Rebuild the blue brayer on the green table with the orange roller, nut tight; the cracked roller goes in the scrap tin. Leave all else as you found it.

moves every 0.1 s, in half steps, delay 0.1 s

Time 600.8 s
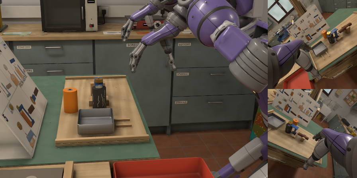C519 R505568588500600500400500495096t515488623i521606624m504606625r487607622e542540662 L514573506500600500600500505096t515512623i521394624m504394625r487393622e568554444

hold
B501498500
B503493500
B505487500
B508481500
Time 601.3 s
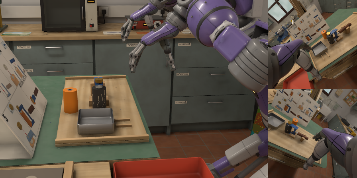C519 R504568590500600500400500495096t515488623i521606624m504606625r487607622e542540663 L513573508500600500600500505096t515512623i521394624m504394625r487393622e567554445

B511475500
B513470499
B514467499
B515465499
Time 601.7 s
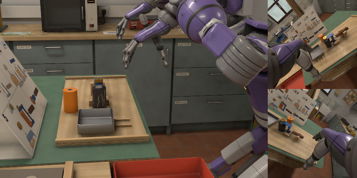C519 R499568601500600500400500495096t515488623i521606624m504606625r487607622e537540673 L507573519500600500600500505096t515512623i521394624m504394625r487393622e562554455

B515464500
B514466500
B513468500
B512471500
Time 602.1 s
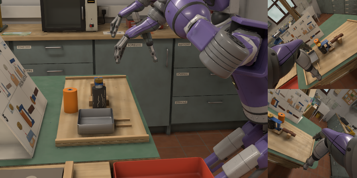C519 R492568616500600500400500495096t515488623i521606624m504606625r487607622e530540687 L500573534500600500600500504096t515512623i521394624m504394625r487393622e555554469

B510476500
B508481500
B506487499
hold
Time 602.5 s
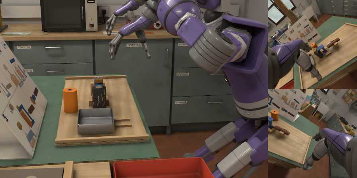C519 R488569625500600500400500495096t515488623i521606624m504606625r487607622e526540698 L496573543500600500600500505096t515512623i521394624m504394625r487393622e550554480

hold
hold
hold
hold
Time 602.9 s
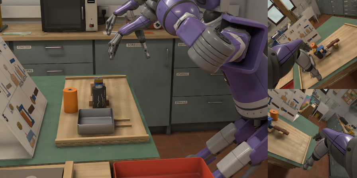C519 R487568625500600500400500496096t515488623i521606624m504606625r487607622e525540699 L496573543500600500600500504096t515512623i521394624m504394625r487393622e549554481

hold
hold
Li501500500r500516501
Li502500500m501500500r500544493
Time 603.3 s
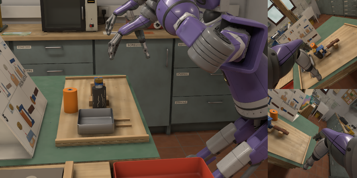C519 R487568626500600500400500496096t515488623i521606624m504606625r487607622e525540699 L496573544500600500600500504096t515512623i521394624m504394625r487393622e549554481

Lm502500500r502563465
Li502500500r503549448
Lr502521456
Lr501504479
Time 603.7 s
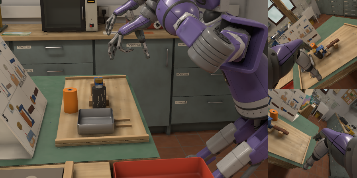C519 R487568626500600500400500496096t515488623i521606624m504606625r487607622e525540699 L496573544500600500600500504096t515512623i523395624m506394625r490460581e549554481

Lr500501493
L500500500500502500500t500499500i500504501m500502500r500500496
L491504500500518500500t500493501i500510501m500507500
L479508499500540500500t500489501i500514501m500512500
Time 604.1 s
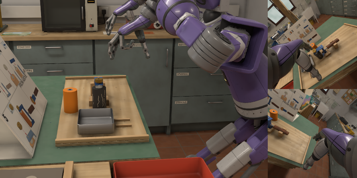C519 R487568626500600500400500496096t515488623i521606624m504606625r487607622e525540699 L495573544500600500600500502096t515512623i524397625m506395625r490460567e549554481

L465514496500564500500t500485501i500512500m500512500
L456518496500582500500t500487500i500511500m500512500
L452520496500590500500t500488500i500511500m500512500
L452520496500592500500t500487500i500511500m500512500
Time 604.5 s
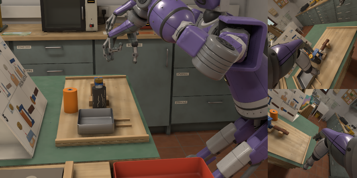C519 R487568626500600500400500496096t515488623i521606624m504606625r487607622e525540699 L489575543501600499592499462072t515497624i524411626m506408625r490460566e552558479

L452518496501592502500t500486500i500511500m500512500e458514520
L452520496503592501500t500489500i500505500m500512500
L450520497501592502500t500497500i500505500m500505500
L453522498500590500500t500498500i500504500m500505500
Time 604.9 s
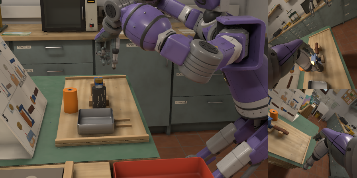C519 R487568626500600500400500496096t515488623i521606624m504606625r487607622e525540699 L478580543501600500541500409041t515481624i524424626m506425625r490460566e543562484

L462526498498574501500t500501500i500502500m500501500
L475532498498550501500t501486497i499507498m500508498r500500498
L488524499498526501500t500498500i500501500m500501500r500500499
Lt501490498i499506499m500505499r500500499
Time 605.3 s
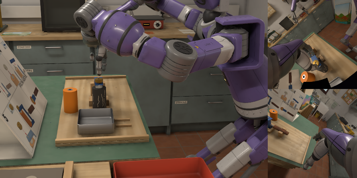C519 R487568626500600500400500496096t515488623i521606624m504606625r487607622e525540699 L470586542501600500495500400030t516475623i523430625m506430624r490459566e529565494

L499502498t499505501i500497501m500497501r500500501
hold
hold
hold
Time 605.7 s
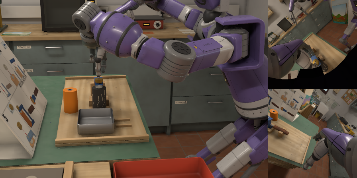C519 R487568626500600500400500496096t515488623i521606624m504606625r487607622e525540699 L470586542500600500493500400034t515477624i523429625m506428625r490459566e528565495

hold
L500500500501480502500e517496483
L500502500501460502500
L499502498500452500500
L498502501500456500500
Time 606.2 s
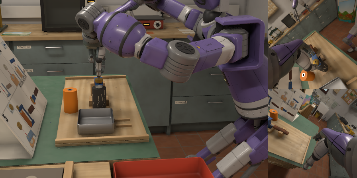C519 R487569626500600500400500496096t515488623i521606624m504606625r487607622e525541699 L470586542500600500508500400035t515478624i523428626m506428625r490459566e532565492

L498500501501472502500
L500500500
hold
hold
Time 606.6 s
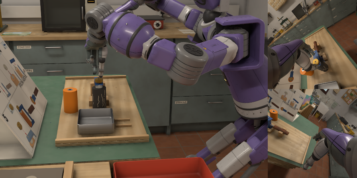C519 R487568626500600500400500496096t515488623i521606624m504606625r487607622e525541699 L470587542499600500529500404035t515478624i523428626m506428625r490459566e535565489

hold
L499510498
L498520496499500498500
L498526496
L499526498t500497500i500503500m500503500
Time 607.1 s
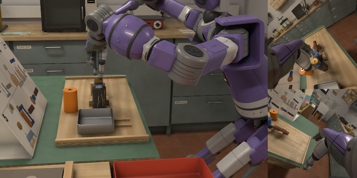C519 R487568626500600500400500496096t515488623i521606624m504606625r487607622e525541699 L470589542500600500529500404035t515478624i523428626m506428625r490459566e536566489

L500518500t500495500i500505500m500505500
L500508500i500505500
Lt500496500i500505500m500505500
Lt500497500
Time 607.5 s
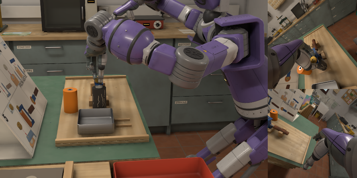C519 R487568626500600500400500496096t515488623i521606624m504606625r487607622e525541699 L470592542500600500529500404029t515475624i523431626m506431625r490459566e536568489

Lt500496499i500503499m500503499
Lt501484495i499508497m500508496r500500497
Lt503475491i499513496m500512495
Lt503475491i499513496m500513495r500500497
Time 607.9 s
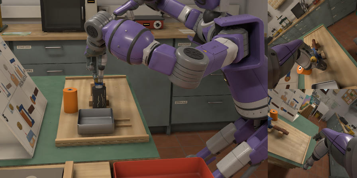C519 R487568626500600500400500496096t515488623i521606624m504606625r487607622e525541699 L470593542500600500529500404021t515471624i523435625m506435625r490459566e536568489

Lt503474490i498513496m500513495r500500497
L501498497t502474490i498514495m499514494
Lt502477492i498512496m499513495r500500497
Lt501481494i498510497m499510496r500499497
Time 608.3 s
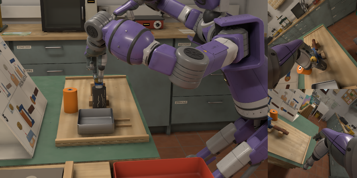C519 R487568626500600500400500496096t515488623i521606624m504606625r487607622e525541699 L470593541500600500529500404018t516469623i524437625m506435625r490459561e536568488

L500498500t501485495i498508498m500509497
Lt500488497i499507499m500507498r500499497
L500500500500476500500t500491498i499505499m500506499
L500500500500436500500t500493498m500505498r500499498e538488473
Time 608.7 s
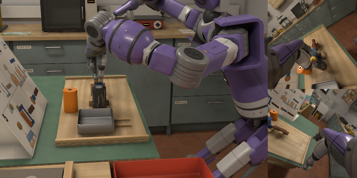C519 R487568626500600500400500496096t515488623i521606624m504606625r487607622e525541699 L470592541500600500530500405019t515470624i524436625m506435625r490458558e536568488

L502500499500406500500t501495499i499503499m500504499
L502500499500394500500t501497499i500502499m500503499
L502500499500390500500t501498499i500502499r500500501
L500500500500388500500t501497499r500501502
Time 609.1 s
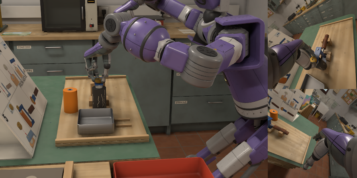C519 R487568626500600500400500496096t515488623i521606624m504606625r487607622e525540699 L470592542501600500583499444021t515471624i524436625m506434626r490457556e544565483

L500500500501386502500t501494499i499504499m500505498
L500500500499384503500t501488497i499506498m500507497e449486533
L500500500498386501500t501483495i498509498m500510496r500499499
L499500503499386498500e426470559
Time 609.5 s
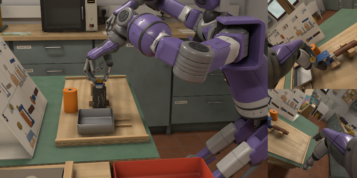C519 R487568626500600500400500496096t515488623i521606624m504606625r487607622e525540699 L470592542500600500597500523020t515470624i524436625m507435625r490458558e539563486

L499500503499384498500m499509497r500499498e429444566
Re501500502 L500500500497386499500t501485496i499507498m499508497e439426573
L500500500497386499500t501487496i499506498m499507497e449414579
L500500500497384499500t501489497i500505498m500506498e461408582
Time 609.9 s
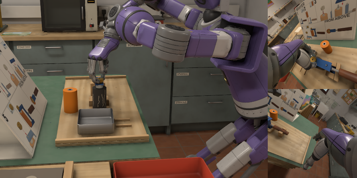C519 R487569626500600500400500496096t515488623i521606624m504606625r487607622e525540699 L470593542501600501549499587019t515470624i523437625m506436625r490457556e525553500

L499500498498386501500t501491498i500503499m500505499e469418585
L499500498498386501500e473440583
L499500498498390501500t501495499i499502500m500503499e478460575
L500500500500392500500t500499500i499500500m500500499e480474567
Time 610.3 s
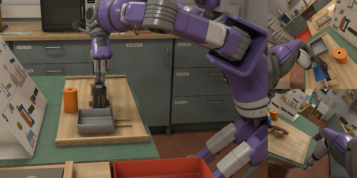C519 R487569626500600500400500496096t515488623i521606624m504606625r487607622e525540699 L470592542500600500478500597020t515471624i524437625m506435625r490457556e518537517

L500500500500432500500t500501500i500499500m500499500e490482544
L500500500500510500500t500501500i500498500m500499500
L501500502500576500500t501502500i500498500m500498500
L503498501502606499500t500502500i500497500m500497500e533470458
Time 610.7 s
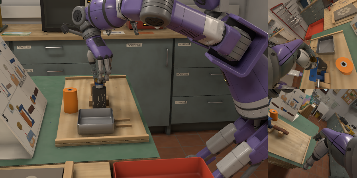C519 R487569626500600500400500496096t515488623i521606624m504606625r487607622e525540699 L469592542500600500440500580023t515473624i524436625m506434625r490457556e516532526

L503500501502612499500t500504500i500497500m500496500
L502500499500616500500i500497500
L500500500501614502500t500502500i500497500r500502505e546516414
L501500502503610501500r500501505e547546403
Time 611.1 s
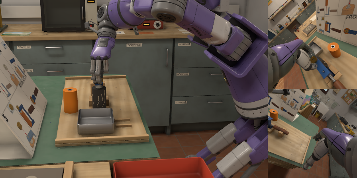C519 R487568626500600500400500496096t515488623i521606624m504606625r487607622e525540699 L470593542501600500516500599030t515476624i524432625m506430625r490457556e524527515

L502502499502614499500i500498500r500501505e554562399
L501500497500612500500r500501505e561570405
L501498497500612500500r500501505
L501500497502612499500
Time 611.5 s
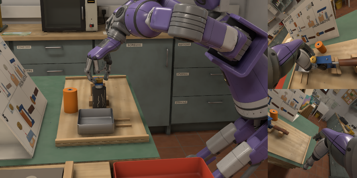C519 R487568626500600500400500496096t515488623i521606624m504606625r487607622e525540699 L470592542501600499589500546032t515477624i524430625m506430625r490459563e535538495

L499502498502610499500
L498502496504604500500e546532465
L498500496504598500500
L499500498504596498500
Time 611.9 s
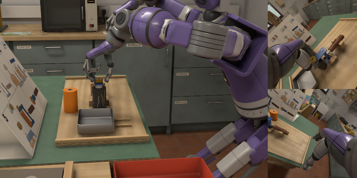C519 R487568626500600500400500496096t515488623i521606624m504606625r487607622e525540699 L470592542501600499598499478032t515477624i524429625m506430625r490460566e547547484

L497500499502596499500
L497500499502600499500e460540514
L497500499502608499500
L499504498502612499500
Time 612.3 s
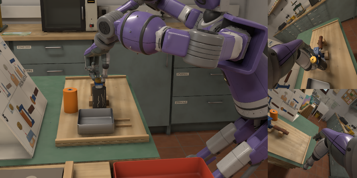C519 R487569626500600500400500496096t515488623i521606624m504606625r487607622e525540699 L470592541500600499551499414032t515477624i524429625m506430625r490460566e545553484

L498500501502614499500t500499500i500501500m500501500
L499500503501612497500t500495500i500505500m500505500e417502572
L499500503499616498500
L498500501499602498500t500496500i500505500m500505500
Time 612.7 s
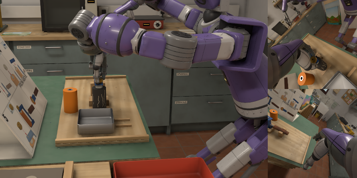C519 R487568626500600500400500496096t515488623i521606624m504606625r487607622e525540699 L470592541499600501472500404027t515474624i524432625m506432625r490460566e529557495

L501502502499582498500t500494499m500503499e446490569
L500500500497568499500t502481494i499509497m500509496r500500498e459476559
L500498500497518499500t503473490i498512496m499512495r500500497
L500498500497454499500t502478492i498511496m499511495e525490464
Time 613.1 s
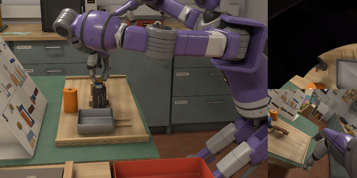C519 R487569626500600500400500496096t515488623i521606624m504606625r487607622e525540699 L469593542500600501427501432021t515471624i524435625m506435625r490460566e518555509

L501498497498410501500t501482494i498509497m500510496r500500497
L503498496498392501500t501484495m500509497r500500497e573498415
L502498499500386500500t501483495
L502498499502384499500i499509498r500499497e589492425
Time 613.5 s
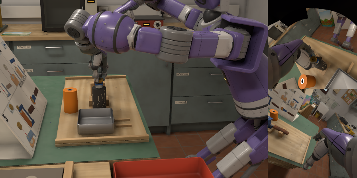C519 R487569626500600500400500496096t515488623i521606624m504606625r487607622e525540699 L470593541500600499479499402019t515469624i524436625m506435625r490459561e527554498

L502498499503384501500
L502500499501388502500t502485495i499507498m500508497r500499497
L502500499501392502500t502488496m501507497r500499497
L502500499501398502500t502490497i498505498m501506498
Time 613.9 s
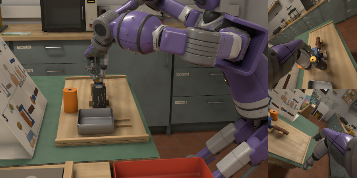C519 R487568626500600500400500496096t515488623i521606624m504606625r487607622e525541699 L470592541501600499558499419019t514469624i524436625m505435625r490458558e543552485

L500500500500404500500t502492498r500499498e523478492
L500500500500402500500t501490498
L500500500500400500500t501487496i499508498m499508497e480484514
L500500500498392501500t501485495
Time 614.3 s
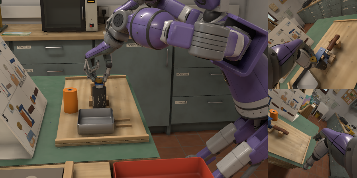C519 R487568626500600500400500496096t515488623i521606624m504606625r487607622e525540699 L470592542501600500594499467020t515470624i524435625m507435625r490457556e548548483

L500500500498388501500
L498500501498388501500t501487496e432464558
L498500501498386501500t501486496
L500498500498386501500e429464580
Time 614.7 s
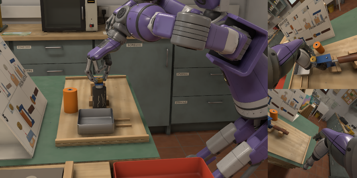C519 R487569626500600500400500496096t515488623i521606624m504606625r487607622e525540699 L470592542501600501584499554019t515470624i524435625m506436625r490457555e537543491

L500498500498386501500e435468583
L499500498497386499500e446462587
L500500500499388498500e458458588
L500498500500386500500t501487496i498506498m500506498e463466586
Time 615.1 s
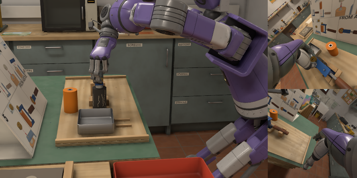C519 R487568626500600500400500496096t515488623i521606624m504606625r487607622e525540699 L470592542501600500517500599019t515470624i524436625m506436625r490457555e524536508

L499498498498388501500t501490497i499505499m500505499e466488573
L499500498498390501500t501496499i500502499m500502499e472496564
L497500499500402500500t501500500i501500500m500500499
L498498501500438500500t501501500i500498500m500499500e486508526
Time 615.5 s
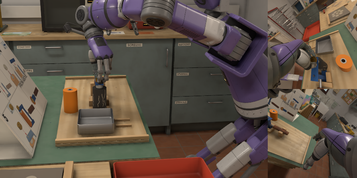C519 R487569626500600500400500496096t515488623i521606624m504606625r487607622e525540699 L470592542500600500440500580021t514471624i524436625m506436625r490457555e517532524

L500500500500476500500t501501500i500498500m500498500
Lt501502500i500497500m500497500
Lt500504500i500496500m500496500
Li500498500
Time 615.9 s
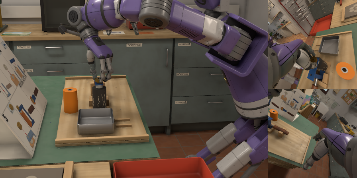C519 R487568626500600500400500496096t515488623i521606624m504606625r487607622e525540699 L470592542500600500426500568026t515473624i525433625m506433625r490457555e515533527

L499500498500504500500i499499500r500501503
L500500500500524500500i499499500m500499500r500501505
L500500500500552500500t500501500r500501505
L500500500500582500500m501499500r500501506
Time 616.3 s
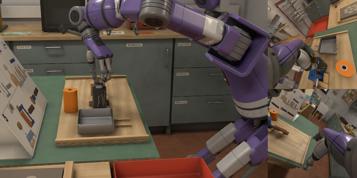C519 R487568626500600500400500496096t515488623i521606624m504606625r487607622e525540699 L469592542500600500431500573031t515476624i524431625m506430625r490458558e516532527

L502498499500602500500r500501505e532470461
L503498501500608500500r500501505
L503500501500610500500
L501502502502614499500i500499500e547512416
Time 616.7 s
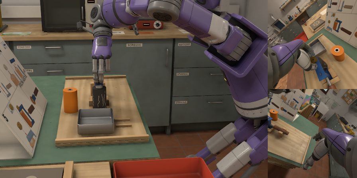C519 R487568626500600500400500496096t515488623i521606624m504606625r487607622e525540699 L470592542500600500493500600032t515477624i524430625m507430625r490459565e522527519

L500500500502612499500e548540405
L502500499502612499500e554562398
L501500497503610501500e560576401
L501500497501610502500
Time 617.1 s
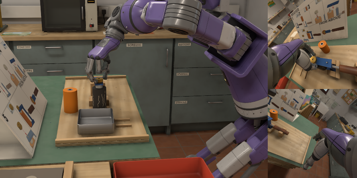C519 R487568626500600500400500496096t515488623i521606624m504606625r487607622e525540699 L470592542501600500576499564033t515477624i524429625m507430625r490460566e532534500

L501502497500610500500
L501502497502610499500
L500502496504602498500e547530464
L498500496502600499500
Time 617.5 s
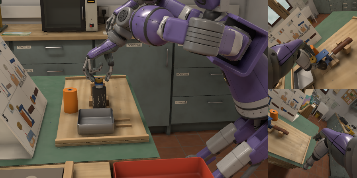C519 R487568626500600500400500496096t515488623i521606624m504606625r487607622e525540699 L470592542501600499599499490033t515477624i524429625m507430625r490460566e545546485

L497500499503596501500
L497502499504594498500
L496500497504596498500e466536512
L497500499502602499500t500497500i500502500m500503500
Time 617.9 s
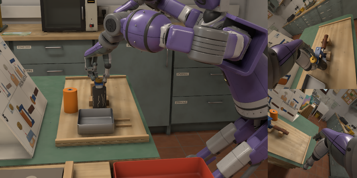C519 R487568626500600500400500496096t515488623i521606624m504606625r487607622e525540699 L470592541500600499569499427033t515477624i524429625m507430625r490460566e547551483

L500502500501606497500t500496500i500504500m500504500
L500500500502608499500t500496500m500504500
L499500503502594499500t500496500i500504500m500504500
L499502503500566500500i500504500m500499500
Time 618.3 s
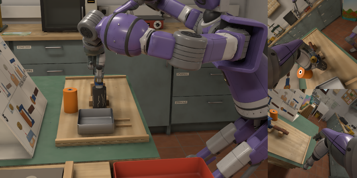C519 R487568626500600500400500496096t515488623i521606624m504606625r487607622e525540699 L470592541500600500509500400026t515474624i524432625m507433625r490460566e535556490

L500502500499508498500t501495499i500502500m500502499
L501500497499456498500t502482495i499507498m499508497r500500497
L501500497497416499500t503475491i498510497m499512496e560492450
L502500499498396501500t503476491i498512496m499512495r500500497
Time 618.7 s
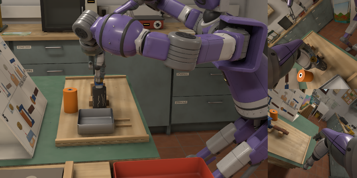C519 R487568626500600500400500496096t515488623i521606624m504606625r487607622e525540699 L470592541500600500496500400021t514470624i524434625m506434625r490460566e532557492

L503500501500390500500t503476491i498513496m500512495r500500497
L503500501501392502500t504473489i498516495m500515494e556482469
L501500502501396502500t503475491i498514496m500514495r500500497
L501500502501400502500t503478492i498513496m500513496r500499497
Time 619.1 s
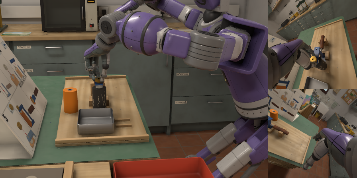C519 R487569626500600500400500496096t515488623i521606624m504606625r487607622e525540699 L470592541501600499572499431018t514468623i524435625m506435624r490460561e545554483

L500500500500398500500t503480493i498511497m500511496
L500500500500392500500t503484495i498508498m500509497r500499497
L500500500500390500500t502489497i499505499m500506498e459466530
L498500501498386501500t501492498i499504499m500505499r500499498
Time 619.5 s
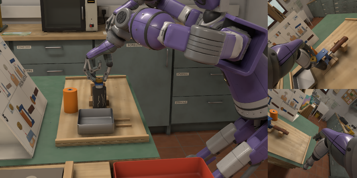C519 R487568626500600500400500496096t515488623i521606624m504606625r487607622e525540699 L470592542501600501600499499019t515469624i524435625m506435625r490458558e546551484

L498500501498384501500t501493498i499504499m500504499
L498500501498386501500t501494499r500499499e423474571
L500500500497388499500e429466580
L501500502496386497500t501493498e439446591
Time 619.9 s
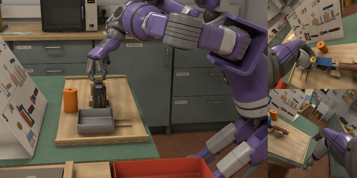C519 R487568626500600500400500496096t515488623i521606624m504606625r487607622e525540699 L470592542500600501569499573021t515471624i524435625m506436625r490457556e532544495

L501500502497386499500t501492498m500503499e450444592
L500500500497386499500e459450592
L499500498497388499500t501491498m500504499e466464587
L497500499498388501500t502490497i499505498m500504498e469486574
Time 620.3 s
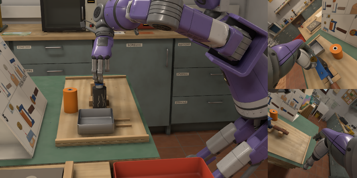C519 R487568626500600500400500496096t515488623i521606624m504606625r487607622e525540699 L470592542501600500493500600021t515471624i524435625m506436625r490457556e521534514

L497500499498396501500t501495499i499502499m500502499e474502557
L500500500500416500500t501500500i500499500m500500499
L500500500500444500500t500501500m500499500e489506523
L500500500500476500500t500502500i500498500m500498500
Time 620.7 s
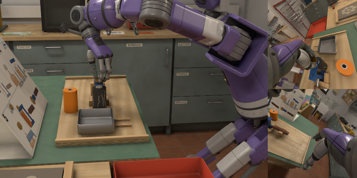C519 R487568626500600500400500496096t515488623i521606624m504606625r487607622e525540699 L470592542500600500430500572022t514472624i524434625m506435625r490457556e516533526

Lt501502500i500498500m500497501
L500500500500500500500t501503500i500497500m500497500
Lt501504500i500497500m500496500r500501502
Li500497500r500501505
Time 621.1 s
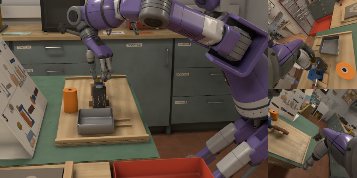C519 R487568626500600500400500496096t515488623i521606624m504606625r487607622e525540699 L470592542500600500426500567028t515475624i524432625m506432625r490457556e515533527

L500500500500516500500r500501505
L500500500500542500500r500501506
L500500500500568500500r500501505
L502500499500592500500r500501504e529472467
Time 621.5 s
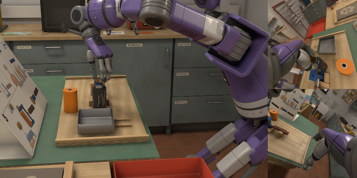C519 R487568626500600500400500496096t515488623i521606624m504606625r487607622e525540699 L469592542500600500441500581033t515477624i524429625m506430625r490459562e516532526

L502500499500606500500r500501503
L502498499502612499500
L502498499502610499500e544502424
L500500500502612499500e546526410
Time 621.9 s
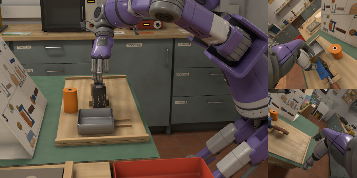C519 R487568626500600500400500496096t515488623i521606624m504606625r487607622e525540699 L470592542501600500504500600033t515477624i524429625m506430625r490460566e523527517

L501502502500612500500e548554400
L502502499501610502500e554566404
L501502497503610501500e564566410
L501500497502610499500
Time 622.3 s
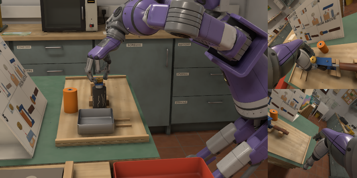C519 R487569626500600500400500496096t515488623i521606624m504606625r487607622e525540699 L470592542500600500576500565033t515477624i524429625m506430625r490460566e533536498

L501500497502610499500
L501502497502606499500
L498502496502606499500
L498500496504600498500e523522483
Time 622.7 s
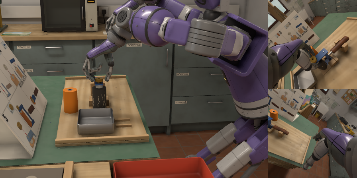C519 R487568626500600500400500496096t515488623i521606624m504606625r487607622e525540699 L470592542501600499600499491033t515477624i524429625m506430625r490460566e546546484

L497500499504596498500
L497500499504594500500
L497500499504596498500t500499500i500501500m500501500
L497502499502600499500t500495500i500504500m500505500
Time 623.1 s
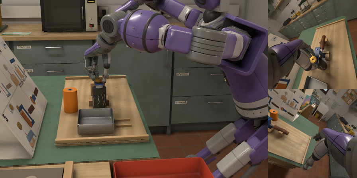C519 R487568626500600500400500496096t515488623i521606624m504606625r487607622e525540699 L470592541500600499568499427033t515477624i524429625m506430625r490460566e547551483

L498502501502606499500
L498500501500596500500t500496500i500504500m500505500
L499500503500574500500t500499500i499500500m500501500
L501500502499526498500t501486496i499506498m500506497r500499498
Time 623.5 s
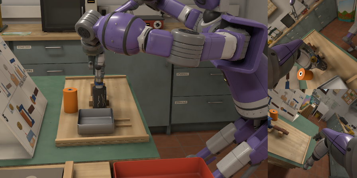C519 R487568626500600500400500496096t515488623i521606624m504606625r487607622e525540699 L470592541500600500503500400024t515473624i524433625m506434625r490460566e534555491

L502500499499472498500t503473490i498513496m499512495r500500497
L501500497498426501500t503472489i499513496m499513495e553494457
L502500499498402501500t504475490m500511495r500500497
L503498501500394500500t504474489i498514496m500512495r500500497
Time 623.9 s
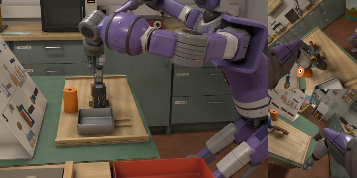C519 R487568626500600500400500496096t515488623i521606624m504606625r487607622e525540699 L470592541500600499523499403018t514468623i524434625m505436624r490460563e536555489

L503498501503394501500t505473488i498515495m500513494e558482468
L501500502501398502500t504476490i498513496m500511495r500500497
L501498502501402502500t504478492i498512496m500510496
L501498502500402500500t504481494i498511497m500508497r500499497
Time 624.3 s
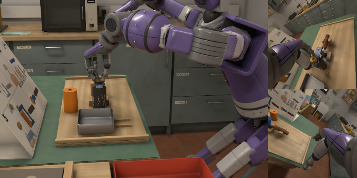C519 R487568626500600500400500496096t515488623i521606624m504606625r487607622e525540699 L470592541501600500583499444018t514468623i524435624m506436624r490460560e547551483

L501500502500396500500t504483494i498509497
L499500503498392501500t504485495i498508498m500506498r500499498e459468530
L499498503498390501500t504486495r500499498
L499498503498390501500t504485495e433458560
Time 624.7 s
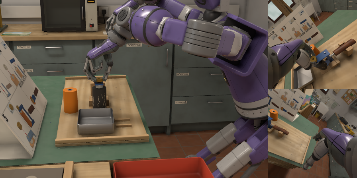C519 R487568626500600500400500496096t515488623i521606624m504606625r487607622e525540699 L470592541501600500600499507019t515469623i524434625m506436624r490459557e544547485

L499500503498388501500t503485495r500499499
L498498501496386502500t503483494i499510497m499507497r500499500
L498500501497384499500t503482494m499508497r500499500e430472586
L498500501497388499500t503479493i499513496m499510496e445458590
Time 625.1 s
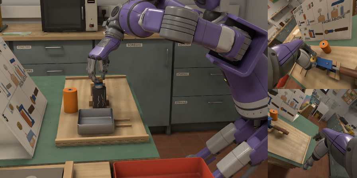C519 R487568626500600500400500496096t515488623i521606624m504606625r487607622e525540699 L470592542500600501556499583019t516469623i523434625m506436624r490457556e530541499

L498498501497386499500t503478492i498514496e457452591
L499498498497388499500m500509497e464468583
L499498498497388499500t504478493i498512497e469480576
L499498498498396501500t503485496i499508498m500505498e472496562
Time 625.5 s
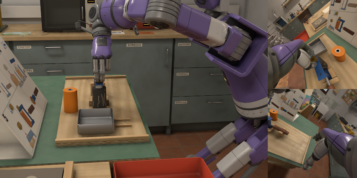C519 R487569626500600500400500496096t515488623i521606624m504606625r487607622e525540699 L470592542501600500477500597018t515470623i524435625m506438624r490457556e520533517

L497498499498410501500t501496499i500502499m500501499e480502547
L499500498500434500500t500500499i500499500m500499500
L499500498500466500500t501501500i500498500m500498500
L499500498500490500500t501501500i500497500m500498500
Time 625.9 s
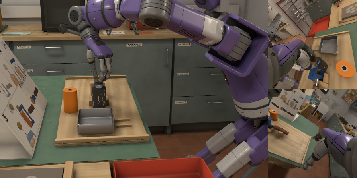C519 R487568626500600500400500496096t515488623i521606624m504606625r487607622e525540699 L469592542500600500427500568022t513472624i524435625m506436624r490457556e515533527

Lt502501500i500496500m500497500
Lt501502500m500497500
Li500499500
L500500500500514500500i500501500
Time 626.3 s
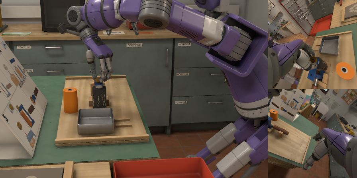C519 R487568626500600500400500496096t515488623i521606624m504606625r487607622e525540699 L469592542500600500426500567027t515474624i524431625m506433624r490457556e515533527

L500500500500550500500t500502500i500500501m500498500r500501504e514478491
L502500499500586500500t500502500r500501505
L503498501500604500500i500498500m500498500r500501505
L503498501500610500500t500502501m501498501r500501505e540472448
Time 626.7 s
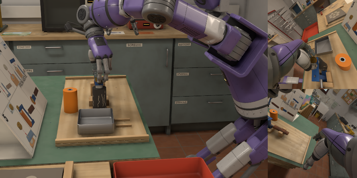C519 R487568626500600500400500496096t515488623i521606624m504606625r487607622e525540699 L470592542500600500462500592030t515476624i524431626m506431624r490458560e518530525

L500500500502612499500r500501505e543492431
L500502500502612499500r500501504e543520413
L502502499502612499500e547542403
L502500499501612502500e553556402
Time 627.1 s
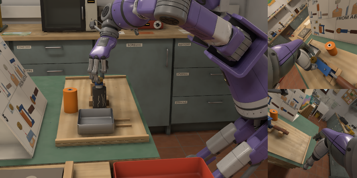C519 R487568626500600500400500496096t515488623i521606624m504606625r487607622e525540699 L470592542501600500542500591033t515477625i524429625m507429625r490459565e526529510

L502500499501614502500e562566402
L501500497502612499500
L501500497502612499500
L501502497502610499500
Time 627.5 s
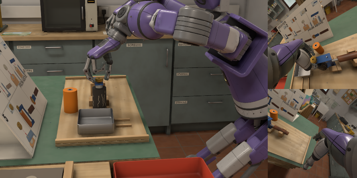C519 R487568626500600500400500496096t515488623i521606624m504606625r487607622e525540699 L470592542501600499596499529033t515477625i524429625m507429625r490459566e538540491

L499502498502604499500
L498500496502602499500e529526477
L498500496504598500500
L497500499504594498500
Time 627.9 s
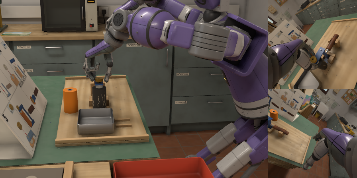C519 R487568626500600500400500496096t515488623i521606624m504606625r487607622e525540699 L470592542500600498593499463033t515477625i524429625m507429625r490459566e548548483

L497502499504598498500t500494500i500504501m500505500e464538513
L498500501502606499500
L498502501502612499500t500494500i500505500m500505500
L498500501502608499500t501496499i499502499m500502499
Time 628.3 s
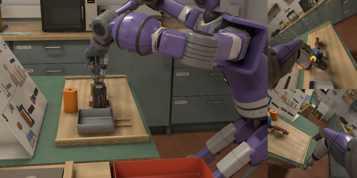C519 R487568626500600500400500496096t515488623i521606624m504606625r487607622e525540699 L470592541500600499536500407025t515473625i524432626m507433626r490459566e542554485

Lt501488496i499505498m499505497r500500498
L500502500499478498500t502484495i499507498m499507497r500500497
L502500499499418498500t502480493i499510497m499508497
L504498500500394500500t503474490i498513496m500511496r500500497e571488453
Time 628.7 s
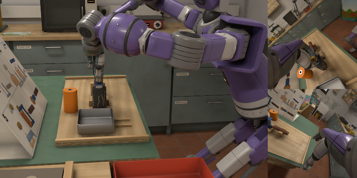C519 R487569626500600500400500496096t515488623i521606624m504606625r487607622e525540699 L469592541500600500518500402019t514469624i524434625m506435624r490459563e535556490

L503498501500392500500t504475490i498514496r500500497
L501500502500396500500t504475490i498515495m500513495
L501500502501400502500t504477491i498514496m500512496r500499497
L501498502499400503500t504479492i498513496m499511496e507474501
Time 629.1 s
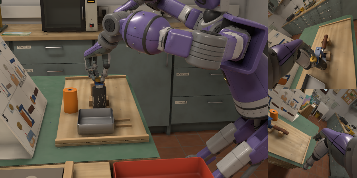C519 R487568626500600500400500496096t515488623i521606624m504606625r487607622e525540699 L470592541501600500581499441018t514468623i524435625m506436624r490459560e547554483

L499500503498400501500t504482494i498509497m499508497r500499497
L499500503500394500500t503485496i498508498m499507498
L499500503500388500500t503487496i499507498m500506498r500499498
L498500501498384501500t503488496e430464557
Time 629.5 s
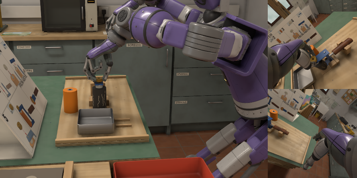C519 R487568626500600500400500496096t515488623i521606624m504606625r487607622e525540699 L470592542501600501599499511019t514469624i524434625m505436624r490458557e544549485

L498500501498384501500t503489497m500505499r500499499e426454572
L498500501498386501500
L498500501497384499500t502487496m500505498e433460587
L498500501497384499500e441450596
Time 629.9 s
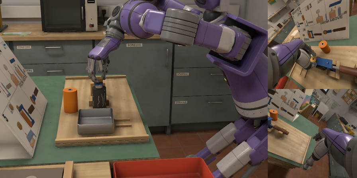C519 R487568626500600500400500496096t515488623i521606624m504606625r487607622e525540699 L470592542500600502559498581019t515470624i524435625m506437625r490457556e530542498

L498500501496384500500e456448594
L497498499497386499500t503486496e461466587
L496498497497386499500t503487497e467480580
L498500496497390499500t501495499i499503500m500502500e472494566
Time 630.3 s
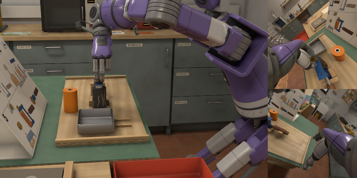C519 R487568626500600500400500496096t515488623i521606624m504606625r487607622e525540699 L470592542500600501489499599019t514470624i524435625m506436624r490457556e520533516

L499498498497396499500t500501500i500499500m500499500e476504553
L499498498498432501500i500498500
Lt501501500i500497500m500498500
L499500498500494500500t501501500i500497500m500498500
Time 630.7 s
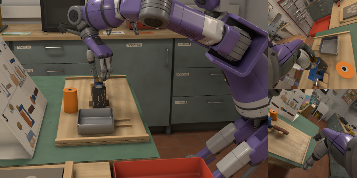C519 R487568626500600500400500496096t515488623i521606624m504606625r487607622e525540699 L469592542500600500427500568023t512472624i524434625m506435625r490457556e515533527

Lt502502500i500497500m500496500
Lt502502500i500499500
hold
L500500500500502500500t500502500m500499500r500501502
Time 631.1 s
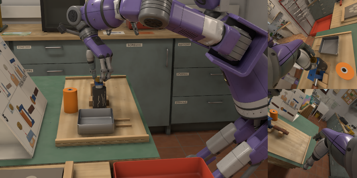C519 R487568626500600500400500496096t515488623i521606624m504606625r487607622e525540699 L469592542500600500426500568028t514475624i524431625m506432625r490457556e515533527

L501500502500528500500t500502500i500499500m500499500r500501505
L501500502500564500500m500498500r500503507e516474488
L502500499500592500500i500498500r500502506
L502500499500604500500t501501500r500501505
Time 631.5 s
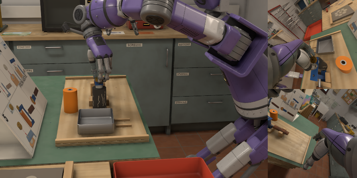C519 R487569626500600500400500496096t515488623i521606624m504606625r487607622e525540699 L469592542500600500443500582031t514476624i524431625m506430625r490459560e517531526

L502500499502610499500
L500500500502614499500r500500502
L501500502503614501500e546524410
L503500501501612502500e548552400
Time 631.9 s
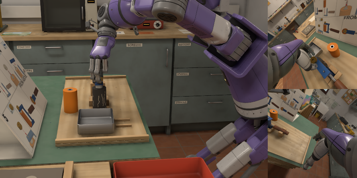C519 R487568626500600500400500496096t515488623i521606624m504606625r487607622e525540699 L469592542501600500520500598033t515477624i524429625m506429625r490460565e525527514

L501500497500610500500e553562402
L501500497502614499500e564566406
L501500497502614499500
L501502497502612499500
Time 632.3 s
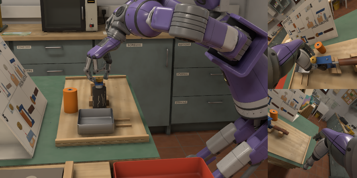C519 R487568626500600500400500496096t515488623i521606624m504606625r487607622e525540699 L470592542501600500590499543033t515477624i524429625m506429625r490460566e536538494

L501500497503608501500
L499502498503604501500e544532466
L498502496502598499500
L498500496504594498500
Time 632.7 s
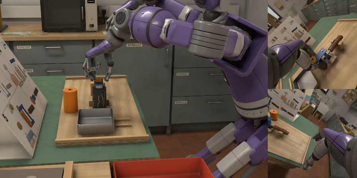C519 R487568626500600500400500496096t515488623i521606624m504606625r487607622e525540699 L470592542500600499594500467033t515477624i524429625m506429625r490460566e548547483

L497500499504596498500t500497500i500502500m500502500
L497500499502602499500t500496500i500504500m500504500e459532517
L497502499502606499500t500496500
L498502501502598499500t500496500i500504500m500504500
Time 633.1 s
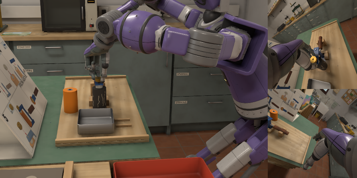C519 R487569626500600500400500496096t515488623i521606624m504606625r487607622e525541699 L470592541500600499549499413028t515474624i524432625m506432625r490460566e545552484

L498500501502580499500t500501500i499499500m500499500
L501500502501518497500t501489497i499505499m500504499r500500499
L502500499499450498500t502474490i498512496m500511495r500500497e533494476
L504500498498410501500t505458479i497521492m499520491
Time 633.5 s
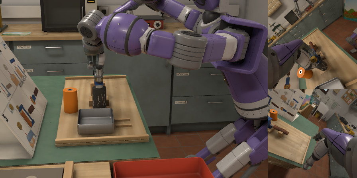C519 R487569626500600500400500496096t515488623i521606624m504606625r487607622e525541699 L469592541501600500518500402022t515471624i523434625m506434624r490460565e535556490

L503500501498396501500t506459478i497522491m499521490r500500497
L501498502500396500500t506461480i497522492r500500497e548482475
L499498503501400502500t506464483i498520493m501519492
L499498503501398502500t506468485i497518494m501516493r500500497
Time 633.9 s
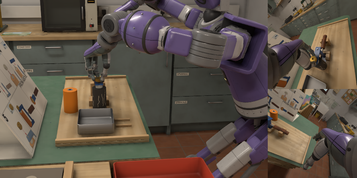C519 R487569626500600500400500496096t515488623i521606624m504606625r487607622e525540699 L470592541501600500578499438017t514468623i524435624m504436624r490460561e546553483

L501498502501396502500t505473489i497514496m501512495r500499497
L499500503498394501500t505481493i497510497m501509496e467470524
L498500501498392501500t504489497i498507498m501505498r500499497
L498500501498388501500t503492498i498505499m501504499r500499498e433462556
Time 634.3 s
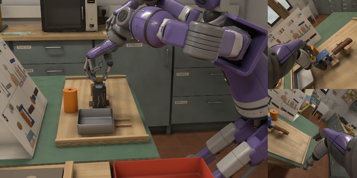C519 R487568626500600500400500496096t515488623i521606624m504606625r487607622e525540699 L470592542501600500600499508018t514468623i524435625m505435624r490459558e545548485

L498500501497384499500t502494498i499504499m500503499
L498500501497384499500t502491498i499505499r500498499e426458581
L498500501497384499500t502488497i499507498m500505498
L500500500497384499500t503482494i498509497m500508497e441460590
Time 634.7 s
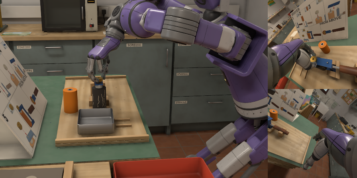C519 R487568626500600500400500496096t515488623i521606624m504606625r487607622e525540699 L470592542500600501561499579020t515470624i524435625m506435624r490457556e531541498

L500500500498384496500t503480494i498510497e453452593
L499500498496386497500e465456589
L499500498497384499500e467474584
L499498498498390501500t502489497i499505499m500504499e472490568
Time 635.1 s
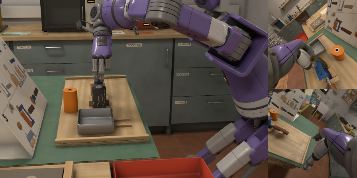C519 R487569626500600500400500496096t515488623i521606624m504606625r487607622e525540699 L470592542500600500482500598019t515469624i524436625m505436624r490457556e520532516

L499498498498400501500t500499500i500501500m500501500
L499500498499428498500t500501500i500499500m500499500e483512530
L500500500499462498500t501502500i500498500m500499500
L500500500500490500500i500497500m500498500
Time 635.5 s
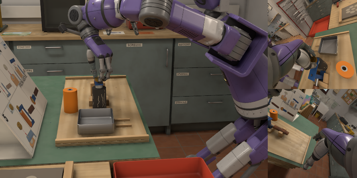C519 R487568626500600500400500496096t515488623i521606624m504606625r487607622e525540699 L469591542500600500429500571021t514472624i524435625m505435625r490457556e515533527

Lt501502500i500497500m500497500
Lt500503500i500497500
Li500499500
Lt500502500i500499500m500499500r500501503
L500500500500512500500t500502500m501498500r500503506
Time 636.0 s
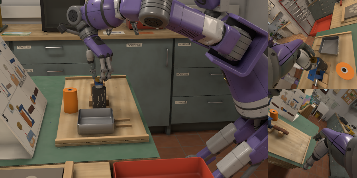C519 R487568626500600500400500496096t515488623i521606624m504606625r487607622e525540699 L469591542500600500426500568028t515474624i524431625m505432625r490457556e515533528

L500500500500538500500i499499500r500503506
L500500500500566500500i499499500r500502506
L502500499500590500500r500500505e528470469
L502500499500604500500i500499500
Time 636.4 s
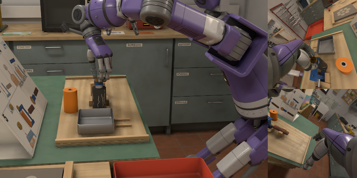C519 R487568626500600500400500496096t515488623i521606624m504606625r487607622e525540699 L469592542500600500446500584031t514476624i524430625m506430625r490460562e517531525

L503500501502610499500r500500502
L503500501502610499500e544502424
L502500499500608500500e546526410
L500500500500610500500e547550403
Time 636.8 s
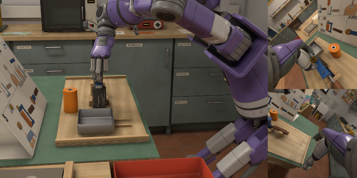C519 R487569626500600500400500496096t515488623i521606624m504606625r487607622e525540699 L470592542501600500522500598032t514477624i524429625m506430625r490460566e525527513

L500500500502610499500e553568400
L501500497502608499500
L501502497503610501500
L501502497503610501500
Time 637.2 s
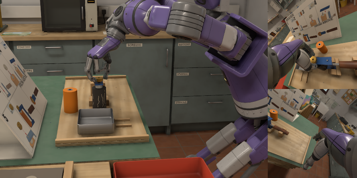C519 R487568626500600500400500496096t515488623i521606624m504606625r487607622e525540699 L470591542501600500585499552032t514477624i524429625m506430625r490460566e536539494

L501500497502606499500
L499500498502606499500
L497502499502600499500
L498502496504594498500t501498500i500502500m500502500e506520493
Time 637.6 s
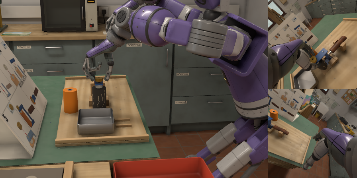C519 R487568626500600500400500496096t515488623i521606624m504606625r487607622e525540699 L470591542501600499599499484032t514477624i524429625m506430625r490460566e547547483

L498500496504594498500t501496500i500504500m500504500
L497500499502596499500
L498500501502588499500t500496500i500504500m500501500
L498502501502574499500t500499500i500501500
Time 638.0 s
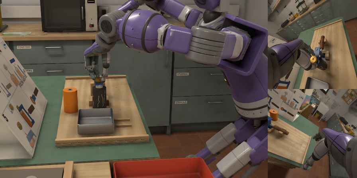C519 R487568626500600500400500496096t515488623i521606624m504606625r487607622e525540699 L470591541500600499565499424027t515474624i524431625m506432625r490460566e545552484

L500500500502532499500t501486496i499507498m500507498r500500498
L500500500500476500500t503470488i498515495m499515494r500500497
L502500499498432501500t505460480i497520492m499520491
L503500501498410501500t505463482i498518493m499518492r500500497
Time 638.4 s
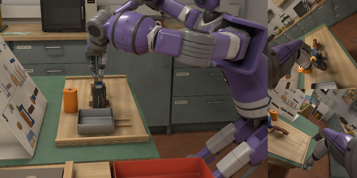C519 R487569626500600500400500496096t515488623i521606624m504606625r487607622e525540699 L470592541501600500538500408020t515470623i524435625m506435624r490460564e541553486

L501500502500402500500t505466484i498519493r500500497
L501498502500400500500t505469486i498518494m500515493
L501498502500402500500t504473489i497514496m500513495r500500497e502476504
L499500503499396503500t504478492i497511497m500510496
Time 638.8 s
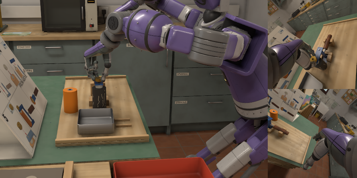C519 R487568626500600500400500496096t515488623i521606624m504606625r487607622e525540699 L470592541501600500583499444018t514469623i525435624m505436624r490460561e548551482

L498500501498394501500t503484495i498508498m500508498r500499497
L498500501498392501500t503487496i499507498m500506498e445462543
L498500501498390501500t502489497i499506498m500505498r500499498
L498500501498388501500t501490498m500504499r500499499e428462572
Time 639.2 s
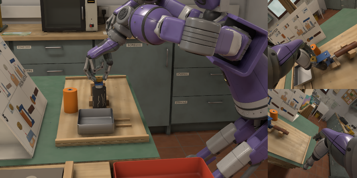C519 R487568626500600500400500496096t515488623i521606624m504606625r487607622e525540699 L470592542501600501597499526020t515470624i524435625m506436625r490459558e541545488

L498500501497388499500t501489497r500499499e429462580
L500500500497388499500t502484495i499507498m500506498r500499499e434468584
L500500500497388499500t503482494i499508498m500507497r500499499e443468586
L500502500496388497500e453466588
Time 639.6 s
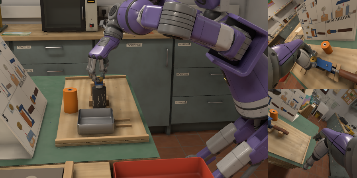C519 R487568626500600500400500496096t515488623i521606624m504606625r487607622e525540699 L470591542500600501557499582020t515471624i523435625m506436625r490458556e527537503

L497500499496388497500t502481494i499510498m500508497e461470587
L497500499497388499500t501480493i498510497e467480580
L499500498498394501500e472496562
L499500498500408500500t502481494e477500550
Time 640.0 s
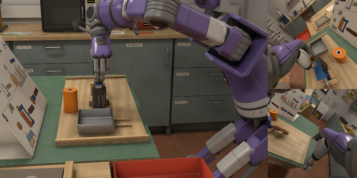C519 R487568626500600500400500496096t515488623i521606624m504606625r487607622e525540699 L470592542501600500470500595019t516470624i524435625m506436624r490457556e519532521

L499498498500432500500t502482494i499509497m500507497
L499496498500464500500t502483495i499508498
L499494498500488500500t502484495m500506498
L500492500e503490505
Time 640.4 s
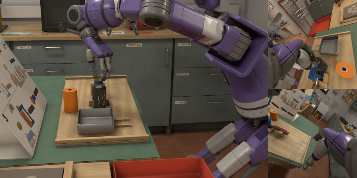C519 R487569626500600500400500496096t515488623i521606624m504606625r487607622e525540699 L469591542500600500428500569019t515470624i523435625m506436624r490457556e515533527

L502492499t501488496i499506498m500504498
Lt501491498i499505499m500503499
L499498498
Lt501489497i499506498m499504498
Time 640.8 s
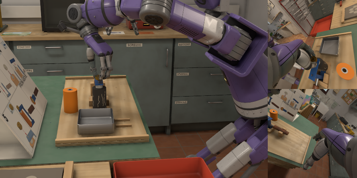C519 R487568626500600500400500496096t515488623i521606624m504606625r487607622e525540699 L469590542500600500426500568020t516470624i523435625m507436624r490457556e516531528

Lt501488497
Lt501489497
L501496502t501488497m500504499
L506490504500504500500t501486496i499508498m500505499
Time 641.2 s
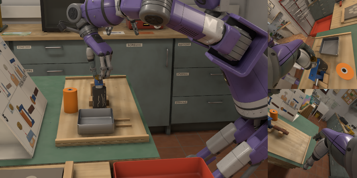C519 R487568626500600500400500496096t515488623i521606624m504606625r487607622e525540699 L469590542500600500426500568020t516470624i523435625m506436624r490457556e516531528

L525484510500524500500t501485496m500506499e519472489
L546484518500544500500i499509498m500507498e533458476
L570494527500558500500t501485495e539458466
L582510534500566500500t501484495i499510497m500508497e539466462
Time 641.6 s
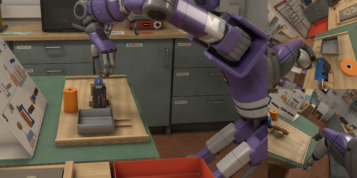C519 R487569626500600500400500496096t515488623i521606624m504606625r487607622e525540699 L474587544500600500438500579020t516469624i523434625m506436625r490457556e519526526

L582534532500574500500e531480463
L568554528499580498500t501486495m500507497e519496469
L546576518501578497500t500487496i499508498m500506498e505514473
L525588510501570497500t500488497i499507498m500505498e488544470
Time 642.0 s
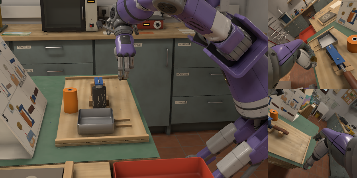C519 R487568626500600500400500496096t515488623i521606624m504606625r487607622e525540699 L489592550499600500480500598019t516470624i524435625m506436625r490457556e526522518

L511592504501554497500e478562473
L503582501502534499500t501487496i499508498
L502564499500516500500
L503544501t501491498i499505499m500504499
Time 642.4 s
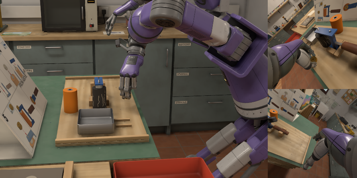C519 R487569626500600500400500496096t515488623i521606624m504606625r487607622e525540699 L494610552501600500526500597020t515470624i524435625m506436625r490457556e523532513

L500522500t500498500i500501500m500501500
L498508501t500501500i500499500m500499500
L500502500t500501500i500499500m500499500
Lt500502500i500498500m500498500
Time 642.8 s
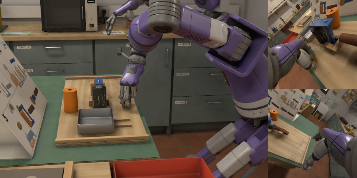C519 R487568626500600500400500496096t515488623i521606624m504606625r487607622e525540699 L494618552500600500530500595022t515472624i524434625m506435625r490457556e520535514

Lt500502500i500497500m500497500
Lt500506500i500495500m500494500r500501502
Lr500501505
Lr500503506
L500498500r500502506
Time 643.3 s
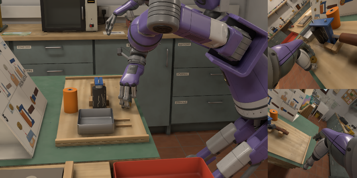C519 R487568626500600500400500496096t515488623i521606624m504606625r487607622e525540699 L494618552500600500530500595034t515477624i524429625m506429625r490458559e520535514

L500482500500502500500r500501505
L500462500500508500500m501500500r500500504
L500436500500526500500e529482469
L499416498500546500500e546478452
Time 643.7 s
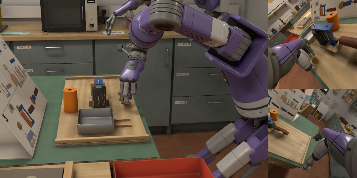C519 R487568626500600500400500496096t515488623i521606624m504606625r487607622e525540699 L494613552500600500534500594035t515478624i524428625m506428625r490460565e522533513

L493406499500560500500e556482441
L486408498500566500500e558498435
L463420495500574500500e552528431
L438440491500578500500t500501500i500499500m500499500e539550437
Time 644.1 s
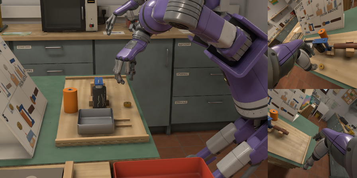C519 R487568626500600500400500496096t515488623i521606624m504606625r487607622e525540699 L491593552500600500571500570035t515478624i524428625m507428625r490460566e533531501

L419466487500574500500e526552452
L410486487500566500500
L420500489500554500500
L441502492501538502500
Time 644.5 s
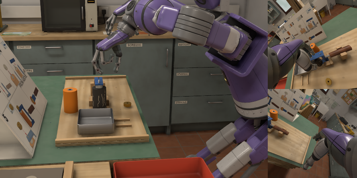C519 R487568626500600500400500496096t515488623i521606624m504606625r487607622e525540699 L477587549501600499595500531036t514479624i524427625m507427625r490460566e538540491

L464504495503520501500
hold
hold
hold
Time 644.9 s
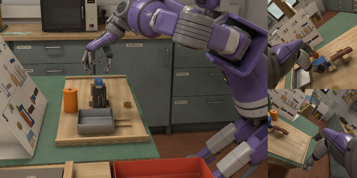C519 R487568626500600500400500496096t515488623i521606624m504606625r487607622e525540699 L469587548500600500599500513037t514479624i524427625m507427625r490460566e538542490

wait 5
L501500502
hold
hold
hold
L500516500500502500500
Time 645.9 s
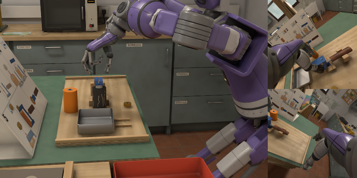C519 R487568626500600500400500496096t515488623i521606624m504606625r487607622e525540699 L469587549500600500599500514037t514479624i524427625m507427625r490460566e538542490

L498532501
L500540500
L500536500498500501500t501497500i500503500m500503500
L500524500t501495500i500505500m500505500
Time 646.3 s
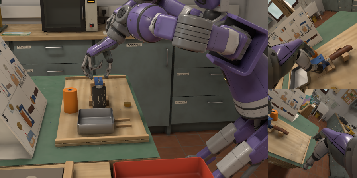C519 R487568626500600500400500496096t515488623i521606624m504606625r487607622e525540699 L469593549500600500599500513037t514479624i524427625m507427625r490460566e538545490

L500512500i500505500m500505500e500500500
Lt500496500i500504500m500504500e501494502
Lt500495499m500503499
Lt501481495i499509498m499509497r500500498
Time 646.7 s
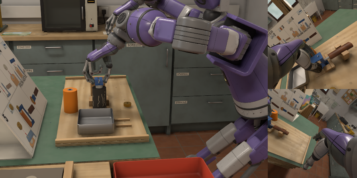C519 R487569626500600500400500496096t515488623i521606624m504606625r487607622e525540699 L469596548500600499599500513028t515475624i524432625m507432625r490460566e538545490

Lt503469488i498516495m499515494r500500497
L500496500t503472489i498515495m499514494
L500478500t503475491m499514495r500500497
L503462496t502479494i498512497m499512496r500500497
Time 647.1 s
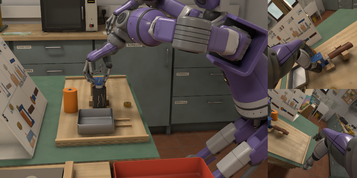C519 R487568626500600500400500496096t515488623i521606624m504606625r487607622e525540699 L469596549500600499599500513022t515471624i524434625m506434625r490460563e538545490

L518460476t502483495i499510497m500509497
L537470452t501487497i499507498m500507498r500500497
L552484431t501490498i499505499m500505499
L563498422t500493498i499504499m500503499r500499497
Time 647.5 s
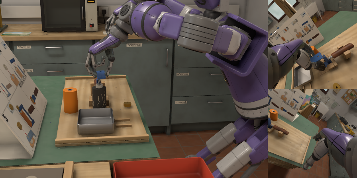C519 R487569626500600500400500496096t515488623i521606624m504606625r487607622e525540699 L472588544500600499599501513023t515472624i524434625m506434625r490460560e543544487

L564504419t500494499i500503500m500502499
L564506419t500496499i500502499r500498499
L561520423t500497499m500502499r500499501
L556538427r500500503
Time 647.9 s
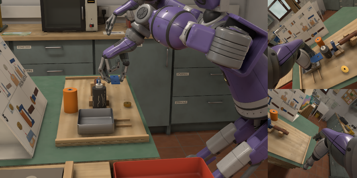C519 R487568626500600500400500496096t515488623i521606624m504606625r487607622e525540699 L484588529499600500599501513025t515473624i524434626m506434625r490459557e562553476

L543564445t501495499
L528584465t501490498i499504500m500504499
L514598482t502483496i499507499m500507498r500500499
L504594494t502480494i499510497m499509496r500499498
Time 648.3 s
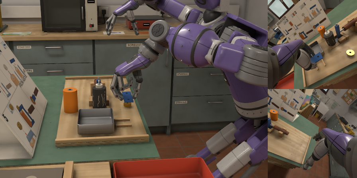C519 R487568626500600500400500496096t515488623i521606624m504606625r487607622e525540699 L495601515500600499599500513025t515473624i524434625m506434625r490459560e579562473

L500572500t501483495i499509497m499508497
L500548500t501489497i499506498m500506498
L500528500t500496499i500502500m500502500r500501500
Lt500501500i500499500m501499500r500501501
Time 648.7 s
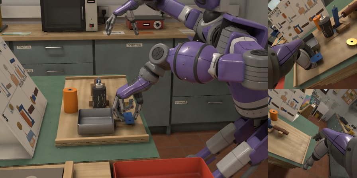C519 R487568626500600500400500496096t515488623i521606624m504606625r487607622e525540699 L495617514500600499599500513023t515472624i523434625m506434625r490458558e581564473

L500502500t500501500i500498500m500498500
Lt500501500i500498500m500498500
Lt500502500i500497500m500497500
Lt500503500i500497500m500496500
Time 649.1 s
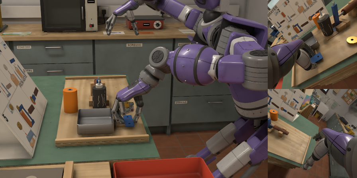C519 R487568626500600500400500496096t515488623i521606624m504606625r487607622e525540699 L495618514500600499599500513027t515474624i524432625m507432625r490459559e581565473

L500498500
L500482500t500501500m500497500
L500460500
L500436500500506500500i500499500m500500499r500501503
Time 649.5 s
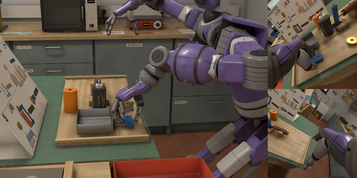C519 R487568626500600500400500496096t515488623i521606624m504606625r487607622e525540699 L495617514500600499599500513033t515477624i524429625m507428625r490459559e581564473

L498418501500512500500m500501500r500501505
L495408504500518500500t500501500r500501505
L489404514500522500500r500500504
L472420531499524498500i500501500
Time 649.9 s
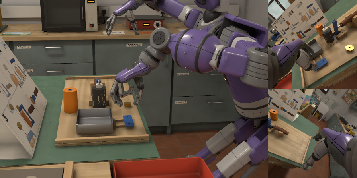C519 R487568626500600500400500496096t515488623i521606624m504606625r487607622e525540699 L495601515499600499600501505033t515477624i524428625m507428625r490460563e581563473

L455436550499526498500i500501500r500500502e430460511
L439464564502526499500e421458515
L433484569500522500500e417460521
L432500572500520500500e414464529
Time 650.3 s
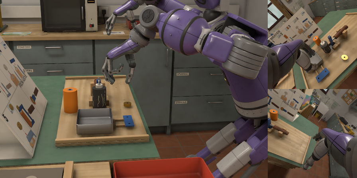C519 R487568626500600500400500496096t515488623i521606624m504606625r487607622e525540699 L486587524500600500599500487034t515477624i524429625m507429625r490460566e568555475

L433502573500520500500e418472532
L443504562501518502500e431480532
L456504547501514502500
L475502527
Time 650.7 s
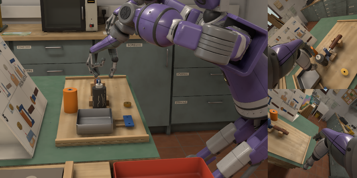C519 R487568626500600500400500496096t515488623i521606624m504606625r487607622e525540699 L473587539501600499596499472034t515477624i524429625m507429625r490460566e551549481

hold
hold
hold
hold
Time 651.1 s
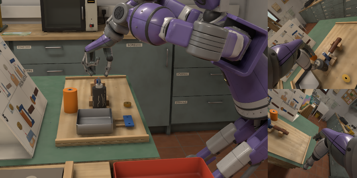C519 R487568626500600500400500496096t515488623i521606624m504606625r487607622e525540699 L470587542500600499595500470034t515477624i524429625m507429625r490460566e547548483

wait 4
L499500498
hold
hold
hold
L499518498
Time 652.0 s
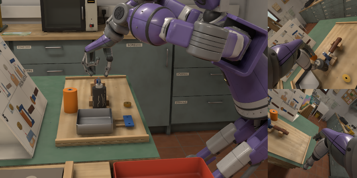C519 R487568626500600500400500496096t515488623i521606624m504606625r487607622e525540699 L469587542500600500595500470034t515477624i524429625m507429625r490460566e547548483

L499536498
L501544497
L500540500t500498500i500503500m500503500
L500526500t500496500i500505500m500505500
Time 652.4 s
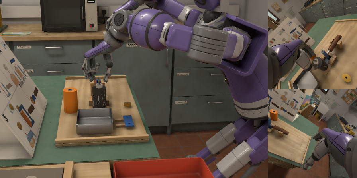C519 R487568626500600500400500496096t515488623i521606624m504606625r487607622e525540699 L469593542500600500595500470034t515477624i524429625m507429625r490460566e547551483

L500512500t500496500i500505500m500505500
Lt500496500i500505500m500505500
Lt500496500i500504500m500504500
hold
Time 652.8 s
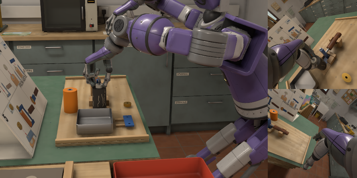C519 R487568626500600500400500496096t515488623i521606624m504606625r487607622e525540699 L469597542500600500595500470024t515473624i524435625m507434625r490460566e547552483

Lt500501500i500501500
L500496500t501489497i499506498m499506498r500500498
L500470500t502483495i499509497m499508496r500500497
L505444497t501488497i499507498m500506498
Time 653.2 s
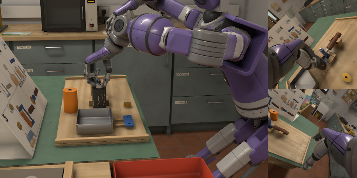C519 R487568626500600500400500496096t515488623i521606624m504606625r487607622e525540699 L469597542500600500595500470020t515472624i524437626m507437625r490460566e547552483

L529448491t501488497i499507498m500506498r500500497
L557472484t501487496i499508498m500506498r500500497
L578494477
L585512473t501487496i499507498r500500497
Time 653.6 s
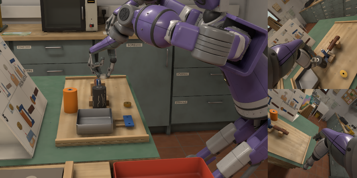C519 R487569626500600500400500496096t515488623i521606624m504606625r487607622e525540699 L473588540500600500595500470016t515469624i524439625m506439625r490460562e552551480

L579534476t501488497i498506498m500505498
L568556481t501490497i498505498r500499497
L547576487t501492498m500503499
L525586493t500493498i499504499r500499498
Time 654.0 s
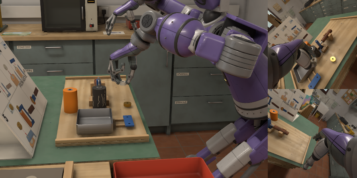C519 R487568626500600500400500496096t515488623i521606624m504606625r487607622e525540699 L492594535499600499595500470016t515469624i524439625m506439625r490460559e568558475

L510590498r500499498
L502584499
L500568500m500503499r500499499
L500544500t500495499i500503499m500502499
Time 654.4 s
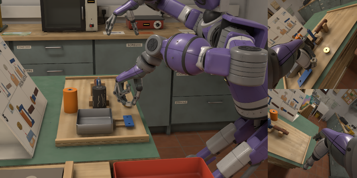C519 R487568626500600500400500496096t515488623i521606624m504606625r487607622e525540699 L495612534500600499595500470016t515470624i523438625m506439625r490458556e572562474

L500522500t500498500i500501500m500501500
L500508500t500501500i500499500m500499500r500501501
Lt500501500i500498500
Lt500502500i500498500m500498500
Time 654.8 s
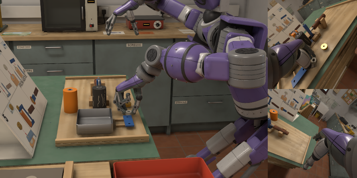C519 R487568626500600500400500496096t515488623i521606624m504606625r487607622e525540699 L495618534500600500595500470018t515471624i524438625m506438625r490458556e572564474

Lt500502500i500497500m500497500
Lt500506500i500494500m500493500r500500501
Li500494500m500493500r500501505
Lt501503500r500501506
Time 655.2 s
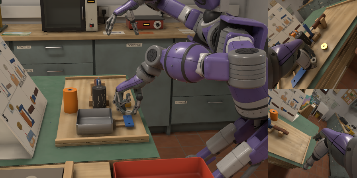C519 R487568626500600500400500496096t515488623i521606624m504606625r487607622e525540699 L495618534500600500595500470024t514474624i524434625m506435625r490459557e572564474

Li500498500r500501506
L500484500r500500505
L500464500
L500436500502496499500e502482499
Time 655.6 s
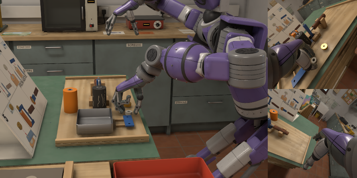C519 R487568626500600500400500496096t515488623i521606624m504606625r487607622e525540699 L495617534500600499595500470032t515477624i524430625m506430625r490460564e572563474

Re503496501 L500416500502494499500e498476501
L495404503500492500500
L485406505500490500500
L461416512500488500500
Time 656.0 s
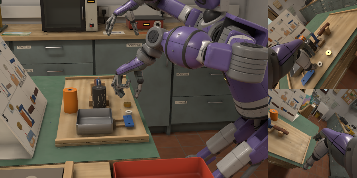C519 R487569626500600500400500496096t515488623i521606624m504606625r487607622e525540699 L495604534500600500596500473032t515477624i524430625m506430625r490460566e571559474

L438436518499488498500t500502500i500498500m500498500
L419464525499488498500t500508500i500493500m500492500
L410486529500490500500t500513500i500487500m500487500e418462536
L421500524499492503500t500513500i500487500m500488500
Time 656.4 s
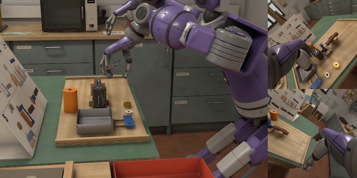C519 R487568626500600500400500496096t515488623i521606624m504606625r487607622e525540699 L483587538501600500598499482037t515479624i524427625m506427625r490460566e557552478

L438502518499494503500i500492500
L467502509
L488502503
Lm500499500
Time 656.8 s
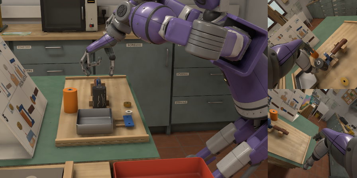C519 R487568626500600500400500496096t515488623i521606624m504606625r487607622e525540699 L470587542501600500599499486061t515491624i524415625m506415625r490460566e546548484

hold
L500500500
hold
hold
L500518500500498500500
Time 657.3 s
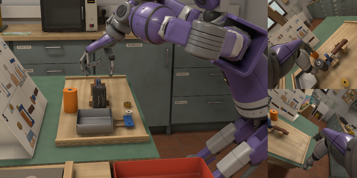C519 R487568626500600500400500496096t515488623i521606624m504606625r487607622e525540699 L470587542500600500599500486062t515492624i524415626m506415625r490460566e546548484

L500536500
L500550500
L500556500
L500554500
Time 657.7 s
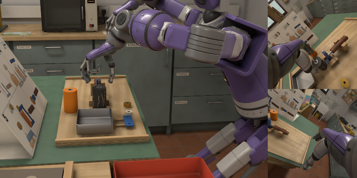C519 R487568626500600500400500496096t515488623i521606624m504606625r487607622e525540699 L470595542500600500599500487062t515492624i524415626m506415625r490460566e546550484

L500542500t500496500i500503500m500503500
L500526500t500490500i500508500m500508500
L500512500t500498500i500501500m500501500
Lt501486499i499506500m500506499r500500499
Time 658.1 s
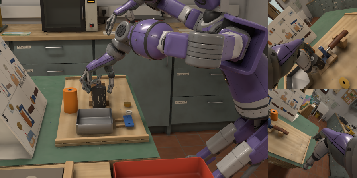C519 R487568626500600500400500496096t515488623i521606624m504606625r487607622e525540699 L470602542500600500599500487056t515488624i524418626m506417625r490460566e546554483

Lt500499500i500502500m500502500r500500501
Lt500497500i500505500m500505500
Lt500503501i500504500m500504501r500500501
L500496500t500489499i500506499m500505499r500500499
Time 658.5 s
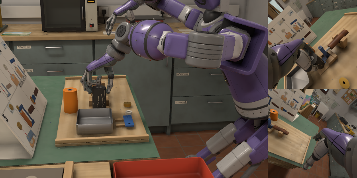C519 R487568626500600500400500496096t515488623i521606624m504606625r487607622e525540699 L470603542500600500599500487045t515483624i524423626m506423625r490460566e546554483

L500478500t502469492i499515497m500513496r500500497e501486502
L500456500t505454482i498522494m499520492e500478504
L500438500t504463487i498519495m499517494r500500497e502476504
L500430500t503469490i498517496m500516495r500500497e502476504
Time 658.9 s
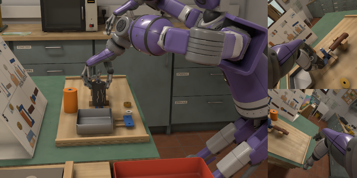C519 R487569626500600500400500496096t515488623i521606624m504606625r487607622e525540699 L470597542500600500599500487039t515479624i524425625m506425625r490460564e546552483

L500428500t502477494i498514497m501512497r500500497e497474508
L500428500t501484496i498510498m501508498r500500497e497474508
L500430500t501488498i498508499m500506499r500500497e497476508
L500430496t501491498i499506499m500505499e499476507
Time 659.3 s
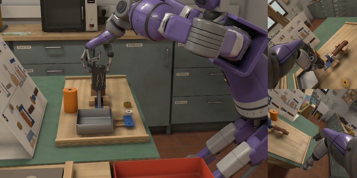C519 R487568626500600500400500496096t515488623i521606624m504606625r487607622e525540699 L470582542500600500599500487040t515480624i524425625m506425625r490460560e546546484

L501450469t501493499i499505499m500503499r500499497e515488495
L502470437t501494499i499504499r500499499
L501490413t500492499i499505499m500504499r500498499
L501500404t501487498i499507499m500506499
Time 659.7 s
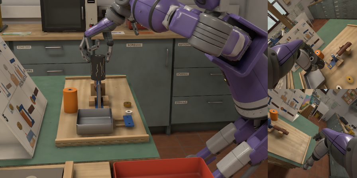C519 R487569626500600500400500496096t515488623i521606624m504606625r487607622e525540699 L470573533500600500599500487042t515481624i524425625m506425625r490459557e549544484

L501518409t501482497i499510499m500508498
L502536415r500499499
L501558431
L502572453t501486498i499508499m500506499
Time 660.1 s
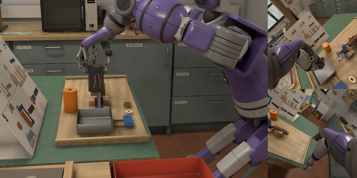C519 R487568626500600500400500496096t515488623i521606624m504606625r487607622e525540699 L470578514500600500599500487041t515481624i524425626m506425625r490457557e557550478

L502570475t501489498i499506499m500504499
L500554491t501492499i499505499m500503499e514508496
L499530498t500494499i499504499m501502499e504502498
Lt500495499i499503499r500501501e502502499
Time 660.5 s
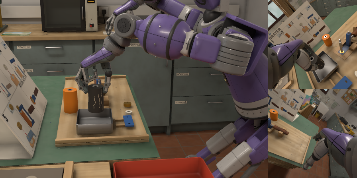C519 R487568626500600500400500496096t515488623i521606624m504606625r487607622e525540699 L470591509500600500599500487041t515481625i524425626m506425625r490457556e562555476

Lr500501502
Lt501491498i499505499m500504499
Lt501486498i499508499m500506499
Lt502480496i498511498m500509498r500500499
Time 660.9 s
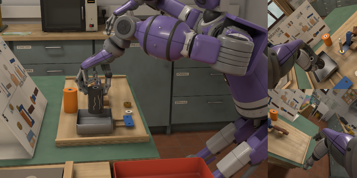C519 R487568626500600500400500496096t515488623i521606624m504606625r487607622e525540699 L470592509500600500599500487042t515481624i524425625m506424625r490458558e562556476

Lt502479496m500510498
Lt502481496m500509498
L500502500t501484497i499509499m500507498r499499499
L500522500t501487498i499508499m500506499
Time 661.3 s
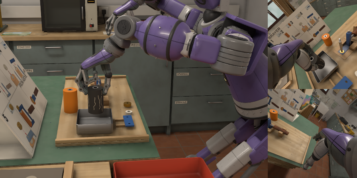C519 R487568626500600500400500496096t515488623i521606624m504606625r487607622e525540699 L470592509500600500599500487040t516480624i524425625m506425625r490458557e562556476

L500544500t500489498i499507499m500505499
L500552500t500490498i499506499m500504499r500500499
L502546499t500493499i499504499m500503499
L502530499t500497500i500501500m500501500
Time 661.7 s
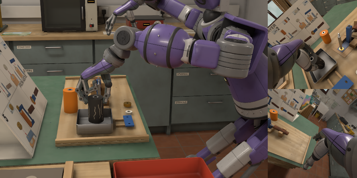C519 R487568626500600500400500496096t515488623i521606624m504606625r487607622e525540699 L470601509500600500599500487041t515481624i524425625m506425625r489457556e562558476

L501512502t501500500i500499500m500499500r500500501
Lt500501500i500499500m500499500r500500501
Lt500502500i500498500m500498500
Lt500502500i500498500m500498500
Lt500506500i500495500m500494500r500501501
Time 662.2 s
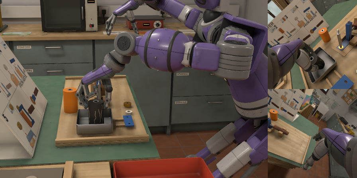C519 R487568626500600500400500496096t515488623i521606624m504606625r487607622e525540699 L470603509500600500599500487045t515483625i524423625m506423626r489457557e563559476

Lt500509500i500492500m500492500r500502505
Lt500507500r500501505
Lr500501506
Lr501501505
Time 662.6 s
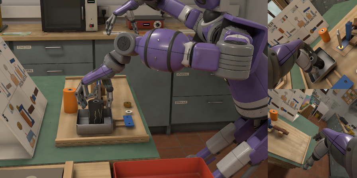C519 R487568626500600500400500496096t515488623i521606624m504606625r487607622e525540699 L470603509500600500599500487061t515491625i524415626m506415626r489458561e563559476

L500490500i499500500
L500468500
L498444501r500500501
L495424504e486476507
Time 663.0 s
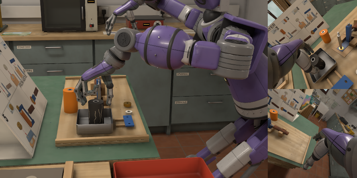C519 R487568626500600500400500496096t515488623i521606624m504606625r487607622e525540699 L470599509500600500599500487062t515492625i523415626m506415626r490460565e563558476

L482428522e468470513
L458454551e443464525
L441486572
L432506581
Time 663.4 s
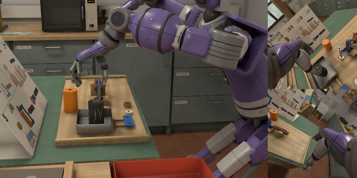C519 R487568626500600500400500496096t515488623i521606624m504606625r487607622e525540699 L466587514500600500599500487062t515492625i523415626m506415626r490460566e556552478

L434520580
L435532579
L444538568
L456536556
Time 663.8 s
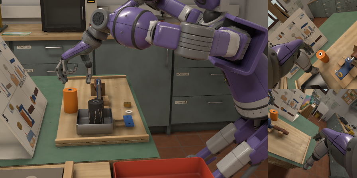C519 R487568626500600500400500496096t515488623i521606624m504606625r487607622e525540699 L452591531501600500599499487062t515492625i523415626m506415626r490460566e539549488

L470526536
L487512515
hold
hold
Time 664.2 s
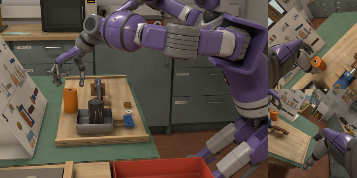C519 R487568626500600500400500496096t515488623i521606624m504606625r487607622e525540699 L445596540500600500599500487062t515492625i523415626m506415626r490460566e531550494

hold
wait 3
L500516500e502498499
L499530498
L497536499
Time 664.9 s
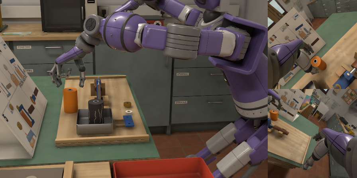C519 R487568626500600500400500496096t515488623i521606624m504606625r487607622e525540699 L445597539500600500599500487062t515492625i523415626m506415626r490460566e532550494

L500534500t500498500i500502500m500503500
L501524502t500492500i500508500m500509500
L500510500t500498500i500503500m500505500
L500504500t500486499i500506500m500506499r500500499
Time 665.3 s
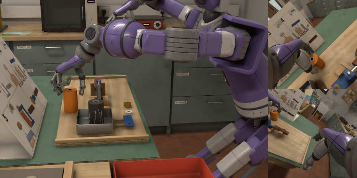C519 R487568626500600500400500496096t515488623i521606624m504606625r487607622e525540699 L445604539500600500599500487057t515490625i523417626m506418626r490460566e531553493

Lt500499500i500502500m500502500r500501500
Lt500496500i500505500m500505500
Lt500494499m500503499r500500501
L500496500t502473493i499513497m500513496r500499498
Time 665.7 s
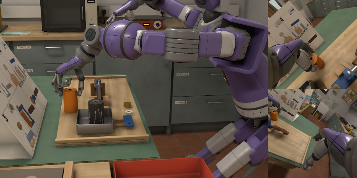C519 R487568626500600500400500496096t515488623i521606624m504606625r487607622e525540699 L445604539500600500599500487046t515483624i523422626m506423625r490460566e531553493

L500480500t504457484i498521494m500520492r500500497
L500456500t504460485i498520495r500500497
L500426500t503465488m499519494r500500497
L501406502t502471491i499515497m499515496r500500497e503460507
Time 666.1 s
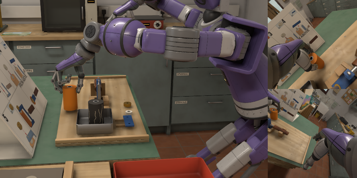C519 R487568626500600500400500496096t515488623i521606624m504606625r487607622e525540699 L445600539500600500599500487039t516479624i523425625m506425624r490460563e532552493

L510398502t501478494i499512498m500512497e507458506
L522402505t500484497i499508499m501509499r500500497e512458503
L549424510t500489498i499506499m500507499
L570444513t499492499i499505499m500505499r500499497
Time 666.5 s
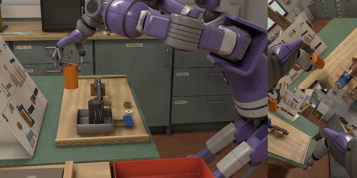C519 R487569626500600500400500496096t515488623i521606624m504606625r487607622e525540699 L447581540500600500599500487040t516480624i524425625m506424625r490460560e533544494

L572472513t500494499i500503500m500504499
L556492511t500494499i500502500m500503499r500499499
L531500505t500491499i500503500m500505499r500498500
L510500502t501489498i499505499m500506498r499498499
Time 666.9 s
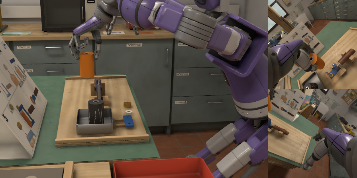C519 R487568626500600500400500496096t515488623i521606624m504606625r487607622e525540699 L460573542499600500599501487042t515482624i524425625m506425625r490459557e540541490

Lt501486498i499506499m500507498
Lt501487498
Lt501486497i499507499m500508498
hold
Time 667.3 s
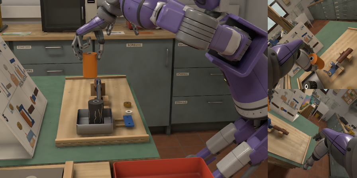C519 R487568626500600500400500496096t515488623i521606624m504606625r487607622e525540699 L462573543500600500599500487041t515481624i524425625m506425625r489457556e541542489

hold
L513500499
L528502498
L534502497t500487498i500506499m500507498r500500499
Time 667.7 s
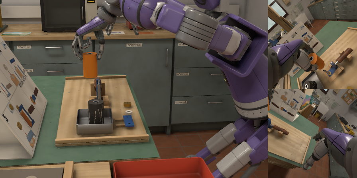C519 R487569626500600500400500496096t515488623i521606624m504606625r487607622e525540699 L463574543500600500599500487041t516481624i523425625m506425625r489457556e541542489

L533504495
L519508498
L506512499
L501520502e504498498
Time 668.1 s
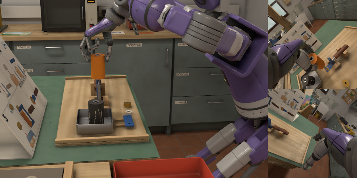C519 R487568626500600500400500496096t515488623i521606624m504606625r487607622e525540699 L469575542500600500599500487041t515481624i524426625m506425625r489457555e545543486

L500524500e503504496
L500524500e503506496
L500526500t501488498m500507499
L500516500
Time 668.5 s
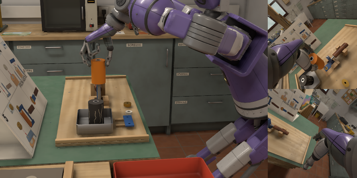C519 R487569626500600500400500496096t515488623i521606624m504606625r487607622e525540699 L469580542500600500599500487041t515481624i524426625m506425625r489457555e546544485

hold
Li499505499
Lt501489498m500506498
L500502500i499504499
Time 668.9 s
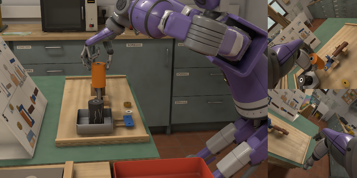C519 R487568626500600500400500496096t515488623i521606624m504606625r487607622e525540699 L469582542500600500599500487041t516481624i524426625m506425626r489457555e546545485

L500520500t500490499
L500546500t500488498i499505499
L500570500t500486497i499506499m500507498
L500582500t501484497i499507499
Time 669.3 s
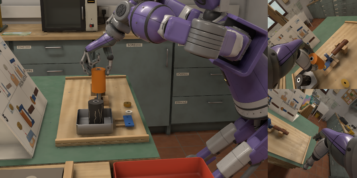C519 R487568626500600500400500496096t515488623i521606624m504606625r487607622e525540699 L469588542500600500599500487041t516481624i524425625m506425625r489457555e546547484

L502574499
L502556499t500489499i500505500m500506499
L500530500t500496500i500502500m500502500
L500512500t500501500i500499500m500499500
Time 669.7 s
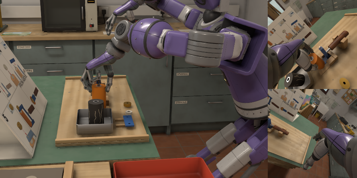C519 R487568626500600500400500496096t515488623i521606624m504606625r487607622e525540699 L469603542500600500599500487041t516481625i524425625m506425625r489457555e546553483

Lt500501500m500499500
Lt500502500i500498500m500498500
Lt500502500i500497500m500497500
Lt500506500i500494500m500494500r500501502
Lt500508500i500492500m500492500r500501505
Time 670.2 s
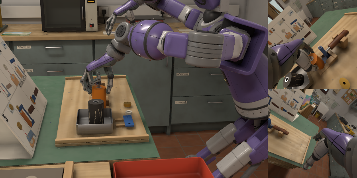C519 R487568626500600500400500496096t515488623i521606624m504606625r487607622e525540699 L469603542500600500599500487047t516484625i524422625m506422625r489457555e546554483

hold
Lr501501505
L501496502r501501505
L501478502i500499500r500501505e503482501
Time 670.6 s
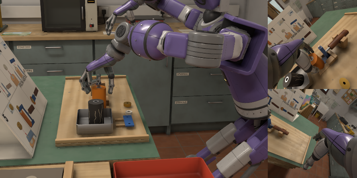C519 R487568626500600500400500496096t515488623i521606624m504606625r487607622e525540699 L469603542500600500599500487061t515491625i524416625m506415625r490458561e546554483

L500456500r500501504e502476504
L500434500
L505424497
L534442488500504500500
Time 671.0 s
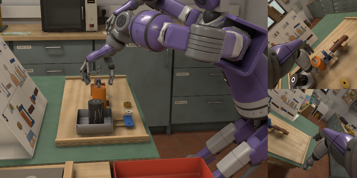C519 R487569626500600500400500496096t515488623i521606624m504606625r487607622e525540699 L470593542500600500599500487062t516492625i524415625m506415625r490460566e546550484

L568474479500510500500
L588500472500512500500
L592520470499510498500
L578546477499510498500
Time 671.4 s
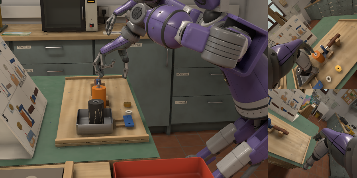C519 R487568626500600500400500496096t515488623i521606624m504606625r487607622e525540699 L484588537499600500598501481062t516492625i524415625m506415625r490460566e557551479

L562570482501512497500t499498500i500503500m500503500
L537586489501512497500t499492500i500508500m500509500
L515590495500512500500t500489500i500512500m500512500
L505580497500508500500t500489500i500512500m500511500
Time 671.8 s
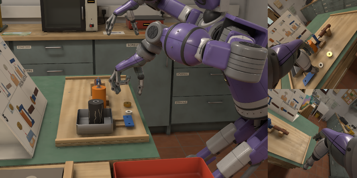C519 R487568626500600500400500496096t515488623i521606624m504606625r487607622e525540699 L495603534500600500596500473053t515488625i524420625m506420626r490460566e571560474

L502562499500506500500t500491500i500505500m500505500
L500532500t500497500i500503500m500503500
L500512500t500501500
Lt500494499i499505500m500505499r500500499
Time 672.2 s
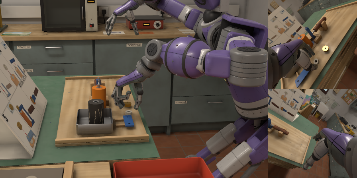C519 R487568626500600500400500496096t515488623i521606624m504606625r487607622e525540699 L495614534500600500595500469035t515479625i524428625m506428626r490460566e572563474

Lt500498500i500501500m500501500r499500500
Lr500500501
Lr500500501
Lt500501500m500499500
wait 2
L501516502
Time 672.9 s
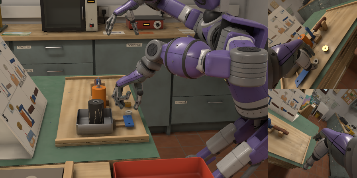C519 R487568626500600500400500496096t515488623i521606624m504606625r487607622e525540699 L495614534500600500595500469033t515477625i524430625m506429625r490460567e572563474

L501530502t500496500i500503500m500503500
L501526502t500494500i500505500m500505500
Li500505500m500505500
L500502500t500495500i500505500m500505500
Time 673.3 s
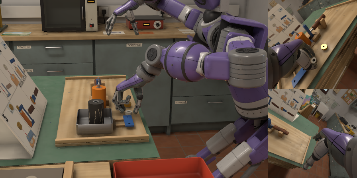C519 R487568626500600500400500496096t515488623i521606624m504606625r487607622e525540699 L495618534500600500595500469028t515474625i524432625m506432625r490460567e572563474

Lt500494498i500503499m500503499r500500499
Lt502481494i499509497m500509496r500500497
Lt500498499i500502499m500502499r500500499
L500498500t501489497i499507499m500507498r500500499
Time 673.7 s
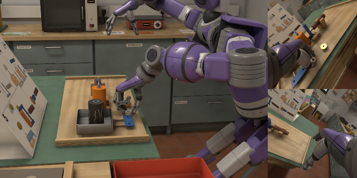C519 R487568626500600500400500496096t515488623i521606624m504606625r487607622e525540699 L495618534500600500595500469017t515468624i524437625m506436625r490460566e572563474

L500480500t502478492i498512497m499512496r500500497
L500456500t503471488i497515495m499515494
L500428500t503474490i498512496m499512495
L498408501t502479492i498511496m500510495r500500497e496476502
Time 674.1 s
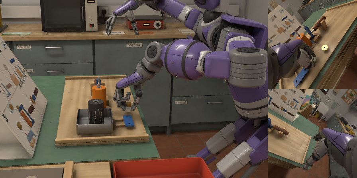C519 R487568626500600500400500496096t515488623i521606624m504606625r487607622e525540699 L495614534500600500595500469014t515467623i524438625m506438625r490460562e572563474

Re497502499 L492400502t501483495i499509497m500508497e487468506
L478400506t501488497i499507498m501506498r500499497
L452422511t500492498i499505499m500504499r500499497
L425442520t500494498i499503499m500503499
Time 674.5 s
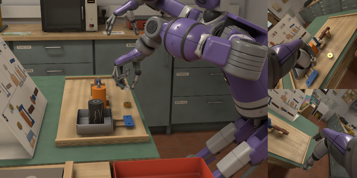C519 R487569626500600500400500496096t515488623i521606624m504606625r487607622e525540699 L493594534500600500595500469015t515468624i524439625m506438625r490459559e569557474

L408472525t500495498i499502499m500502499r500499498
L405494525t500497499i499502499r500499500e421470535
L417502521t500497500i499501500m501501500r500500502e436476532
L439502515t500494499i499503499m500503499
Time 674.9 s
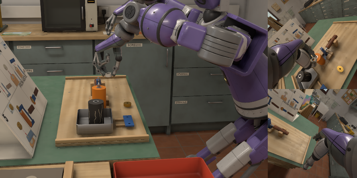C519 R487569626500600500400500496096t515488623i521606624m504606625r487607622e525540699 L476586539501600500595499469017t515469624i524438625m506437625r490458557e552549481

L467504509t501489497i499505499m500505498r500500501
L488502503501500502500t501491497m500505498r500499498
Lt501494498i500503499m500503499
Lt500496499
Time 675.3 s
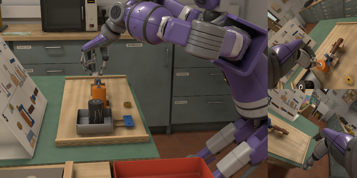C519 R487568626500600500400500496096t515488623i521606624m504606625r487607622e525540699 L467586542500600500595500469016t515468624i524438625m506437625r490458558e546548484

Li499502499r500500501
Lt501493498i499503499
Lt501492498m500504499r499500500
Lt501491498i499504499r500500499
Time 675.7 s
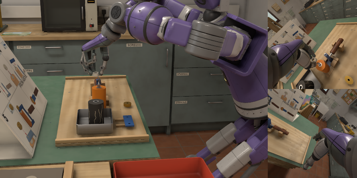C519 R487568626500600500400500496096t515488623i521606624m504606625r487607622e525540699 L467586542500600500595500469017t515469624i524438625m506437625r490458558e546548484

Lt501491498i499505499m500505498
Lr500499499
L500502500t500493498i499504499m500504498
L507508501t500495499i500503499m500503499
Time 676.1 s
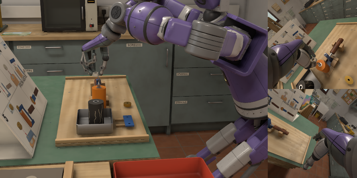C519 R487568626500600500400500496096t515488623i521606624m504606625r487607622e525540699 L467586542500600500595500469016t515469624i524438625m506437625r490457557e546548484

L514514502t500496499i500502499m500502499r500501501
L512516501t500497499r500501502
L504516500i499501500m500501500r500502503
L500520500t501496499
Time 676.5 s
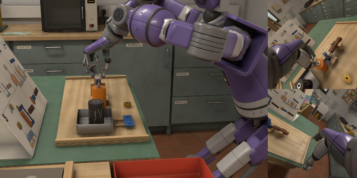C519 R487568626500600500400500496096t515488623i521606624m504606625r487607622e525540699 L469588542500600500595500469017t515469624i524438625m506437625r489457557e547549483

L500522500t501492498i499503499m500503499
L500524500t501491498i499504499r500499499
L502522499t501492498r500499498
L500516500t500493498
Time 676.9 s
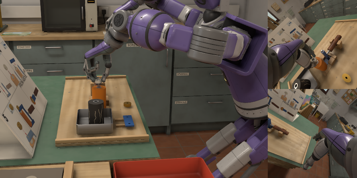C519 R487568626500600500400500496096t515488623i521606624m504606625r487607622e525540699 L469593542500600500595500469016t515469624i524438625m506437625r489458559e547551483

L500506500t500494499r500499498
Lt500495499
Li500503499
Lt500496499i500502499m500502499r500501501
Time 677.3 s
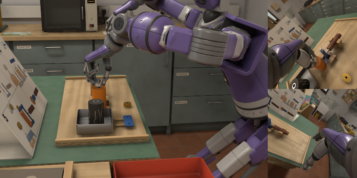C519 R487568626500600500400500496096t515488623i521606624m504606625r487607622e525540699 L469595542500600500595500469017t515469624i523438625m506437625r489457557e547551483

L500506500t500497499i500501499r500501503
L500510500t500498500i500501500m500501500r500501502
L500510500t500499500r500499500
L499506498t500501500i500500501m500499500r500499498
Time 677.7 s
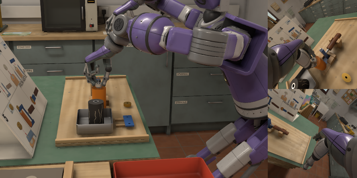C519 R487568626500600500400500496096t515488623i521606624m504606625r487607622e525540699 L469596542500600500595500469017t515470624i524438625m506437625r489458558e547552482

Li500499500m500499500
L500502500t500502500i500498500m500498500
L500502500t500502500i500497500m500497500
Lt500505500i500493500m500494500r500501501
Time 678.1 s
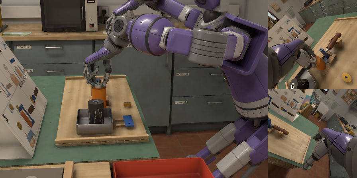C519 R487568626500600500400500496096t515488623i521606624m504606625r487607622e525540699 L469597542500600500595500469020t515471625i524437626m506436625r489457557e547552482

L500496500t500506500r500502504
L500478500m500496500r501502506
L503456496500498500500r501502506
L518450483500492500500r500501505e521484492
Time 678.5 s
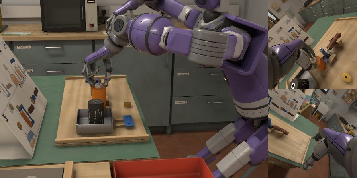C519 R487568626500600500400500496096t515488623i521606624m504606625r487607622e525540699 L469595542500600500595500469032t515477625i524430626m506430625r490459560e547552483

L535456461500486500500e541490483
L554476441500482500500r500500502e562508473
L566494429500480500500e581524466
L571508425500480500500
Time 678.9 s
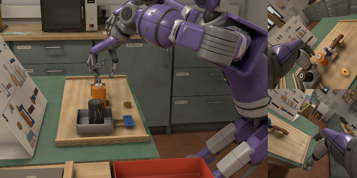C519 R487569626500600500400500496096t515488623i521606624m504606625r487607622e525541699 L476587534500600500598500478033t515477625i524430626m506429625r490460565e556551479

L571518425499478498500
L562536434499476498500
L551560445499474498500t500502500i499497500m500498500
L532584465499474498500
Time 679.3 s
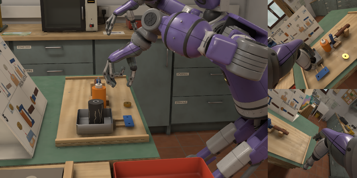C519 R487568626500600500400500496096t515488623i521606624m504606625r487607622e525540699 L491591519499600500600501494033t515478625i524430626m506429625r490460566e575559473

L516594482499476498500i500498500
L505582496500482500500
L502562499500488500500
L501536502
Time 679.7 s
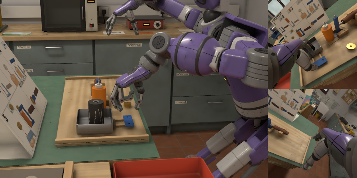C519 R487568626500600500400500496096t515488623i521606624m504606625r487607622e525540699 L495608514500600500599500511037t514479625i524427626m506427625r490460566e582564473

hold
hold
hold
hold
hold
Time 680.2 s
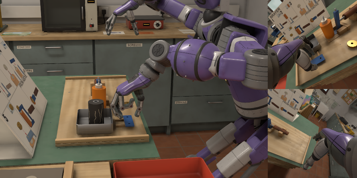C519 R487568626500600500400500496096t515488623i521606624m504606625r487607622e525540699 L495613514500600500599500513037t514479625i524427626m506427625r490460566e581564473

hold
L499518498
L499534498t501496500i500504500m500503500
L500528500t501494500i500506500m500505500
L500512500i500506500m500505500
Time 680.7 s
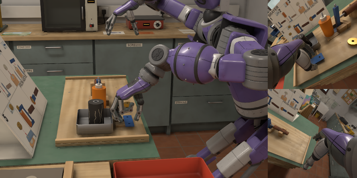C519 R487568626500600500400500496096t515488623i521606624m504606625r487607622e525540699 L495617514500600500599500513034t515478625i524429626m506429625r490460566e581564473

Lt500499500i500501500m500501500
Lt500490497i499506498m500505498r500500499
L500502500t501480494i498510497m500509497r500500497
Lt503473491i498514496m500513495
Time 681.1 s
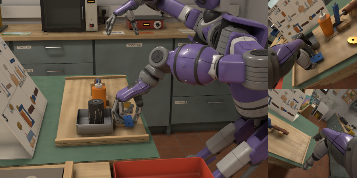C519 R487568626500600500400500496096t515488623i521606624m504606625r487607622e525540699 L495618514500600500599500513025t515473624i524433625m506433625r490460565e581564473

L500498500t503472490i498515496m499513495r500500497
L500482500t503473490r500500497
L500464500t503476492i499513496m499511496
L500450500t502480494i499511497m500509497r500500497
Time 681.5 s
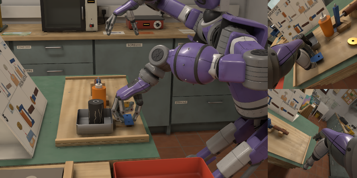C519 R487568626500600500400500496096t515488623i521606624m504606625r487607622e525540699 L495616514500600500599500513022t515471624i523434625m506434625r490460561e581564473

L498438501t502484496i499509498m500507498r500499497
L499424503t501489497i499506498m500505498
L494412507t501492498i499505499m500504499r500499498
L483410519t501494498i499504499m500502499r500499498
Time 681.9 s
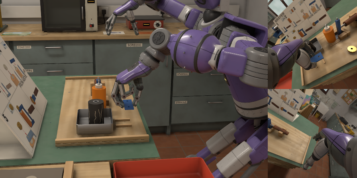C519 R487568626500600500400500496096t515488623i521606624m504606625r487607622e525540699 L495601514500600500599500513023t515472624i524434625m506433625r490459558e581563473

L466422536t501495499i500503499e438462509
L451450552t501494499r500499500e423454514
L439474564t501490498i499505499m500504499e412450524
L434492571t502484496i499508498m500507498
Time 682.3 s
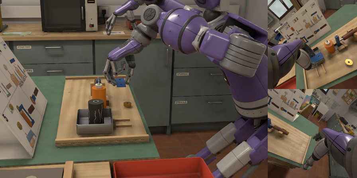C519 R487568626500600500400500496096t515488623i521606624m504606625r487607622e525540699 L489588521500600500599500513025t515473624i524434625m506433625r490458556e568555475

L434500571r500499499
L434504571i499509498
L436506570t501487496i499508498
L445504561501502502500t501488497i499507498m499506498
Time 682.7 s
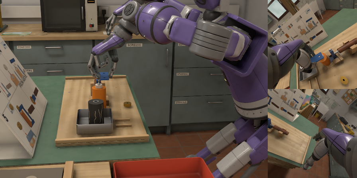C519 R487568626500600500400500496096t515488623i521606624m504606625r487607622e525540699 L473587538501600500599499513023t515472624i524434625m507433625r490457556e549548483

L460502546t501490498i499506499m499505499e453486536
L478502524t501491498m500504499e476488520
L493500508i499505499
Lt501493498i500504499m500503499
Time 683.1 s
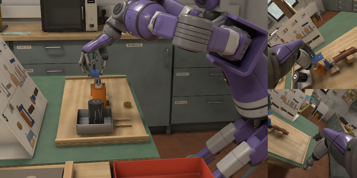C519 R487568626500600500400500496096t515488623i521606624m504606625r487607622e525540699 L466588546500600500599500512024t515473624i524434626m506433625r490457556e538544490

Lt500495499i500503499m500502499r500501501
Lt500496499r500501502
Li500502499m500501499r500501503
Lt501494499i499503499m500502500r500501503
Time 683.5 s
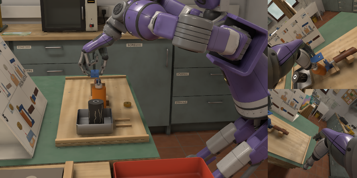C519 R487568626500600500400500496096t515488623i521606624m504606625r487607622e525540699 L466588546500600500599500512025t515473624i524434626m506433625r490458557e538544490

Lt501492498i499504499m500503499r500500501
Lt501488498i499506499m499505499r500500499
Lt501488497r500499498
L503502501r500499498
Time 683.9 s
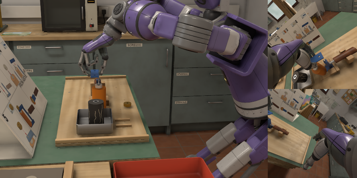C519 R487568626500600500400500496096t515488623i521606624m504606625r487607622e525540699 L466588546500600500599500512024t515472624i524434626m506433625r490458558e538544490

L511506508498496501500t501491498i500505499
L518514514498494501500t501494499i500504499m500503499
L514516511t500496499m500502499
L506518504t500497499i499503499r500501502
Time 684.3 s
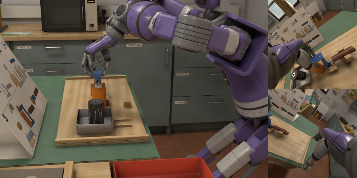C519 R487568626500600500400500496096t515488623i521606624m504606625r487607622e525540699 L468590548499600499599501515024t515473625i524434626m506433625r490457557e538544490

L500522500m500501499r500501503
L500528500i500502500r500502504
L500522500t501493499i500503500m500502500
Lt501489498i499505499m500505499r499500500
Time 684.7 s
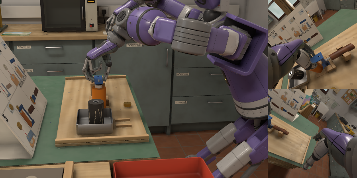C519 R487568626500600500400500496096t515488623i521606624m504606625r487607622e525540699 L468595548500600499599500515025t515473624i524434626m506433625r490459560e537546490

Lt501486497i499507498m500506498r500499498
Lt501490497i499506498m500505498
Lt500493498i500504499m500503499
L500502500t500498500i500501500m500501500r500500501
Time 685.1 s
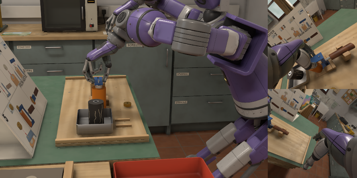C519 R487568626500600500400500496096t515488623i521606624m504606625r487607622e525540699 L468595548500600499599500515024t515473624i524434626m506434625r490458559e537547490

L500504500t500501500i500499500m500499500
L500504500t500501500i500498500m500498500
Lt500501500i500498500m500497500
Lt500502500i500497500m500497500
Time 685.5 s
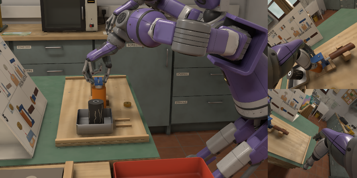C519 R487568626500600500400500496096t515488623i521606624m504606625r487607622e525540699 L468596548500600499599501515027t515475625i524433626m506432625r490458560e537547490

Lt500505500i500493500m500495500r500501501
Li500495500r500501503
Lt500503500m500498500r500501504
L500496500r500501504
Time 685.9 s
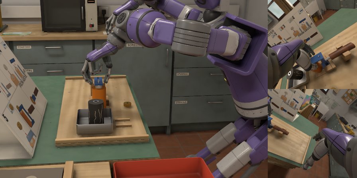C519 R487568626500600500400500496096t515488623i521606624m504606625r487607622e525540699 L468596548500600499599500515036t515478625i524427626m506428625r490459561e537547490

L500480500r500501503
L504460500500496500500r500500502
L529456504500476500500
L555466509500454500500e494466516
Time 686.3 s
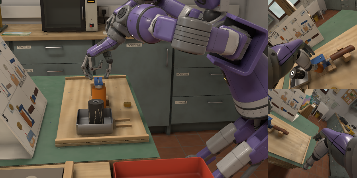C519 R487568626500600500400500496096t515488623i521606624m504606625r487607622e525540699 L469590548500600500598500518038t515480625i524427626m506427625r490460566e538546490

L577486514500440500500e489462523
L589510516499434498500
L583540512499428498500
L569566510499422498500t500498500i500502500e448500549
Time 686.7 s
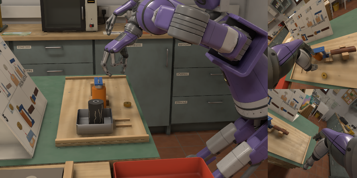C519 R487568626500600500400500496096t515488623i521606624m504606625r487607622e525541699 L483588550500600500585500552038t515480625i524427626m506427625r490460566e536539494

L545586506499424498500t500499500i500501500m500501500e447492560
L522594505497432499500e449490561
L507580501498446501500e459504548
L504560498500462500500e471516531
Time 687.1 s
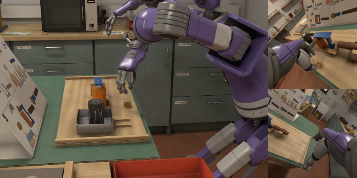C519 R487569626500600500400500496096t515488623i521606624m504606625r487607622e525541699 L493607552500600499543501590035t515478625i524428626m506428625r490460566e525538505

L502532499500480500500e484518512
Le494508505
L500502500
hold
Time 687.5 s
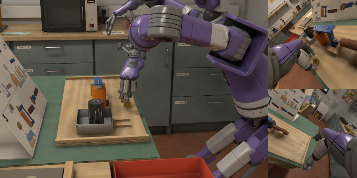C519 R487569626500600500400500496096t515488623i521606624m504606625r487607622e525540699 L494613552499600499530501595035t515478625i524428626m506428625r490460566e521541509

hold
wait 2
L501518502502500499500
L501534502t500497500i500504500m500502500
L500530500t500495500i500506500m500505500
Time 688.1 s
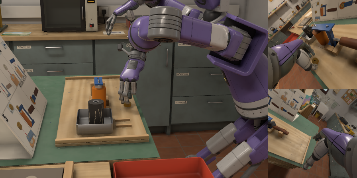C519 R487568626500600500400500496096t515488623i521606624m504606625r487607622e525541699 L494615552500600500531500595035t515478625i524428626m506428625r490460566e521542509

Lt500495500i500507500
L500502500t500495500m500505500
Lt500495499i499504499m500502499
Lt501484495i498509497m500507497r500500498
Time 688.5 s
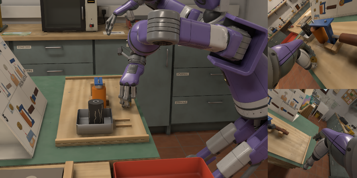C519 R487568626500600500400500496096t515488623i521606624m504606625r487607622e525541699 L494618552500600500531500595025t515473625i524434626m506433625r490460566e520544509

Lt502475491i498514495m500511495r500500497
L498496501m500510496
L500480500500498500500t503478493r500500497
L500460500500492500500t502486496i498510497m500506498r500500497e508472503
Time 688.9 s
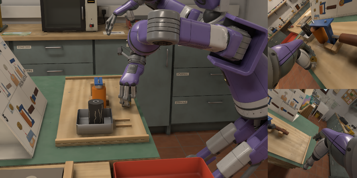C519 R487568626500600500400500496096t515488623i521606624m504606625r487607622e525541699 L494617552500600500531500595019t514470624i524436625m506436624r490460563e520544509

L500434500500476500500t502488497i498508498m500505499e511446515
L498414501499462498500t502490497i499507498m500504499r500500497e513438518
L495406498499454498500m499504499e516440519
L488406493500450500500t502491498i499506499r500499497e520436524
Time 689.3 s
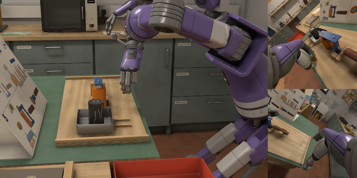C519 R487568626500600500400500496096t515488623i521606624m504606625r487607622e525540699 L493602552500600500511500599020t515471624i524436625m506435624r490459559e522535511

L466420483500446500500t502490497i499507498e512454525
L443434474500440500500t502489497r500499498e498478528
L424462465499442498500e483494534
L420486462499450498500e478500541
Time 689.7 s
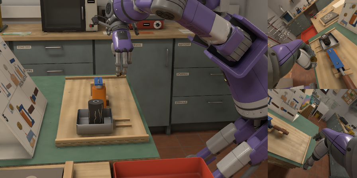C519 R487568626500600500400500496096t515488623i521606624m504606625r487607622e525541699 L487588549500600500475500597020t515471624i524436625m506436624r490458557e524526516

L431498466498462501500t501489497r500499499e475510536
L448502474499474503500e479516525
L472502487499486503500
hold
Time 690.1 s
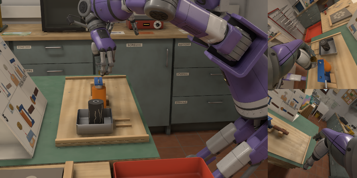C519 R487568626500600500400500496096t515488623i521606624m504606625r487607622e525540699 L472586542501600501448500585020t515471624i524436625m506436624r490458556e520527523

Lt501491498m500503499r500499500
Lt501493498i499505498m501502499
L499500498
hold
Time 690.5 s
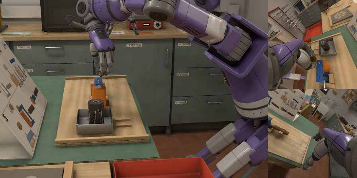C519 R487568626500600500400500496096t515488623i521606624m504606625r487607622e525541699 L471586541500600500446500584021t515471624i524436625m506436624r490457556e519528524

Lt501489498i499506499m500503499
Lt501486496i498508498m499505498
Lt501485496i498509498
Lt501486496m500506498
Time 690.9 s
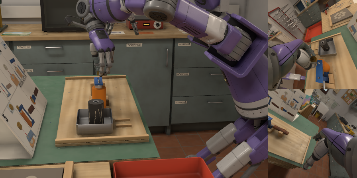C519 R487568626500600500400500496096t515488623i521606624m504606625r487607622e525541699 L471586541500600500446500584020t515470624i524435625m506436624r490456556e519528524

L498502501t501489497i499509498m500505499
L493508503i499508498m500504499
L487514506t501491498
L490516507t501492498i499506498m500503499
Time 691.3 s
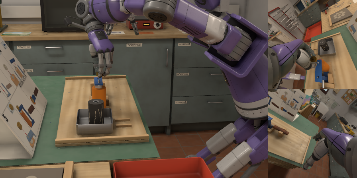C519 R487568626500600500400500496096t515488623i521606624m504606625r487607622e525541699 L470587541500600500446500584020t515471624i524436626m506436625r490456556e519528525

L497516504t501493498m500502499
L500516500t501494499i499505499
L499518498r500501501
L500514500t501493499
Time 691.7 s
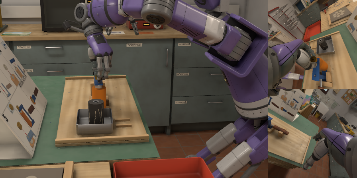C519 R487568626500600500400500496096t515488623i521606624m504606625r487607622e525541699 L469590542500600500446500584021t515471624i524436625m506436624r490456556e517530525

hold
Lm500501500
hold
L500502500500504500500t501494499i499504499r500500501
L500500500500528500500t501495499
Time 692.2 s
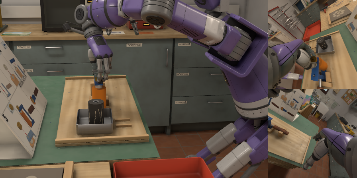C519 R487568626500600500400500496096t515488623i521606624m504606625r487607622e525541699 L469592542500600500447500585021t515471624i524436626m506436625r490457557e517531525

L498500501500556500500t501496499m500501500r500501502
L498500501500584500500t500497499i500503499r500501502e529476467
L500500500500604500500m501500500r500501502
L503502501502610499500r500500502e543498427
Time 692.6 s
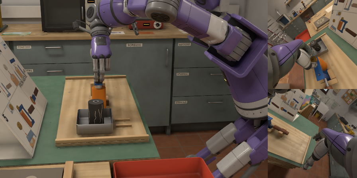C519 R487568626500600500400500496096t515488623i521606624m504606625r487607622e525541699 L469592542500600500481500598021t516472624i524435626m506436625r490458559e520528521

L501502502502610499500t500493499i499505499m500502500r500500501e544526411
L500502500502612499500t500491498i499507499m499504499r500500499e548552400
L500500500501612502500t500489497i499508498m499505498r500499497e555564401
L500502500501612502500t500491498i499507498m500504498e561566409
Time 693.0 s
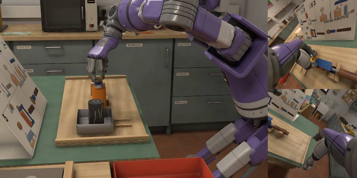C519 R487569626500600500400500496096t515488623i521606624m504606625r487607622e525541699 L469592542501600500567500575021t515471624i524435626m506436625r490458559e530532503

L502502499502612499500t500494498i499505498m500502499r500499498
L501500497502614499500t501495499i499504499m500501500
L501502497502612499500t501496499i500503499r500500501
L499500498500604500500t501494499i500505499
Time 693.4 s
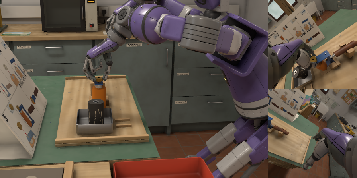C519 R487568626500600500400500496096t515488623i521606624m504606625r487607622e525540699 L470592542501600500600499501021t515472624i524435626m506436625r490457557e543544487

L499500498502596499500t500493498m500502499e521522484
L499502498502596499500t499492498i499506499r500500499
L499502498502596499500t499493499e482508509
L499502498502598499500t499494499
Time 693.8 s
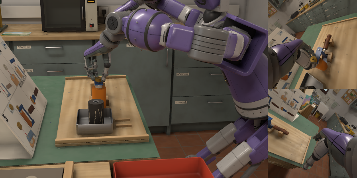C519 R487568626500600500400500496096t515488623i521606624m504606625r487607622e525541699 L469592542500600499576500434021t516471624i524435626m506436625r490457558e548550483

L499500498501604497500t499495499i499505498
L498502501501610497500t499496499i499505499r500501501e429508547
L498502501501614497500t499498499i499504499m501501500r500501502
L498500501501614497500r500501503
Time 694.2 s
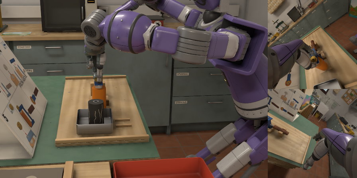C519 R487568626500600500400500496096t515488623i521606624m504606625r487607622e525541699 L469592541499600500509500400021t515471624i524435626m506436625r490458557e538552489

L501500502500614496500r500501503e413502587
L501502502498610496500t500499500i500503500m500501500r500500501
L501502502498592496500t501500500i500501500m499500500r500500499
L501502502498552496500t501501500i500499500m499499500r500499498
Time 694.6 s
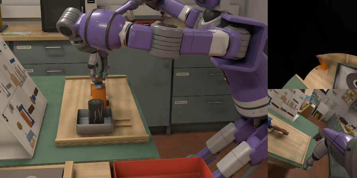C519 R487568626500600500400500496096t515488623i521606624m504606625r487607622e525540699 L469592542499600501442500418022t515471624i524434626m507435625r490459560e521553505

Re502500499 L500500500499480498500t500502500i500498500m500498500e509494487
L501500497497424499500t500502500i500498500m500497500r500500499
L503498496499396498500t500503500i500497500m500497500
L503496501500386500500t500504500i500495499m500495500r500501502e580498412
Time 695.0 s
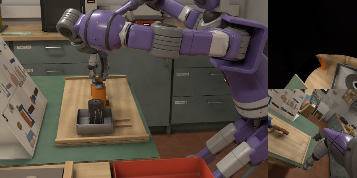C519 R487569626500600500400500496096t515488623i521606624m504606625r487607622e525540699 L469592541500600499453499412026t515474624i524432626m506433625r490458558e521553505

L503498501502384499500i500497499r500501505
L503498501503386501500m500498500r500501506e586488433
L503500501503388501500r500501505
L504496503503390501500
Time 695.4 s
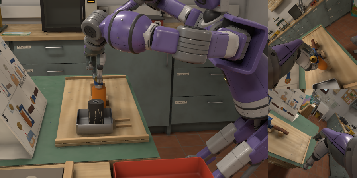C519 R487569626500600500400500496096t515488623i521606624m504606625r487607622e525540699 L469592541500600499533499406033t515477624i524429625m506429625r490460563e538552488

L502496504503398501500r500500502
L502500504503402501500
L501500502500404500500
L501500502500404500500e486492509
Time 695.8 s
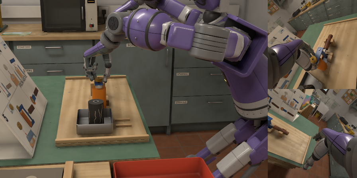C519 R487568626500600500400500496096t515488623i521606624m504606625r487607622e525540699 L470592542500600500588500453033t515477624i524429625m506429625r490460566e548549483

L499500503500400500500
L499500503500394500500
L499500503498388501500
L499498503498386501500
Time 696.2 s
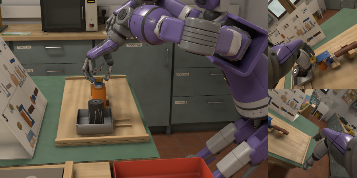C519 R487569626500600500400500496096t515488623i521606624m504606625r487607622e525540699 L470592542501600501597499524033t515477624i524429625m506429625r490460566e542546487

L498500501497384499500e426462577
L498500501499386498500
L499500503496386497500e438466589
L501502502498386496500e449458593
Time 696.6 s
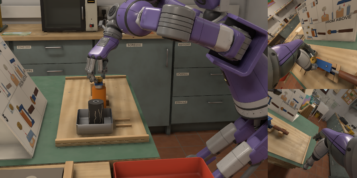C519 R487568626500600500400500496096t515488623i521606624m504606625r487607622e525540699 L469592542499600502547499588033t515477624i524429625m506429625r490460566e528540501

L500500500496386497500e461456591
L500498500499384498500e467470584
L501498502499390498500t500495500i500505500m500505500e471488571
L500498500499396498500e474500558
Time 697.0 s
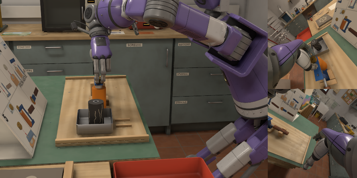C519 R487568626500600500400500496096t515488623i521606624m504606625r487607622e525540699 L469592542500600501475499597033t515477624i524429625m506429625r490460566e519532520

L500500500498416501500i500505500
L498500501498458501500t499500500i499501500m501500500
Lt500491498i499505499m500504499r500500499
Lt502478493i498511497m500510496r500500497
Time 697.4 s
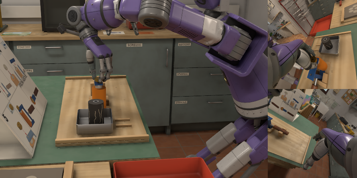C519 R487569626500600500400500496096t515488623i521606624m504606625r487607622e525540699 L469592542500600500426500568024t515473624i524434626m506434625r490460566e515533528

Lt504466486i498518494m499517493
L500500500500512500500t504470487i498516494m499514493r500500497
L500500500500538500500t503473489i498517494m499514494r500500497e514482491
L502500499502568499500t503476491i497515495m500512495
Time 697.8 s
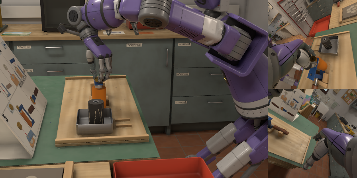C519 R487569626500600500400500496096t515488623i521606624m504606625r487607622e525540699 L469592542500600500431500573018t515468623i524435625m505436624r490460563e515533528

L502498499500592500500t501480493i497512497m501510497r500500497
L502500499500604500500t500483494i498510497m501508497r500499497e538470454
L502500499500610500500t499486496i498508498m501506498
L502500499502610499500t499490497i499507498m501505498r500499497e545502421
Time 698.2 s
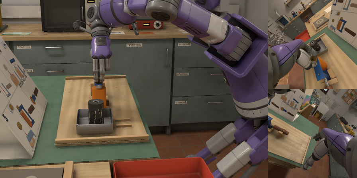C519 R487568626500600500400500496096t515488623i521606624m504606625r487607622e525540699 L469592542500600500483500599018t516469624i524435625m505436625r490459559e521527521

L500500500502610499500t498492498i499505499m501503499e543534407
L500500500502610499500t499493498r500499498e546554401
L500500500503610501500t499493498m500503499e555564401
L502502499501610502500r500498499
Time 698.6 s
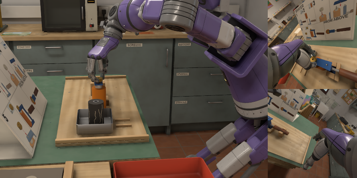C519 R487568626500600500400500496096t515488623i521606624m504606625r487607622e525540699 L469592542501600500567499574020t515470624i524435626m506435625r490458556e530532503

L502502499500612500500
L502500499500608500500t500491498m500504499
L499502498502606499500t500489497i498506498m500505498
L499502498502604499500i498507498
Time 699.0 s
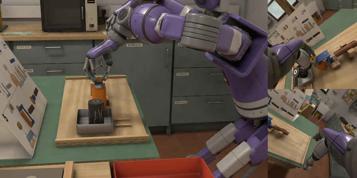C519 R487568626500600500400500496096t515488623i521606624m504606625r487607622e525540699 L470592542500600499600500502020t515470624i524435626m506435625r490456555e543543487

L499500498502598499500t500490497
L499500498502596499500t500489497
L497500499502596499500t500488497
L497500499504600498500i499508498e458534518
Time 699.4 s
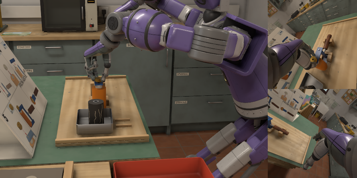C519 R487568626500600500400500496096t515488623i521606624m504606625r487607622e525540699 L470592542500600499576500435020t515470624i524435625m506436625r490456555e548550483

L497500499503606496500
L500502500501610497500t500490497i499507498
L499500503501598497500t500496499i499503499m500502499
L499500503501582497500t500501500i499500500m500501500
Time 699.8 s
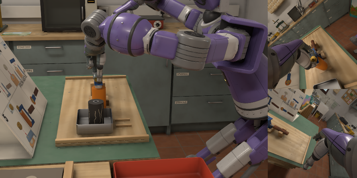C519 R487568626500600500400500496096t515488623i521606624m504606625r487607622e525540699 L469592541499600499520500402019t515469624i524435626m506435625r490456555e537556488

L501500502501532497500t500501500i500499500m500499500
L501500502501474497500t499502500i500498500m500498500e519496484
L503500501499430498500t499502500i500498500m500497500
L503500501499404498500t500504500i500496500m500496500
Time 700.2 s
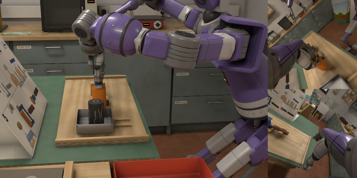C519 R487568626500600500400500496096t515488623i521606624m504606625r487607622e525540699 L469592541500600500502500400024t515472624i524433626m506434625r490456555e532556493

L503502501500394500500e569488454
L501498502500392500500t500503500r500501502
L502498504502398499500m500499500r500503506
L502502504503402501500m500499500r500503507
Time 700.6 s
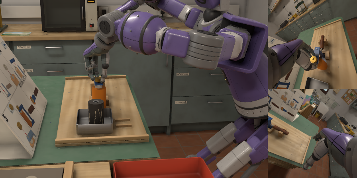C519 R487568626500600500400500496096t515488623i521606624m504606625r487607622e525540699 L469592541501600499570499429031t515476624i524429626m506431625r490457556e545554484

L501500502501402502500t500501500r500502507e505476502
L501500502500398500500r500501505
L499498503500394500500
L496500502500390500500r500500502
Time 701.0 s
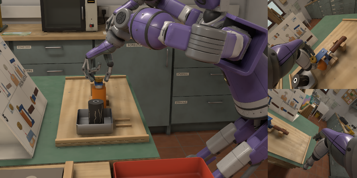C519 R487569626500600500400500496096t515488623i521606624m504606625r487607622e525540699 L470592542501600500599499484032t515476624i524429626m506430625r490460564e546550483

L498500501498388501500e431464559
L498500501497386499500
L498498501497386499500e425468580
L499500503499388498500e435462583
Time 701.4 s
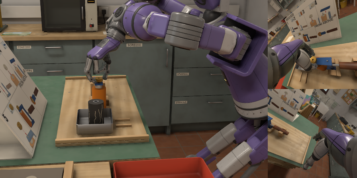C519 R487568626500600500400500496096t515488623i521606624m504606625r487607622e525540699 L469592542500600501573499568032t515477624i524429626m506430625r490460566e533544494

L501502502498388496500e446448592
L501500502498388496500e456444596
L500498500497386499500e463458590
L500498500497386499500e466478582
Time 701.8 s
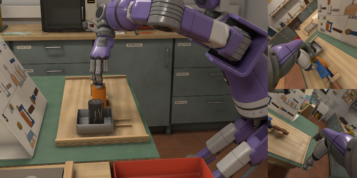C519 R487568626500600500400500496096t515488623i521606624m504606625r487607622e525540699 L469592542500600501501499600032t515477624i524429626m506430625r490460566e522534512

L500498500499392498500t500498500i500505499m501503500e470496567
L498498501499408498500t500496500i500506499m501504500e480500551
L500500500500432500500i500506500m500504500
L500500500500464500500t500496500m500504500
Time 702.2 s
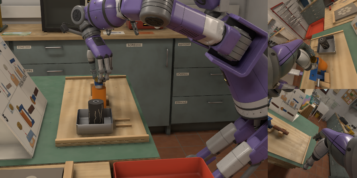C519 R487568626500600500400500496096t515488623i521606624m504606625r487607622e525540699 L469592542500600500439500579028t515475624i524433625m507432625r490460566e516532526

Lt500501500i499500500m499500500
L498500501500500500500t501488497i499505498m500505498r500500499
Lt502474491i498513496m499512495r500500497
L500500500500506500500t504465485i497518494m499517493
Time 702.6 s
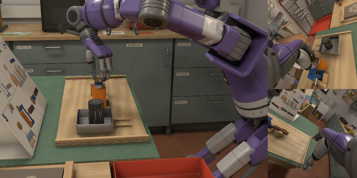C519 R487568626500600500400500496096t515488623i521606624m504606625r487607622e525540699 L469592542500600500427500568021t515471624i524435625m506435625r490460566e515533528

L500500500500530500500t504468486r500500497
L500500500500558500500t504469487i497518494r500500497
L502500499500584500500t503473489i498517494m501512495e526468475
L502500499501604502500t501477492i499514496m501510496r500500497
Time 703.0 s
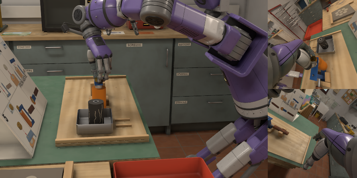C519 R487568626500600500400500496096t515488623i521606624m504606625r487607622e525540699 L469592542500600500449500586018t516469623i523435625m505437624r490460561e516531526

L502500499500612500500t500481494i500511497m501508498r500500497
L500500500500612500500t500485495i500509497m500506498e543498427
L500502500502612499500t499489497i499507498m500504499r500499498e544524411
L500502500502610499500t499492498i499505499m500503499r500499498e546550401
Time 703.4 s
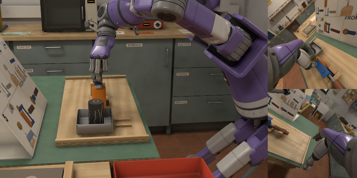C519 R487569626500600500400500496096t515488623i521606624m504606625r487607622e525540699 L469592542500600500527500596019t516470624i524435625m506437625r490460558e524527515

L502502499500612500500t499494499i499505499e553562400
L502502499501610502500m500503499r500499499e560564408
L500502500502612499500t501493498
L500502500502610499500r500498499
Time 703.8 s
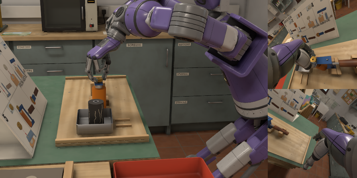C519 R487568626500600500400500496096t515488623i521606624m504606625r487607622e525540699 L469592542500600500588500547020t515471624i524435625m506436625r490458556e535538495

L500502500502608499500
L501502497503604501500t501491498i499506499e546532465
L499502498503600501500t501487497i499508498m500505498
L499500498501600502500t501486496
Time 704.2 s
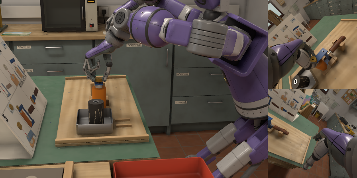C519 R487569626500600500400500496096t515488623i521606624m504606625r487607622e525540699 L470592542501600500596500472020t515471624i524435626m506436625r490457556e547547484

L499500498500600500500t501487496
L497502499500602500500t500489497i499507498e466538512
L498502501500604500500t500491498i499506498m501503499
L500502500500608500500t500492498
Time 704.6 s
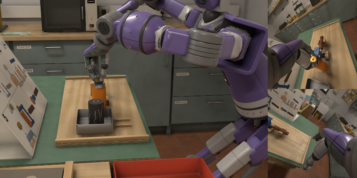C519 R487568626500600500400500496096t515488623i521606624m504606625r487607622e525540699 L469592542500600500553500415020t516470624i524435626m506437625r490457556e545553484

L500500500500604500500t500495499i499503499m500502499
L500500500500588500500t500499500i500501500m499501500
L500500500499548498500t500501500i500499500m499500500
L500500500497492499500t500502500i500499500m500499500
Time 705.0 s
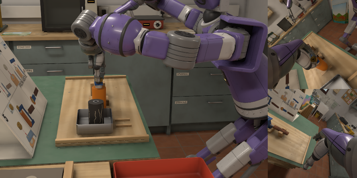C519 R487568626500600500400500496096t515488623i521606624m504606625r487607622e525540699 L469592542500600501488501401021t516471624i524434626m506436625r490457556e531556493

L502500499497442499500t500502500i500498500m500497500e542494463
L504500498498410501500t500502500i500497500m500496500
L502500499500396500500t500503500i500496500m500496500
L501500502500392500500e564486461
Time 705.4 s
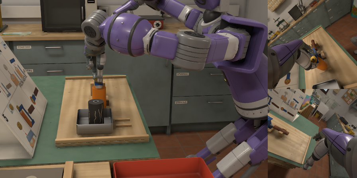C519 R487568626500600500400500496096t515488623i521606624m504606625r487607622e525540699 L469592541500600499523499403026t516474624i524432626m505433625r490457556e537556488

L501500502500398500500i500498500m500498500r500501503
L501500502501402502500t500501500r500501505
L501500502501402502500t499501500m501499500r500501505
L501498502501398502500m501499500r500501505e493476508
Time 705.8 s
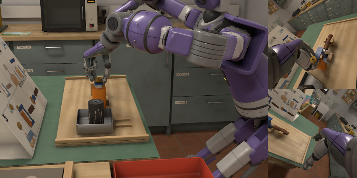C519 R487568626500600500400500496096t515488623i521606624m504606625r487607622e525540699 L469592542501600500588499452031t516476624i524429626m506430625r490458559e547553483

L501500502500394500500r500501505
L499500503498394501500t500501500r500501504e448466540
L498500501497390499500r500501503
L498498501497388499500e427466565
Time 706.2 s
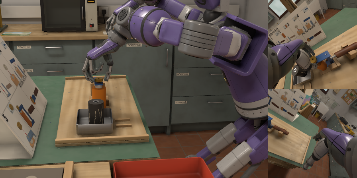C519 R487568626500600500400500496096t515488623i521606624m504606625r487607622e525540699 L470592542500600501598499518032t515477624i524429626m506430625r490459564e542548487

L498500501499386498500
L499500503497388499500e431464583
L501502502497388499500e441450592
L501500502496388497500e456442594
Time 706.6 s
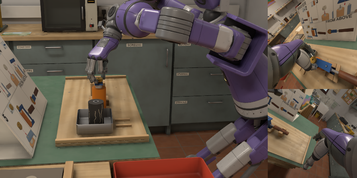C519 R487568626500600500400500496096t515488623i521606624m504606625r487607622e525540699 L469592542500600501547499588033t515477624i524429626m506430625r490460566e527541501

L500500500498386496500e460454594
L500498500499386498500e467470584
L500498500498388501500t500499500i500503500m500501500e469492570
L500498500498404501500t500495500i500506500m500505500e477498555
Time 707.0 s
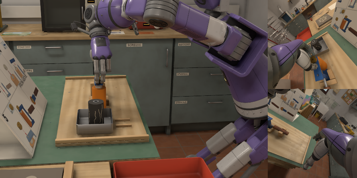C519 R487568626500600500400500496096t515488623i521606624m504606625r487607622e525540699 L469592542500600501467499594033t515477624i524429626m506430625r490460566e519532520

L500500500499422498500
L498498501500454500500t500496500i500504500m500505500
L500500500500482500500m500501500
Lt501486497i498508498m499506498r500500499
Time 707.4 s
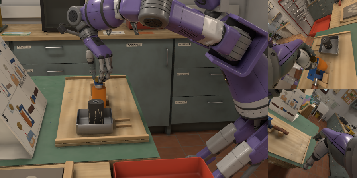C519 R487568626500600500400500496096t515488623i521606624m504606625r487607622e525540699 L469592542500600500427500569024t515473624i524434626m506434625r490460566e515533528

Lt502477493i498512496m499510496r500500497
L500500500500504500500t502481494i498510497m500508497
L500500500500522500500t502484495i499511497m500508497r500500497
L500500500500548500500t502487496i499509498m500506498r500500497e514478491
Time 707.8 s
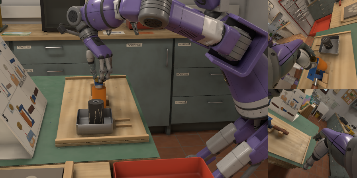C519 R487568626500600500400500496096t515488623i521606624m504606625r487607622e525540699 L469592542500600500428500570019t515470624i524436625m506436625r490460563e515533528

L500500500500578500500t501489497i499508498m500505498
L500500500500600500500t501490497i499507498m500504499r500500497
L502500499500606500500t501491498r500500497e539472451
L502502499502612499500i499506498m500503499e543490431
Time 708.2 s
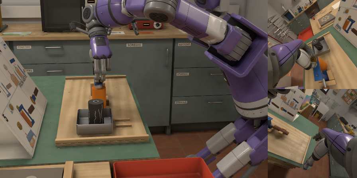C519 R487568626500600500400500496096t515488623i521606624m504606625r487607622e525540699 L469592542500600500470500595020t515471624i524436626m506436625r490460560e519528523

L502502499502610499500r500499498e542516416
L500502500502610499500t500492498i499505499m500502499r500499498e544542404
L500502500501608502500e550554404
L500500500501610502500r499499499e557566405
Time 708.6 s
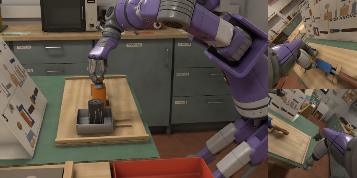C519 R487568626500600500400500496096t515488623i521606624m504606625r487607622e525540699 L469592542501600500557500582021t515471624i524436626m506436625r490459557e528530506

L502502499502612499500t500493498
L501502497502610499500
L502502499502608499500m500502500
L502502499502604499500t500492498m500503499e550532461
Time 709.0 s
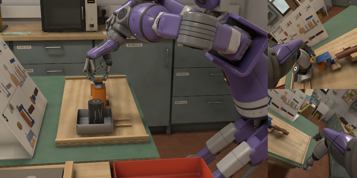C519 R487568626500600500400500496096t515488623i521606624m504606625r487607622e525540699 L469592542500600500597500525021t515471624i524436626m506436625r489458556e541542489

L499502498502600499500t500491498i499506498r500499500
L499502498502598499500
L499502498502598499500
L497502499502596499500t500490498i499507498
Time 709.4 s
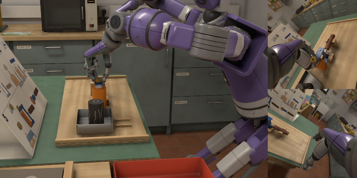C519 R487568626500600500400500496096t515488623i521606624m504606625r487607622e525540699 L470592542500600499588499452020t515471624i524436626m506436625r489457556e548549483

L497502499502598499500m500504499
L499500498501602497500
L500502500501606497500t500493498i499505499m500503499
L499502503503592496500t500498500i500502500m500501500
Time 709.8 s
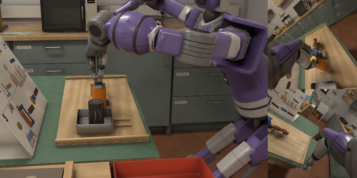C519 R487568626500600500400500496096t515488623i521606624m504606625r487607622e525540699 L469592541499600499526499403020t515471624i524435626m506436625r489457556e540553486

L499500503503570496500t500501500i500499500m500499500
L500500500501516497500t500501500
L500502500498462496500t500502500i500498500m500498500
Re501500502 L502500499499420498500t500502500i500498500m500497500e557490456
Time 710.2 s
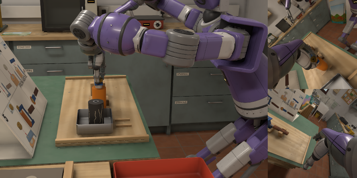C519 R487569626500600500400500496096t515488623i521606624m504606625r487607622e525540699 L469592541500600500494500400023t515472624i524434626m506435625r489457556e531555493

L503500501500398500500t500505500i500495500m500495500r500501501
L503498501500392500500t500504500r500501505
L502498504500398500500i499497500r501503507
L501500502501400502500r501502507e535476486
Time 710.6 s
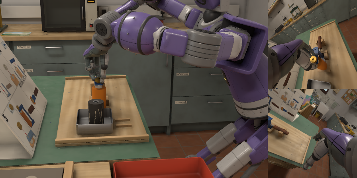C519 R487568626500600500400500496096t515488623i521606624m504606625r487607622e525540699 L469592541500600499561499421032t515477624i524429626m506430625r489458559e543553484

L501500502501400502500r500501505
L501498502502402499500r500500503
L499498503500396500500
L499500503500394500500
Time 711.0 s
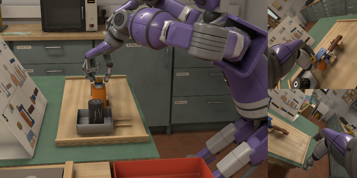C519 R487568626500600500400500496096t515488623i521606624m504606625r487607622e525540699 L470592542501600500598499482033t515477624i523429626m506429625r490460565e547549483

L498500501500392500500e440462550
L498500501498390501500
L498500501497386499500
L500502500497386499500e426476581
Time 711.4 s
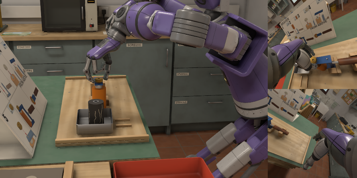C519 R487568626500600500400500496096t515488623i521606624m504606625r487607622e525540699 L469592542500600501588500548033t515477624i523429626m506429625r490460566e537542492

L501502502498386496500e433474587
L501502502498388496500e446460592
L501500502498386496500e455460592
L500498500497386499500e459472588
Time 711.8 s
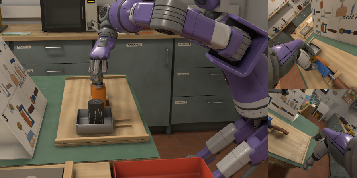C519 R487568626500600500400500496096t515488623i521606624m504606625r487607622e525540699 L469593542500600501515499599033t515477624i523429626m506429625r490460566e524536509

L498500501499388498500e466486578
L498500501499398498500t500495500i500507500m500505500e473502559
L500498500500414500500e479502545
L500500500500440500500t500495500m500505500
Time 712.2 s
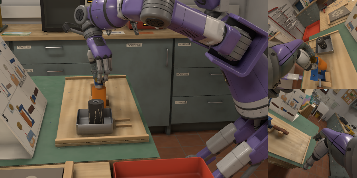C519 R487569626500600500400500496096t515488623i521606624m504606625r487607622e525540699 L469592542500600500447500585032t515477624i523430626m506430625r490460566e517532524

L500500500500472500500t500496499i500503499m500501499
Lt501488497i499507498m500505498r500500498
Lt502480493i499511496m500509496r500500497
Lt502477492i498512496m499511496
L500500500500514500500i498512496m499510496r500500497
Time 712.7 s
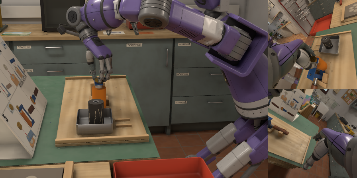C519 R487568626500600500400500496096t515488623i521606624m504606625r487607622e525540699 L469592542500600500426500567020t515471624i524436625m506435625r490460564e515533528

L500498500500538500500i498513496m499510496r500500497e511482495
L501498502500566500500t502480493m500509497
L503500501500592500500t502481494i499512496m500508497r500500497
L502500499501606502500t501483495i498511497m500507498e536470454
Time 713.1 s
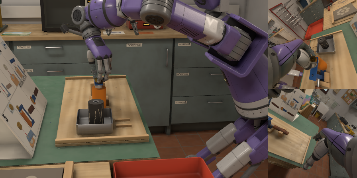C519 R487569626500600500400500496096t515488623i521606624m504606625r487607622e525540699 L469592542500600500447500584019t515470624i524436625m506436624r490460561e517530526

L502500499500610500500t501486496i498509498m500506498r500499497
L502500499500612500500t500487497i498508498m500505499e540508421
L500500500502608499500t500489497i499507498m500503499r500499498e542536405
L500500500503612501500t500491498i499506498r500499499e547556398
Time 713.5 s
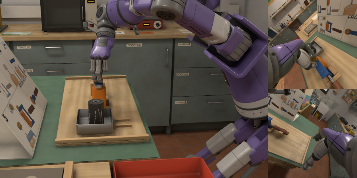C519 R487568626500600500400500496096t515488623i521606624m504606625r487607622e525540699 L469592542500600500513500599020t516471624i524436626m506436625r490459558e525527514

L502500499503612501500t500493498i500505498m500502499e555564401
L502500499500608500500t500495499i500505499r500499499
L499500498500612500500r500499500
L499500498500610500500t500491498i499507499m501503499
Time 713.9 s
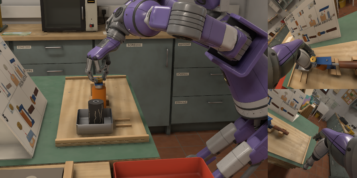C519 R487568626500600500400500496096t515488623i521606624m504606625r487607622e525540699 L469592542501600500586499551021t515471624i524435625m506435625r490458556e536539494

L501502497502606499500t500490497i499506498
L501502497502602499500i499506498m500504499
L499500498502598499500t500492498m500503499r500500499e521522484
L499500498502598499500t500491498i499507498m500504499
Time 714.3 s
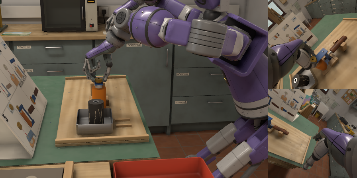C519 R487568626500600500400500496096t515488623i521606624m504606625r487607622e525540699 L470592542500600499597499475021t515471624i524436626m506435625r490457556e547547484

L497500499504600498500t500488497i499508498m500505499e478532506
L497500499504598498500e460542514
L498500501504606498500t500489497
L498502501501610497500t500491498i499507499m500504499
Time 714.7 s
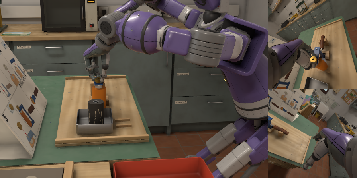C519 R487568626500600500400500496096t515488623i521606624m504606625r487607622e525540699 L469592541500600499557499418020t515471624i524435626m506436625r490457555e544554484

L499502503501598497500t500496499i499503499m500502499
L501500502501580497500t500501500i500500499m500500499e439498549
L501500502501534497500t500501500i500499500m500499500
L501500502499476498500t500502500i500498500m500498500
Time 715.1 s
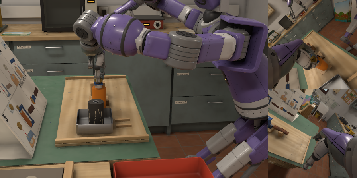C519 R487569626500600500400500496096t515488623i521606624m504606625r487607622e525540699 L469592541499600500497500400021t516471624i524435626m506436625r490457555e531556493

L502500499499430498500t500502500i500498500m500497500
L502500499499404498500t500504500i500496500m500495500
L503500501502394499500t500504500i500496500r500502505e569490454
L502500504503396501500m500497500r500501505
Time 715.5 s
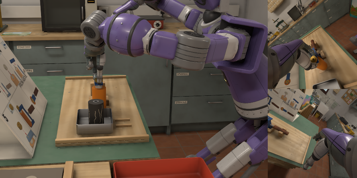C519 R487568626500600500400500496096t515488623i521606624m504606625r487607622e525540699 L469593541500600499530499405027t516474624i525432626m506432625r490457555e539556487

L502500504501400502500i499499500r500501505
L501500502500400500500r500501506e519480493
L501498502500402500500
L499498503500400500500r500501504
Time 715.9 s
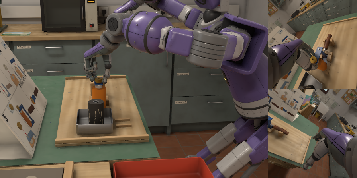C519 R487569626500600500400500496096t515488623i521606624m504606625r487607622e525540699 L470593542501600499587499451033t515477624i524429626m506429625r490459562e547552482

L499500503500394500500e464470526
L498500501500392500500r500500501
L498500501498388501500
L498500501497388499500e423470571
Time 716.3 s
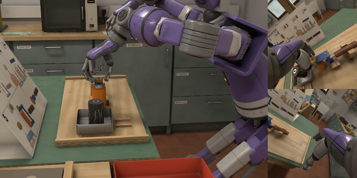C519 R487568626500600500400500496096t515488623i521606624m504606625r487607622e525540699 L470592542501600501597499524033t515477624i524429626m506429625r490460566e541547488

L498500501497390499500
L501500502499388498500e435464583
L502502504498388496500e447444594
L501500502496388497500e456444596
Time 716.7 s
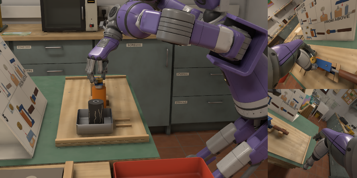C519 R487568626500600500400500496096t515488623i521606624m504606625r487607622e525540699 L469593542500600501549499587033t515477624i524429626m506429625r490460566e526541502

L500498500497386499500e463458590
L500498500499386498500e467478580
L498498501499392498500t500497500i500505499m500503500e471498565
L498500501499410498500t500495500i500506499m500505500e477504550
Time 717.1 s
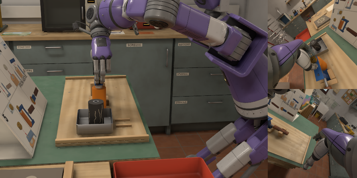C519 R487568626500600500400500496096t515488623i521606624m504606625r487607622e525540699 L469593542500600500480500598033t515477624i524429626m506429625r490460566e518532521

L500500500500430500500i500506500
L500500500498464501500t499496500m500504500e494502516
L500500500500488500500t500495499i500502499m500502499
Lt501483495i499507497m499507497r500500498
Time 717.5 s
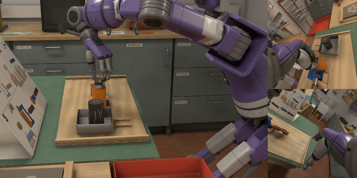C519 R487568626500600500400500496096t515488623i521606624m504606625r487607622e525540699 L469592542500600500427500568024t515473624i524435626m506434625r490460566e515533528

L500500500t503475491i498512496m499511495r500500497
L500500500500508500500t502478492
L502500499500538500500t503477491i498512496m500511495r500500497
L502500499500572500500i498513496r500500497
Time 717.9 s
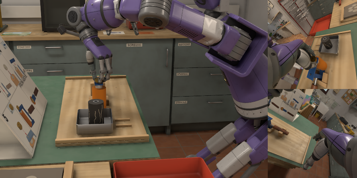C519 R487568626500600500400500496096t515488623i521606624m504606625r487607622e525540699 L469592542500600500428500569019t515469623i523435625m506435624r490460563e515533528

L502500499500596500500t502475491i498515496m500512496e529468469
L500500500500608500500r500500497
L502500499500614500500e542486434
L502500499502614499500t501479493i499511497m500509497r500499497e542510416
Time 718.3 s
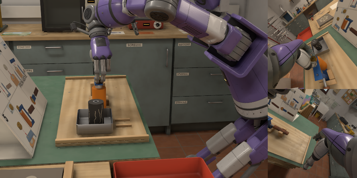C519 R487569626500600500400500496096t515488623i521606624m504606625r487607622e525540699 L469592542500600500483500599019t516470624i523436625m506436624r490460560e521527521

L500502500502614499500t500484495i499509497m500506498e545534404
L500502500501610502500t499488497i499507498m500504499r500499498e549552402
L500502500501612502500t499491498i499506499m500503499r500499499e558564402
L502500499502614499500t499492498i500504499m500503499
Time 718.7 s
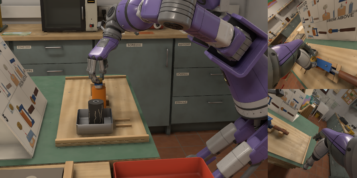C519 R487568626500600500400500496096t515488623i521606624m504606625r487607622e525540699 L469592542500600500561500579020t516470624i523435625m506436625r490459557e530533503

L502502499502614499500t500493498m500503499r500499499
L500502500502612499500t500494499i500503499m500502499
L499502498502606499500t500495499r500499500e551534458
L499502498502602499500t500492498i499505499m500503499
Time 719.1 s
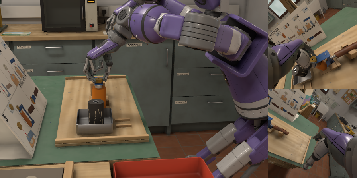C519 R487568626500600500400500496096t515488623i521606624m504606625r487607622e525540699 L470592542501600500600499508021t515471624i524435625m506435625r490458556e544544486

L499502498503598501500t500490497i499505498
L499502498503594501500t500488497i499507498m500505499
L497500499500598500500e474540506
Re497504499 L497500499500604500500t501485496i499508498m500507498
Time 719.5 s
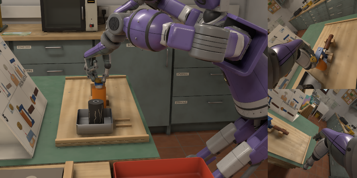C519 R487568626500600500400500496096t515488623i521606624m504606625r487607622e525540699 L470593542500600500580500440020t515471624i524435625m506436625r490457556e548550483

L500502500500604500500t500491498i499505499m500504499
L500500500500600500500t500499500i500501500m500500499
L500500500500564500500t500501500i500499500m500499500
L500502500500498500500t500502500i500499500m500498500
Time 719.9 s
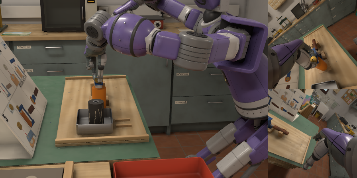C519 R487569626500600500400500496096t515488623i521606624m504606625r487607622e525540699 L469592542500600500528500404020t515471624i524435625m506436625r490457556e537556488

Re501500502 L502502499497438499500t500502499i500498499m500497500e542488472
L502500499499408498500t500502500i500497500m500496500
L503498501500398500500t500503500i500496500m500496500
L501500502501396502500
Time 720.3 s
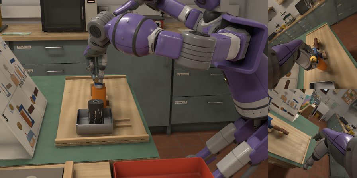C519 R487568626500600500400500496096t515488623i521606624m504606625r487607622e525540699 L469593541501600500546499411026t515474624i524433625m506433625r490457556e542555485

L501500502501398502500t500502500m500498500r500502504e524478491
L501500502500404500500r500503506
L499498503498402501500t500501500r500503507
L498500501498398501500r500501506
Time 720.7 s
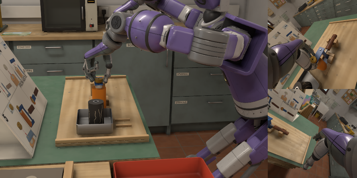C519 R487568626500600500400500496096t515488623i521606624m504606625r487607622e525540699 L470593542501600500594499466031t515476624i524430625m506430625r490459560e547551483

L498498501498392501500e448464540
L498498501498386501500
L498498501498386501500
L498502501497384499500e424474578
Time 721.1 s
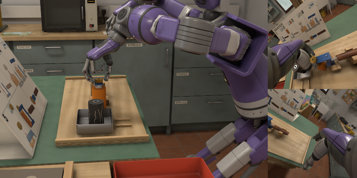C519 R487568626500600500400500496096t515488623i521606624m504606625r487607622e525540699 L469593542500600501595499531032t515477624i524430625m506430625r490460565e537545490

L501502502498388496500e433462587
L501500502498388496500e446448592
L501498502497384499500e454450595
L500498500497384499500e461462591
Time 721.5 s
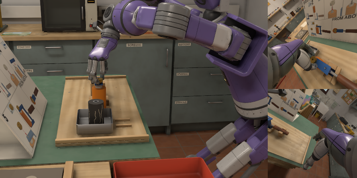C519 R487568626500600500400500496096t515488623i521606624m504606625r487607622e525540699 L469593542500600501531499595032t515477624i524430625m506430625r490460566e524537507

L500498500499388498500e466476582
L498498501499392498500t500495500i500505500m500505500e472494566
L500498500497406499500e477504550
L500500500497430499500i500505500e486504535
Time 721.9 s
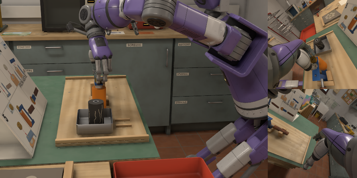C519 R487568626500600500400500496096t515488623i521606624m504606625r487607622e525540699 L469592542500600501452499587031t515476624i524431625m506430625r490460566e517532524

L500500500500468500500t500497499
L500500500t501484495i499508497m500507497r500500498
Lt503473490i498514495m500513494r500500497
Lt504470488i497516495m500514494
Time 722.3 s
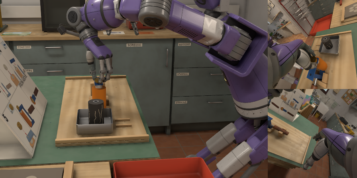C519 R487568626500600500400500496096t515488623i521606624m504606625r487607622e525540699 L469593542500600500426500567021t515471624i524435625m506435625r490460565e515533528

L500500500500520500500i497516495r500500497
L500500500500554500500r500500497
L502500499500584500500t503474490i498515495m499512495
L502500499501604502500t502479493i498512497m500509497r500500497e534466460
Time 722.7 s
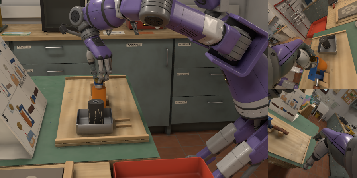C519 R487568626500600500400500496096t515488623i521606624m504606625r487607622e525540699 L469593542500600500434500575018t515469623i524435625m506436624r490460562e516531527

L502500499501612502500t501483494i498510497m500507497
L502500499500612500500t500485496i498508498m501505499r500499497e540496430
L500500500502612499500t500488497i499507498m500504499e542524412
L500502500502612499500t500490497i499506498m500503499e546546401
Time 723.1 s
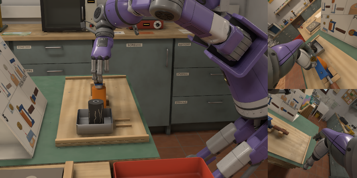C519 R487568626500600500400500496096t515488623i521606624m504606625r487607622e525540699 L469593542500600500514500599019t516470624i524435625m506436624r490460558e524527515

L500502500500614500500t500492498r500499499e553560400
L502502499500614500500t500493498i499505499m500502499e561564405
L501500497502612499500t500491498i499507499m500504499r500499499
L499500498502612499500t500487496i499509498m500505498r499499499
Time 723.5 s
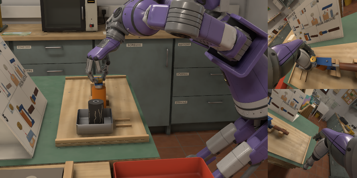C519 R487569626500600500400500496096t515488623i521606624m504606625r487607622e525540699 L469593542500600500577500564020t516470624i524435625m506436625r490458557e535538495

L500502500502610499500t499486496
L500502500503606501500t497487496i499508497e546530465
L500500500503600501500t496490497i499507498m501503499
L500500500501594502500t494490497
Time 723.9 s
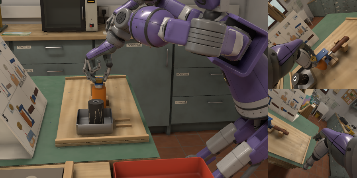C519 R487568626500600500400500496096t515488623i521606624m504606625r487607622e525540699 L470593542501600500599499489019t518469624i524435626m505437624r489457556e547546484

L498500501501580502500t493489497m501504499
L498500496500546500500t493488496m500506498
L499500498500516500500t492490497m500506498
Lt491492497i499504499m501505498
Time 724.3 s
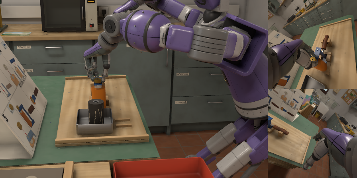C519 R487568626500600500400500496096t515488623i521606624m504606625r487607622e525540699 L469592542500600500575501434018t520469624i524437625m506435625r489457556e547550483

Lt491493498
L501502497t491494498i500503499
L501502497499502498500t491495498m501504498
L501502497499520498500i500502499
L499502498499544498500
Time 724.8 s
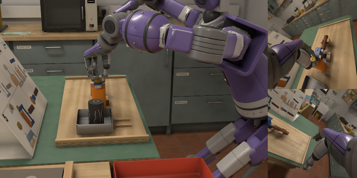C519 R487568626500600500400500496096t515488623i521606624m504606625r487607622e525540699 L469592542500600500574500432018t520468624i524437625m506434625r489457556e547550483

L499500498500558500500t490493498i499504499m501507498e476502514
L499500498500558500500t490488496i499506499m500510497
L496500497500542500500t492487496i499506498m500512496
L496502497502520499500t491489496m500509497
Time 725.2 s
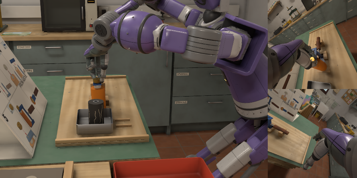C519 R487569626500600500400500496096t515488623i521606624m504606625r487607622e525541699 L470592542500600500550500413016t518467623i524439624m507433625r489457556e543551485

Lt491493497i499501499m500507497
Lt492496498i500498500m500505498
Lt493497499i500498501
Lt497498499i500500501m500502499
Lt500499500i500502500m500501500
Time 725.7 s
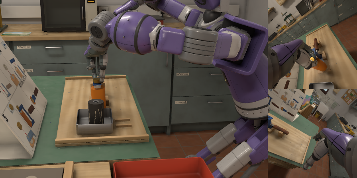C519 R487568626500600500400500496096t515488623i521606624m504606625r487607622e525540699 L470592542500600501538501408016t519467623i523440624m506434625r489457556e541552486

L496500497t499500500i500501499m500499500
L497500499498500501500t499501500i500499499m500498500
Lt498502500i500498499m500498500
Lt498504500i500497500m500496500
Lt496508501i500493501m500497500r500502504
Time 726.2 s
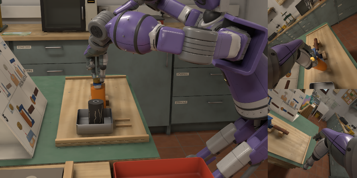C519 R487568626500600500400500496096t515488623i521606624m504606625r487607622e525541699 L470592542500600500538500407019t521469623i524439624m506432625r489457556e541552486

Lt495508501i500491502r501501505
Lt496505501i500491502r500500507
Lt498502500i500496501r500501506
L500500500500474500500i500500499r500501505
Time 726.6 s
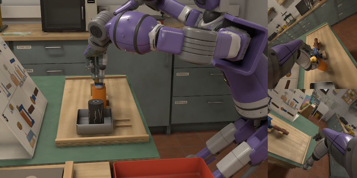C519 R487568626500600500400500496096t515488623i521606624m504606625r487607622e525541699 L469592542500600500538500407033t516476624i524429625m506429625r490458560e541552486

L500500500500438500500i500502500
L502500499500414500500i500501500
L503500501500406500500r500500501e532478487
L501500502500404500500
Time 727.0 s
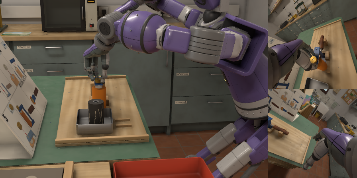C519 R487568626500600500400500496096t515488623i521606624m504606625r487607622e525541699 L469593541500600500563500422033t515477624i524429625m506429625r490459565e546550483

L499498503500404500500e494490505
L499500503500402500500e470500516
L498500501500394500500
L498500501498390501500
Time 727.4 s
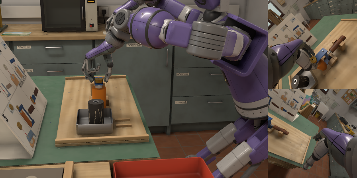C519 R487568626500600500400500496096t515488623i521606624m504606625r487607622e525540699 L470593542501600500600499490033t515477624i524429626m506429625r490459566e546548484

L499500503498386501500
L499500503498384501500e427460574
L500500500499386498500
L500498500498386496500e435466588
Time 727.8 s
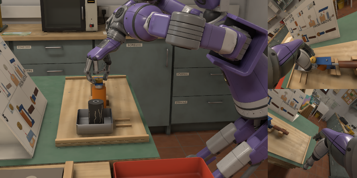C519 R487569626500600500400500496096t515488623i521606624m504606625r487607622e525540699 L469593542500600501575500566033t515477624i524429626m506429625r490459566e532542496

L501502502498384496500e445456594
L499500503496386497500e457456593
L500498500497386499500e463470586
L500498500499388498500t500498500i500503500m500503500e469482576
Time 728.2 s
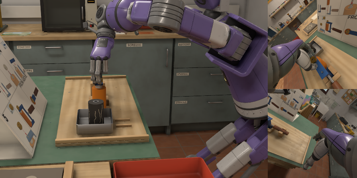C519 R487569626500600500400500496096t515488623i521606624m504606625r487607622e525540699 L469593542500600501502499600033t515477624i524429626m506429625r490459566e521534514

L500500500500396500500t500496500i500505500m500505500e474498558
L498500501500410500500i500505500m500505500e479506545
L500500500499448498500t500496500i500504500m500505500
L500500500500480500500t500501500i500501500m500501500
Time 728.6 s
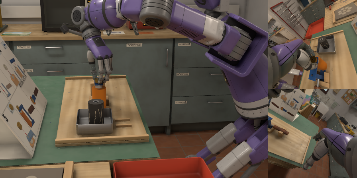C519 R487569626500600500400500496096t515488623i521606624m504606625r487607622e525540699 L469593542500600500433500574026t515474624i524433626m506433625r490459566e516532527

Lt500492498i499506498m500505498r500500499
Lt502480493i498511496m500510495r500500497
L500500500500508500500t502476492i498513496m500511495
L500500500500542500500t503475491i498514496m499512495r500500497e511480495
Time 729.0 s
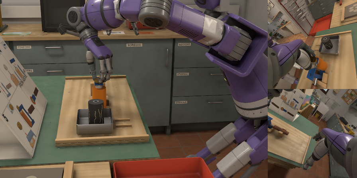C519 R487568626500600500400500496096t515488623i521606624m504606625r487607622e525540699 L469593542500600500426500568020t515471623i524435625m506435625r490459565e515533528

L500498500500580500500t503474490i498515495m499512495r500500497
L501498502500604500500t501475491m499511496
L502498499500610500500t497478492i498514495m501508497r500500497
L502500499500614500500t492481493i498513496m501506497r500499497
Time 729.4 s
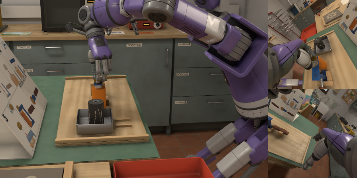C519 R487568626500600500400500496096t515488623i521606624m504606625r487607622e525540699 L469593542500600500467500594017t523469623i524435625m505439624r490459561e519528524

L500500500500614500500t487485495i499511497m501502499e542518412
L501500502502616499500t484489497i500509498m501499501r500499497e545544399
L500500500503614501500t490494498i500506498m501500500e554556398
L502500499501612502500t497498500i499500500m501503499r500501500e560566401
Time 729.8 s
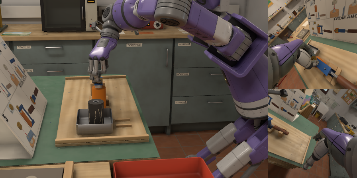C519 R487568626500600500400500496096t515488623i521606624m504606625r487607622e525540699 L469593542501600500547500588016t525468623i524436625m505437625r490458558e528531507

L504500494500592500500t505501500i500493502m499505498r500501502
L504500494500520500500t504503500i500492502m499504498
L501500497502442499500t502503500i500494501m499501499
L498502501501398497500t499503500i500496500m500499499e438474571
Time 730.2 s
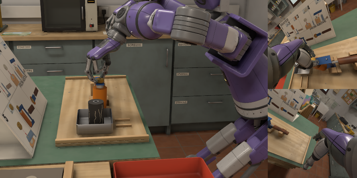C519 R487568626500600500400500496096t515488623i521606624m504606625r487607622e525540699 L470592542500600500587500550018t527469623i523434626m505437624r490459558e536540493

L496502502499386498500t497505500i500495500m500494500r500500501
L498500501497386499500t493505501i500498500m501493501r500500504e442482583
L500502500497384499500t492505501m501492501r500501505e452474587
L500500500497384499500t493503501m501496501r500500505e463470586
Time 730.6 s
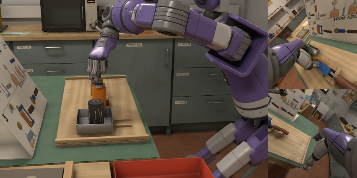C519 R487568626500600500400500496096t515488623i521606624m504606625r487607622e525540699 L469593542500600501528499596029t524474624i523429626m505432624r490459560e524536509

L500498500497386499500t494498500i501504499m501502500r500500504e468484577
L498498501500392500500t496495500i501507499e472496564
L498500501500402500500m500505500
L500500500500438500500t499496500m500504500
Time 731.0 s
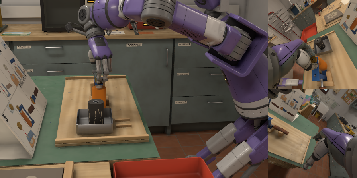C519 R487568626500600500400500496096t515488623i521606624m504606625r487607622e525540699 L469593542500600500448500585028t516474624i524433625m506431625r490460566e517532524

L500500500500480500500t500497499i499501500m500501500
L500500500t502484495i498507498m500506497r500500498
Lt504473490i498513496m499511495r500500497
Lt503473489i498514495m499512494
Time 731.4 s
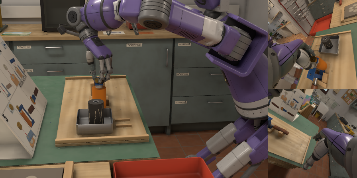C519 R487568626500600500400500496096t515488623i521606624m504606625r487607622e525540699 L469593542500600500426500568022t515471624i524434625m506433625r490460566e515534527

L500500500500506500500t503473489i498515495m499513495r500500497
L502500499500540500500t503474490i498515495r500500497e510482493
L502500499500576500500
L502500499500600500500t502476491m500510497r500499497
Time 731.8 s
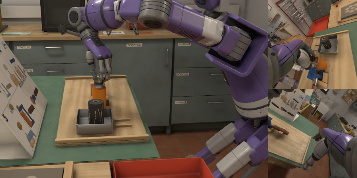C519 R487569626500600500400500496096t515488623i521606624m504606625r487607622e525540699 L469593542500600500435500576019t516469623i524435625m505435624r490459562e516533526

L500500500500610500500t498482494i498510497m501504499e538470454
L500500500500614500500t494484495i498509498m501500500r500499497
L500500500500614500500t491485495m501498501r500499497e547502421
L499500498502612499500t488486495m501496501e547534403
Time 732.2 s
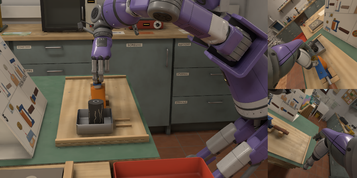C519 R487568626500600500400500496096t515488623i521606624m504606625r487607622e525541699 L469593542500600500507500600017t524469624i524433625m505441623r490458559e523527517

L496502500503614501500t495492497i500511497r500499498e551558397
L496502502503614501500t499497499i500510497m501500500r500499499
L498500505503614501500t502498500m500501500e565566412
L500500504502606499500t502494499i498514496m500503499
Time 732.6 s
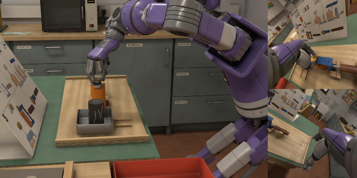C519 R487568625500600500400500496096t515488623i521606624m504606625r487607622e525540699 L470593541500600500571500570016t511465622i524431626m506437624r490457556e534536497

L500500500503596501500t502489497m500504498
L499500503501558502500t501485496m500505498
L500500504501522502500m500502499
Li499512497
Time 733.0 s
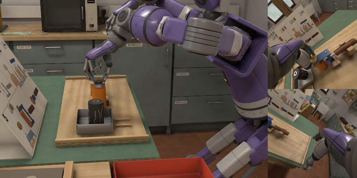C519 R487568625500600500400500496096t515488623i521606624m504606625r487607622e525540699 L469593541500600500600500506017t514469624i524434625m506440623r490457556e544546485

Lt500488496i499511497m501500500
L500502504502504499500t500490497i499509498
L500502504501526497500t500492498i499508498m501499501
L501502506501548497500t500494498m501498501
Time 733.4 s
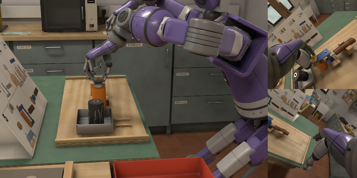C519 R487568626500600500400500496096t515488623i521606624m504606625r487607622e525540699 L469592541499600500600501501017t514468624i524434625m505440623r490457556e545546485

L501502506502558499500i499508498m501497501e518512487
L500502504502554499500t500495499i499507499
L498500501502534499500t501496499i499505499m500499500r500500501
Lt500493499i499506499m500501500r500501502
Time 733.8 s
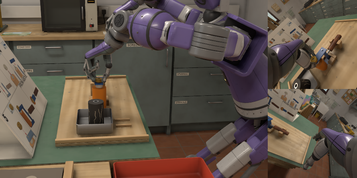C519 R487568626500600500400500496096t515488623i521606624m504606625r487607622e525540699 L469593542500600500594500465020t514471624i524435625m506437624r490457556e548549483

Li499505499m500501500
hold
Lt500494499i500504499
L500500500500496500500t500498500i500501500m500501500
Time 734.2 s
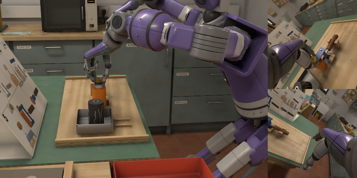C519 R487568626500600500400500496096t515488623i521606624m504606625r487607622e525540699 L469593542500600501592500460021t514472625i524435626m506436625r490458557e548549483

L500500500500490500500t500501500i500499500m500499500
L502498499499490498500t500502500
L502494499499494498500t500502500i500498500m500498500
L500476500500496500500t500503500i500498500m500497500
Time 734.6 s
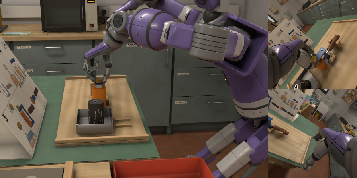C519 R487568626500600500400500496096t515488623i521606624m504606625r487607622e525540699 L470592542500600500594500465024t514473625i524433626m506435625r490458557e548549483

L502454499500494500500t500505500i500494500m500494500r500500501
L509428491498478501500t501510499i500490499m500489500r500501504
L518414478498460501500m500491500r500501505
L539424455500450500500t501505500i500495500r500501505e523492492
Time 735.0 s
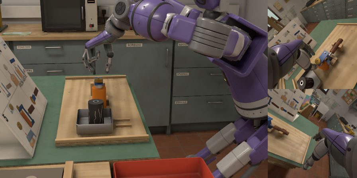C519 R487568626500600500400500496096t515488623i521606624m504606625r487607622e525540699 L470584541500600500596500472035t514478625i524428626m506429625r490458559e548546483

L553446435500450500500r500501505e536518479
L553470433499458498500e538522478
L543482446499470498500
L525492473499484498500
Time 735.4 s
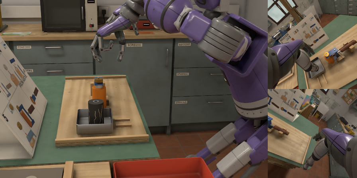C519 R487568626500600500400500496096t515488623i521606624m504606625r487607622e525540699 L481571528500600501600500509046t515483625i524423626m506423625r490460565e555547480

L508498489
hold
hold
hold
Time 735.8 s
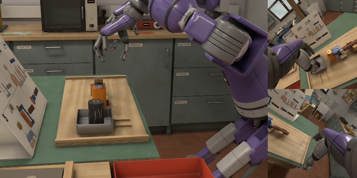C519 R487568626500600500400500496096t515488623i521606624m504606625r487607622e525540699 L483570526500600500599500513045t515483625i524423626m506423625r490460566e558548479

hold
hold
hold
hold
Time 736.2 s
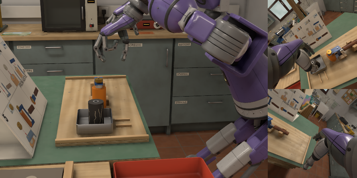C519 R487568626500600500400500496096t515488623i521606624m504606625r487607622e525540699 L483570526500600500599500513045t515483625i524423626m506423625r490460566e558548479

hold
hold
hold
hold
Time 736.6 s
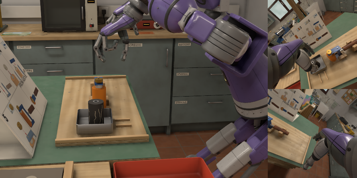C519 R487568626500600500400500496096t515488623i521606624m504606625r487607622e525540699 L483570526500600500599500513045t515483625i524423626m506423625r490460566e558548479

done
